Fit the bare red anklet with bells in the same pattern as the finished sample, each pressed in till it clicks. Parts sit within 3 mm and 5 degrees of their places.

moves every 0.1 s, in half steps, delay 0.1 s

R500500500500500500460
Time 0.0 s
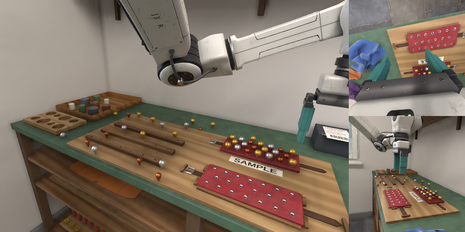C521 R580547331500600500412500547094e505512360

R489504512500496500460e485492512
R472510533500488500460e461478529
R453516559500476500500e434464541
R439522575500468500460e414454545
R430524584500462500460e406452540
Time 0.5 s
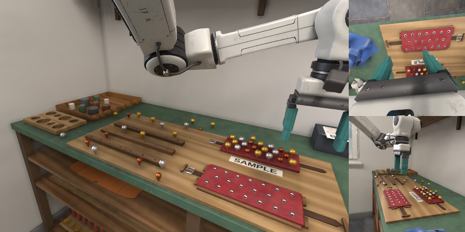C521 R573550340500600500407500536077e498508365

R429524587498458501460e405474519
R429524587498456501462e408498497
R429526587500456500500e414510484
R429526587500454500500e421510479
R428526585500452500500e429508479
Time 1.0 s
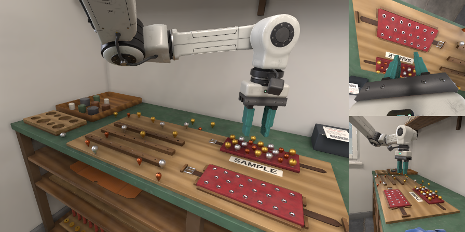C521 R554557363500600500400500497032e473503368

R429526587501452502500
R429526587501452502500
R429526587500450500500
R431526586502452499500e459504481
R431526586502454499500e467500486
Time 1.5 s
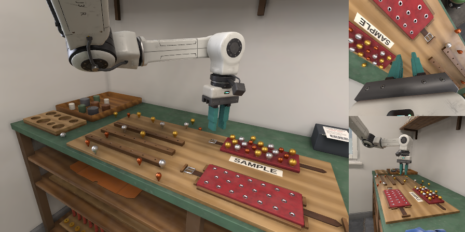C521 R535565386500600499412500453026e457505361

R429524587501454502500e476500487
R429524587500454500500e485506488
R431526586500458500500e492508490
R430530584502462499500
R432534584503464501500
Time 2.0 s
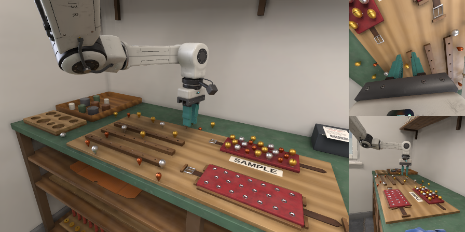C521 R516572410500600499438499422026e451506358

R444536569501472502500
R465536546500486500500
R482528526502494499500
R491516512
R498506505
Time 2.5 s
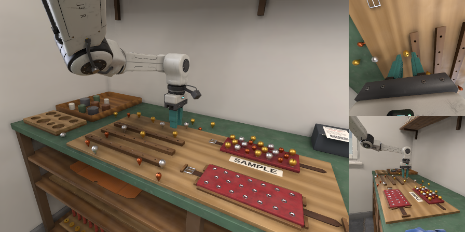C521 R505580423500600499453499412026e454507359

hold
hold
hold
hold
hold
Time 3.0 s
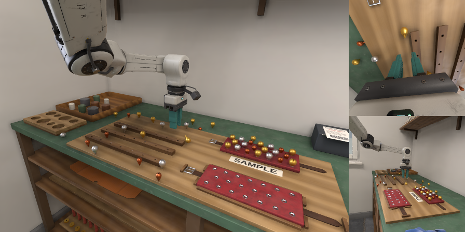C521 R504581423500600500453500412026e455507359

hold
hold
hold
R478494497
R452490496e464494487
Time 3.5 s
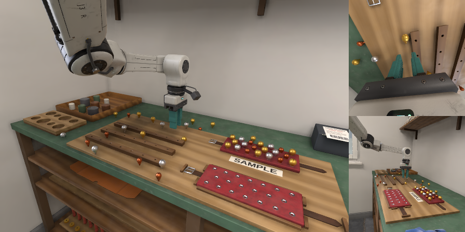C521 R504581423500600500453500412026e455507359

R426492494
R410496492
R401500491
R404502492
R425504493e462496475
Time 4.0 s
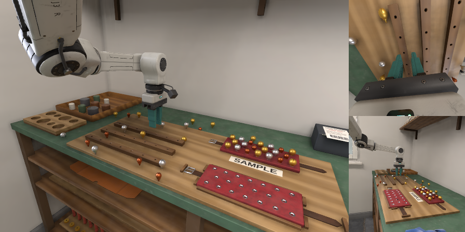C521 R482580422500600500453500412026e442507352

R449506495e476494485
R471504497
R487502500
hold
R500500500
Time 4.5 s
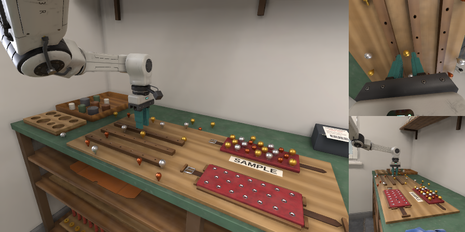C521 R472581421500600500453500412026e436506348

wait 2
R500518500500500500505
R501534502
R501538502
R501530502
R500522500
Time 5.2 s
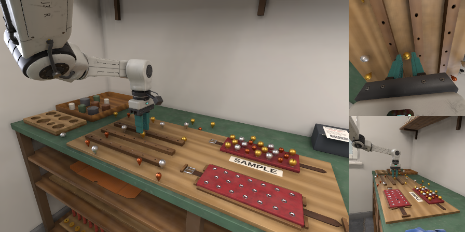C521 R472587421500600500453500412026e439508348

R500514500
hold
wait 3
R500500500500500500469
hold
hold
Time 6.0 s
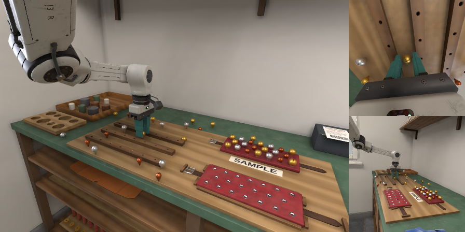C521 R472590421500600500453500412031e440509348

hold
hold
hold
R501494497
R505474496
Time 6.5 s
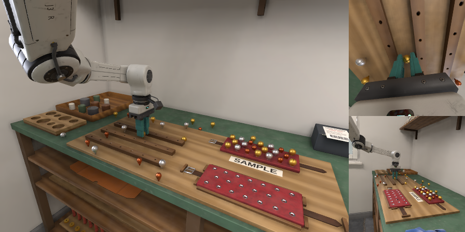C521 R472590421500600500453500412020e440509348

R514454491
R539446473e481490494
R564452454
R582470443
R589488439
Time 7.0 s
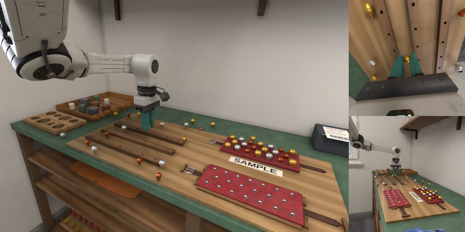C521 R480580416500600500453500412020e436508346

R590498436e519522493
R588498437e523518498
R589498439e528520501
R591500438e534524501
R590502436e539524501
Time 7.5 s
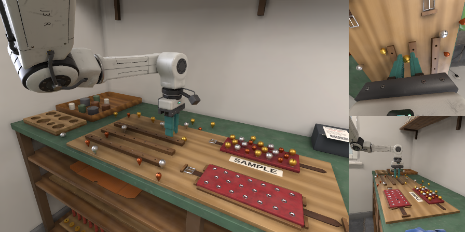C521 R504578399500600500453500412020e442514344

R589500439e542522504
R589498439e547522507
R588500437e551522505
R588500437e555520506
R589500439e560518506
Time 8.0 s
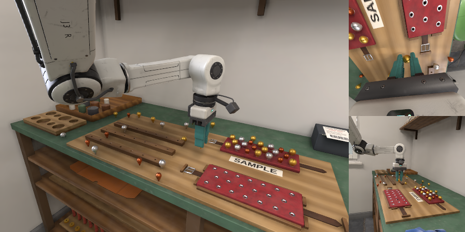C521 R528578383500600500453500412020e453520346

R589498439e564518507
R589498439e568516506
R589500439e570514505
R588500437e573512504
R589500439e577510500
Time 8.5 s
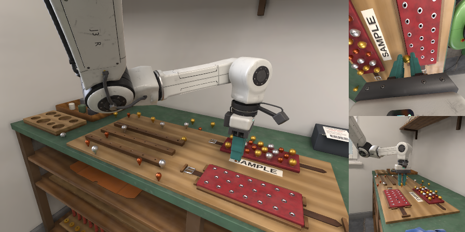C521 R552578366500600500453500412020e471524347

R589500439e578506500
R588506437e580504497
R583510441e576502494
R561520457
R536526477
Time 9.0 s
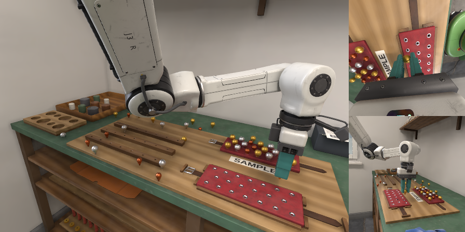C521 R575579350499600500453499412020e492526347

R516520490
R507510495
hold
R500500500
hold
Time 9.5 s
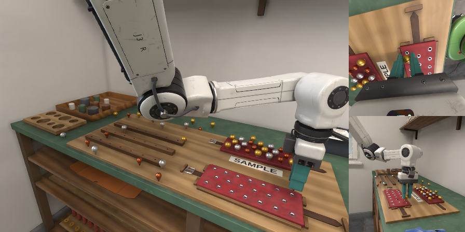C521 R580584347500600500453500412020e497527345

R499500498
hold
hold
R500510500
R502520499
R502520499
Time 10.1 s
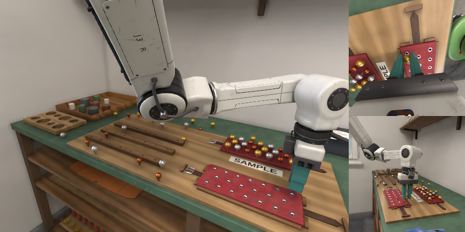C521 R580585346500600500453500412020e497527345

R500514500
R500514500
R500514500
R499512498
R499508498
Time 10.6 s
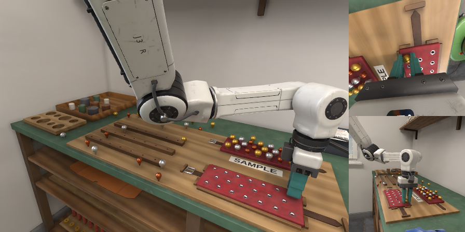C521 R580589347500600500453500412020e497528344

R499508498
hold
R499500498
R499492498
hold
R500494500
hold
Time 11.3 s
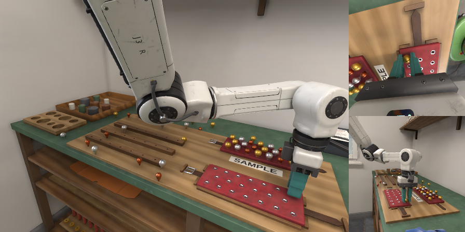C521 R580588346500600500452500412020e497528343

hold
hold
R500498500
R500496500e503494508
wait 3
R500498500500500500514
R500498500500500500506
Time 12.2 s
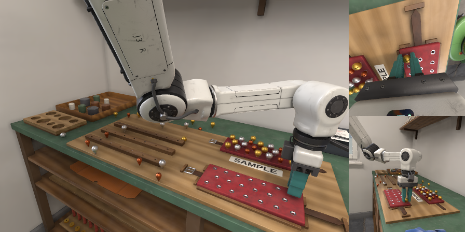C521 R580588346500600500453500412020e497527344

hold
hold
R494488500
R484468502
R460458506
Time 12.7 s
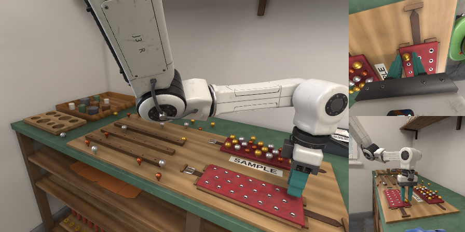C521 R579586346500600500453500412026e496527344

R429462510e433504503
R407476512e411506495
R397488513e402506486
R393496515e400502482
R393500515e400494482
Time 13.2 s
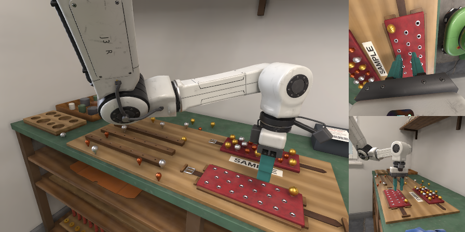C521 R558579350501600500453501412026e478529343

R393500515e400484482
R393500515e400476482
R393500515e402470482
R393502515
R393500515
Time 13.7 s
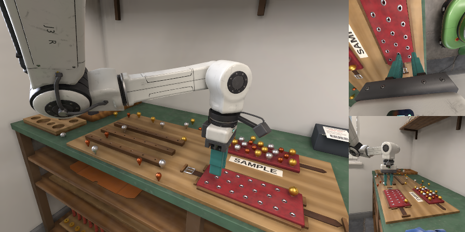C521 R530579354501600500453501412026e451524338

R393500515
R395500514
R397502513e420452465
R408508511e434456468
R435514508
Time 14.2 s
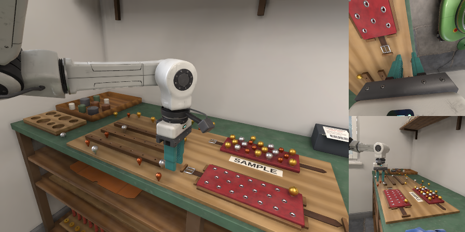C521 R502580357500600500453500412026e427513328

R462512505
R482508502
R492502503
hold
hold
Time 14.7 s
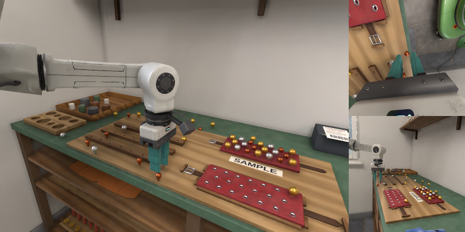C521 R494582358500600500453500412026e420509324

R500500500
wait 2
R500516500
R498532501
R497532499
R499526498
R500518500
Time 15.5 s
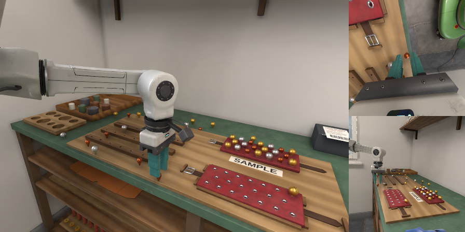C521 R494587358500600500453500412026e421511323

R500512500
R500506500
hold
hold
R500500500500500500474
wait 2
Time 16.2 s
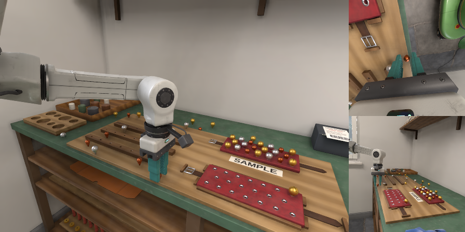C521 R494590359500600500453500412026e422512323

hold
hold
hold
R502494499
R506474498
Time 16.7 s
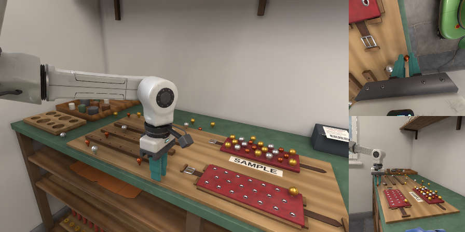C521 R494590359500600500453500412015e422512323

R514454497
R539446490
R569448484
R590466479e561530546
R598484478e576538545
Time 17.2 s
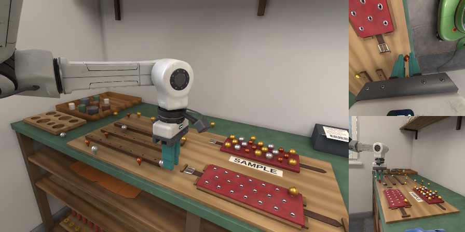C521 R505578356500600500453500412015e425513327

R602494476e586542538
R602498476
R602500476
R602500477
R602500477
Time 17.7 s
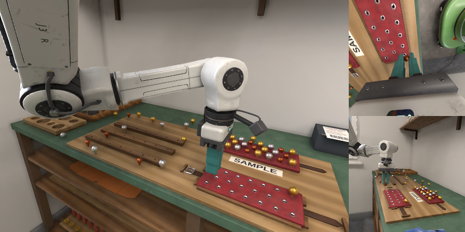C521 R532577350500600499453499412015e448524336

R601500475e598526514
R601500475e598520514
R602500476e599516509
R600508477e597510504
R594516479e588504503
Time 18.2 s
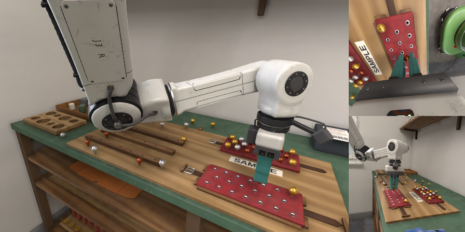C521 R559578344499600499453499412015e475531340

R567524487
R538530495
R517522500
R506510498
R502502499
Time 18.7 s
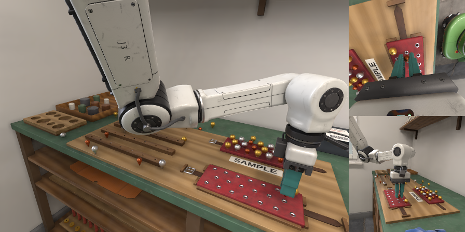C521 R572584341500600500453500412015e489532339

hold
hold
hold
R500510500
R500518500
R502520499
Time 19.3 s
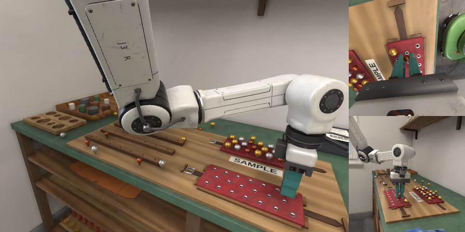C521 R572585341500600500453500412015e489532339

R503514501
R500514500
R500512500
R500510500
R500508500
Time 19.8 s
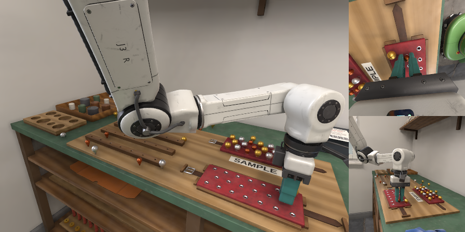C521 R572589341500600500453500412015e489533337

R500508500
R500506500
R500498500
R500492500e501496508
R500490500
hold
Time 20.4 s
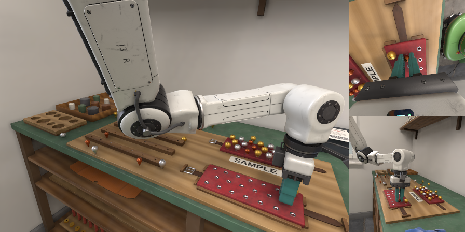C521 R572589341500600500453500412015e489533338

hold
hold
R500498500500500500515
R500498500500500500511
hold
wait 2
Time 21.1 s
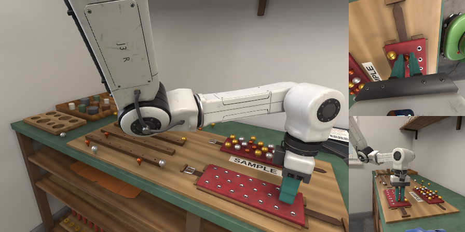C521 R572588341500600500453500412021e489532338

hold
R494488502
R485466505
R460456514
R428462525e434494506
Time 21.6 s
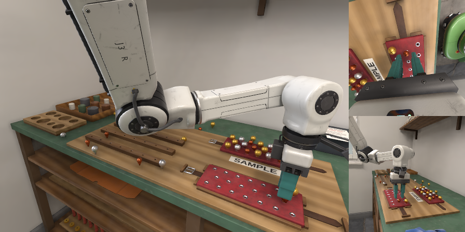C521 R570584342501600500452500412026e488532339

R406476535e414490503
R399488538e406488497
R396498537e405484496
R396500537e404478494
R396500537e406472491
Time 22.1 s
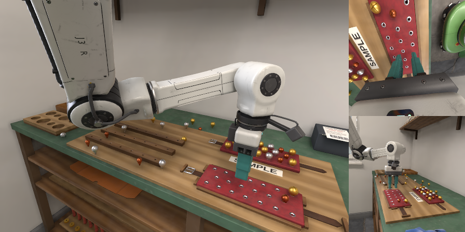C521 R545579351501600500453500412026e465530339

R394500538e409468488
R395500539e412466485
R397500539e417464481
R399500538e422462477
R399500538e425460474
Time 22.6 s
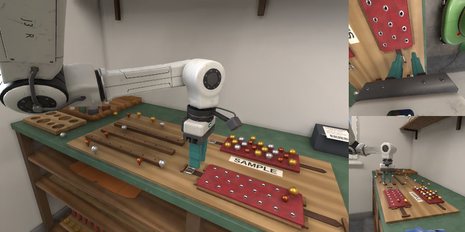C521 R518579361501600500452500412026e441521334

R396500537e430460472
R396500537e436460470
R397500539e442462470
R399502538e449464471
R412506533
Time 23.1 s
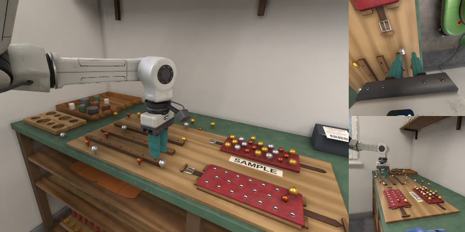C521 R490579371500600500452500412026e423511327

R436512523
R462512513
R481508507
hold
R498500501
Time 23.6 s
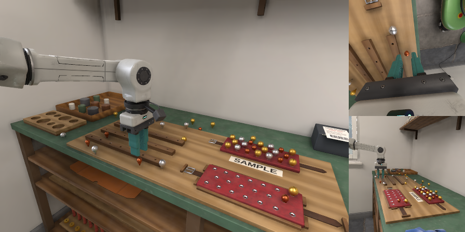C521 R478582376500600500453500412026e417507322

hold
hold
R500500500
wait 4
R502518499
R502532499
R502534499
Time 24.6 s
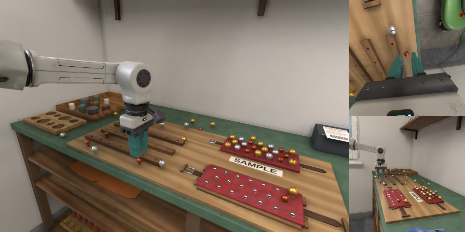C521 R478584376500600500453500412026e417507322

R500526500
R500518500
R500512500
R500506500
hold
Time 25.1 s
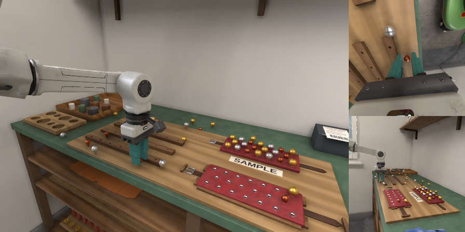C521 R478590376500600500453500412026e419510321

hold
R500500500500500500474
hold
hold
hold
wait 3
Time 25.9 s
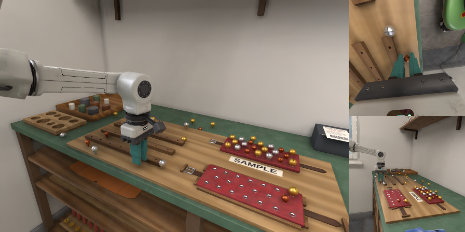C521 R478590376500600500453500412016e419510321

hold
R502494499
R508474497
R518450496e492482513
R547442488
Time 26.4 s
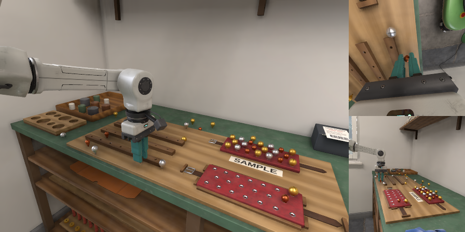C521 R479587376500600500453500412015e419510321

R577450479
R598470472
R604486471e553530543
R606496471e564532543
R606500471e572536540
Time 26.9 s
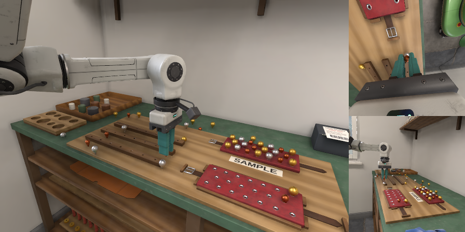C521 R501578370500600500453500412015e426512330

R608500470e577538536
R608500470e582536534
R608498470502500499500e587532531
R608500470e592530527
R608500470e595526523
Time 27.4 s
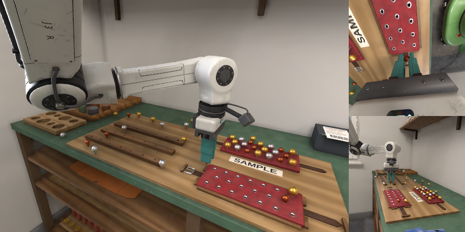C521 R530578362500600500453500412015e448521340

R606500471e598522518
R606500471e599516516
R606500471e601510515
R608506470e600506513
R601514475e594502509
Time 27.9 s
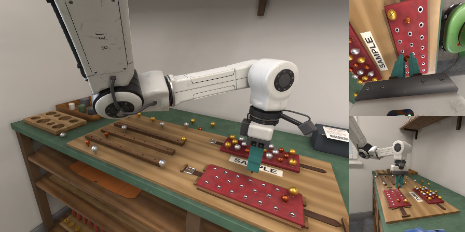C521 R559578354499600500453499412015e474527345

R574524480e566502502
R541530490
R520524497
R508512499
hold
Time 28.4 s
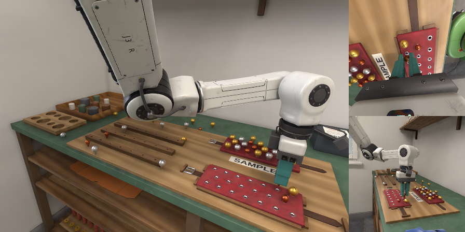C521 R573584350500600500453500412015e490527346

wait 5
R501498502
hold
hold
hold
R498508501
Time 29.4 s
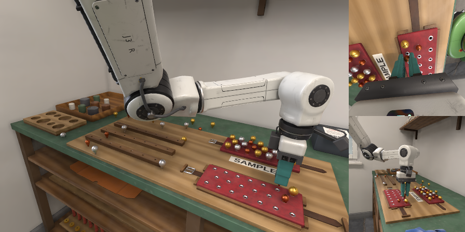C521 R573584351500600500453500412015e490527346

R498518501
R498520501
R500514500
R500512500
R500514500
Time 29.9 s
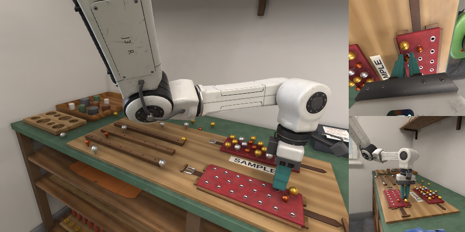C521 R573588351500600500453500412015e490528345

R500512500
R500508500
R500506500
hold
R500498500
R500490500
hold
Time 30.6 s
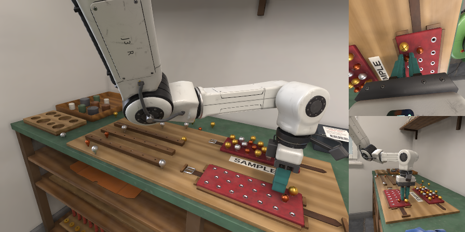C521 R573589351500600500453500412015e490529344

R500492500
hold
hold
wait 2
R499500498500500500515
R499500498500500500511
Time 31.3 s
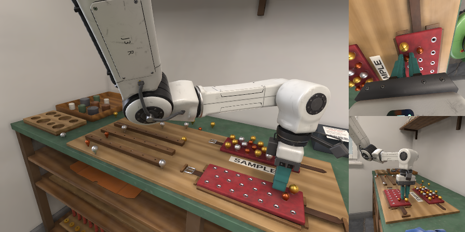C521 R573588351500600500453500412015e490529344

R500498500
hold
hold
hold
R492488503e494492508
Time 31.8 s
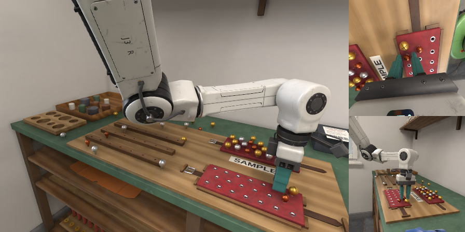C521 R573588351500600500453500412026e490529344

R484466508
R461454520
R432462535
R408476545e418492503
R401488550e411488502
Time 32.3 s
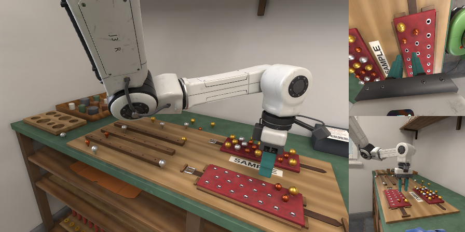C521 R562580356501600500453501412026e482527346

R399496551e413488495
R399500551e416486490
R399500551e419482488
R399500551e423478487
R399500551e427478486
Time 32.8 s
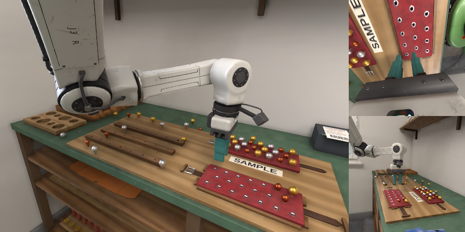C521 R535579370501600500453501412026e458524344

R399500551e433476484
R399500551e437474484
R399500551e441472483
R399500551e445474483
R399498551e452474483
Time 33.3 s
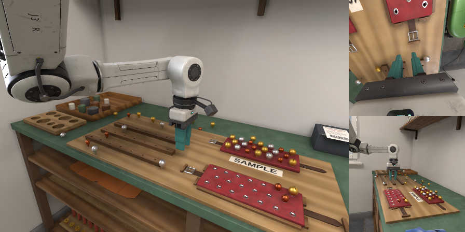C521 R508579383501600500452500412026e440517339

R401498550e457474486
R401500550e462474488
R399500551e465474491
R399498551
R401498550
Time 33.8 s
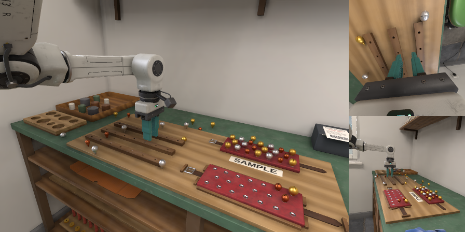C521 R481579397500600500452500412026e428510335

R401500550
R399500551e482474509
R399500551e485472512
R399500551501500502500e491474516
R401502550e497478520
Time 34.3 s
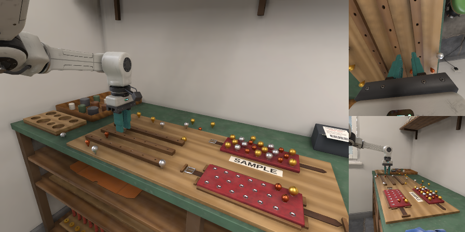C521 R454579410501600500453500412026e423504335

R415506543e502482523
R439512530
R464512519
R482508510
R492502503
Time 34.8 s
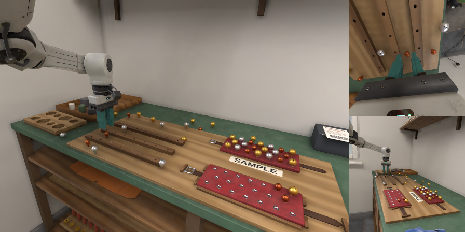C521 R437582419500600500453500412026e424500341

R498500501
hold
R500500500
hold
R500508500
R502524499
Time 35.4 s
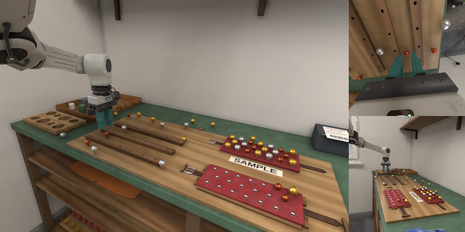C521 R437582419500600500453500412026e424500341

R502532499
R502528499
R500522500
R500516500
R500508500
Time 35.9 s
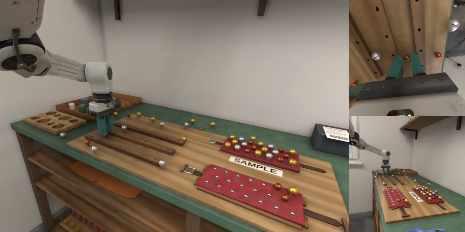C521 R437589419500600500453500412026e427503342

R500502500
hold
hold
R500500500500500500474
hold
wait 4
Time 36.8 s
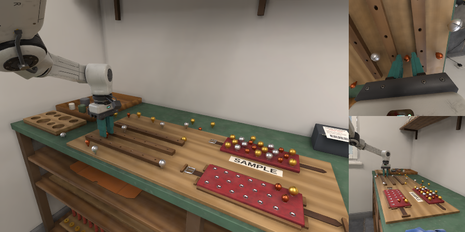C521 R437590419500600500452500412021e427503342

hold
hold
R502494499
R507472495
R517448488
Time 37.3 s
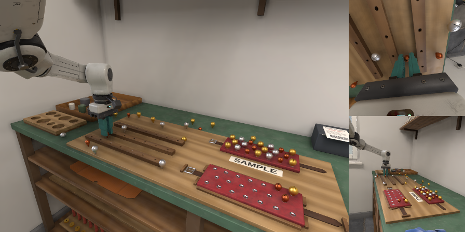C521 R437589419500600500453500412015e427503342

R542440470e467486473
R571450454e472494470
R587470441e485510469
R594488437e496520472
R598498435e505524477
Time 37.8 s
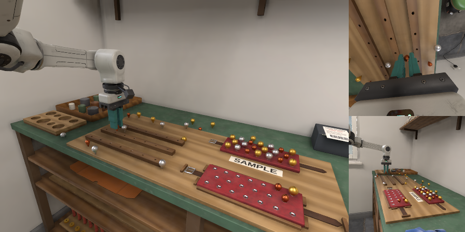C521 R453577409499600501452500412015e421502335

R598500435e511526483
R598500435e515526488
R598500435e518526491
R598500435e522526496
R598500435e528528501
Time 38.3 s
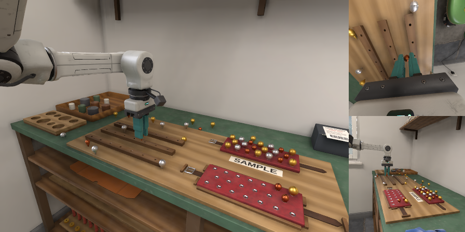C521 R479577392500600500453500412015e423509330

R598500435e531530504
R596500436e536530506
R596500436e542532511
R596500436e546532511
R596500436e553532513
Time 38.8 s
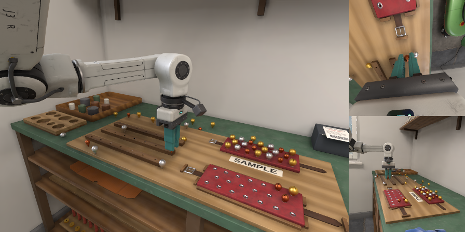C521 R505577375500600500453500412015e433517332

R596500436e559534511
R596500436e565534511
R596498436e571534509
R596498436e576534505
R598500435e581534501
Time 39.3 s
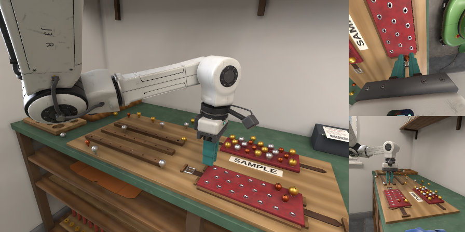C521 R531577358500600500453500412015e449526335

R598500435e586532497
R595500434e588530492
R594506437e587526488
R589514441e584522485
R567524455
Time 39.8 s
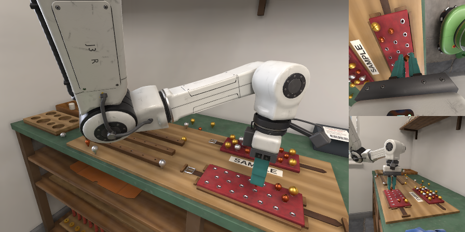C521 R556578341499600500453499412015e473534334

R539530473
R518524490
R508512497
R504504499
hold
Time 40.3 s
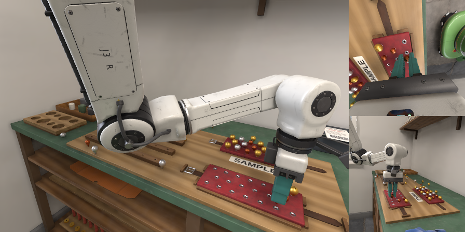C521 R564584335500600500453500412015e482537330

hold
hold
R500510500
R502520499
R502520499
R500514500
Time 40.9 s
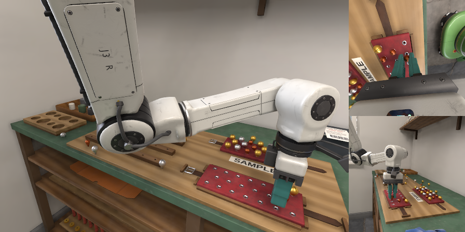C521 R565586335500600500452500412015e482537330

R500512500
R500514500
R500512500
R500510500
hold
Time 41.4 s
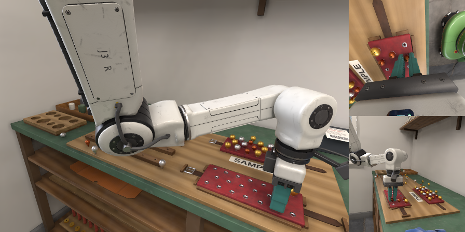C521 R565589335500600500452500412015e482537329

hold
R500500500
R500494500
R500492500
hold
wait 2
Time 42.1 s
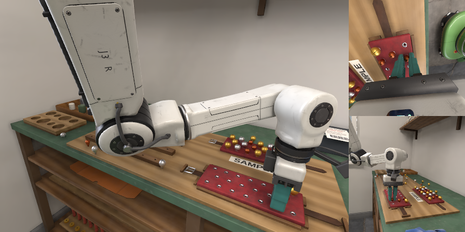C521 R565589335500600500452500412015e482537329

R500498500500500500514
R500498500500500500511
hold
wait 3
R497488503e497494510
R491468512e493490517
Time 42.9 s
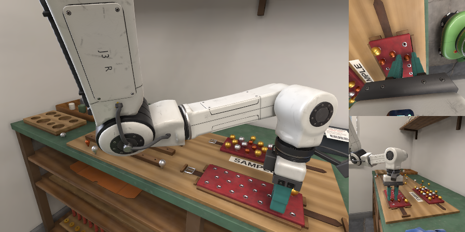C521 R565588335500600500452500412026e482537329

R480458533498500501500e485488524
R464462560494502502500e475484532
R450474581493502505500e468478537
R444486588491502505500e468476537
R444496588487502507500e472474535
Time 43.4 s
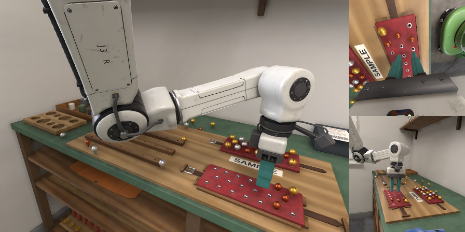C521 R558580347498600497452497413026e477533336

R445500590487504507500e479472537
R445500590488504508500e482468540
R444500588488502508500e488468543
R444498588488502508500e490464544
R445498590487504507500
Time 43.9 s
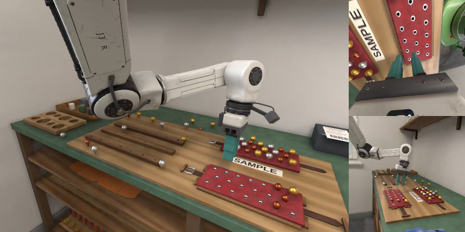C521 R543580371492599486450483415026e471526346

R445498590487504507500
R444500588488504508500
R444500588488504508500
R444500588490504508500
R445500590492502507500
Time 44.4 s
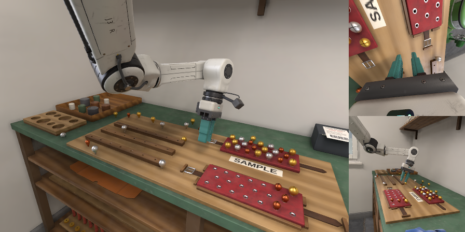C521 R528579395484595474449470420026e472515358

R447502589491502505500
R455508576495502504500
R467514552
R480516528
R490512514
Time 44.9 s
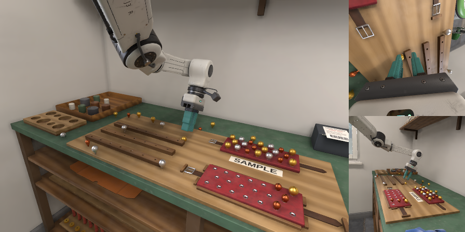C521 R515581415480593468449462423026e481503368

R496504508
hold
R500500500500500500500
hold
hold
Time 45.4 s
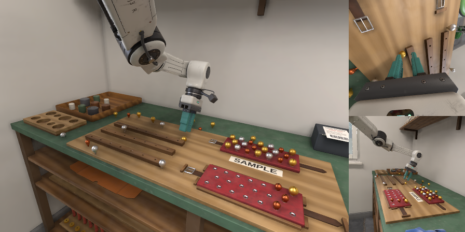C521 R514583417480593469449463423026e483502369

R491488480502500499500e455512488
R480478456506498498500e413530471
R471482436513496493500e384536454
R472492427517496488500e377528446
R467498418519494487500e374516439
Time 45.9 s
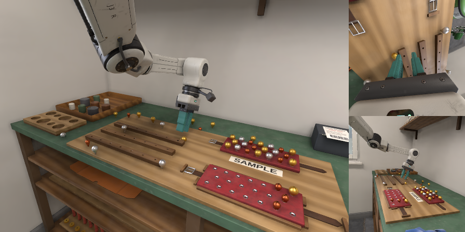C521 R510580409482595473449468420026e468507364

R461500403522492486500e374524415
R458500394524492483500e380534388
R457500392524494483500e395536372
R463502403521494486500e417526381
R474506426512496492500
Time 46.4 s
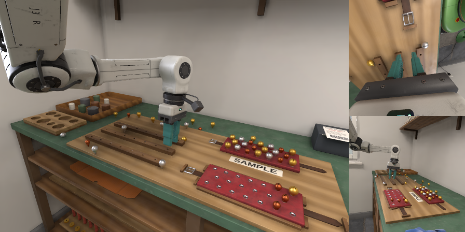C521 R500580385496600494451493413026e436514339

R483510451
R491508474
R496504489500500500500
R499500496
hold
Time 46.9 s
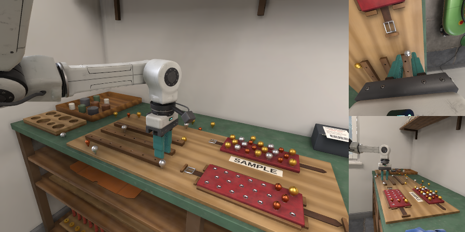C521 R496581373500600500452500412026e428516325

hold
hold
R500518500500500500505
R499534498
R499536498
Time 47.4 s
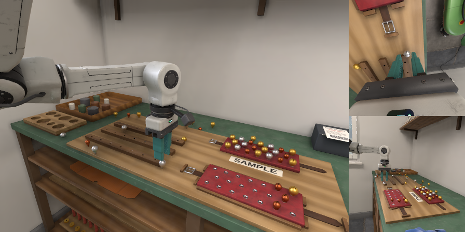C521 R496584373500600500452500412026e428517325

R500528500
R502520499
R500514500
hold
hold
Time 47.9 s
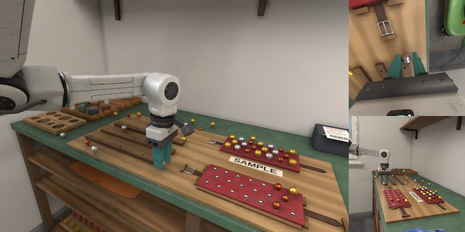C521 R496590373500600500452500412031e430519324

hold
R500500500500500500469
hold
hold
hold
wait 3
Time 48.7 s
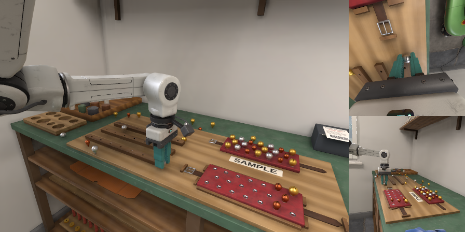C521 R496590373500600500452500412020e430519323

hold
R503486497
R509462495
R530446489e505494520
R562446476e523504530
R587460465e546518533
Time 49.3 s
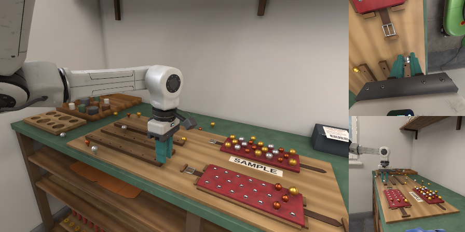C521 R498583372500600500452500412020e430518325

R599480461e562530531
R602494459e571534528
R602498458e578534521
R602500458e583532517
R602500459e586532514
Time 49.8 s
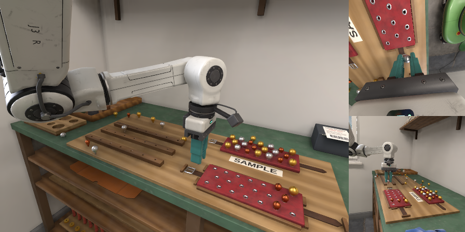C521 R524578361500600500452500412020e446525333

R602500459e591530512
R604500459e592524508
R602502459e593520505
R600508458e592516501
R583518466e574510499
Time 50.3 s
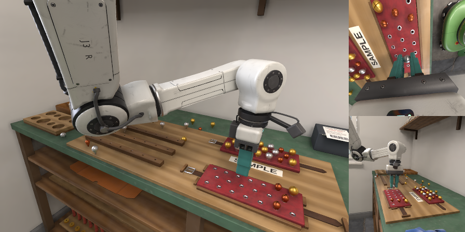C521 R551578351499600500452499412020e471532336

R556526478
R531526491
R514516497
R504506501
hold
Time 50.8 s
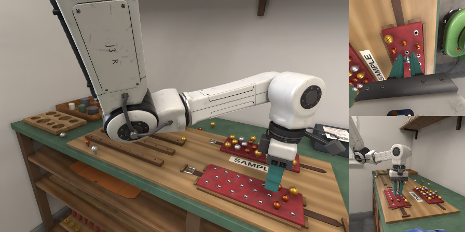C521 R565584345500600500452500412020e483534335

R500500500
hold
hold
R500508500
R498518501
R498518501
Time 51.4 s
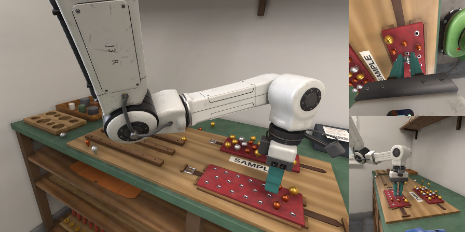C521 R565585345500600500452500412020e483534335

R500514500
R499514498
R499514498
R500512500
R500508500
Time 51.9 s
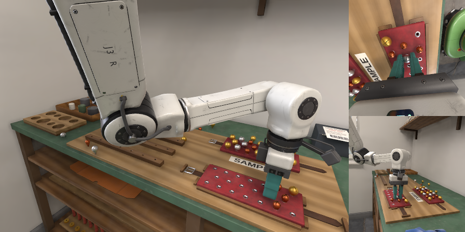C521 R565589345500600500452500412020e482535333

R500508500
R500506500
R500498500
R500492500
R500490500
hold
R500496500
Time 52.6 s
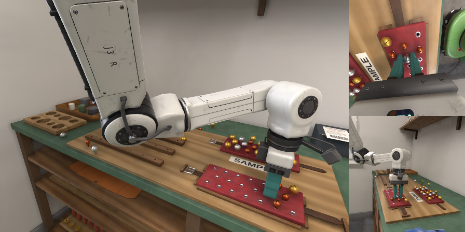C521 R565588345500600500452500412020e482535333

hold
R500498500500500500515
R500498500500500500506
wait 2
R498496501e499496509
R493478509
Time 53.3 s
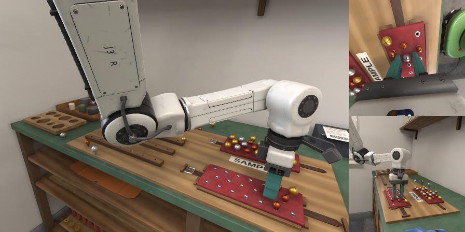C521 R565588345500600500452500412035e482535333

R483458523
R464458549
R447470572e458480525
R436484584e452478526
R434494589e452478521
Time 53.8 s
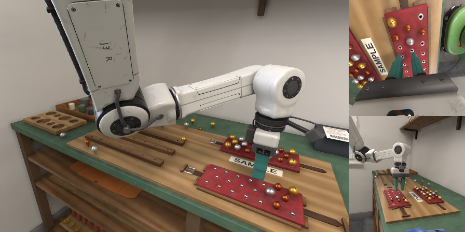C521 R558580355500600500452500412026e477532338

R434500589e456480520
R433500587e458478519
R433500587e462478520
R434498589e467476520
R436498589e471474521
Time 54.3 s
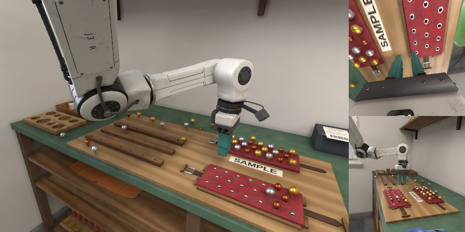C521 R540579378500600500452500412026e465526343

R435498587e474472522
R433500587e476472523
R434500589e482472526
R436500589e487470528
R435498587e491468529
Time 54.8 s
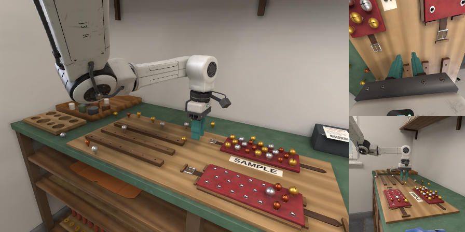C521 R522580402500600500452500412026e458519350

R433498587e494466530
R435498587e501464534
R436500589e507462538
R436500589e514460540
R435500587e524456543
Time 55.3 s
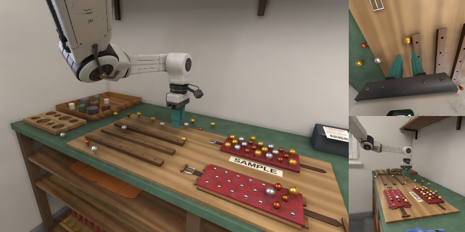C521 R505579426500600499452499412026e458509359

R438500583
R449504567
R467510546
R482508526
R491504512
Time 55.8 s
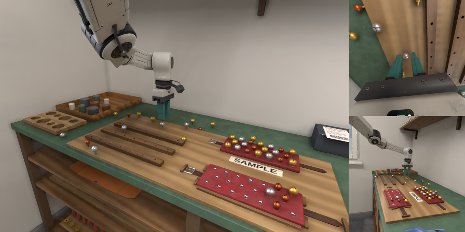C521 R491581445501600499452500412026e467498369

hold
hold
hold
R502516499500500500505
R502534499
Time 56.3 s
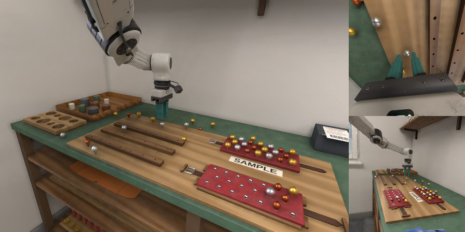C521 R490581446500600500452500412026e468497370

R502536499
R500528500
R501518502
R502514499
hold
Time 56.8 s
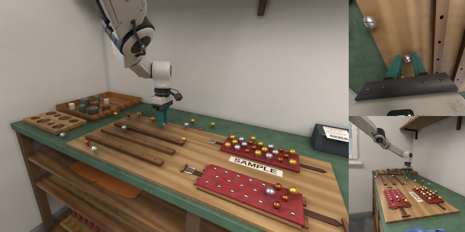C521 R490589446500600500452500412031e476496372

hold
hold
hold
R500500500500500500469
hold
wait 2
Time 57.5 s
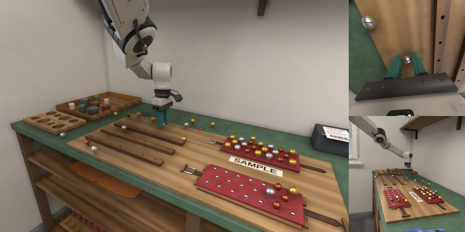C521 R490590446500600500452500412029e477496372

hold
hold
R501486497
R506462494
R516448479
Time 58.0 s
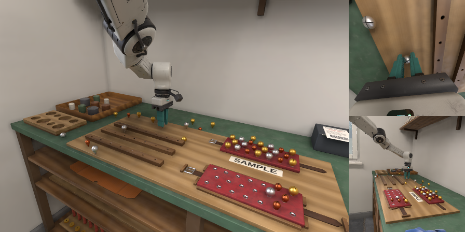C521 R490589446500600500452500412020e475496372

R534452458e430524470
R548462438e440526468
R558476424e458530466
R567490419
R570498416
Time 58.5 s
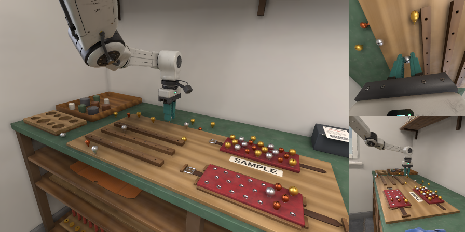C521 R500578434500600501452501412020e459504363

R570500416
R568500416e500532475
R568500416e505528477
R570500416e507518485
R570500416e511516488
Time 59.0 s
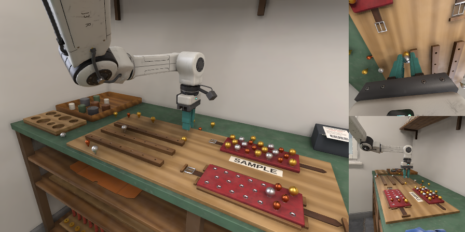C521 R518578412500600500452500412020e458513355

R568500416e517520488
R567500415e524524485
R570500416e529524487
R570500416e534524488
R568500416e538522488
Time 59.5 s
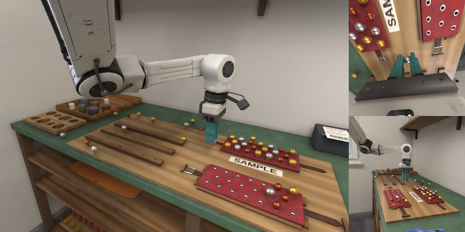C521 R537578390500600500452500412020e463519352

R568498416e543520489
R569498418e545520490
R568502416e549520489
R568506416e553518488
R562514423e552518486
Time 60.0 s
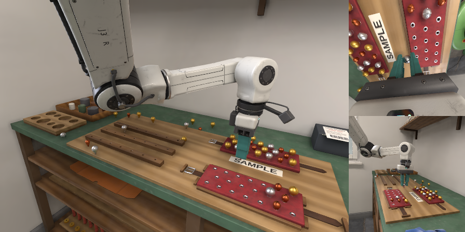C521 R555578367500600500452500412020e474524349

R544522446e537516485
R525528470e522512486
R512520487
R504510494
R501502497
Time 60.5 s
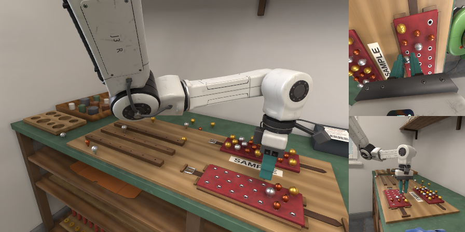C521 R566583355500600500452500412020e483528345

hold
hold
R500500500
R500508500
R500518500
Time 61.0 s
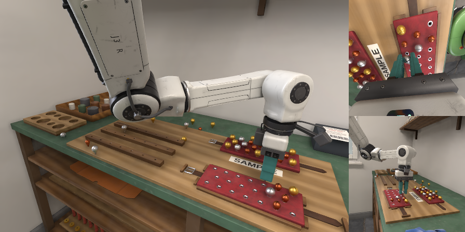C521 R566584355500600500452500412020e483528345

R500520500
R500516500
R500512500
R500512500
R499512498
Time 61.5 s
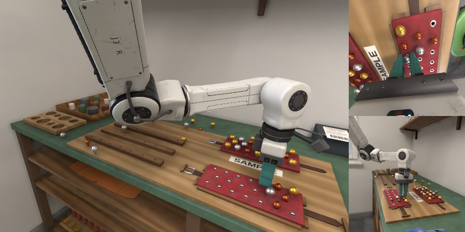C521 R566588355500600500452500412020e483529344

R499510498
hold
R500506500
R500498500
R500492500
R499490498
hold
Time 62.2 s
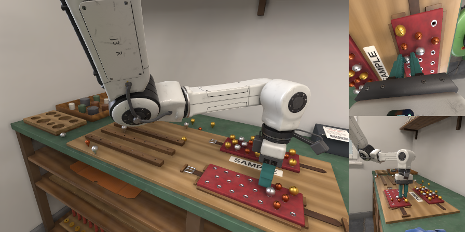C521 R566589355500600500452500412020e483529343

R500496500
hold
R500498500500498500515
R500498500501498502506
hold
R500498500500500500500
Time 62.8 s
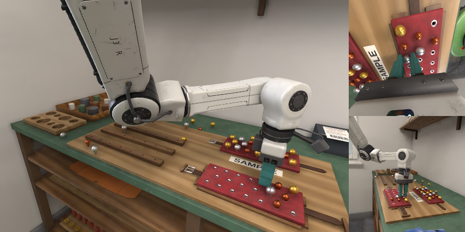C521 R566588355500600500453500412025e483529343

R497496499
R485476501e486492509
R469456509e471488513
R436458518e440490504
R407472525e415492494
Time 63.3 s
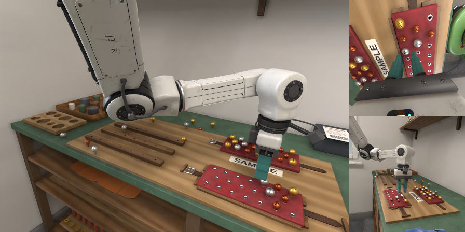C521 R561582356500600500453500412026e480528345

R392484530e402490486
R388494531e402486480
R388500531e403480477
R387500529e405476477
R388500531e410472475
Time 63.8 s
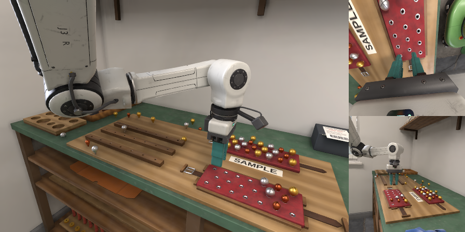C521 R532579364501600500453501412026e455524340

R388500531e413468471
R388500531e418466467
R388500531e424464465
R388500531
R388500531
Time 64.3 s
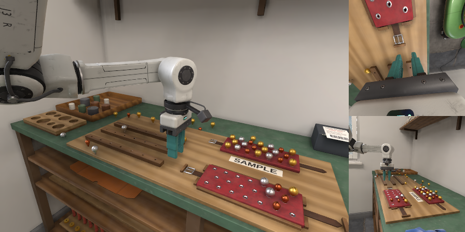C521 R502579372500600500453500412026e432516332

R388500531
R388498531e447462466
R388498531e453462470
R389500529e460466470
R390500531e467470472
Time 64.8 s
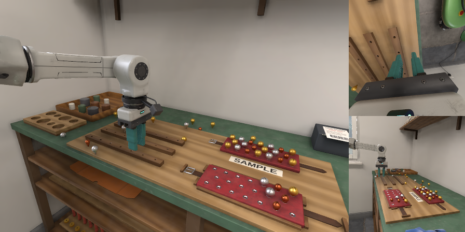C521 R472579380500600500453500412026e417506322

R388498531e470472477
R388500531e476476481
R394502529e480478486
R417506523
R441508514
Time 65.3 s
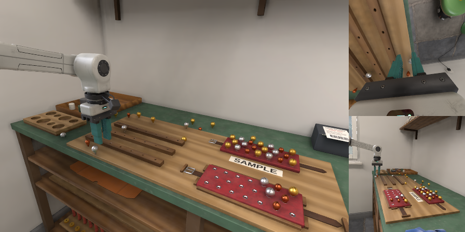C521 R443580388500600500453500412026e410499316

R467506509
R484504503
R496502501
hold
hold
hold
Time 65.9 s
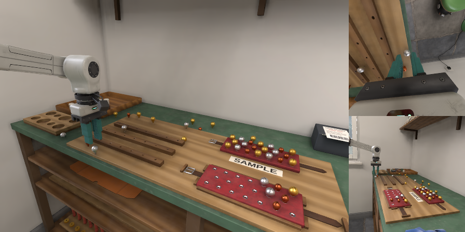C521 R437581390500600500453500412026e409499316

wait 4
R501518497500500500505
R501534497
R502536499
R500528500
R500520500
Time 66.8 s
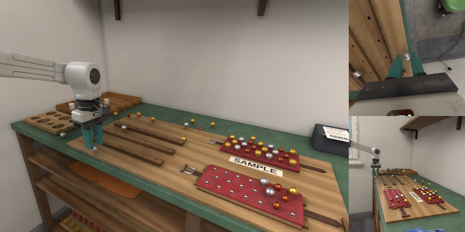C521 R437587390500600500453500412031e411501316

R500514500
R500506500
hold
hold
R500500500500500500469
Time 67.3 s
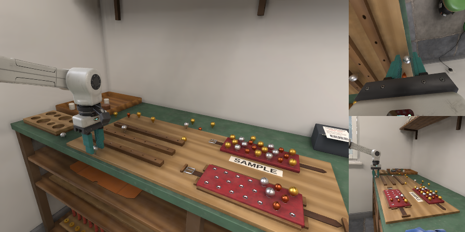C521 R437590390500600500453500412031e412503316

hold
hold
hold
hold
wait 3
R504486499
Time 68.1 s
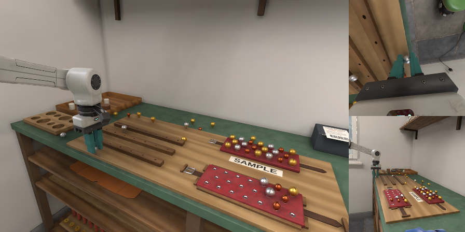C521 R437590390500600500453500412020e412503316

R509462495e487480498
R528448488e483476495
R557448475e488484496
R583460464
R593478458
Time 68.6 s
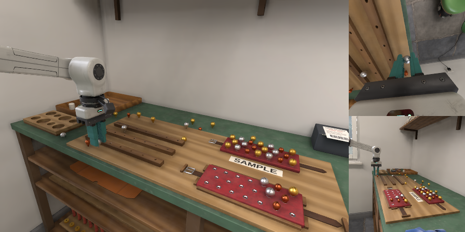C521 R444581387500600501453500412020e409500315

R600494458
R600498458e520522514
R602500458e524522519
R600500458
R600500458
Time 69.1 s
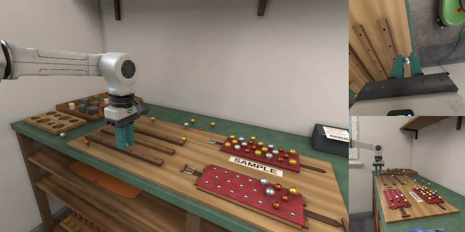C521 R470578376500600500453500412020e413504317

R598498459
R599500456
R599500456e549536531
R600500458e554536534
R600500458
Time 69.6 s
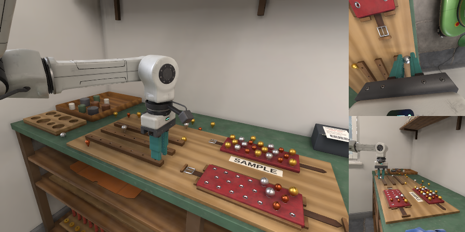C521 R496578365500600500453500412020e425514323

R600498458
R598498459
R600500458
R599500456
R599500456e588534513
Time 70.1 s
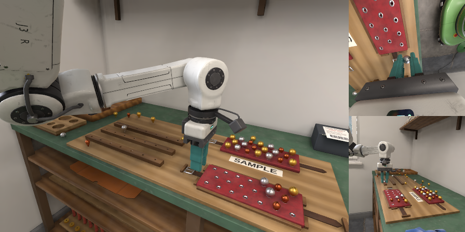C521 R523578354500600500453500412020e444526330

R600500458e591532510
R600502458e594532501
R598508459e592530491
R581518465
R551526477
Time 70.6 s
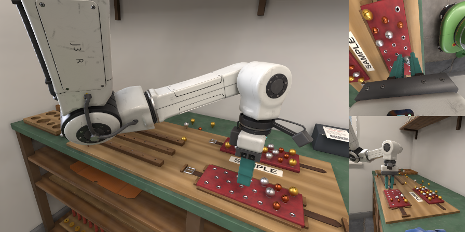C521 R550579343500600500453500412020e469534331

R526524489
R511516496
R506508498
hold
hold
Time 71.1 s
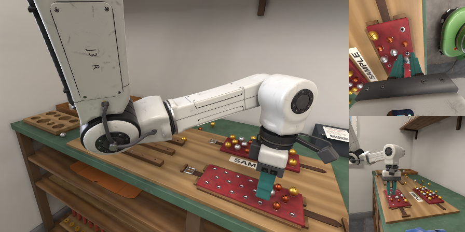C521 R557584339500600500453500412020e475537328

hold
R498508501
R497518499
R499518498
R500514500
R500514500
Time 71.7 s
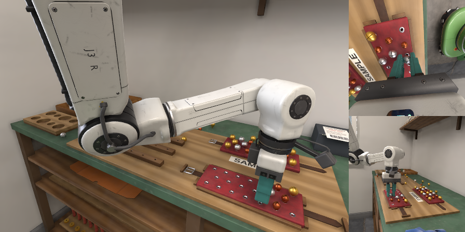C521 R557587339500600500453500412020e475537328

R500514500
R500512500
R500510500
hold
R500508500
R500500500
R500492500
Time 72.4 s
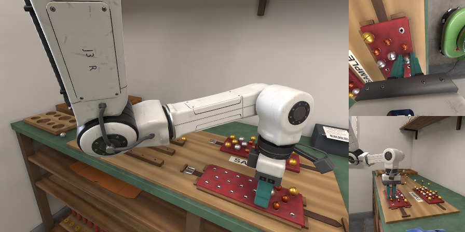C521 R557589339500600500453500412020e475537327

hold
R500494500
R500496500
hold
hold
R500498500500500500515
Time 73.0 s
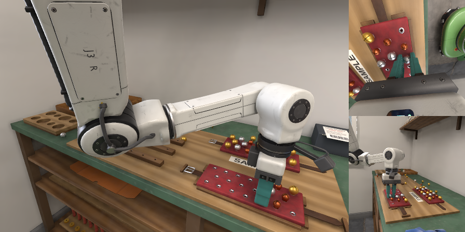C521 R557588339500600500453500412020e475537327

R500498500500500500506
hold
hold
hold
hold
R496496501
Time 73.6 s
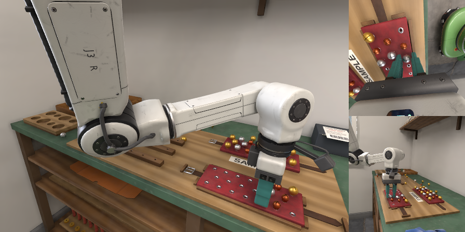C521 R557588339500600500453500412026e475537327

R487476507
R471456514
R440456530e447480523
R413470542e419470522
R398486547e405466513
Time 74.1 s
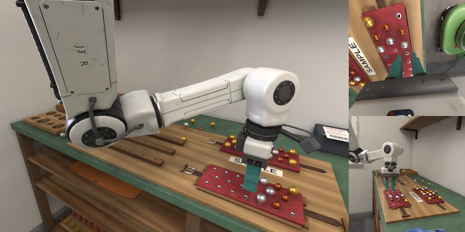C521 R548580344500600500453500412026e469535330

R394496548e403464503
R395500550e406462497
R395500552
R395500550
R395500550
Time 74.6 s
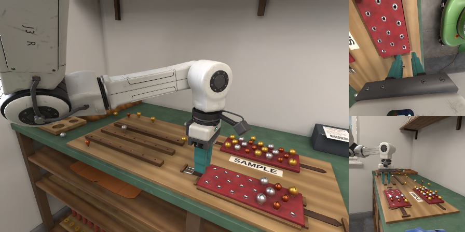C521 R520579357500600500452500412026e444525330

R395498550
R395500550e434454481
R395500550
R395500552
R395500552
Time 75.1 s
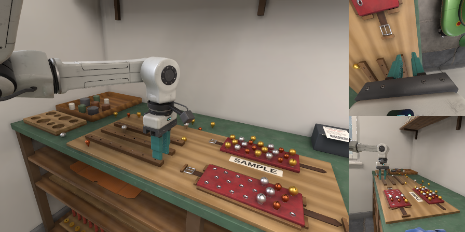C521 R492579370500600500452500412026e425514325

R395498550
R395498550e463464486
R397500549e469466492
R397500549e476470494
R397498549e482474496
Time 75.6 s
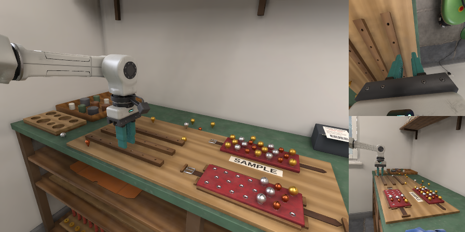C521 R464580384500600499452500412026e415505320

R395500550e484476502
R395500550e488480508
R397500551e494482513
R400502548e498482518
R422510536
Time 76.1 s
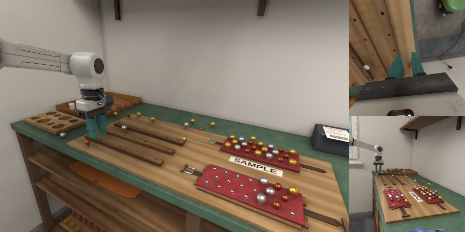C521 R436579397500600499453500412026e411499321

R447514525
R471510514
R486506507
hold
hold
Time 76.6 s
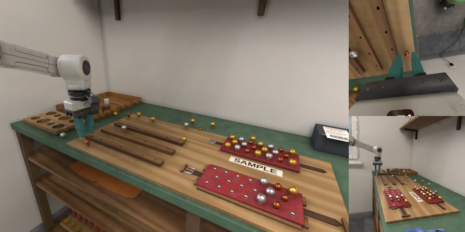C521 R425582402500600500453500412026e412498325

hold
hold
R502516499
R502530499
R502534499
R500526500
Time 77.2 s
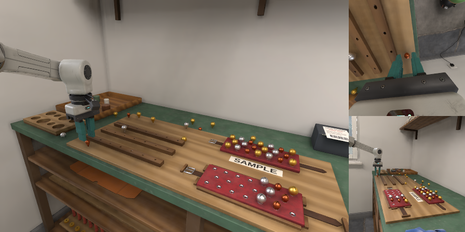C521 R426586402500600500452500412026e413499325

R499518498
R500512500
R500506500
R500502500
hold
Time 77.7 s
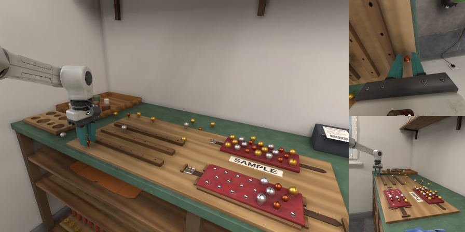C521 R426590402500600500453500412026e415502326

hold
R500498500500500500474
hold
hold
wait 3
R504486499
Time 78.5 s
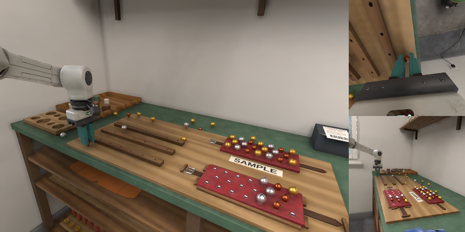C521 R426590402500600500453500412015e415502326

R509462495e483480493
R529446487
R561444474
R586458467
R597478461e499504490
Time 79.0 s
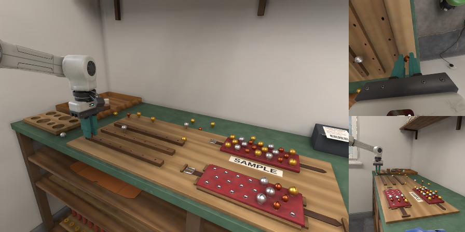C521 R433580399500600500453500412015e412498323

R604494459e506512498
R604500457e511518502
R604500459e517522507
R604498459e521522512
R604500459
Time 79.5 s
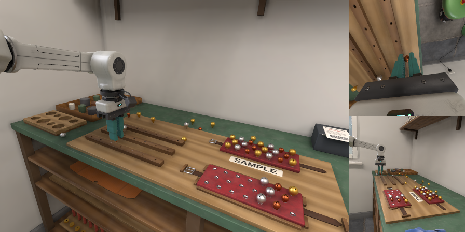C521 R459578389500600500453500412015e413502322

R604500459
R604500459
R602500458e539528526
R602500458e543528531
R604498459e551532531
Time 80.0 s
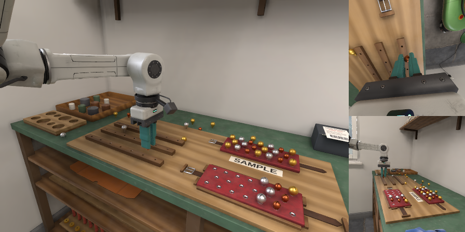C521 R487578378500600500453500412015e422509327

R604498459e558534531
R602500459
R604500459
R604500459
R604500457e579532525
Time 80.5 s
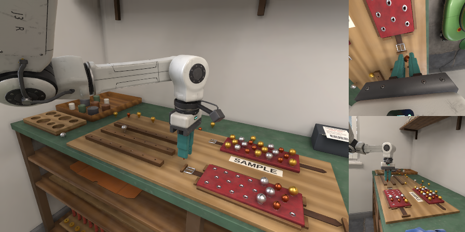C521 R515578367500600500453500412015e438519335

R602500458e583528524
R602502459e587528518
R602510459e591530510
R585520465e575524503
R554530479
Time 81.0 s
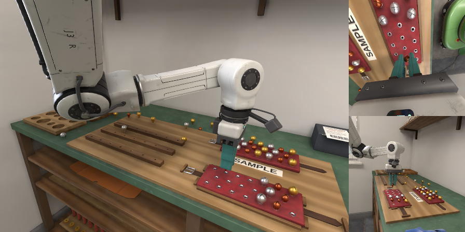C521 R542579356500600499453499412015e461527341

R526526491
R511516496
R506506498
R502502499
hold
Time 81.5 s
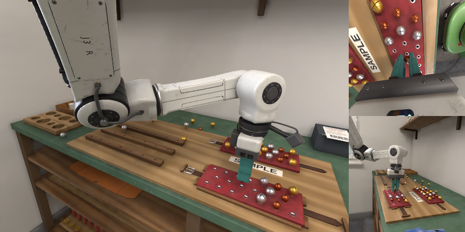C521 R551584353500600500453500412015e468530340

hold
R500510500
R500518500
R501520502
R501516502
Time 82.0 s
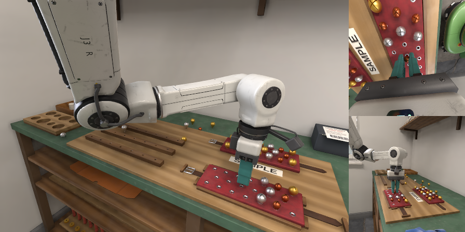C521 R551587353500600500453500412015e468530339

R500512500
R499512498
R500512500
R500510500
R502510499
hold
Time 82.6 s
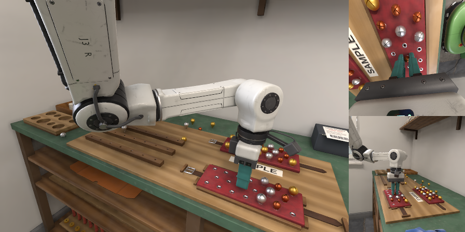C521 R550589353500600500453500412015e468530338

R502502499
R502494499
hold
R499494498
hold
hold
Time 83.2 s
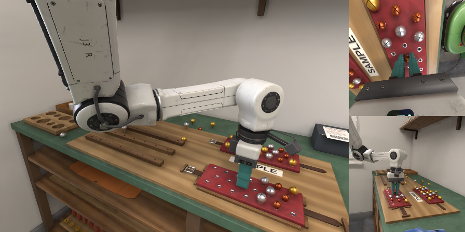C521 R551589353500600500453500412015e469531338

R502498499
R502498499500500500514
R502498499500500500511
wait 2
R496496501
R490476508e489490512
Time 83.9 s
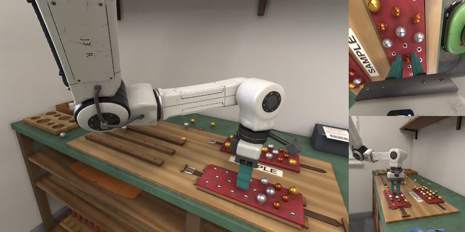C521 R551588353500600500453500412026e469531338

R477456519
R452456538
R429468557
R416484568e432470507
R413494571e434468504
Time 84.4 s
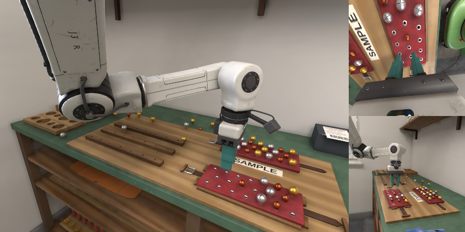C521 R539580362500600500453500412026e460526341

R412498569e437472501
R412500569e444474499
R413500571e448472497
R413500571e454472497
R412500569e459472498
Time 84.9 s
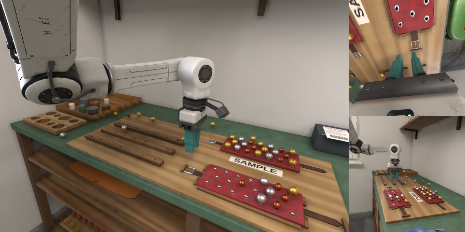C521 R515579381500600500453500412026e444519341

R412498569e464472500
R413498571e469474503
R415500571e474474505
R414500569e477474508
R412500569e482474510
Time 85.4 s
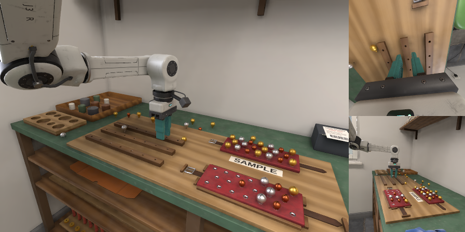C521 R492580400500600500452500412026e435511341

R413498571e486474515
R415498571e492474520
R413500571e497474522
R412500569e503474527
R414500569e509474533
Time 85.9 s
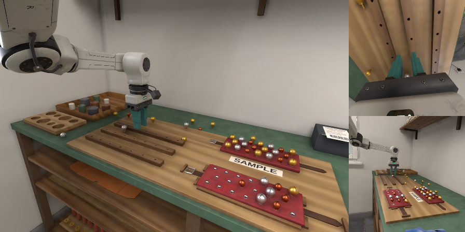C521 R469580419500600500453500412026e432504346

R418502567e517474536
R434504553e520478533
R455508535
R477506519
R489504510
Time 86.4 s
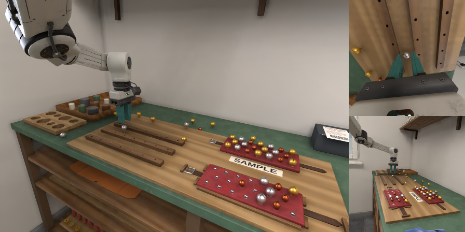C521 R451581433500600500453500412026e436498354

hold
hold
hold
R500518500500500500505
R498534501
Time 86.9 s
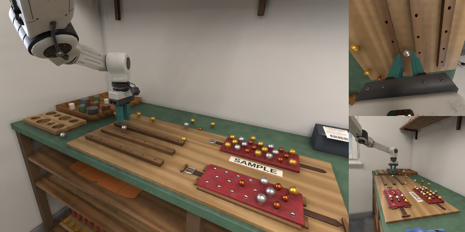C521 R450581434500600500453500412026e437498355

R500536500
R500528500
R500520500
R500514500
hold
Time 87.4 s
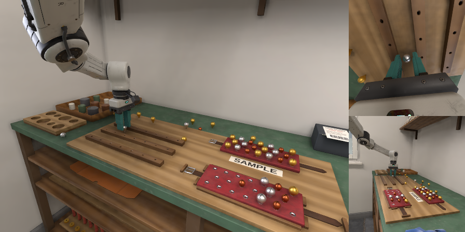C521 R450589434500600500453500412031e442500357

hold
hold
R500500500500500500469
hold
hold
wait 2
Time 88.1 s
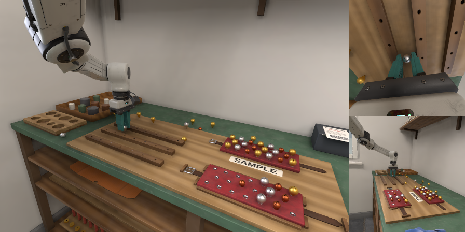C521 R450590434500600500453500412022e443501357

hold
R503486497
R508462493
R524446479
R549446457e451500464
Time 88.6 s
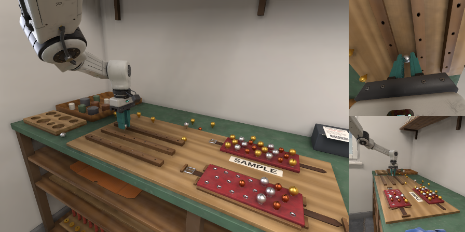C521 R451587433500600500453500412020e440500356

R568462442e459506463
R578480434
R583492430
R585498429
R585500429e501524478
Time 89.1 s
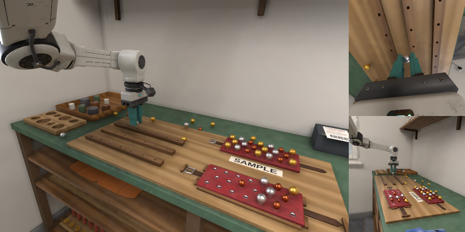C521 R468578418500600500452500412020e431504346

R585502429e505522483
R583500430e510522486
R583500430e517524488
R583500430e520524491
R585500429e524526496
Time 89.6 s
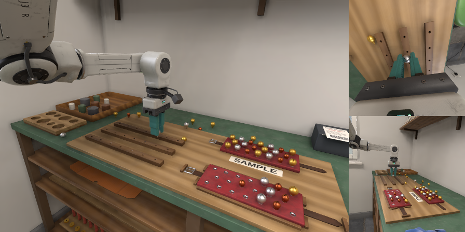C521 R491578400500600500453500412020e433510341

R583500430e529526498
R583500430e534526499
R583498430e539526501
R583500430e544528504
R583500430e548528504
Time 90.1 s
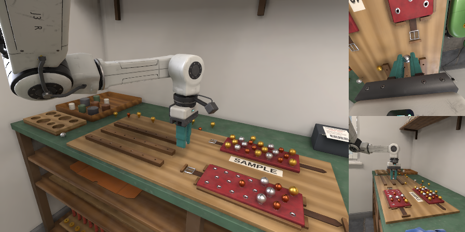C521 R513578381500600500453500412020e441517340

R584500432e553526505
R583502430e556528503
R582508431e561530499
R568516442e553526494
R544526463
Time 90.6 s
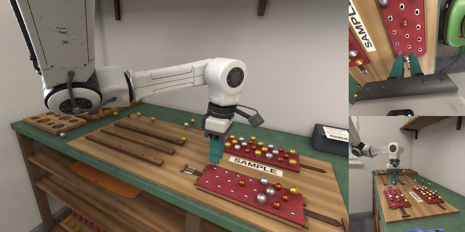C521 R536579363500600500453500412020e456525341

R523526481
R510516492
R503506497
hold
R500500500
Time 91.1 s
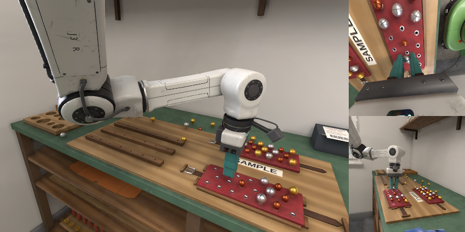C521 R542584357500600500453500412020e461528339

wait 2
R500508500
R500518500
R500520500
R500514500
R500512500
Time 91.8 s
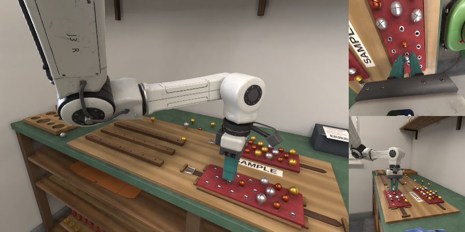C521 R542587357500600500452500412020e461528338

R500512500
R500512500
R500510500
hold
R500506500
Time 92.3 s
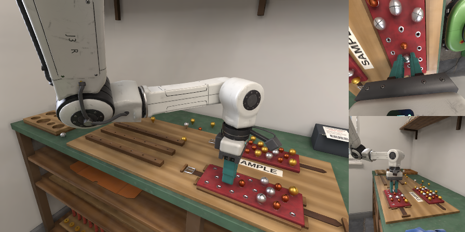C521 R542589357500600500453500412020e461529338

R500500500
R500492500
R500490500
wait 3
R500498500500500500515
R500498500500500500506
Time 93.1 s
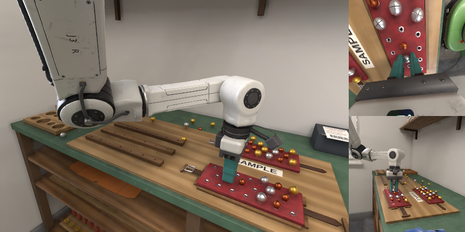C521 R542588357500600500453500412020e461529338

hold
hold
R492486503
R481464507e481486511
R457456517501500502500e462478513
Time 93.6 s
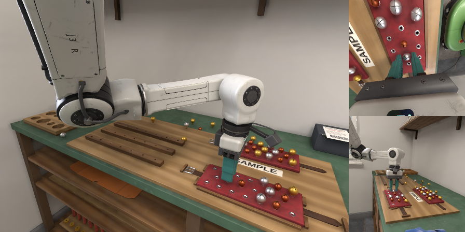C521 R541586358500600500453500412026e461528338

R425464533502500506500e441472508
R403478543505500507500e428468500
R397490545505500509500e427464496
R395498546506500511500e432464492
R395500546504500511500e435462491
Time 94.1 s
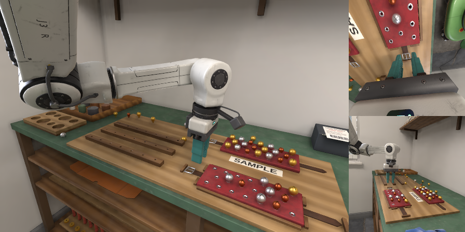C521 R519579367495600504453500412026e445521339

R395498544504500511500e439462490
R395498544507500513500e442462487
R393500546507500513500e447462487
R395500546507500513500e451462488
R395500546507498513500e457464486
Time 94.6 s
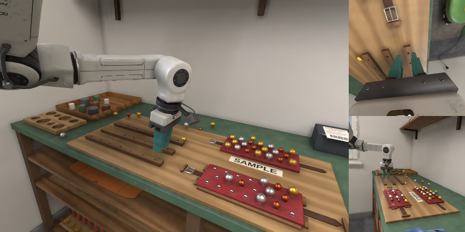C521 R491579380484598509452500412026e429511336

R395498546507498513500e459464485
R395498546507500513500e464466487
R395500546507500514500e466468487
R395500546507500514500e470470487
R395498546507500513500e473470489
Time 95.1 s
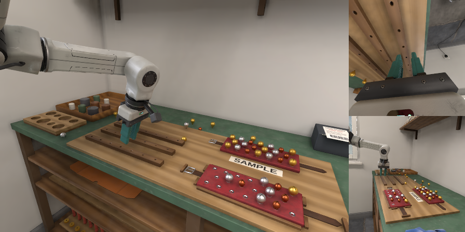C521 R463580392472595514453500412026e419501332

R393498546507500513500e475472490
R395498546508500512500e480474492
R397498545508500512500e483476493
R395498546507500513500e486478496
R395500546507500513500e492484501
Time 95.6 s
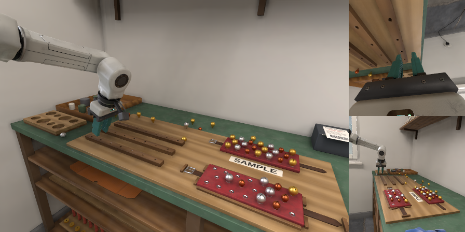C521 R434579404462590520453500412026e413494330

R395498546507500513500e494486502
R395498544506500511500e496488506
R397498545506500511500e499490509
R397502545508500510500e505494515
R397508545507500508500e512498521
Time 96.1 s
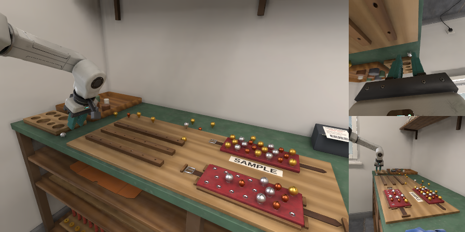C521 R406579416453585525453499412026e411491331

R413520537505500507500
R447530523
R476530511
R491520503
R497508503
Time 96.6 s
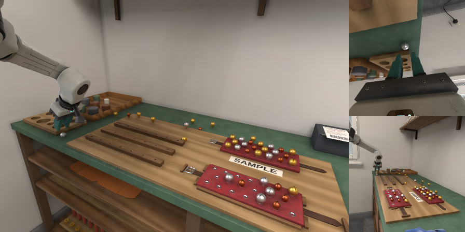C521 R390585423449582527453500412026e416493337

hold
hold
R502500499
hold
R502510499500500500504
R503526497500498500500
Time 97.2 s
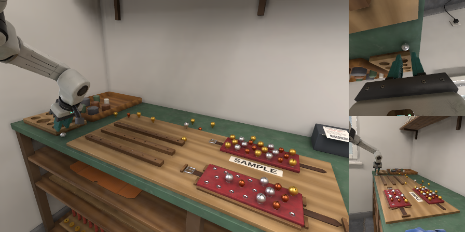C521 R390586423449582527453500412026e417493337

R503534497500496500500
R501530497
R502524499
R502518499
R500510500
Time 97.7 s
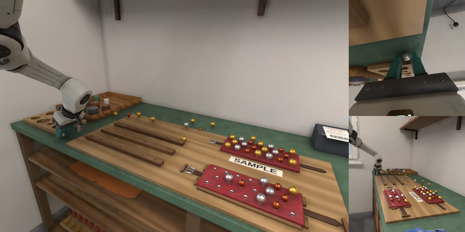C521 R390594423449582526455500411030e421498339

hold
hold
hold
R500500500500500500470
hold
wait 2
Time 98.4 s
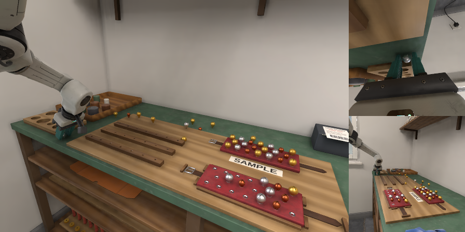C521 R390595423449582526455500411024e422498340

hold
hold
R500484500
R500460500e475474490
R513436493499500498500e461462480
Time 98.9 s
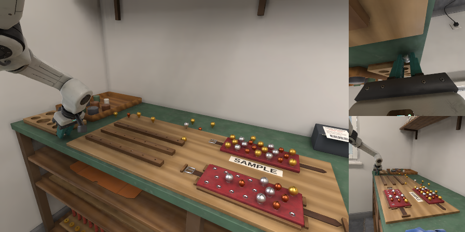C521 R390593423449582526455500411020e421498339

R535424485495500493500e456458471
R562432476493500487500e462466471
R584458468492500484500e474480475
R599482463491500482500e487494481
R604494463491500480500e496504489
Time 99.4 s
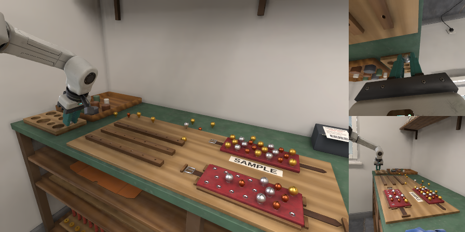C521 R405578417457587523454501411020e412489332

R603500461491500480500e499508492
R605502461489502481500
R607502462488502479500
R606500463490500478500
R605500461490500478500e510520499
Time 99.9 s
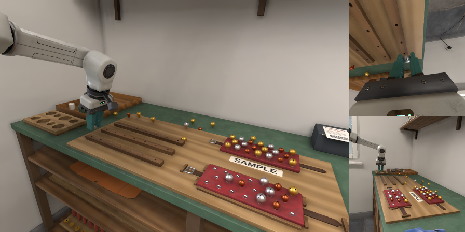C521 R433577407474595515454501411020e411492330

R603500461490502478500e511518502
R606502463489502476500e514522504
R603502461488500477500e518526502
R603500461488500477500e520530503
R603500461490502478500e522530503
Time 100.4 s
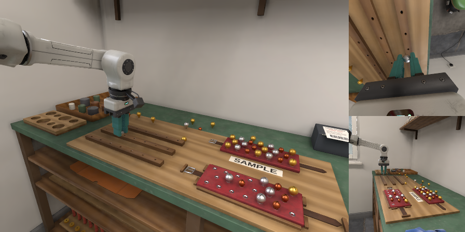C521 R460578397494600506454502411020e415498330

R603500461490500478500e524532502
R603500461489500476500e529534503
R605500461489502476500e530536502
R603500461490502478500e533536503
R604500463491500480500e536536504
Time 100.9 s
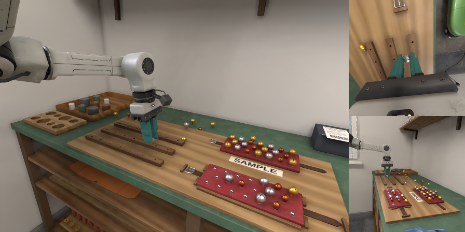C521 R488578387515599496453504412020e421506330

R604500463491500480500e537536504
R603498461491500480500e539536503
R601500462491502480500e541536502
R603500461491502480500e544536504
R603500461491500482500e547536502
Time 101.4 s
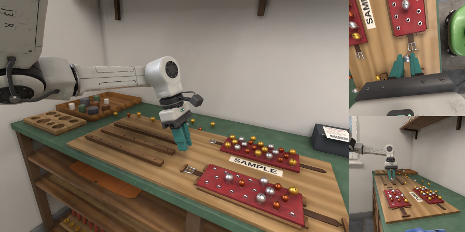C521 R516578377532594488453504412020e432516332

R603502461492500484500e551534501
R601508462494500483500e553534500
R585518470496500489500
R554526479498500494500
R528524490
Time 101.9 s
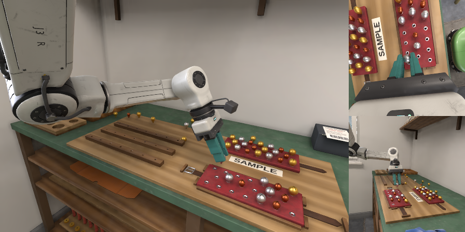C521 R541581368544588482454505412020e445525333

R513516495
R506506498
hold
hold
R498510501
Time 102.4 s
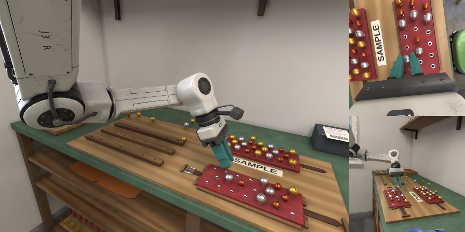C521 R543584367544588482454505411020e448527332

R498518501
R499518498
R499514498
R500514500
R501514502
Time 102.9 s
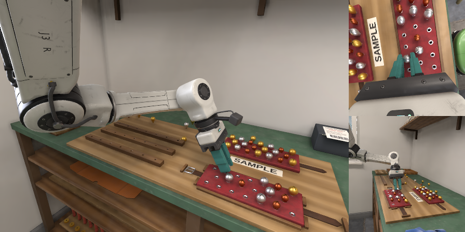C521 R543588367544588482454505412020e449528331

R500512500
R500512500
hold
hold
R500504500
R500496500
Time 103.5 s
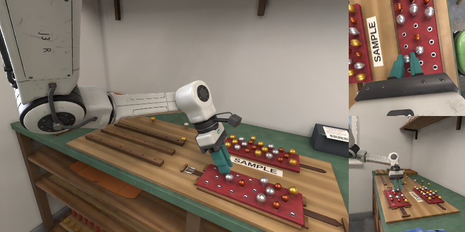C521 R543588367545587482454505411020e449528330

R500494500
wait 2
R500498500
R500498500500500500514
R500498500500500500506
hold
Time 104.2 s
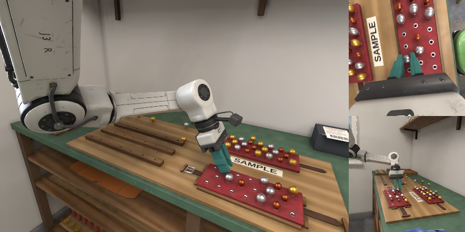C521 R543588367544588482454505411020e449528331

hold
hold
hold
R500496500
R500480500
R500464500
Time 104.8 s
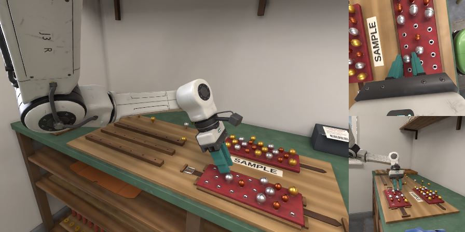C521 R543588367544588482454505411026e449528331

R500458500
R500460500e489488512
R499476498e493490509
R500492500
hold
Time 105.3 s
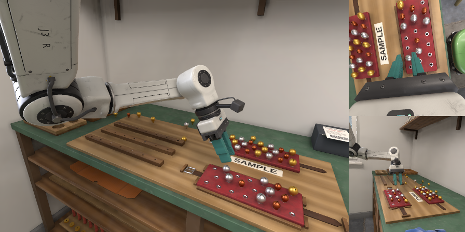C521 R543579367544588482454505411026e447526333

hold
R486500520501500504474
R472500542505500509500
R457500564507500514500
R447500578507500521500
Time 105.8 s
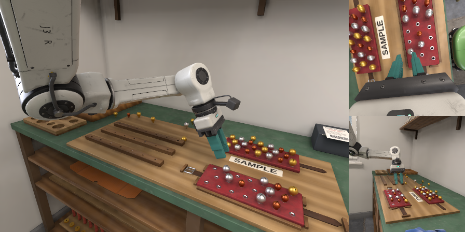C521 R539579373540590484454505412026e447524335

R442500588509500525500e497456558
R442500588511500526500e500452559
R442498587511500526500e504454554
R442498587511500526500e509456550
R443500586511500524500e510456547
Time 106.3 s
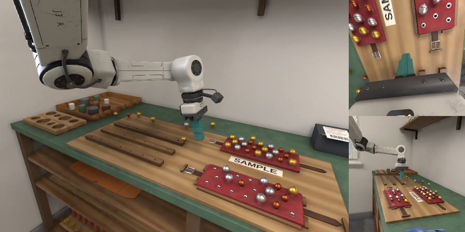C521 R524579396519598492453502412000e447513349

R444502588511500524500
R443506586510500522500
R448514580508500516500
R461524558505500509500
R479530531
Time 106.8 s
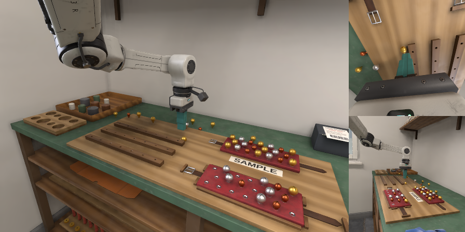C521 R509581418501600499452500412000e452504360

R491522512
R495510504
R498504501
R500502500
hold
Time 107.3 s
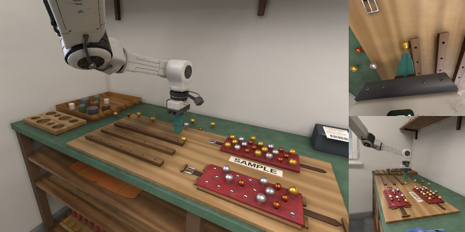C521 R507585421501600500452500412000e454504361

hold
R500514500
R500526500e511504502
R502526499
R500516500501500502500
R502510499
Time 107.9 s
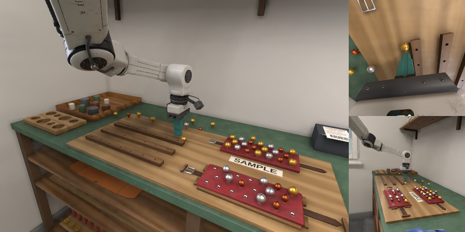C521 R507589421500600500452500412000e456505361

R502506499
R505502496
R509500495
R512500492
R512500492
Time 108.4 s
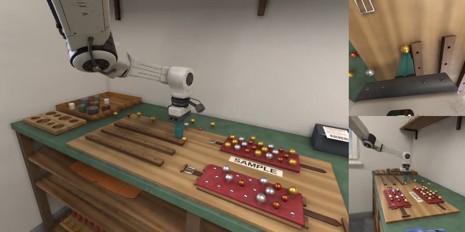C521 R509591420500600500452500412000e457506361

R513498493
R513498493
R514500493
R514500493
R514500493
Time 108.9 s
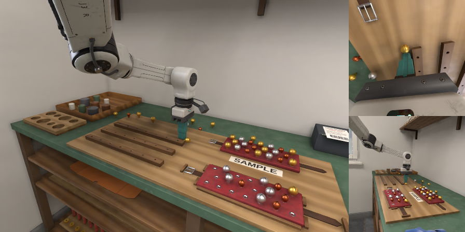C521 R512591418500600500452500412000e458506361

R512500492
R512500492
R513498493
R513498493
R511500494
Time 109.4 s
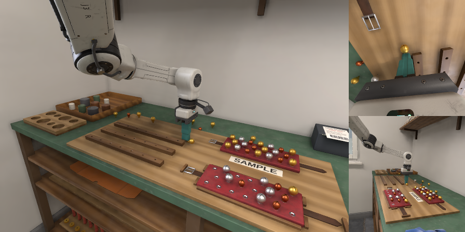C521 R515591416500600500452500412000e460507361

R507500495
hold
R498494501
R496490501
R496476501e487488507
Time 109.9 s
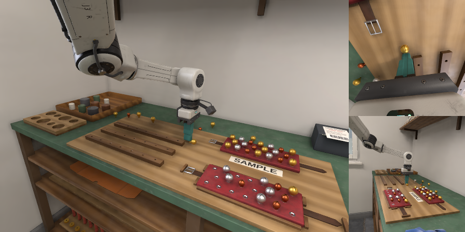C521 R517591416500600500452500412000e460507361

R498464501e484482508
R500460500
R502464499
R500478500
R500492500
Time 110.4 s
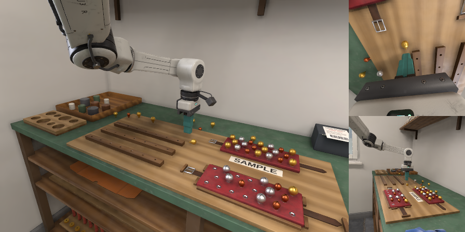C521 R517582416500600500452500412000e457504362

hold
hold
R505492496506500511526
R513486493512502523500
R514488493522504537500
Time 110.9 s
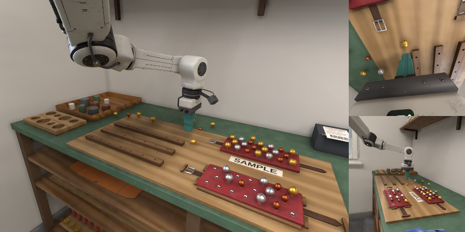C521 R517581415495600503452500412000e457503363

R511494494528504548500e560472536
R511498494530502553500e579474536
R513500493529502551500
R513510493521502535500
R511520494510502518500
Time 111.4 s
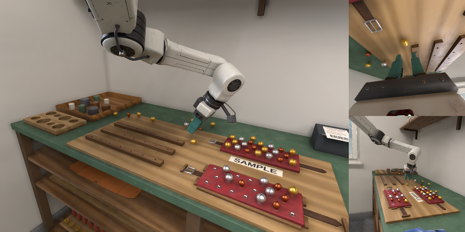C521 R521580414455585526450500414026e473498371

R505518496505500507500
R505508496501500504500
hold
R500500500
hold
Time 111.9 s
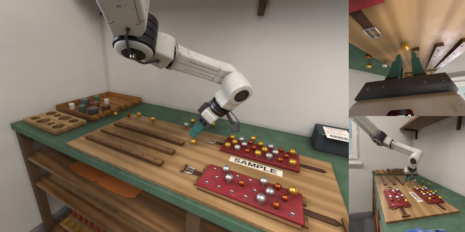C521 R522583413450582529450500414026e480499371

hold
R501518497500500500504
R501534497
R502536499
R502528499
R500520500
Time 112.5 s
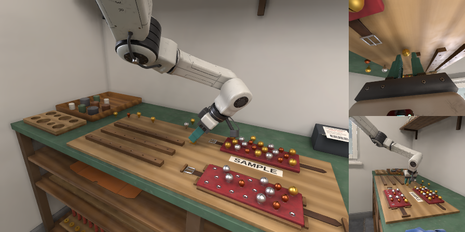C521 R522588413450582529450500414026e482502369

R500514500
hold
hold
hold
R499500498500498500470
hold
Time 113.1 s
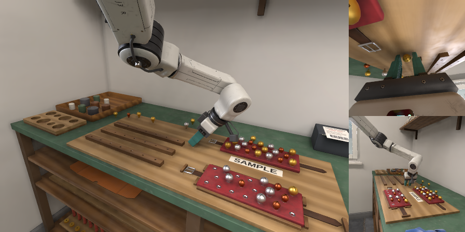C521 R522592413450582529450500414030e484504368

hold
R500498500
hold
hold
hold
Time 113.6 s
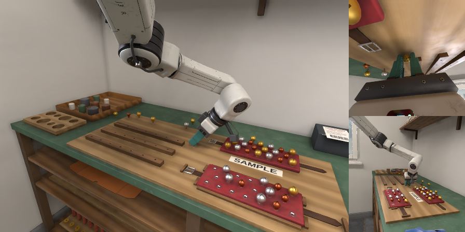C521 R522592413450582528450500413020e484504368

hold
R502486499e496486508
R503462497
R510442481496500495500
R526436453491500486500
R541448430486498478500
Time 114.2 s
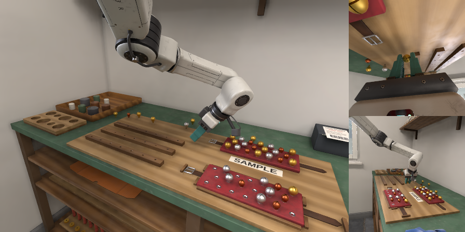C521 R523585411451583528450500413020e481500370

R551472416484498472500e466512489
R554492408480498469500e470524481
R557500403479498465500e472534474
R558502405478498463500e471540466
R558502405478500463500e473544461
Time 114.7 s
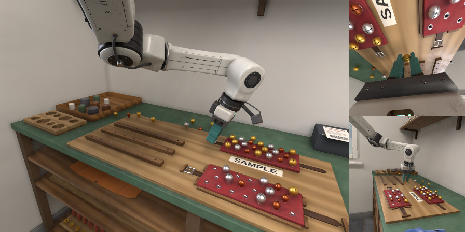C521 R536578389475596514451500413020e471504366

R559502403476500462500e476548456
R559502405476498462500e476552449
R558502405478498463500e481552445
R558502405478498463500e481550441
R558502405478500463500e487550439
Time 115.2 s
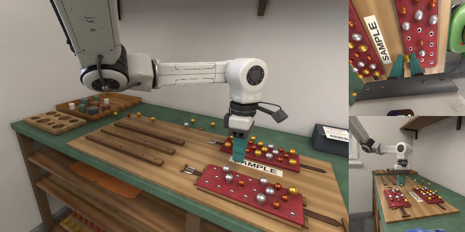C521 R552578364509599494452499412020e465517354

R558500405479500465500e491548438
R558502405482498468500e498544439
R556508408484498474500
R547518422489500481500
R531528449
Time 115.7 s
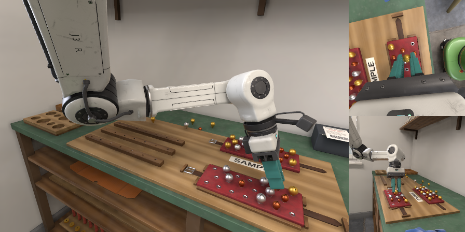C521 R567579339538590477452498412020e464529338

R514526474
R507516489
R502506495
R499502498
hold
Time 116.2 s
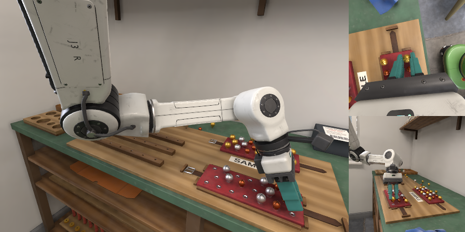C521 R572584331541588475452498412020e466533333

hold
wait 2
R502504499497500499500
R504510499
R502512499
R500512500
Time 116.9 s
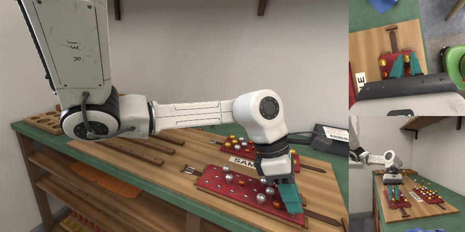C521 R572586331542587474452497412020e466533333

R501514502
R500514500
R500510500
R500510500
hold
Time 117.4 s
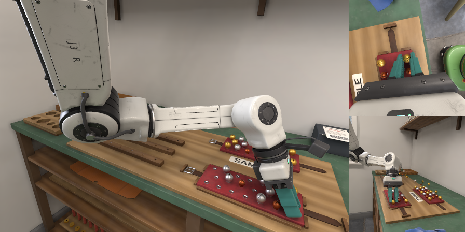C521 R572589331542587474452497412020e466533332

R500508500
R500500500
R500492500
R500490500
hold
hold
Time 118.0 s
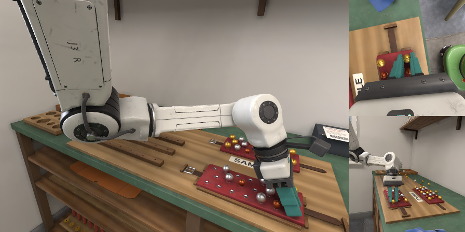C521 R572588331542587474452497412020e466533332

hold
R500498500500500500514
R500498500500500500506
hold
hold
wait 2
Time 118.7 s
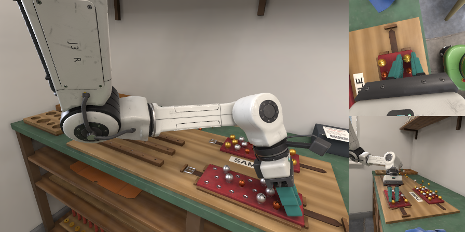C521 R572587331542587474452497412026e466533332

R500488500
R500466500
R500442500e496490518
R500418500e498486524
R499416498e502488523
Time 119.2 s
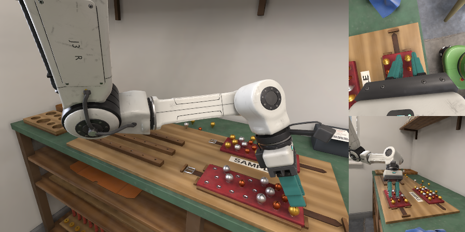C521 R572578332542587475452497412026e466532334

R499432498e504490518
R500458500
R502482499
hold
hold
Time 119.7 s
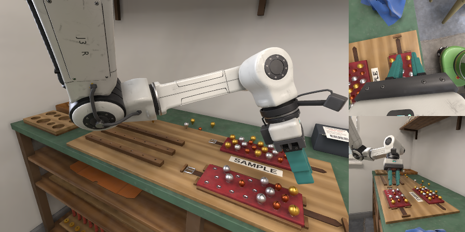C521 R572566331542587474452497412026e467530338

R500500500
B502501501
B506503504
B513507509
B519511514
B525514517
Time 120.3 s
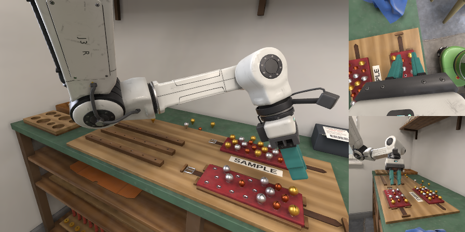C521 R571566336542587475453497412026e465530342

B530516520
B533518523
B535520525
B536521526
B537521526
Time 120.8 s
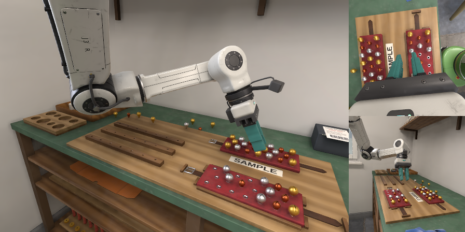C521 R560566365544587478460497408026e454530362

B535519525
B532517523
B528516519
B522513515
B516509512
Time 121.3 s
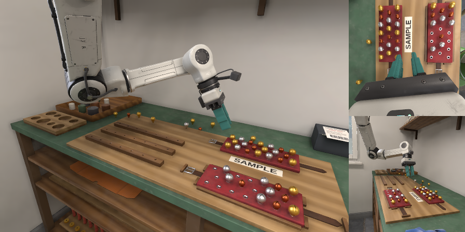C521 R546566395546587482469497405026e441530382

B510505507
hold
hold
hold
hold
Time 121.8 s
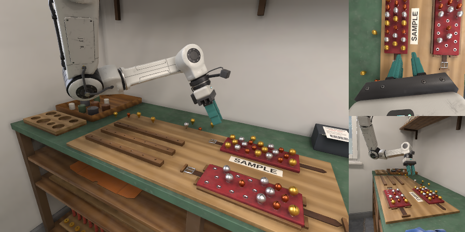C521 R541566402546587483471497404026e437530388

E495500
E474501
E447502
E427503
E427503
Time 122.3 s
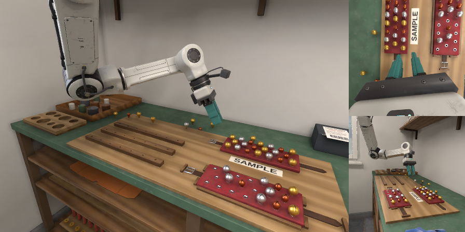C521 R541566402546587483471497404026e437530388

E448502
hold
hold
hold
hold
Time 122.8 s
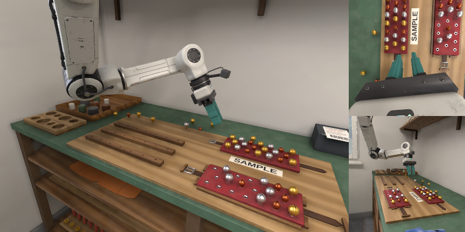C521 R541566402546587483471497404026e437530387

hold
hold
R519504510503502505500
R541508521504506512500
R559514529507508517500e586498542
R564516534510508522500e600488551
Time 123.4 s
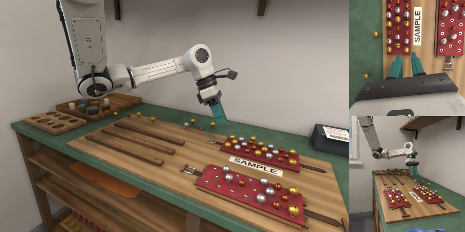C521 R547567406540590484468497405026e443530392

R571518534512510526500
R576516541514512526500
R580518543515514528500
R583520544518514529500
R583526544517512527500
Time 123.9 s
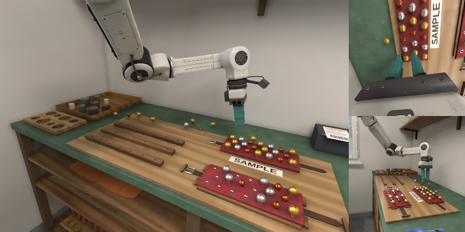C521 R567572416515598491458498409026e472520408

R580534543514510522500
R565540536512508514500
R539540522508504507500e567472489
R518532513
R507518510
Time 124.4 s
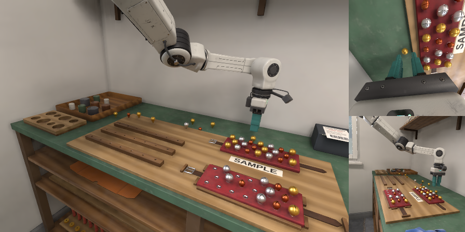C521 R583582424499600500452499412026e502507410

R502508504
hold
hold
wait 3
R498500501
hold
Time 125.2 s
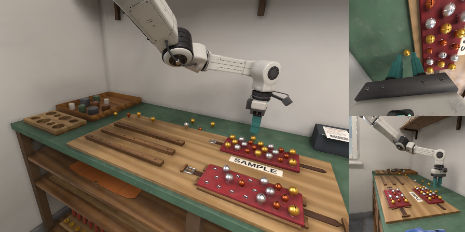C521 R584584425500600500452500412026e504507410

hold
R500498500
hold
R500506500500500500505
R501526497
R503538496
R501534497
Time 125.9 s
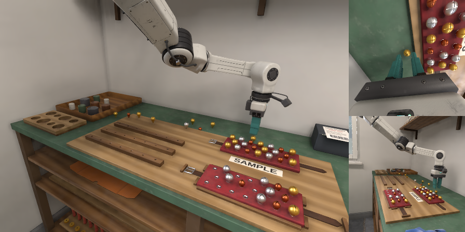C521 R583586425500600500452500412026e504507409

R500524500
R500518500
R500512500
hold
hold
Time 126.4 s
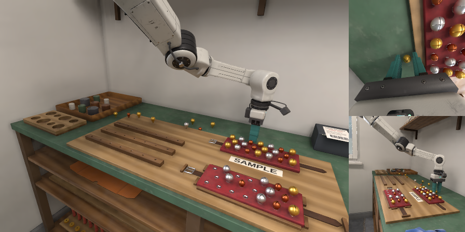C521 R584593424500600500452500412031e507509406

hold
R500500500500500500469
hold
hold
hold
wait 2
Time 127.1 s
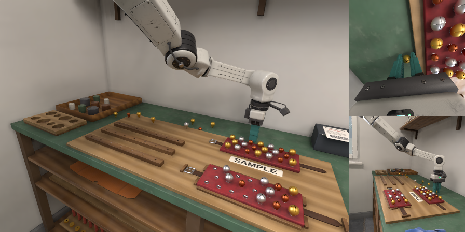C521 R584593424500600500452500412020e507509406

R499488498
R498466496
R493444483
R486434457e461502521
R475444432e456512515
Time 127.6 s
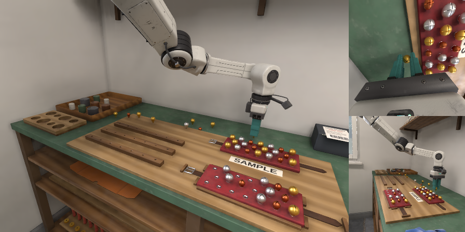C521 R583585422500600501452501412020e503509408

R470466414e457524500
R466484403e462534489
R464494399e467534481
R464500399e472534477
R463502397e477532474
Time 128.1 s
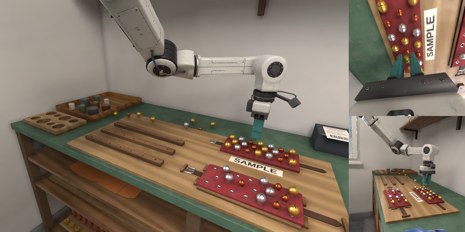C521 R574578398500600501452501412020e492515408

R464502399e480532475
R465500401e483530473
R465500401e487530471
R464498399e489528467
R465502401e493528465
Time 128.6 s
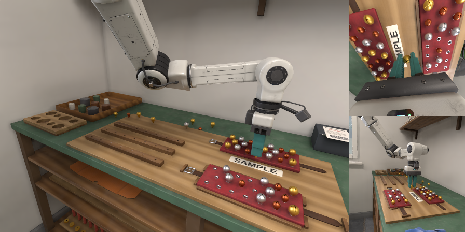C521 R565578371500600500452500412020e487524401

R465508401e493528463
R468516415e493528461
R479524443e491522466
R491524471e491516475
R497516486e491514480
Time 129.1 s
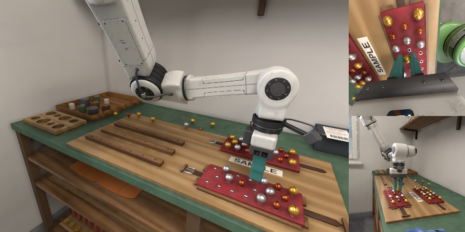C521 R557582351500600500452500412020e485531391

Re491512484
R499502498
hold
hold
hold
R500510500
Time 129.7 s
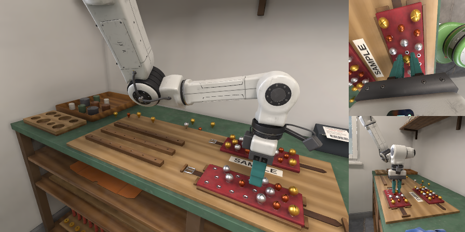C521 R557584349500600500452500412020e483533388

R502522499e491510482
R502522499e487514475
R499516498e488514477
R500512500e490512481
R500514500e491510480
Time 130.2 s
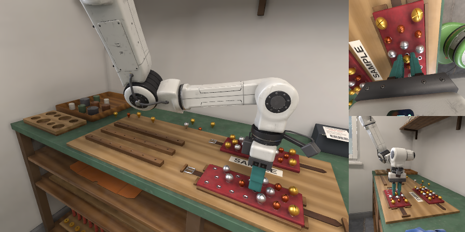C521 R557588349500600500452500412020e481535384

R500512500e492510481
R500510500e491510482
R498510501
R498508501
R498502501
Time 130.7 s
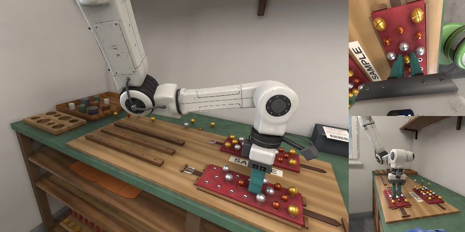C521 R557589349500600500452500412020e479538379

R498494501
R500492500
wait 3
R500498500500500500514
R500498500500500500506
hold
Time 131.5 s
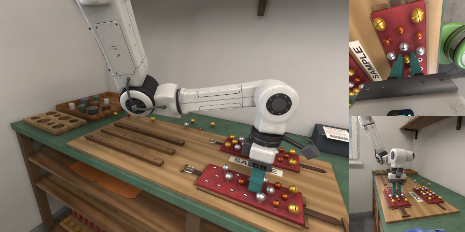C521 R557589349500600500452500412020e480538379

hold
R499486503
R498464513
R497454536
R494464569e488484541
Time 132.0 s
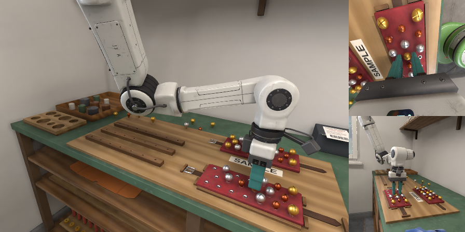C521 R557585351500600500452500412026e480537380

R493478597e479480550
R492490607e474478548
R492498607e473480542
R490500608e474480541
R490500608e478478539
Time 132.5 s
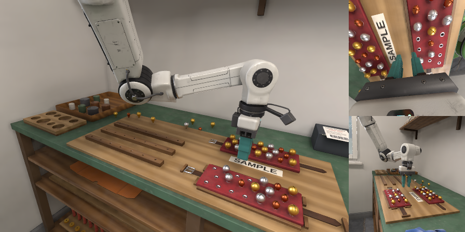C521 R555580374500600500452500412026e474532392

R492498607e481476537
R492500607e485474535
R490500608e488474536
R492500607e492474536
R492498607e496472534
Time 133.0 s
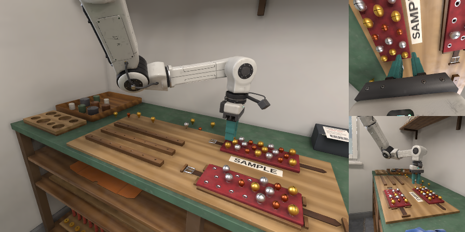C521 R553580403500600500452500412026e470526402

R492498607e498470535
R492498607e503470535
R492500607e508468532
R492500607e513466532
R490500608e517464532
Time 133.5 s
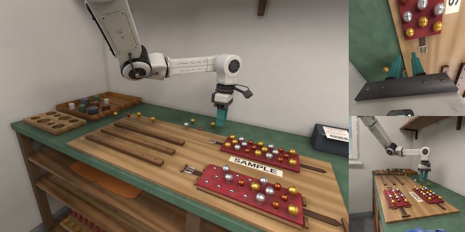C521 R550580432500600500452500412026e470518411

R492502607e523464531
R493510588e526468522
R495522557
R498522530
R500514513
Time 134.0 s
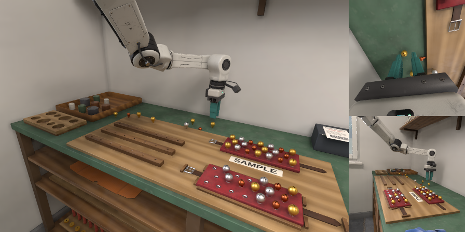C521 R548582456500600499452499412026e476509417

R500506504
hold
hold
hold
R499518498500500500505
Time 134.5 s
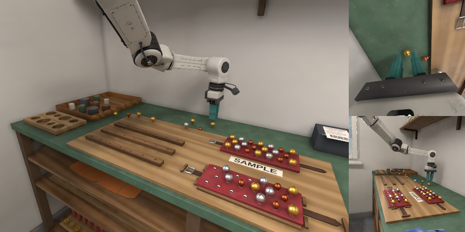C521 R548584458500600500452500412026e478509417

R501534497
R501536497
R500528500
R500520500
R502514499
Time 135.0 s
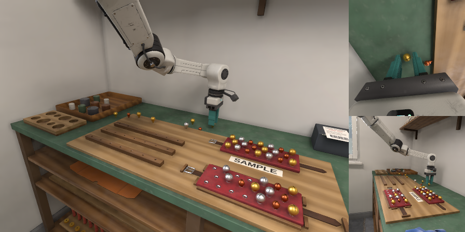C521 R548592458500600500452500412031e480511416

hold
R499502498
hold
hold
R500500500500500500469
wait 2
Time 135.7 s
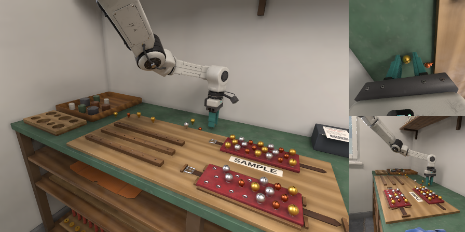C521 R548593458500600500452500412031e481511415

R500498500
hold
hold
hold
hold
R500494500
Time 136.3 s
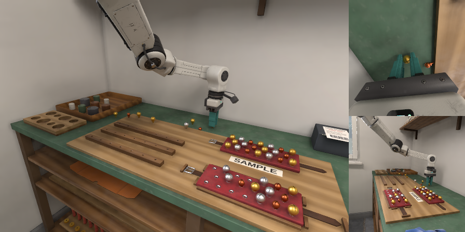C521 R548593458500600500452500412020e481511415

R501472497
R501446488
R503434460e463502507
R507438428
R509460402
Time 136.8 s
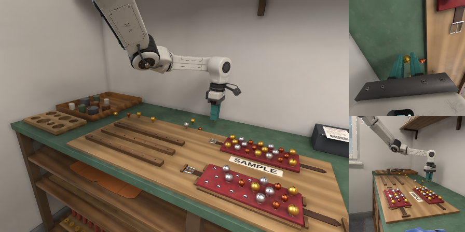C521 R549582452500600501452501412020e476511416

R511482390
R511496385e486534469
R511500385e491530471
R511500385e496530468
R511500385e502532465
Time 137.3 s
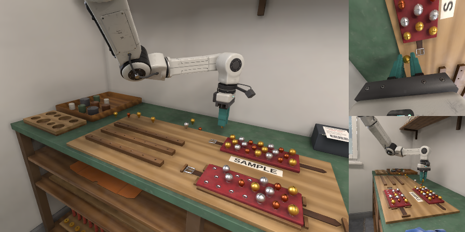C521 R552578423500600500452500412020e470519409

R511500385e505530463
R511500385e510528463
R511500385e514526463
R512500387e519526463
R510500388e521524464
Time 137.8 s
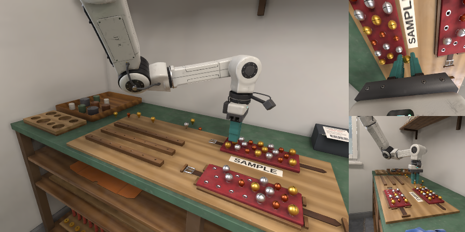C521 R555578392500600500452500412020e472527400

R509500386e525524462
R510504388e527522458
R510512392e526520456
R507522421
R505528454
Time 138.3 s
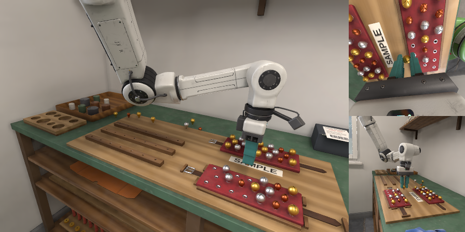C521 R557580363500600500452500412020e478533389

R502522478
R501512488
hold
hold
hold
R500508500
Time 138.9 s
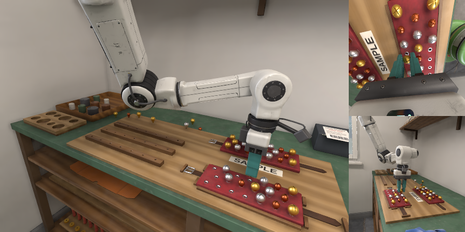C521 R558584359500600500452500412020e479535385

R500518500
R498520501
R498516501
R500514500
R500512500
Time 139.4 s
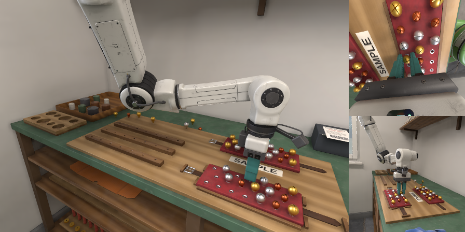C521 R558588359500600500452500412020e478536384

R500510500
R500510500
hold
hold
R500500500e501498506
R500492500e502498508
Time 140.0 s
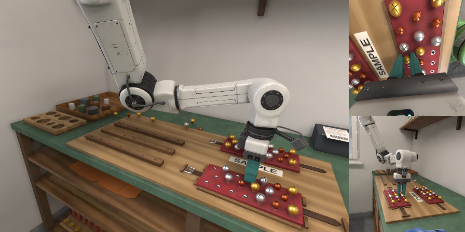C521 R558589359500600500452500412020e478536383

Re500498504
hold
R500496500
hold
R500496500500500500515
R500498500500500500506
hold
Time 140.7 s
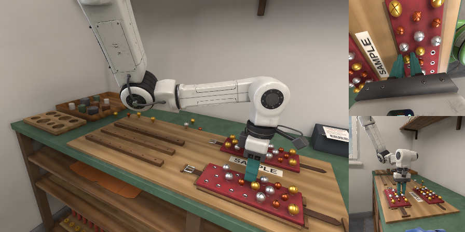C521 R558589359500600500452500412020e478536384

hold
R498494501
R496476509
R492458527
R484458559e481486536
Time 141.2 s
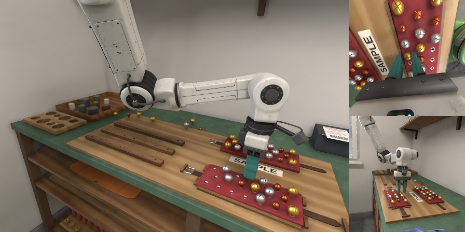C521 R557585361500600500452500412026e478535385

R473470585e465482544
R468484601e456480544
R469494603e456480540
R470500605e458478536
R468500606e459478533
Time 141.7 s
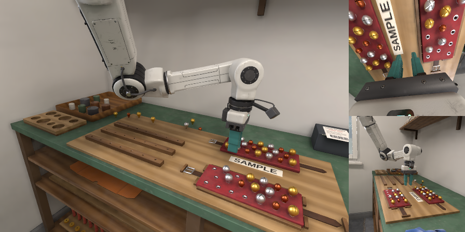C521 R550580384500600500452500412026e469531395

R468500606e463476532
R468498606e466476530
R468498606e470476530
R467500604e475476529
R469500603e478474528
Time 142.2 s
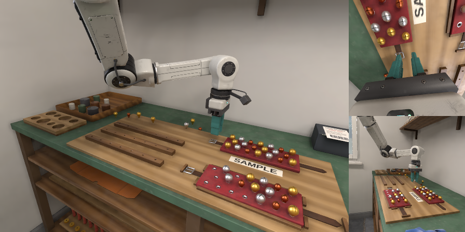C521 R541580413500600500452500412026e460525403

R470500605e483472527
R468498606e487472527
R467500604e492472527
R470500605e497470529
R470500605e503468530
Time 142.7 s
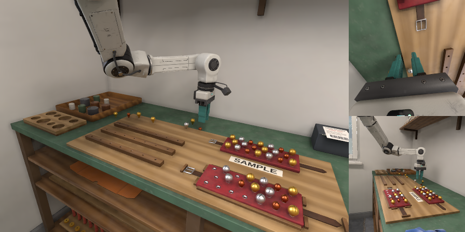C521 R533580441500600500452500412026e456517411

R467502604e506468528
R469506599e514472526
R478516573e517480518
R488524545
R494518522
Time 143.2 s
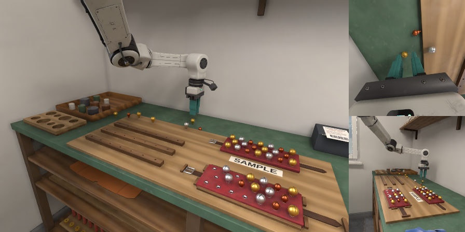C521 R526582465500600499452499412026e458509418

R496508509
R499502503
hold
hold
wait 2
R501518497500500500505
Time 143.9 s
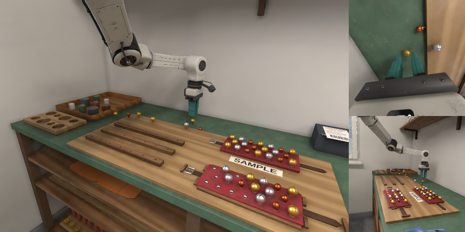C521 R525584467500600500452500412026e460509418

R501534497
R501536497
R500528500
R500520500
R500514500
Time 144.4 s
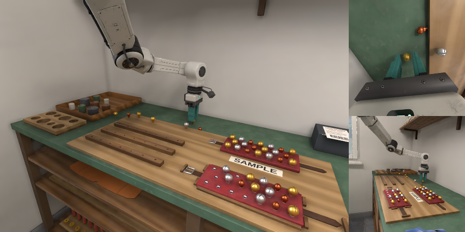C521 R525591466500600500452500412031e462511417

R500506500
hold
hold
R500500500500500500469
hold
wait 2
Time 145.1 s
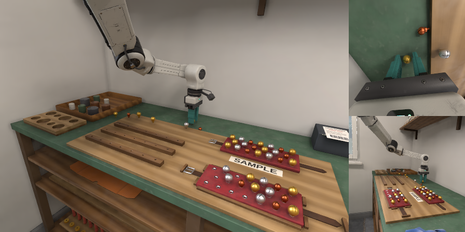C521 R525593467500600500452500412031e463512417

hold
hold
R499494498
R500470496
R502446487
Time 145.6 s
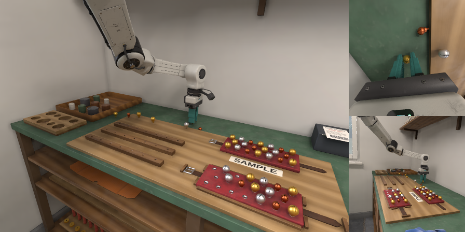C521 R525592466500600500452500412020e463512416

R508434459e464496501
R514438429e462506493
R518458404e469520480
R521482391e479530470
R521496384e488534465
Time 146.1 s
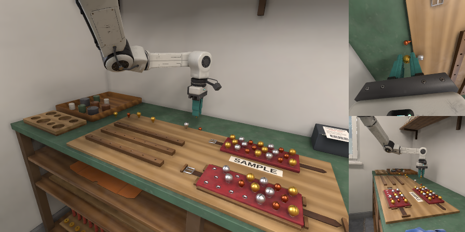C521 R529578450500600501452501412020e454513415

R521500384e493534465
R522500386e498532467
R522500386e504530466
R522500386e509530466
R522500386e512530468
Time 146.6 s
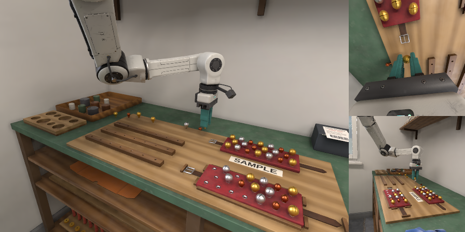C521 R534578419500600500452500412020e452522405

R522500388e517530468
R522500388e520528466
R522500386e527526465
R522500386e530526463
R521500387e532526462
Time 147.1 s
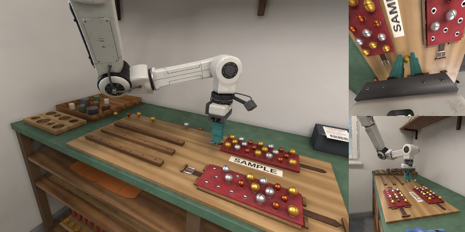C521 R540578389500600500452500412020e457529396

R522500388e537526459
R522500388e540526456
R521500387e541526450
R521504387e541524446
R522510393e538522443
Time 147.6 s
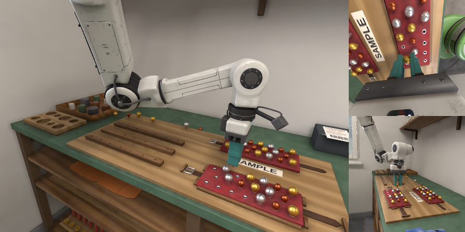C521 R546579359500600500452500412020e467536385

R516522421
R509528454
R505522479
R501510490
R500504496
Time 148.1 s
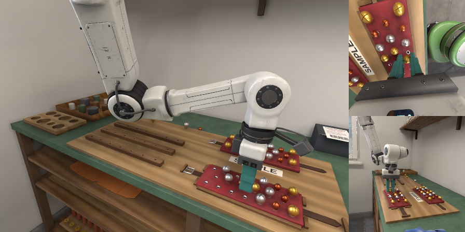C521 R549584344500600500452500412020e473540375

hold
hold
hold
R499508498
R499518498
R499518498
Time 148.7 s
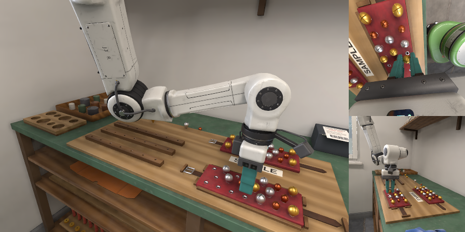C521 R549585343500600500452500412020e473540374

R500514500
R500514500
R500514500
R500510500
R500508500
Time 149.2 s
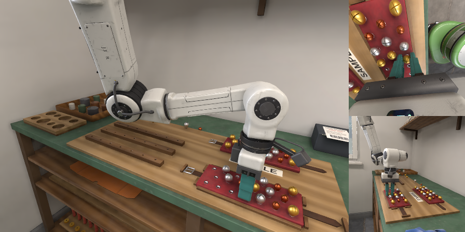C521 R549589343500600500452500412020e472540374

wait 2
R500498500
R498492501
R498490501
hold
R500496500
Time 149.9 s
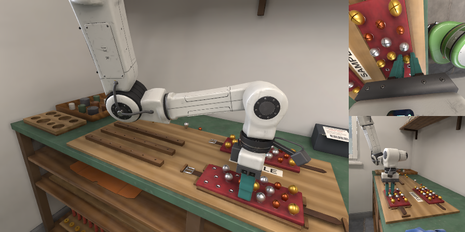C521 R549589343500600500452500412020e472540374

hold
R500496500500500500515
R500496500500500500506
hold
hold
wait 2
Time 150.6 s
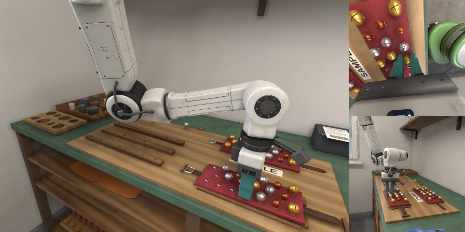C521 R549588343500600499452499412020e472540374

hold
hold
R498496501
R498476508
R496456522500502500500
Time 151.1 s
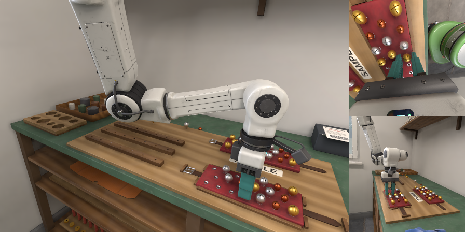C521 R549587344500600500452500412026e472540374

R493458554498514496500
R487472586497526495500e474470578
R485486606496536493500e463460591
R485494608494540494500e454456584
R483500607492544493500e454452575
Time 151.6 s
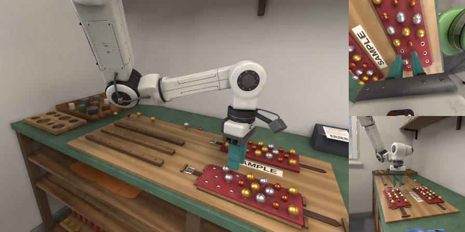C521 R546579363504600497435500424026e467535388

R484500609492548493500
R484500609490550494500
R485500606490552494500
R484500609488552495500
R484498609488552495500e491450550
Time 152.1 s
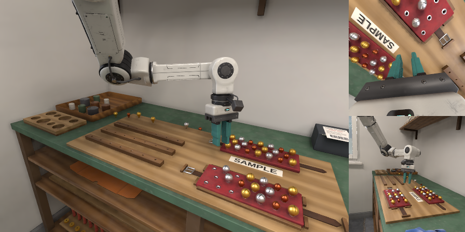C521 R542580392506599486408500460026e456522406

R483498607489552497500e502450549
R483500607487554498500e515452544
R485500606488552499500e526456540
R485500606488550499500e536456537
R483498607491548500500
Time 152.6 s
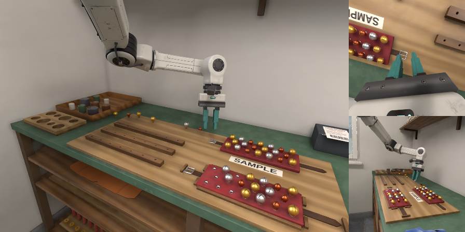C521 R537580421498596474400500507026e458509418

R484500609492544502500
R484510604492540502500
R484520597492534502500
R488532566496522502500
R494538531
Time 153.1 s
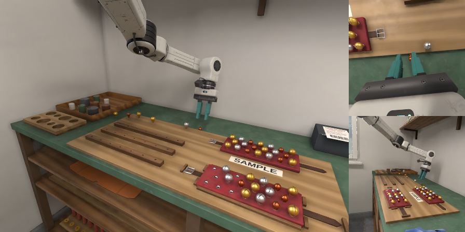C521 R533582448486594468409501542026e474500425

R499530510
R500516504
hold
hold
hold
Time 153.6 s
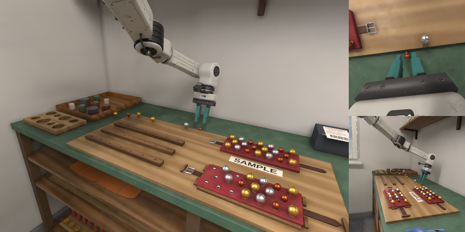C521 R533587450485594469410500543026e480500423

R499516498
R498532496500498500500
R498534496
R498526496
R499518498
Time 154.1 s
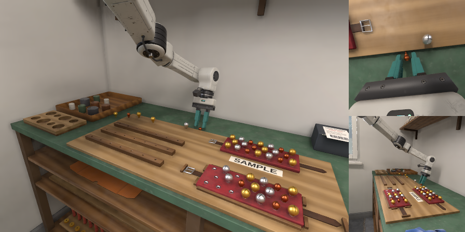C521 R532593450486594468410500543026e483502422

R500512500
R501506502
hold
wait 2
R502500499
hold
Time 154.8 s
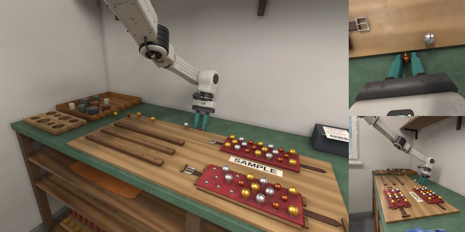C521 R532596450486594469409500543026e485503420

hold
hold
R502498499500500500474
hold
hold
hold
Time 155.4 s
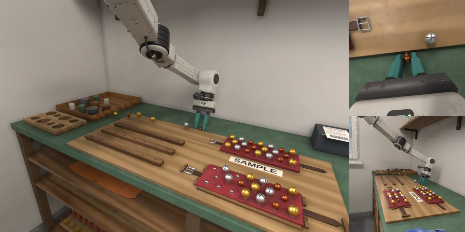C521 R533596450486594469409500543026e485503420

hold
hold
hold
R499500498
R499486498
R500462500
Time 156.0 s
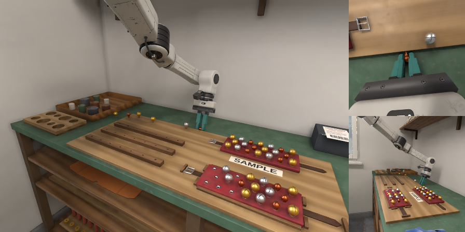C521 R533596450486594469409500543015e485503420

R501442493504500498500e449480523
R506436477510500497500
R507438462513500495500
R512450441518502491500
R515468419523502488500
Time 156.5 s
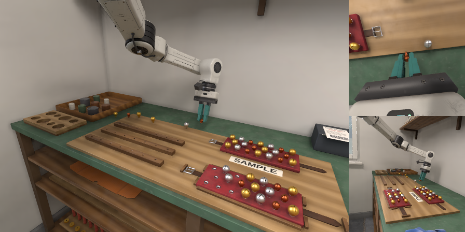C521 R534582445488596475410499543015e471500425

R519484401529502487500e445514491
R521494396531502486500e460514490
R523498395532502483500e475518486
R523498395532502483500e491522484
R523498395533502485500e508524485
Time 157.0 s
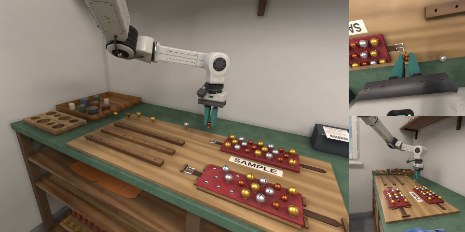C521 R539578421500600502410499544015e457503422

R523500395534502484500
R522500397534502484500
R522498397532504483500
R521498396530504484500e562540464
R521498396531502486500e574544456
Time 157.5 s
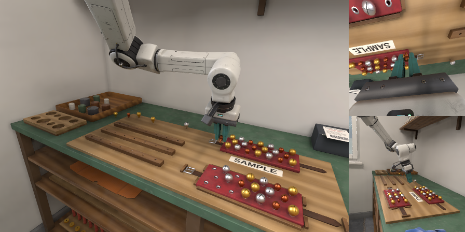C521 R545578393516593532411499546015e464512416

R522504397529500487500e577548445
R520512398525502487500e574550435
R516522421516502491500e553540442
R508532452e527526461
R505526479
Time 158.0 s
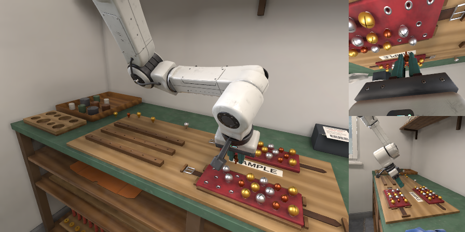C521 R550580367527581552412499547015e482524402

R501516490500500500500
hold
hold
hold
R500510500500500500508
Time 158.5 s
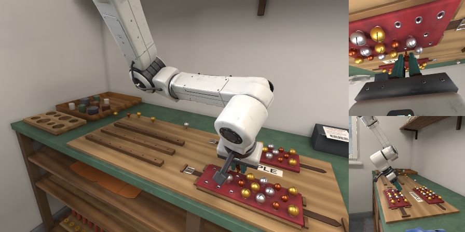C521 R551584364527581552412499547015e483526399

R497520499
R497520499
R497512499
R500506500500500500508
R499504498
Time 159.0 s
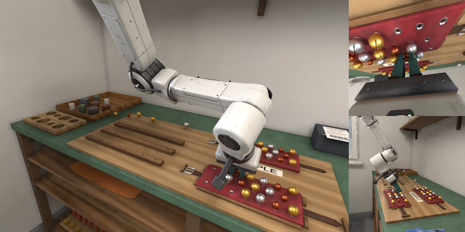C521 R550588364527581552412499547016e483527398

R498502496
R497502495
R497502495
hold
R498502496
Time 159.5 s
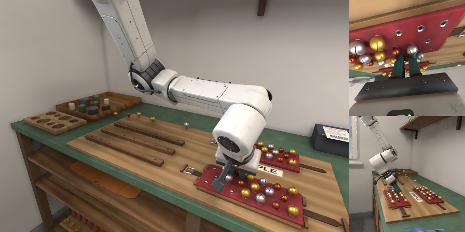C521 R550588363527581553412499547016e483527398

R499504498496500502500
R499504498488500507500
R498502501477500512500
R498500501470500516500
R500500500468500517500
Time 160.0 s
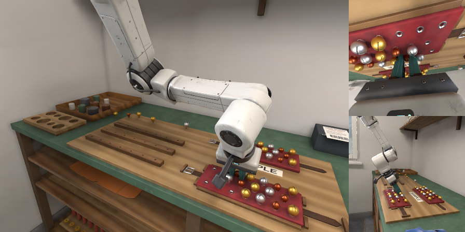C521 R550589363523586545412499547016e481527399

R499502498470500516500e485494510
R499502498469500514500
R499500498470500516500
R497500499470500516500
R499500498470500516500
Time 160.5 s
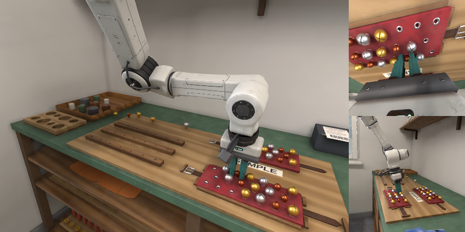C521 R550589363509598519412499548016e477526401

R500500500471500513500
R500500500482500509500
hold
R499500498500500500500
hold
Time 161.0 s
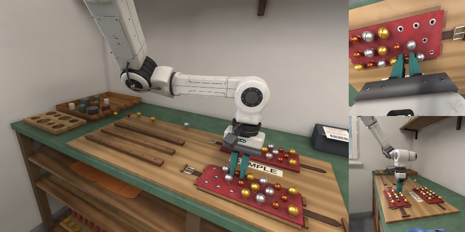C521 R550589363500600500412500548016e476526400

R500502500500500500490
R500504500
R500506500
R498508501
R497512499
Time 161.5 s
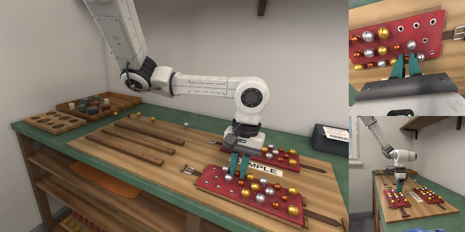C521 R550589363500600500412500548016e476526400

hold
R497510499
R497502499e503496505
R497494499
R497492499
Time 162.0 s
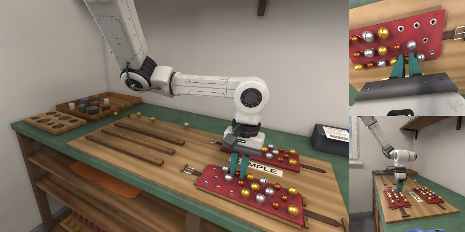C521 R550589363500600500412500548015e476526400

hold
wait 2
R498498501500500500514
R498498501500500500507
hold
hold
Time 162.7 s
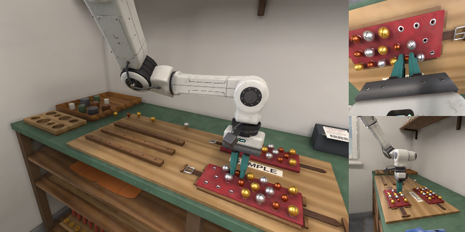C521 R550589362501600500412501548015e476526401

hold
hold
R497484504
R495458507
R478444526501494502500
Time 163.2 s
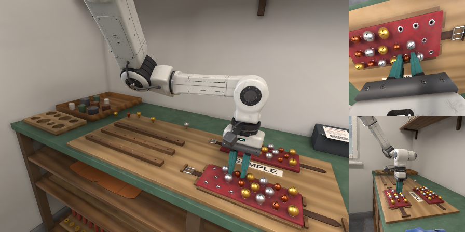C521 R549587363500600500412500548022e475525401

R452450551500484500500
R432468573500474500500e414478530
R424486582500470500500
R421498586501468502500
R420500584499466503500
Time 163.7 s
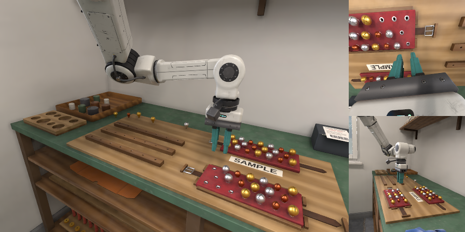C521 R536577377501600500406501533022e459521408

R422500583498466501500
R421500586500464500500e406472494
R421500586500462500500
R421500586501462502500
R421500586501460502500
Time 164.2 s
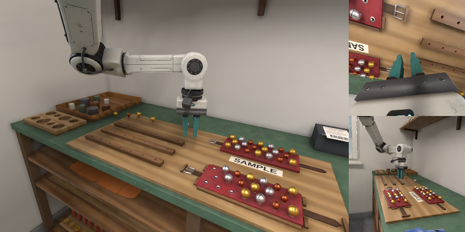C521 R515577400501600500400501500022e432514406

R421498586500460500500
R421498586500460500500e441480475
R422500583500460500500e449480477
R421500586500460500500
R420500584500460500500
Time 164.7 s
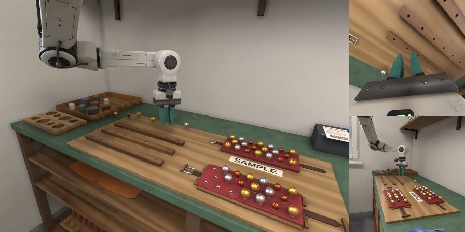C521 R494577423500600500407500464022e415509399

R423500585500460500500
R423500585501462502500e480488493
R421500586501464502500e486484499
R421498586501464502500e489486501
R422498583500466500500e494488506
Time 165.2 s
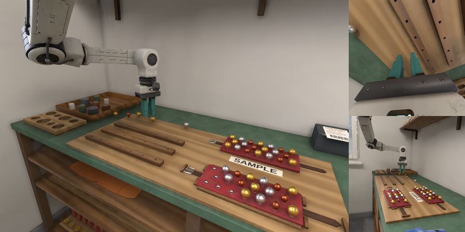C521 R473577445500600500425500433022e408506395

R422500583502468499500e498488513
R421500586502470499500e503486519
R421502586501472502500e510482527
R434510572501478502500
R457524546
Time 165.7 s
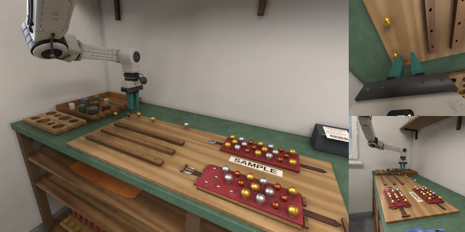C521 R451578468500600499448499414022e409502400

R478526526
R492518511
R497506504
R500502500
R500500500
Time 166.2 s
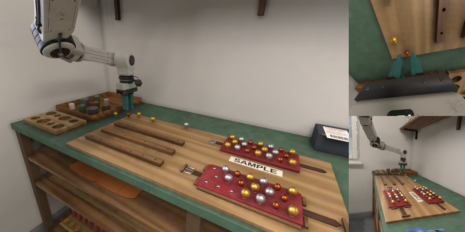C521 R445582475500600500452500412022e412502402

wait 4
R501498497
hold
hold
R500500500
hold
R500502500500500500504
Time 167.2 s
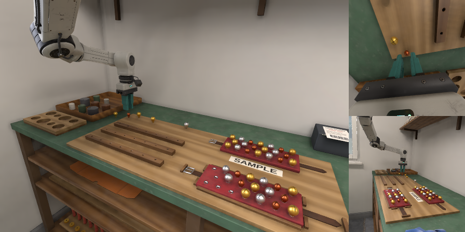C521 R445582475500600500452500412022e412502402

R502516499
R501530497
R501532497
R500526500
R500520500
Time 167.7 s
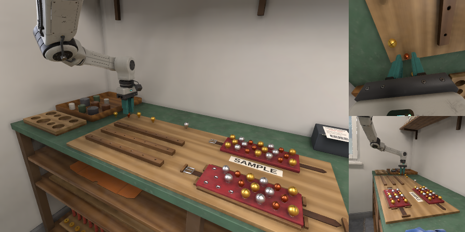C521 R445588475500600500452500412026e414505402

R498514501
hold
hold
hold
R500500500500500500474
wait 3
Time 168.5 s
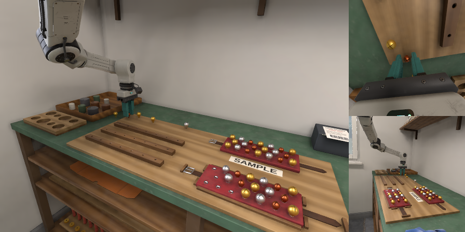C521 R445591475500600500452500412026e415506402

hold
hold
hold
hold
R503484496
R506460490e478484494
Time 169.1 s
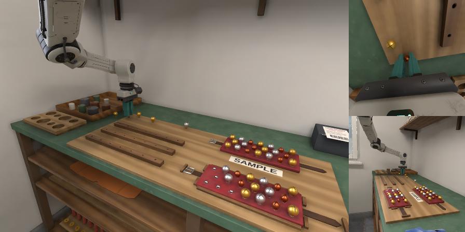C521 R445590475500600500452500412015e415506402

R520444473e468484483
R540444447e465492473
R557460424e470506466
R563478414e480516463
R567494409e492524464
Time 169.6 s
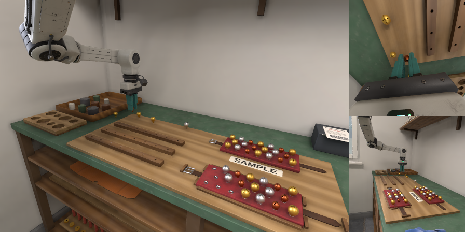C521 R454578462500600501452500412015e408504397

R569500408e498526467
R570500407e503526471
R569500408e506526474
R568500411e509526479
R570500410e514526483
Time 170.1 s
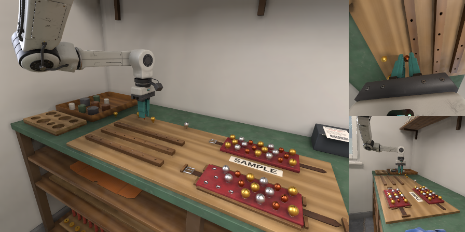C521 R472578438500600500452500412015e407511388

R567500409e518528483
R567500409e524530485
R567500409e528530489
R570498410e534532491
R568498411e539534493
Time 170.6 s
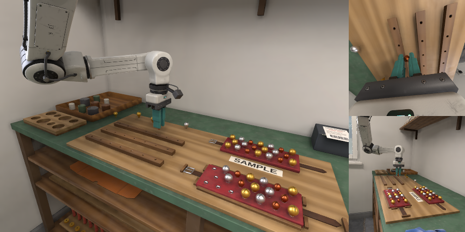C521 R491578414500600500452500412015e412518384

R567500409e544534492
R567500409e550536491
R567500409e556538490
R568500411e561538487
R568498411e566538483
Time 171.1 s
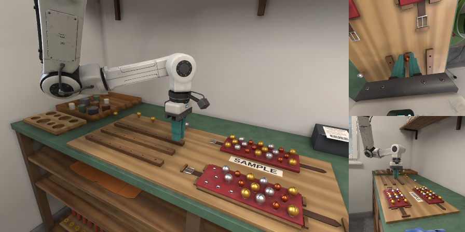C521 R509578390500600500452500412015e425528382

R567498409
R567500409
R567500409
R567500409
R568502411
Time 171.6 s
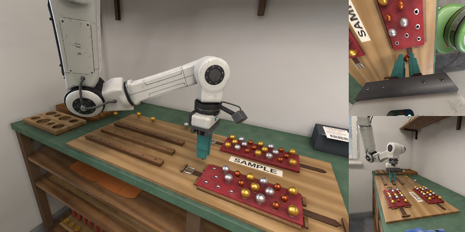C521 R527578366500600500452500412015e444538375

R568508411
R555518425
R535530451
R517528477
R509518491
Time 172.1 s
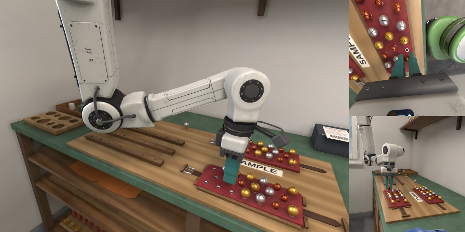C521 R541583348499600500452500412015e460543363

hold
hold
R500500500
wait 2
R500508500
R500516500
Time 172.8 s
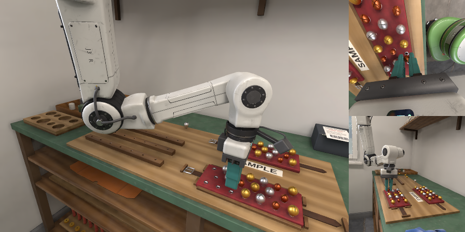C521 R541585347500600500452500412015e461543363

R500518500
R500514500
R500514500
R500514500
R500512500
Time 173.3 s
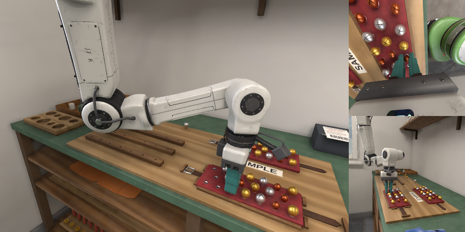C521 R542589347500600500452500412015e460543363

R500508500
hold
R500506500
R500498500
R500490500
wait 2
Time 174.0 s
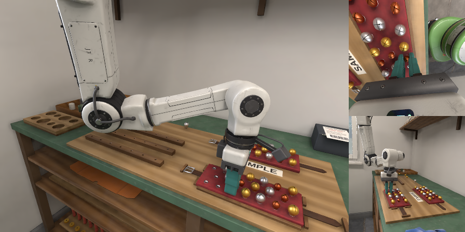C521 R542589347500600500452499412015e460543364

hold
R499496498502500499515
R499496498502500499511
hold
hold
R499496503
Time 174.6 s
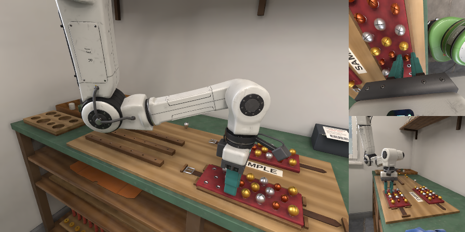C521 R542588347500600500452500412027e460543364

R499472507
R496448518e503504489
R489446547
R480458581
R474476603
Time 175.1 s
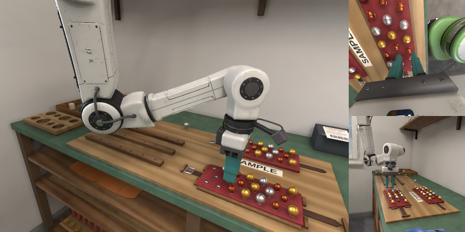C521 R540580352500600500452500412026e460544363

R472492608
R472500613
R474500612
R474500612
R473500610
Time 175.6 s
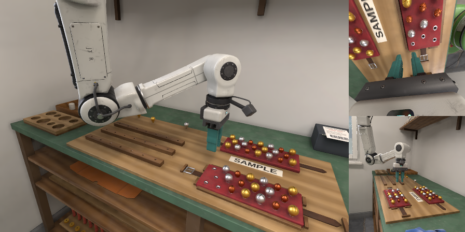C521 R533577381500600500452500412026e453541370

R471500611
R472500613
R474500612
R473500610
R471498611
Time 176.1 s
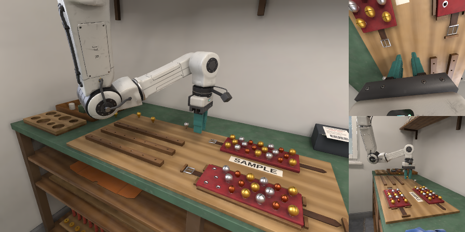C521 R526577411500600500452500412026e452539377

R472498613
R474500612e493464567
R476504606e494462565
R479516579e498472542
R487524548
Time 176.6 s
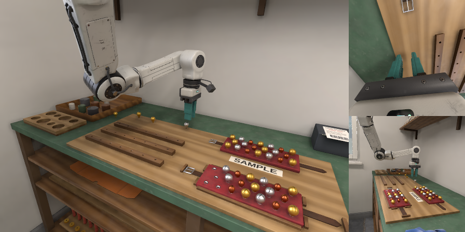C521 R519577440500600500452500412026e451530393

R494520523
R497512511
hold
hold
hold
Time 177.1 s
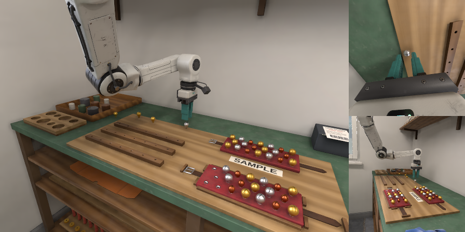C521 R517582447500600500452500412026e451529396

R501516497500498500505
R501532497
R502536499
R500528500
R500520500
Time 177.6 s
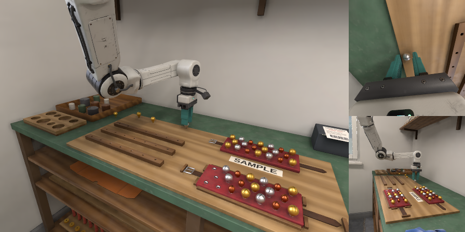C521 R517588447500600500453500412031e452530395

R499514498
hold
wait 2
R500500500500500500469
hold
hold
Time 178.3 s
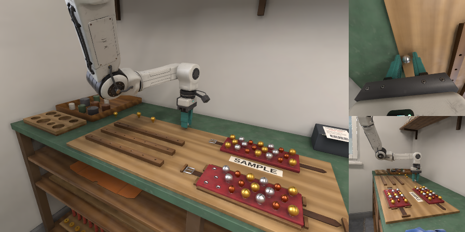C521 R517590447500600500453500412031e452530394

R500498500
hold
hold
R503486496
R503462489
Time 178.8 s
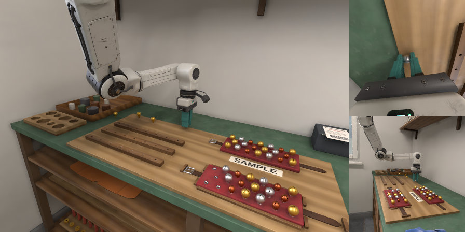C521 R517590447500600500453500412020e452530394

R505448468e488502495
R511448435e488512477
R515462410e494526455
R517480397e502532440
R519494392e505532434
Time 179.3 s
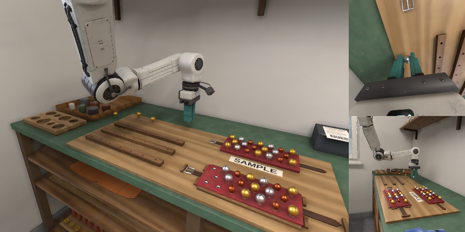C521 R519579435501600501453501412020e450533388

R520498389e505530434
R518500390e503524437
R519500392e498516449
R519500392e491508466
R518502390
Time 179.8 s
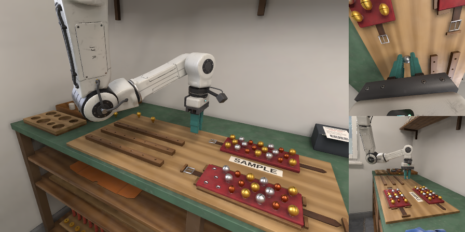C521 R524578406501600501453501412020e450540372

R518502390
R518500390
R519500392
R519500392
R519504392
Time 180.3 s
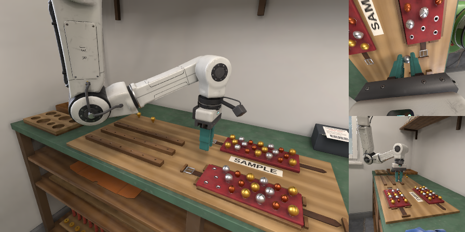C521 R529578377500600501453501412020e449541368

R519508392
R515516410
R510526442
R506528469
R503516485
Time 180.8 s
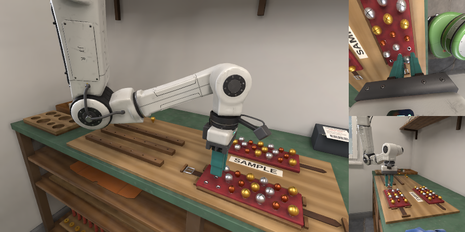C521 R533582353500600501453500412020e453542365

R502506495
hold
R500500500
hold
hold
R500508500
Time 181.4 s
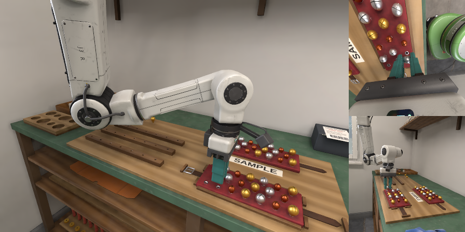C521 R534584351500600500453500412020e453542365

R500516500
R499518498
R499516498
R500514500
R501512502
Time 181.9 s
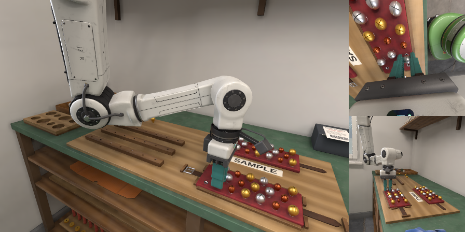C521 R534588351500600500453500412020e452542366

R498512501
R498510501
hold
R498506501
R498498501
R498490501
hold
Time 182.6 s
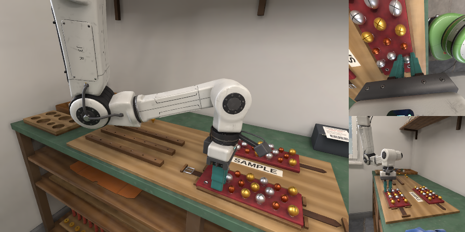C521 R534589351500600500453500412020e452542366

R498492501
hold
hold
R500498500
R500496500
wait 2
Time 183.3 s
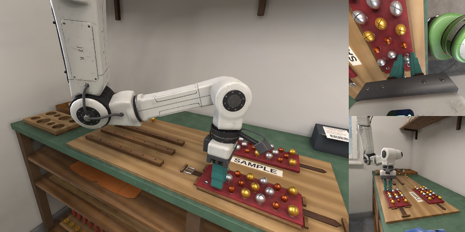C521 R534588351500600500453500412020e452542366

hold
R499492498e500502491
R499486498
R502484499
R502486499
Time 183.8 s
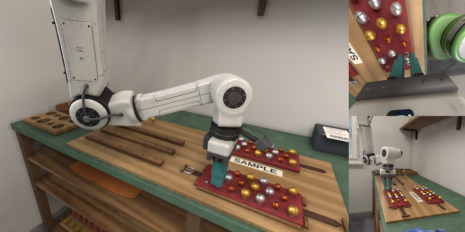C521 R534586351500600500453500412020e452542365

R500490500
hold
hold
hold
R500508500
R500518500
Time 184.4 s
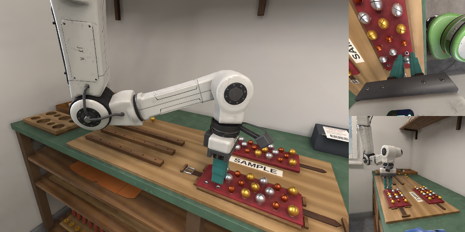C521 R534584351500600500453500412020e453542365

R500518500
R500516500
R500514500
R500514500
R500512500
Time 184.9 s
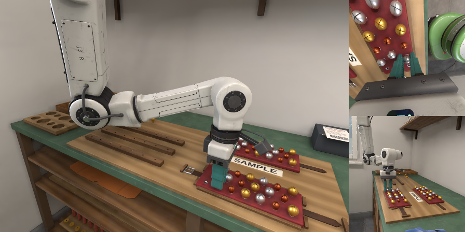C521 R534589351500600500453500412020e452542365

R498512501
R498512501
hold
R498502501
R498492501
R498490501
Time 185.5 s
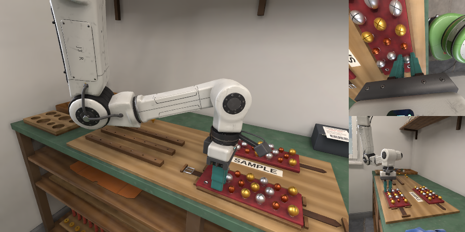C521 R534589351500600500453500412020e452542366

hold
hold
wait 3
R500498500
R500496500
hold
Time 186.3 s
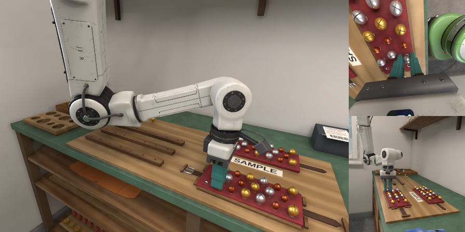C521 R534588351500600500453500412020e452542366

hold
hold
R500494500
R500488500
R500482500
R499482498
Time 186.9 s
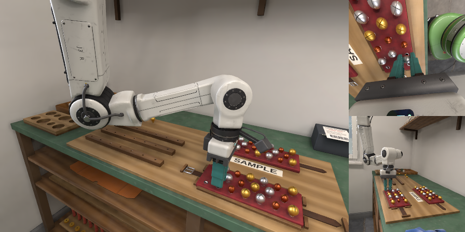C521 R534587351500600500453500412020e452542365

R499488498
hold
hold
hold
R500508500
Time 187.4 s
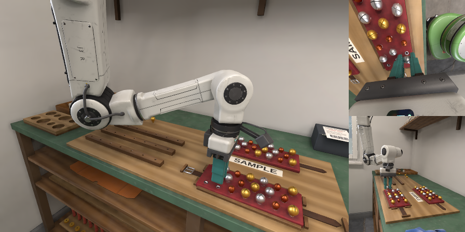C521 R534584351500600500453500412020e453542365

R500518500
R500518500
R500516500
R500514500
R500514500
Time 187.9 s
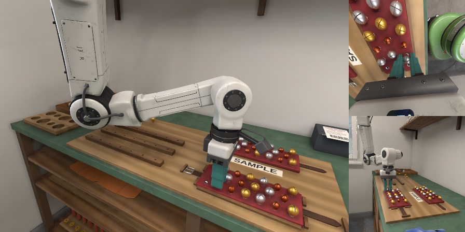C521 R534588351500600500453500412020e452542366

R500516500
R500518500
R498518501
R498516501
R498502501
R498490501
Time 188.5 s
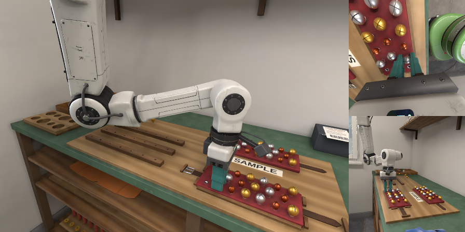C521 R534590351501600500453500412020e452542366

R498488501
hold
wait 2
R498496501500500500515
R498496501500500500506
hold
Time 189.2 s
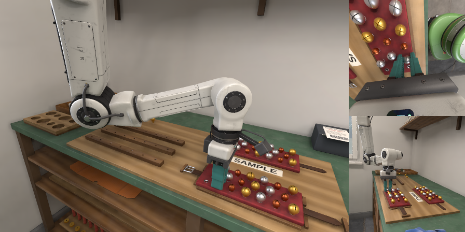C521 R534589351500600500453500412020e452542366

hold
hold
hold
hold
hold
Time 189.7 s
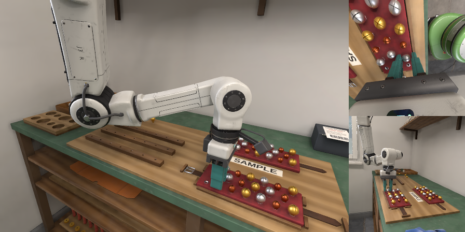C521 R534588352500600500453500412026e452542366

R497488504
R493466513e495500496
R481456536e486498503
R467462565e469490519
R456476587e454484529
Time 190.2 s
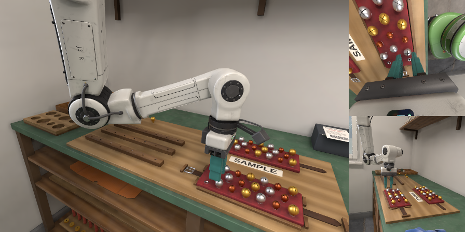C521 R532582355500600500453500412026e451542366

R453488594e447480528
R451496595e448478526
R449500596e449478523
R450500597
R452500596
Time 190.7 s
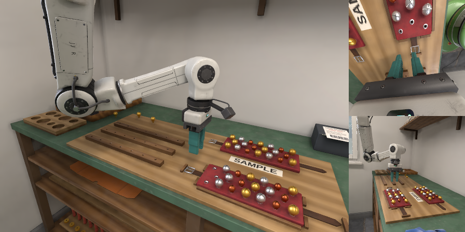C521 R519579380500600500453500412026e438537373

R452500596
R451500595
R449500596
R451500595
R452500596
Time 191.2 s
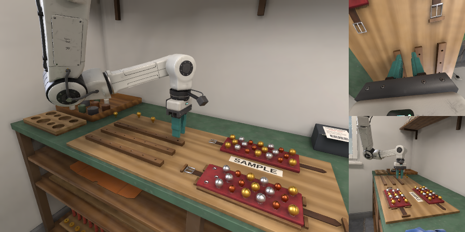C521 R506579405500600499453500412026e428531378

R452500596
R449498596
R449498596e484472534
R450500597e487470539
R452500596e491472539
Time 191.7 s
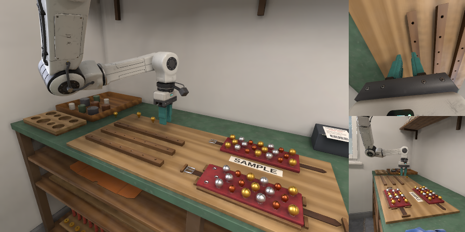C521 R493579431500600499453499412026e424525385

R453500594e496472539
R451500595e497470540
R458504582
R469510560
R481510536
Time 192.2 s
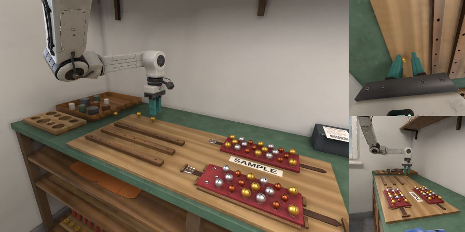C521 R480580456500600499453499412026e423518396

R492506518
R497502506
hold
hold
hold
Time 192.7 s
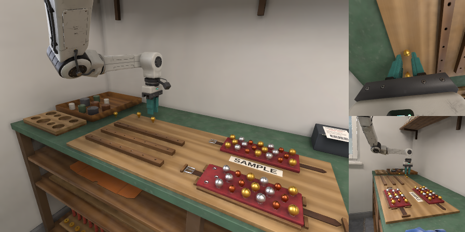C521 R477581461500600500453500412026e424516398

R502516499500500500505
R502532499
R501536497
R499528498
R500518500
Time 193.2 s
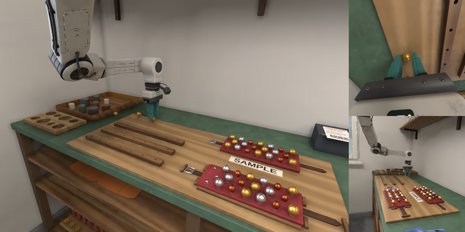C521 R478587461500600500453500412031e425518397

R500512500
R500506500
hold
hold
R500500500500500500469
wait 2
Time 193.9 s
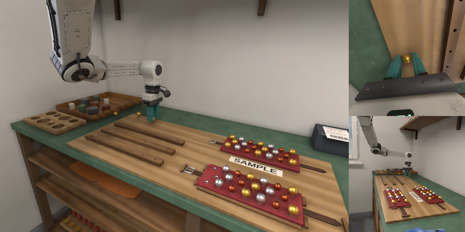C521 R478590461500600500453500412031e426519397

hold
hold
hold
R501494497
R504472491e488492502
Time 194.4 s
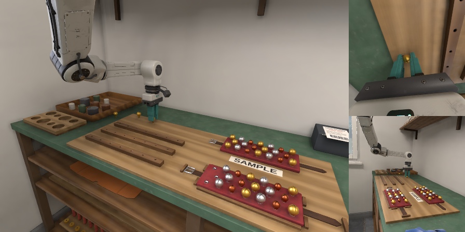C521 R478589461500600500453500412020e426519397

R510450481e481488499
R525444454
R542454425
R553472408
R554488403e504526466
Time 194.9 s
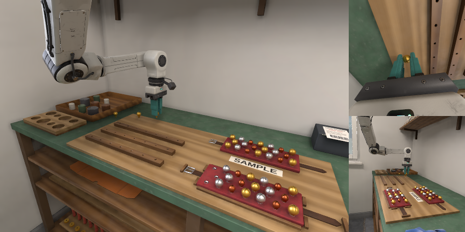C521 R484578449500600500453500412020e423519394

R557498399e508526468
R557500399
R558500401
R558500401
R555500400
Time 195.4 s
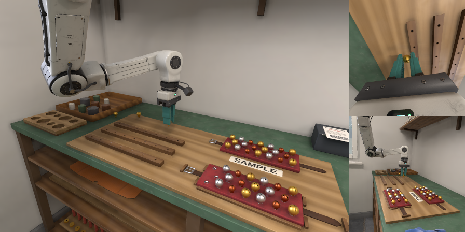C521 R499578423500600500453500412020e426527384

R555500400e525522480
R556500402
R558500401
R558498401
R555498400
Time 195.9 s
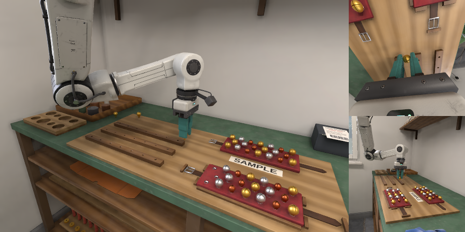C521 R515578396500600500453500412020e433533378

R555500400
R556500402
R558504401
R553510405
R539522429
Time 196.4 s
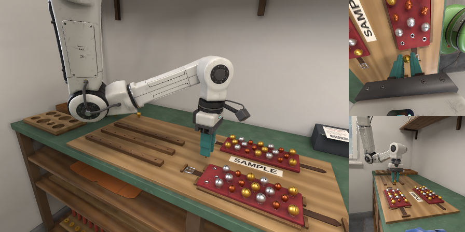C521 R530579369500600500453500412020e447540371

R523528458
R510522481
R504512491
hold
hold
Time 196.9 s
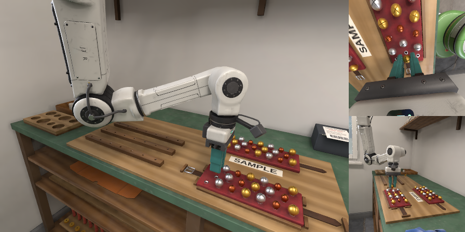C521 R534584361500600500453500412020e452542368

hold
R503510501
R504520503
R503520501
R500516500
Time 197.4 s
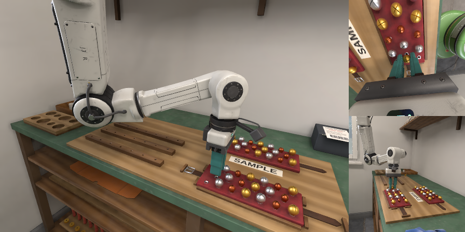C521 R535586361500600500453500412020e453542368

R500514500
R500512500
R500512500
R500512500
hold
hold
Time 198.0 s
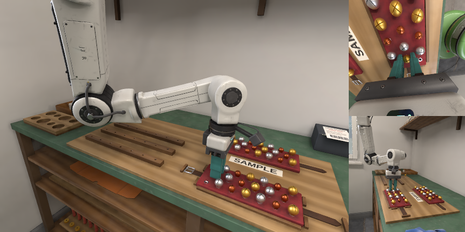C521 R535589361500600500453500412020e452541368

R497502499
R497494499
R498492501
hold
R500496500
hold
R500496500500500500515
R500496500500500500506
hold
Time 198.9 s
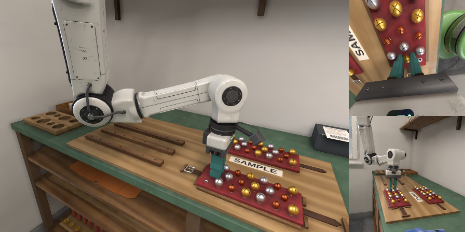C521 R535588361500600500453500412020e452542368

hold
hold
R500500500
R498496501
R494478510
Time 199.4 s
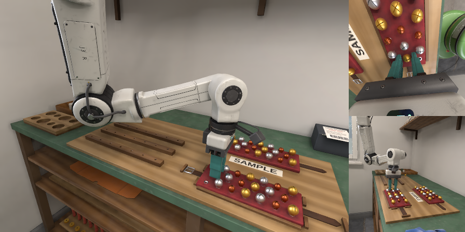C521 R535588361500600500453500412026e452542368

R486460524
R466460550
R450470575e451482527
R441484589e440476528
R439494590e439474526
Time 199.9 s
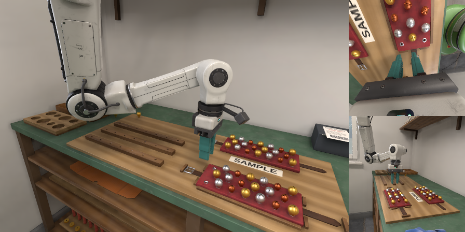C521 R526580374500600500453500412026e446539372

R437498591
R437500591
R439500590
R440500591
R438500592
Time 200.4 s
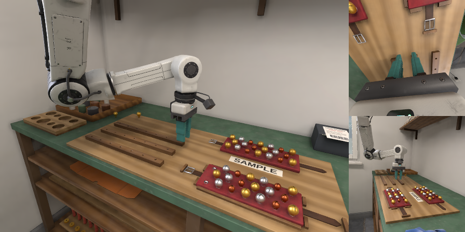C521 R510579398500600499453500412026e431532378

R438500592
R439500590
R439500590
R439500590
R437500591e475470525
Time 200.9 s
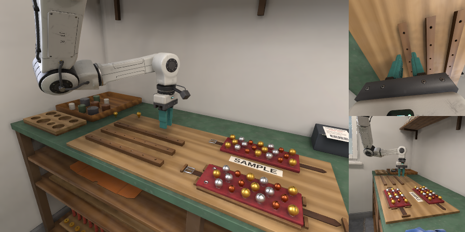C521 R493580422500600499453499412026e421525382

R440500591
R440498591
R439498590
R437500591
R437500591e492468536
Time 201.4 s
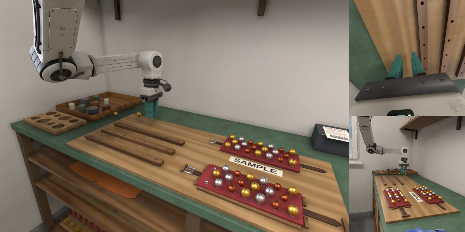C521 R477579447500600499453499412026e417518390

R440498591e497466540
R440500591e504468541
R442502586e507470539
R453504569
R468506547
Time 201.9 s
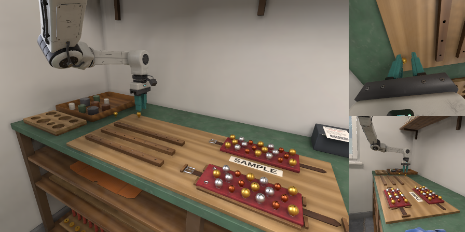C521 R461580470500600499453499412026e417509400

R484506525
R492504511
hold
hold
hold
R500518500500500500505
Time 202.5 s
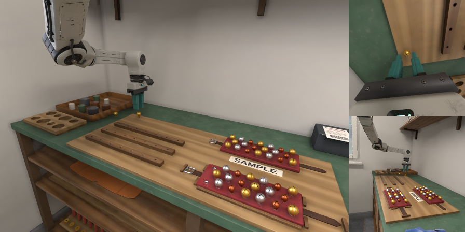C521 R458581475500600500453500412026e419507404

R501534502
R503538501
R502528499
R500520500
R500514500
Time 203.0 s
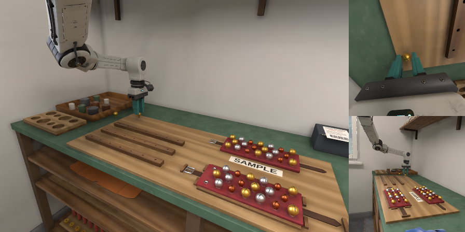C521 R458588475500600499453499412031e422510404

hold
R500502500
hold
hold
R500498500500500500469
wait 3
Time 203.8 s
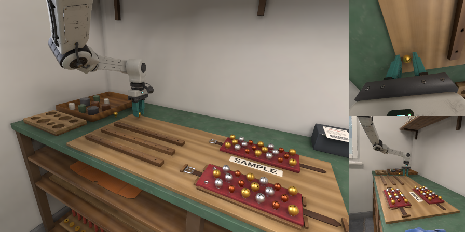C521 R458590476500600499453500412031e423510404

R499500498
hold
hold
hold
R502496499
R506476494
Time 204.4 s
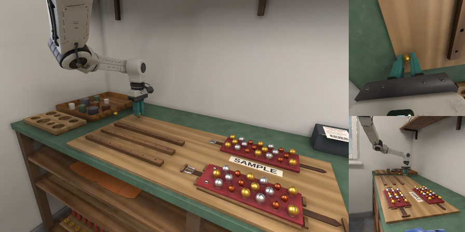C521 R458590476500600500453500412020e422510404

R510454485e477488494
R527446462e470494482
R545452437500500500500e474506473
R559470420
R563486414
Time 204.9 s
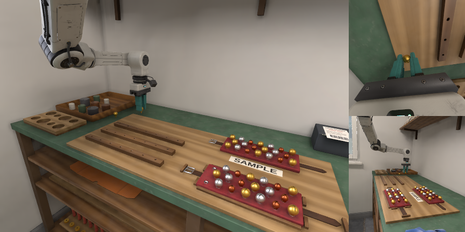C521 R464580468500600500453500412020e417510400

R564496413
R564500413e505526472
R564500413e509524475
R564500413e512526475
R563500411e517528477
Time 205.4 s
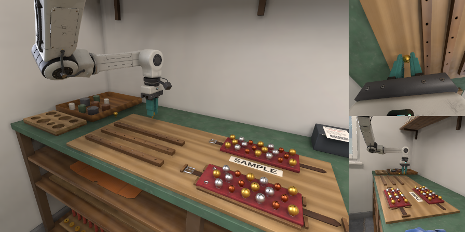C521 R481578445500600500453500412020e417517391

R564500413e521528480
R564500413e525526482
R564500413
R564500413
R564498413
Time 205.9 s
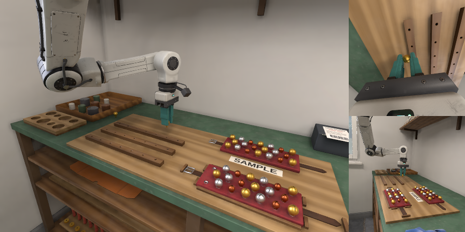C521 R498578422500600500453500412020e423525385

R564498413
R563500414
R563500414
R564500413e552526488
R563500411
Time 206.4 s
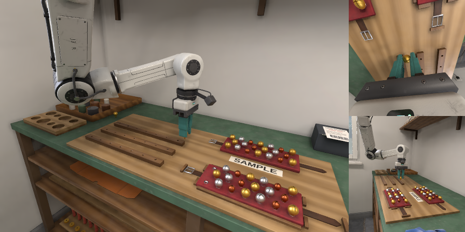C521 R515578399500600500453500412020e434532381

R563500411
R563504414
R559512420
R543522440
R525528466
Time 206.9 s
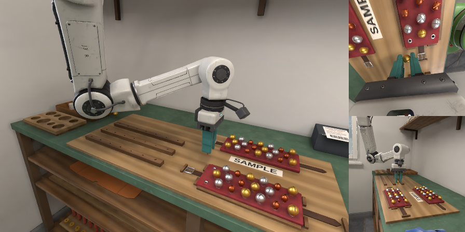C521 R532580376500600500453500412020e450539374

R512520484
R505510493
hold
hold
R500500500
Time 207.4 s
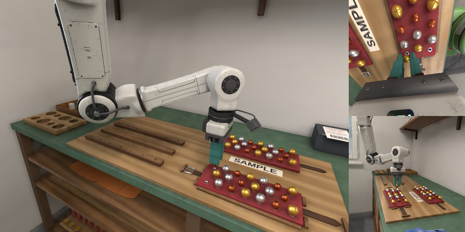C521 R535584371500600500453500412020e453541372

hold
R500502500
R500508500
R498516501
R498518501
R498516501
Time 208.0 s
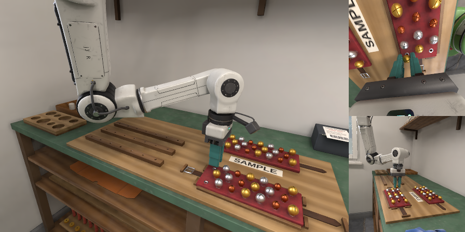C521 R535586371500600500453500412020e453540372

R500514500
R500514500
R500512500
R500512500
hold
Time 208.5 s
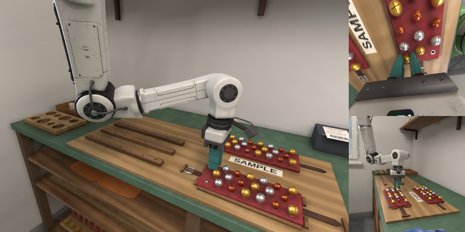C521 R535589371500600500453500412020e452540373

R500510500
R500502500
R500494500
R500492500
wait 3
R499496498500500500515
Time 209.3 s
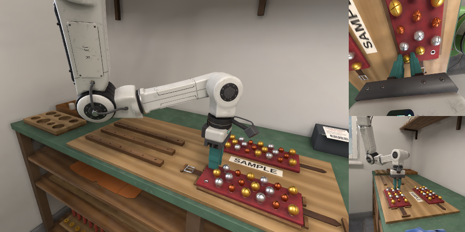C521 R535588371500600500453500412020e452540373

R499496498500500500506
R500498500
hold
R495488503
R483466511
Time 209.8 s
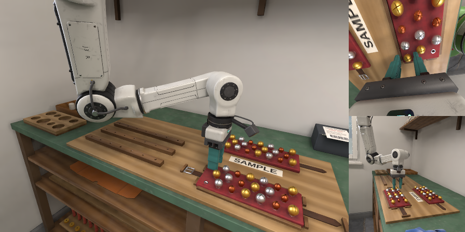C521 R535588371500600500453500412032e452540373

R466456534
R444464560
R427478576
R421490581
R421498581
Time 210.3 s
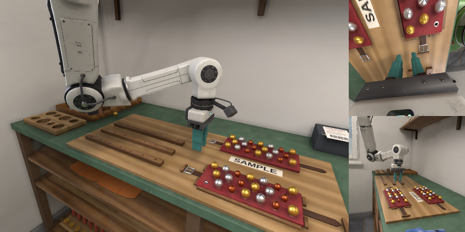C521 R522579385500600500453500412026e441536379

R419500582
R419500582
R418500580
R420500579
R421500581
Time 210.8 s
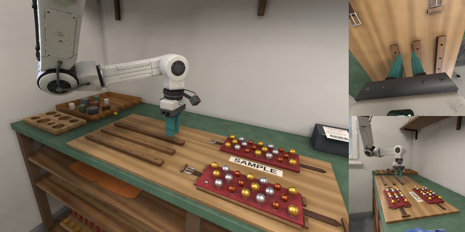C521 R500579406500600500453500412026e422525383

R421500581
R419500582
R419498582
R419498582e467464511
R419500582e471464513
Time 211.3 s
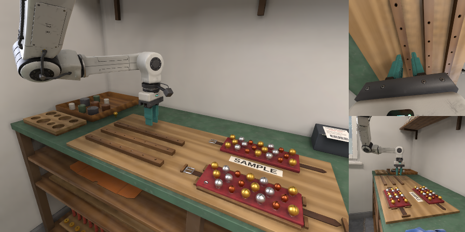C521 R479579428500600500453500412026e410517383

R421500581
R421500581
R419500582
R421500581e491472525
R420498579e496470530
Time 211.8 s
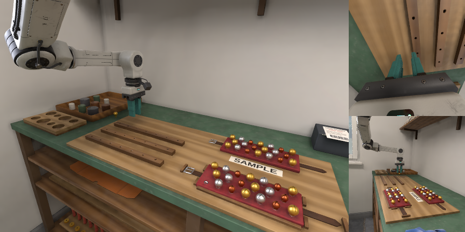C521 R457580450500600500453500412026e404509387

R421498581e501472531
R419500582e507476535
R421502581e513476541
R421504581
R432512568
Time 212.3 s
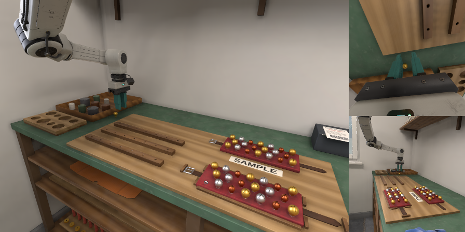C521 R436580472500600500453500412026e405501396

R454522545
R475522525
R489514513
R496506505
R500502500
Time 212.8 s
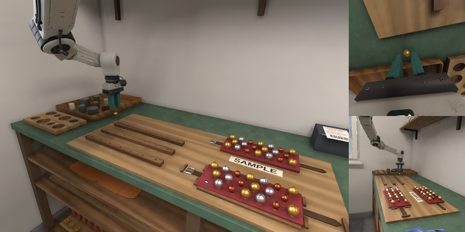C521 R426584481500600500453500412026e411500404

hold
R500500500
hold
R500508500500500500505
R502526499
R502536499
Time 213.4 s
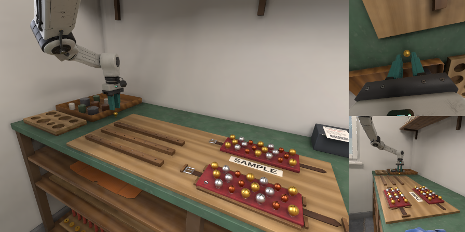C521 R426586481500600500453500412026e412500404

R501532497
R501524497
R500516500
R500510500
hold
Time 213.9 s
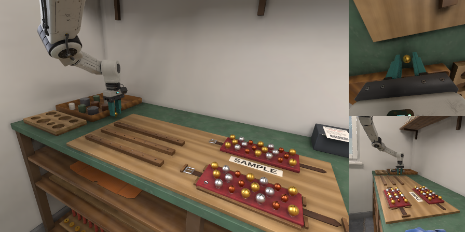C521 R427593481500600500453500412031e415503405

R500500500
hold
hold
R500498500500500500469
hold
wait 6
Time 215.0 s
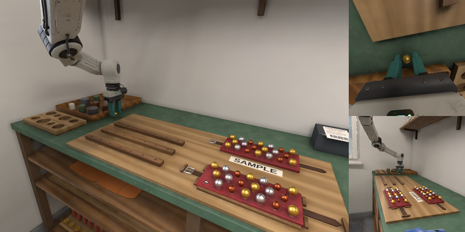C521 R426593481500600500453500412028e416503405

hold
hold
R502486499
R504458495e474484494
R517438482
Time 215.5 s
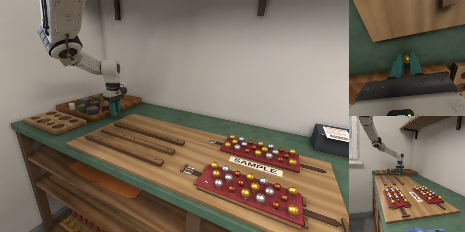C521 R427592481500600500453500412020e415503405

R539432459
R562448437
R573470424e470510457
R578490417e481516460
R579498414e489522463
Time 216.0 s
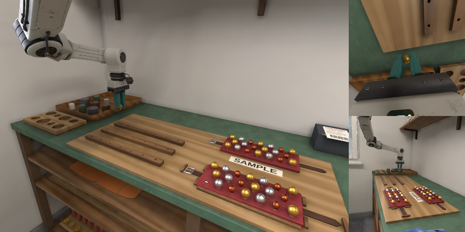C521 R438578469500600501453501412020e404502395

R579500414e495526466
R578500413e500526470
R578500413e504526473
R578500413
R575500412
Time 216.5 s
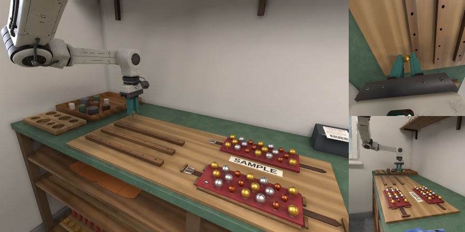C521 R459578446500600501453501412020e403508386

R573500413
R573500413e517524486
R572500411e520524491
R571500409
R570498410
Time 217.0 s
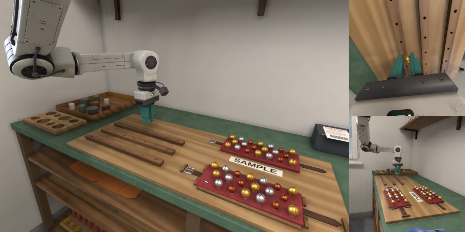C521 R479578423500600501453501412020e407515381

R570498410
R569500408
R569500408
R568500407
R568500407
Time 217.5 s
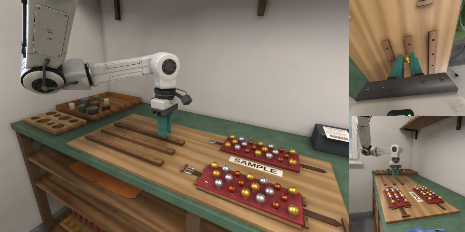C521 R497578399500600500453501412020e417525378

R565498406
R565498406
R565500406
R564502404
R562506405
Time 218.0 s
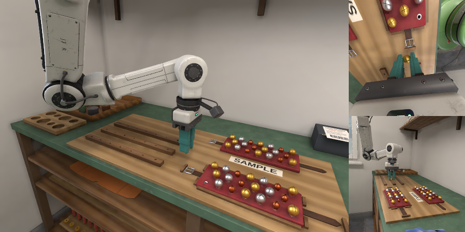C521 R515578374500600500453500412020e433535374

R550516421
R532526446
R516526471
R509516488
R504508495
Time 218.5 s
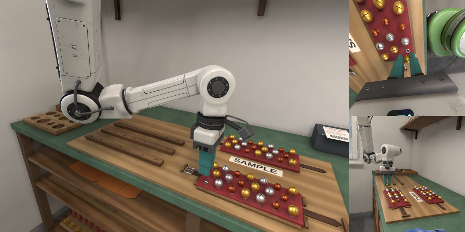C521 R526583356500600500453500412020e445540369

hold
hold
R500498500
hold
R499504498
R499514498
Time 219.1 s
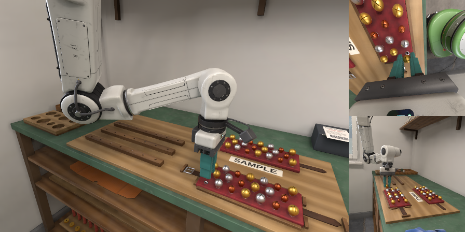C521 R527584355500600500453500412020e445540369

R499520498
R499518498
R500514500
R500512500
R500512500
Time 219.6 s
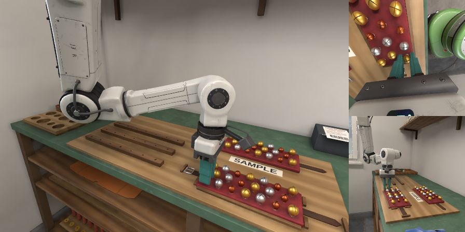C521 R527589355500600500453500412020e445540369

R500512500
R500512500
hold
R500506500
R500498500
R499492498
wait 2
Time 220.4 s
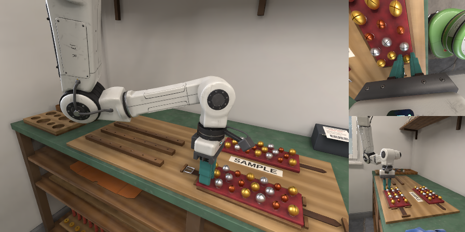C521 R527589355500600500453500412020e445540370

hold
R500496500500500500514
R500496500500500500506
hold
hold
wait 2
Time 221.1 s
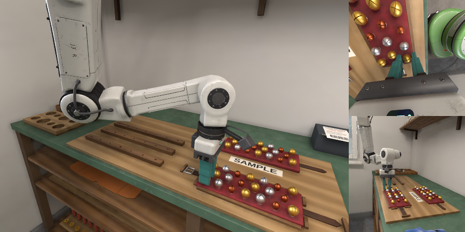C521 R527588355500600500452500412026e445540370

R500490500
R500474500
R500462500
R500460500
R501470497
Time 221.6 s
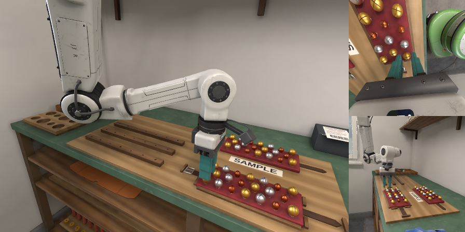C521 R527583355500600500453500412026e445540369

R502486499
R500496500
hold
hold
R500478500500500500540
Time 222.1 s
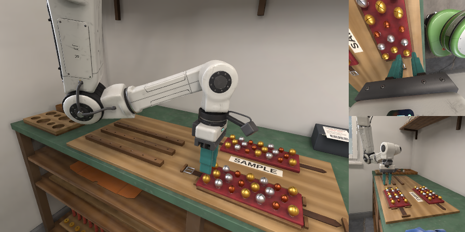C521 R527579355500600500453500412026e446540369

R500460500500500500540
R500458500500500500540e516498517
R498466501498500501540e520486558
R498468501498500501540e528474585
R500466500500500500540e531470583
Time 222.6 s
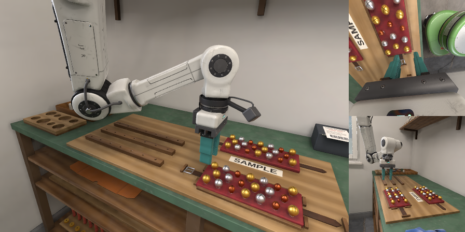C521 R527571355500600500453500412041e449539374

R502466499500500500540e534470571
R502466499500500500539e531472563
R501470502e527476549
R500480500e514486526
Re502496508
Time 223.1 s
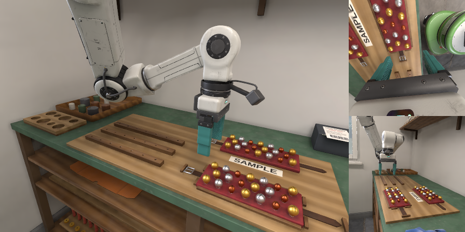C521 R527562355500600500452500412086e458532392

R500500500
hold
hold
hold
hold
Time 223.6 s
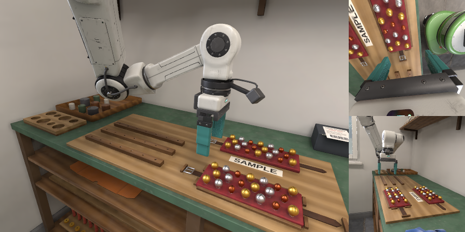C521 R527562355500600500453500412093e458531393

hold
hold
hold
hold
hold
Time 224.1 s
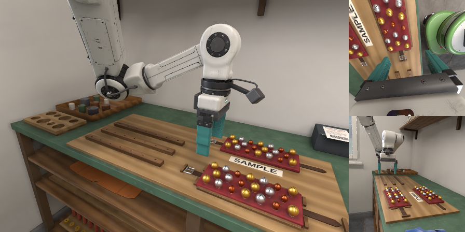C521 R527562355500600500453500412093e458531393

done
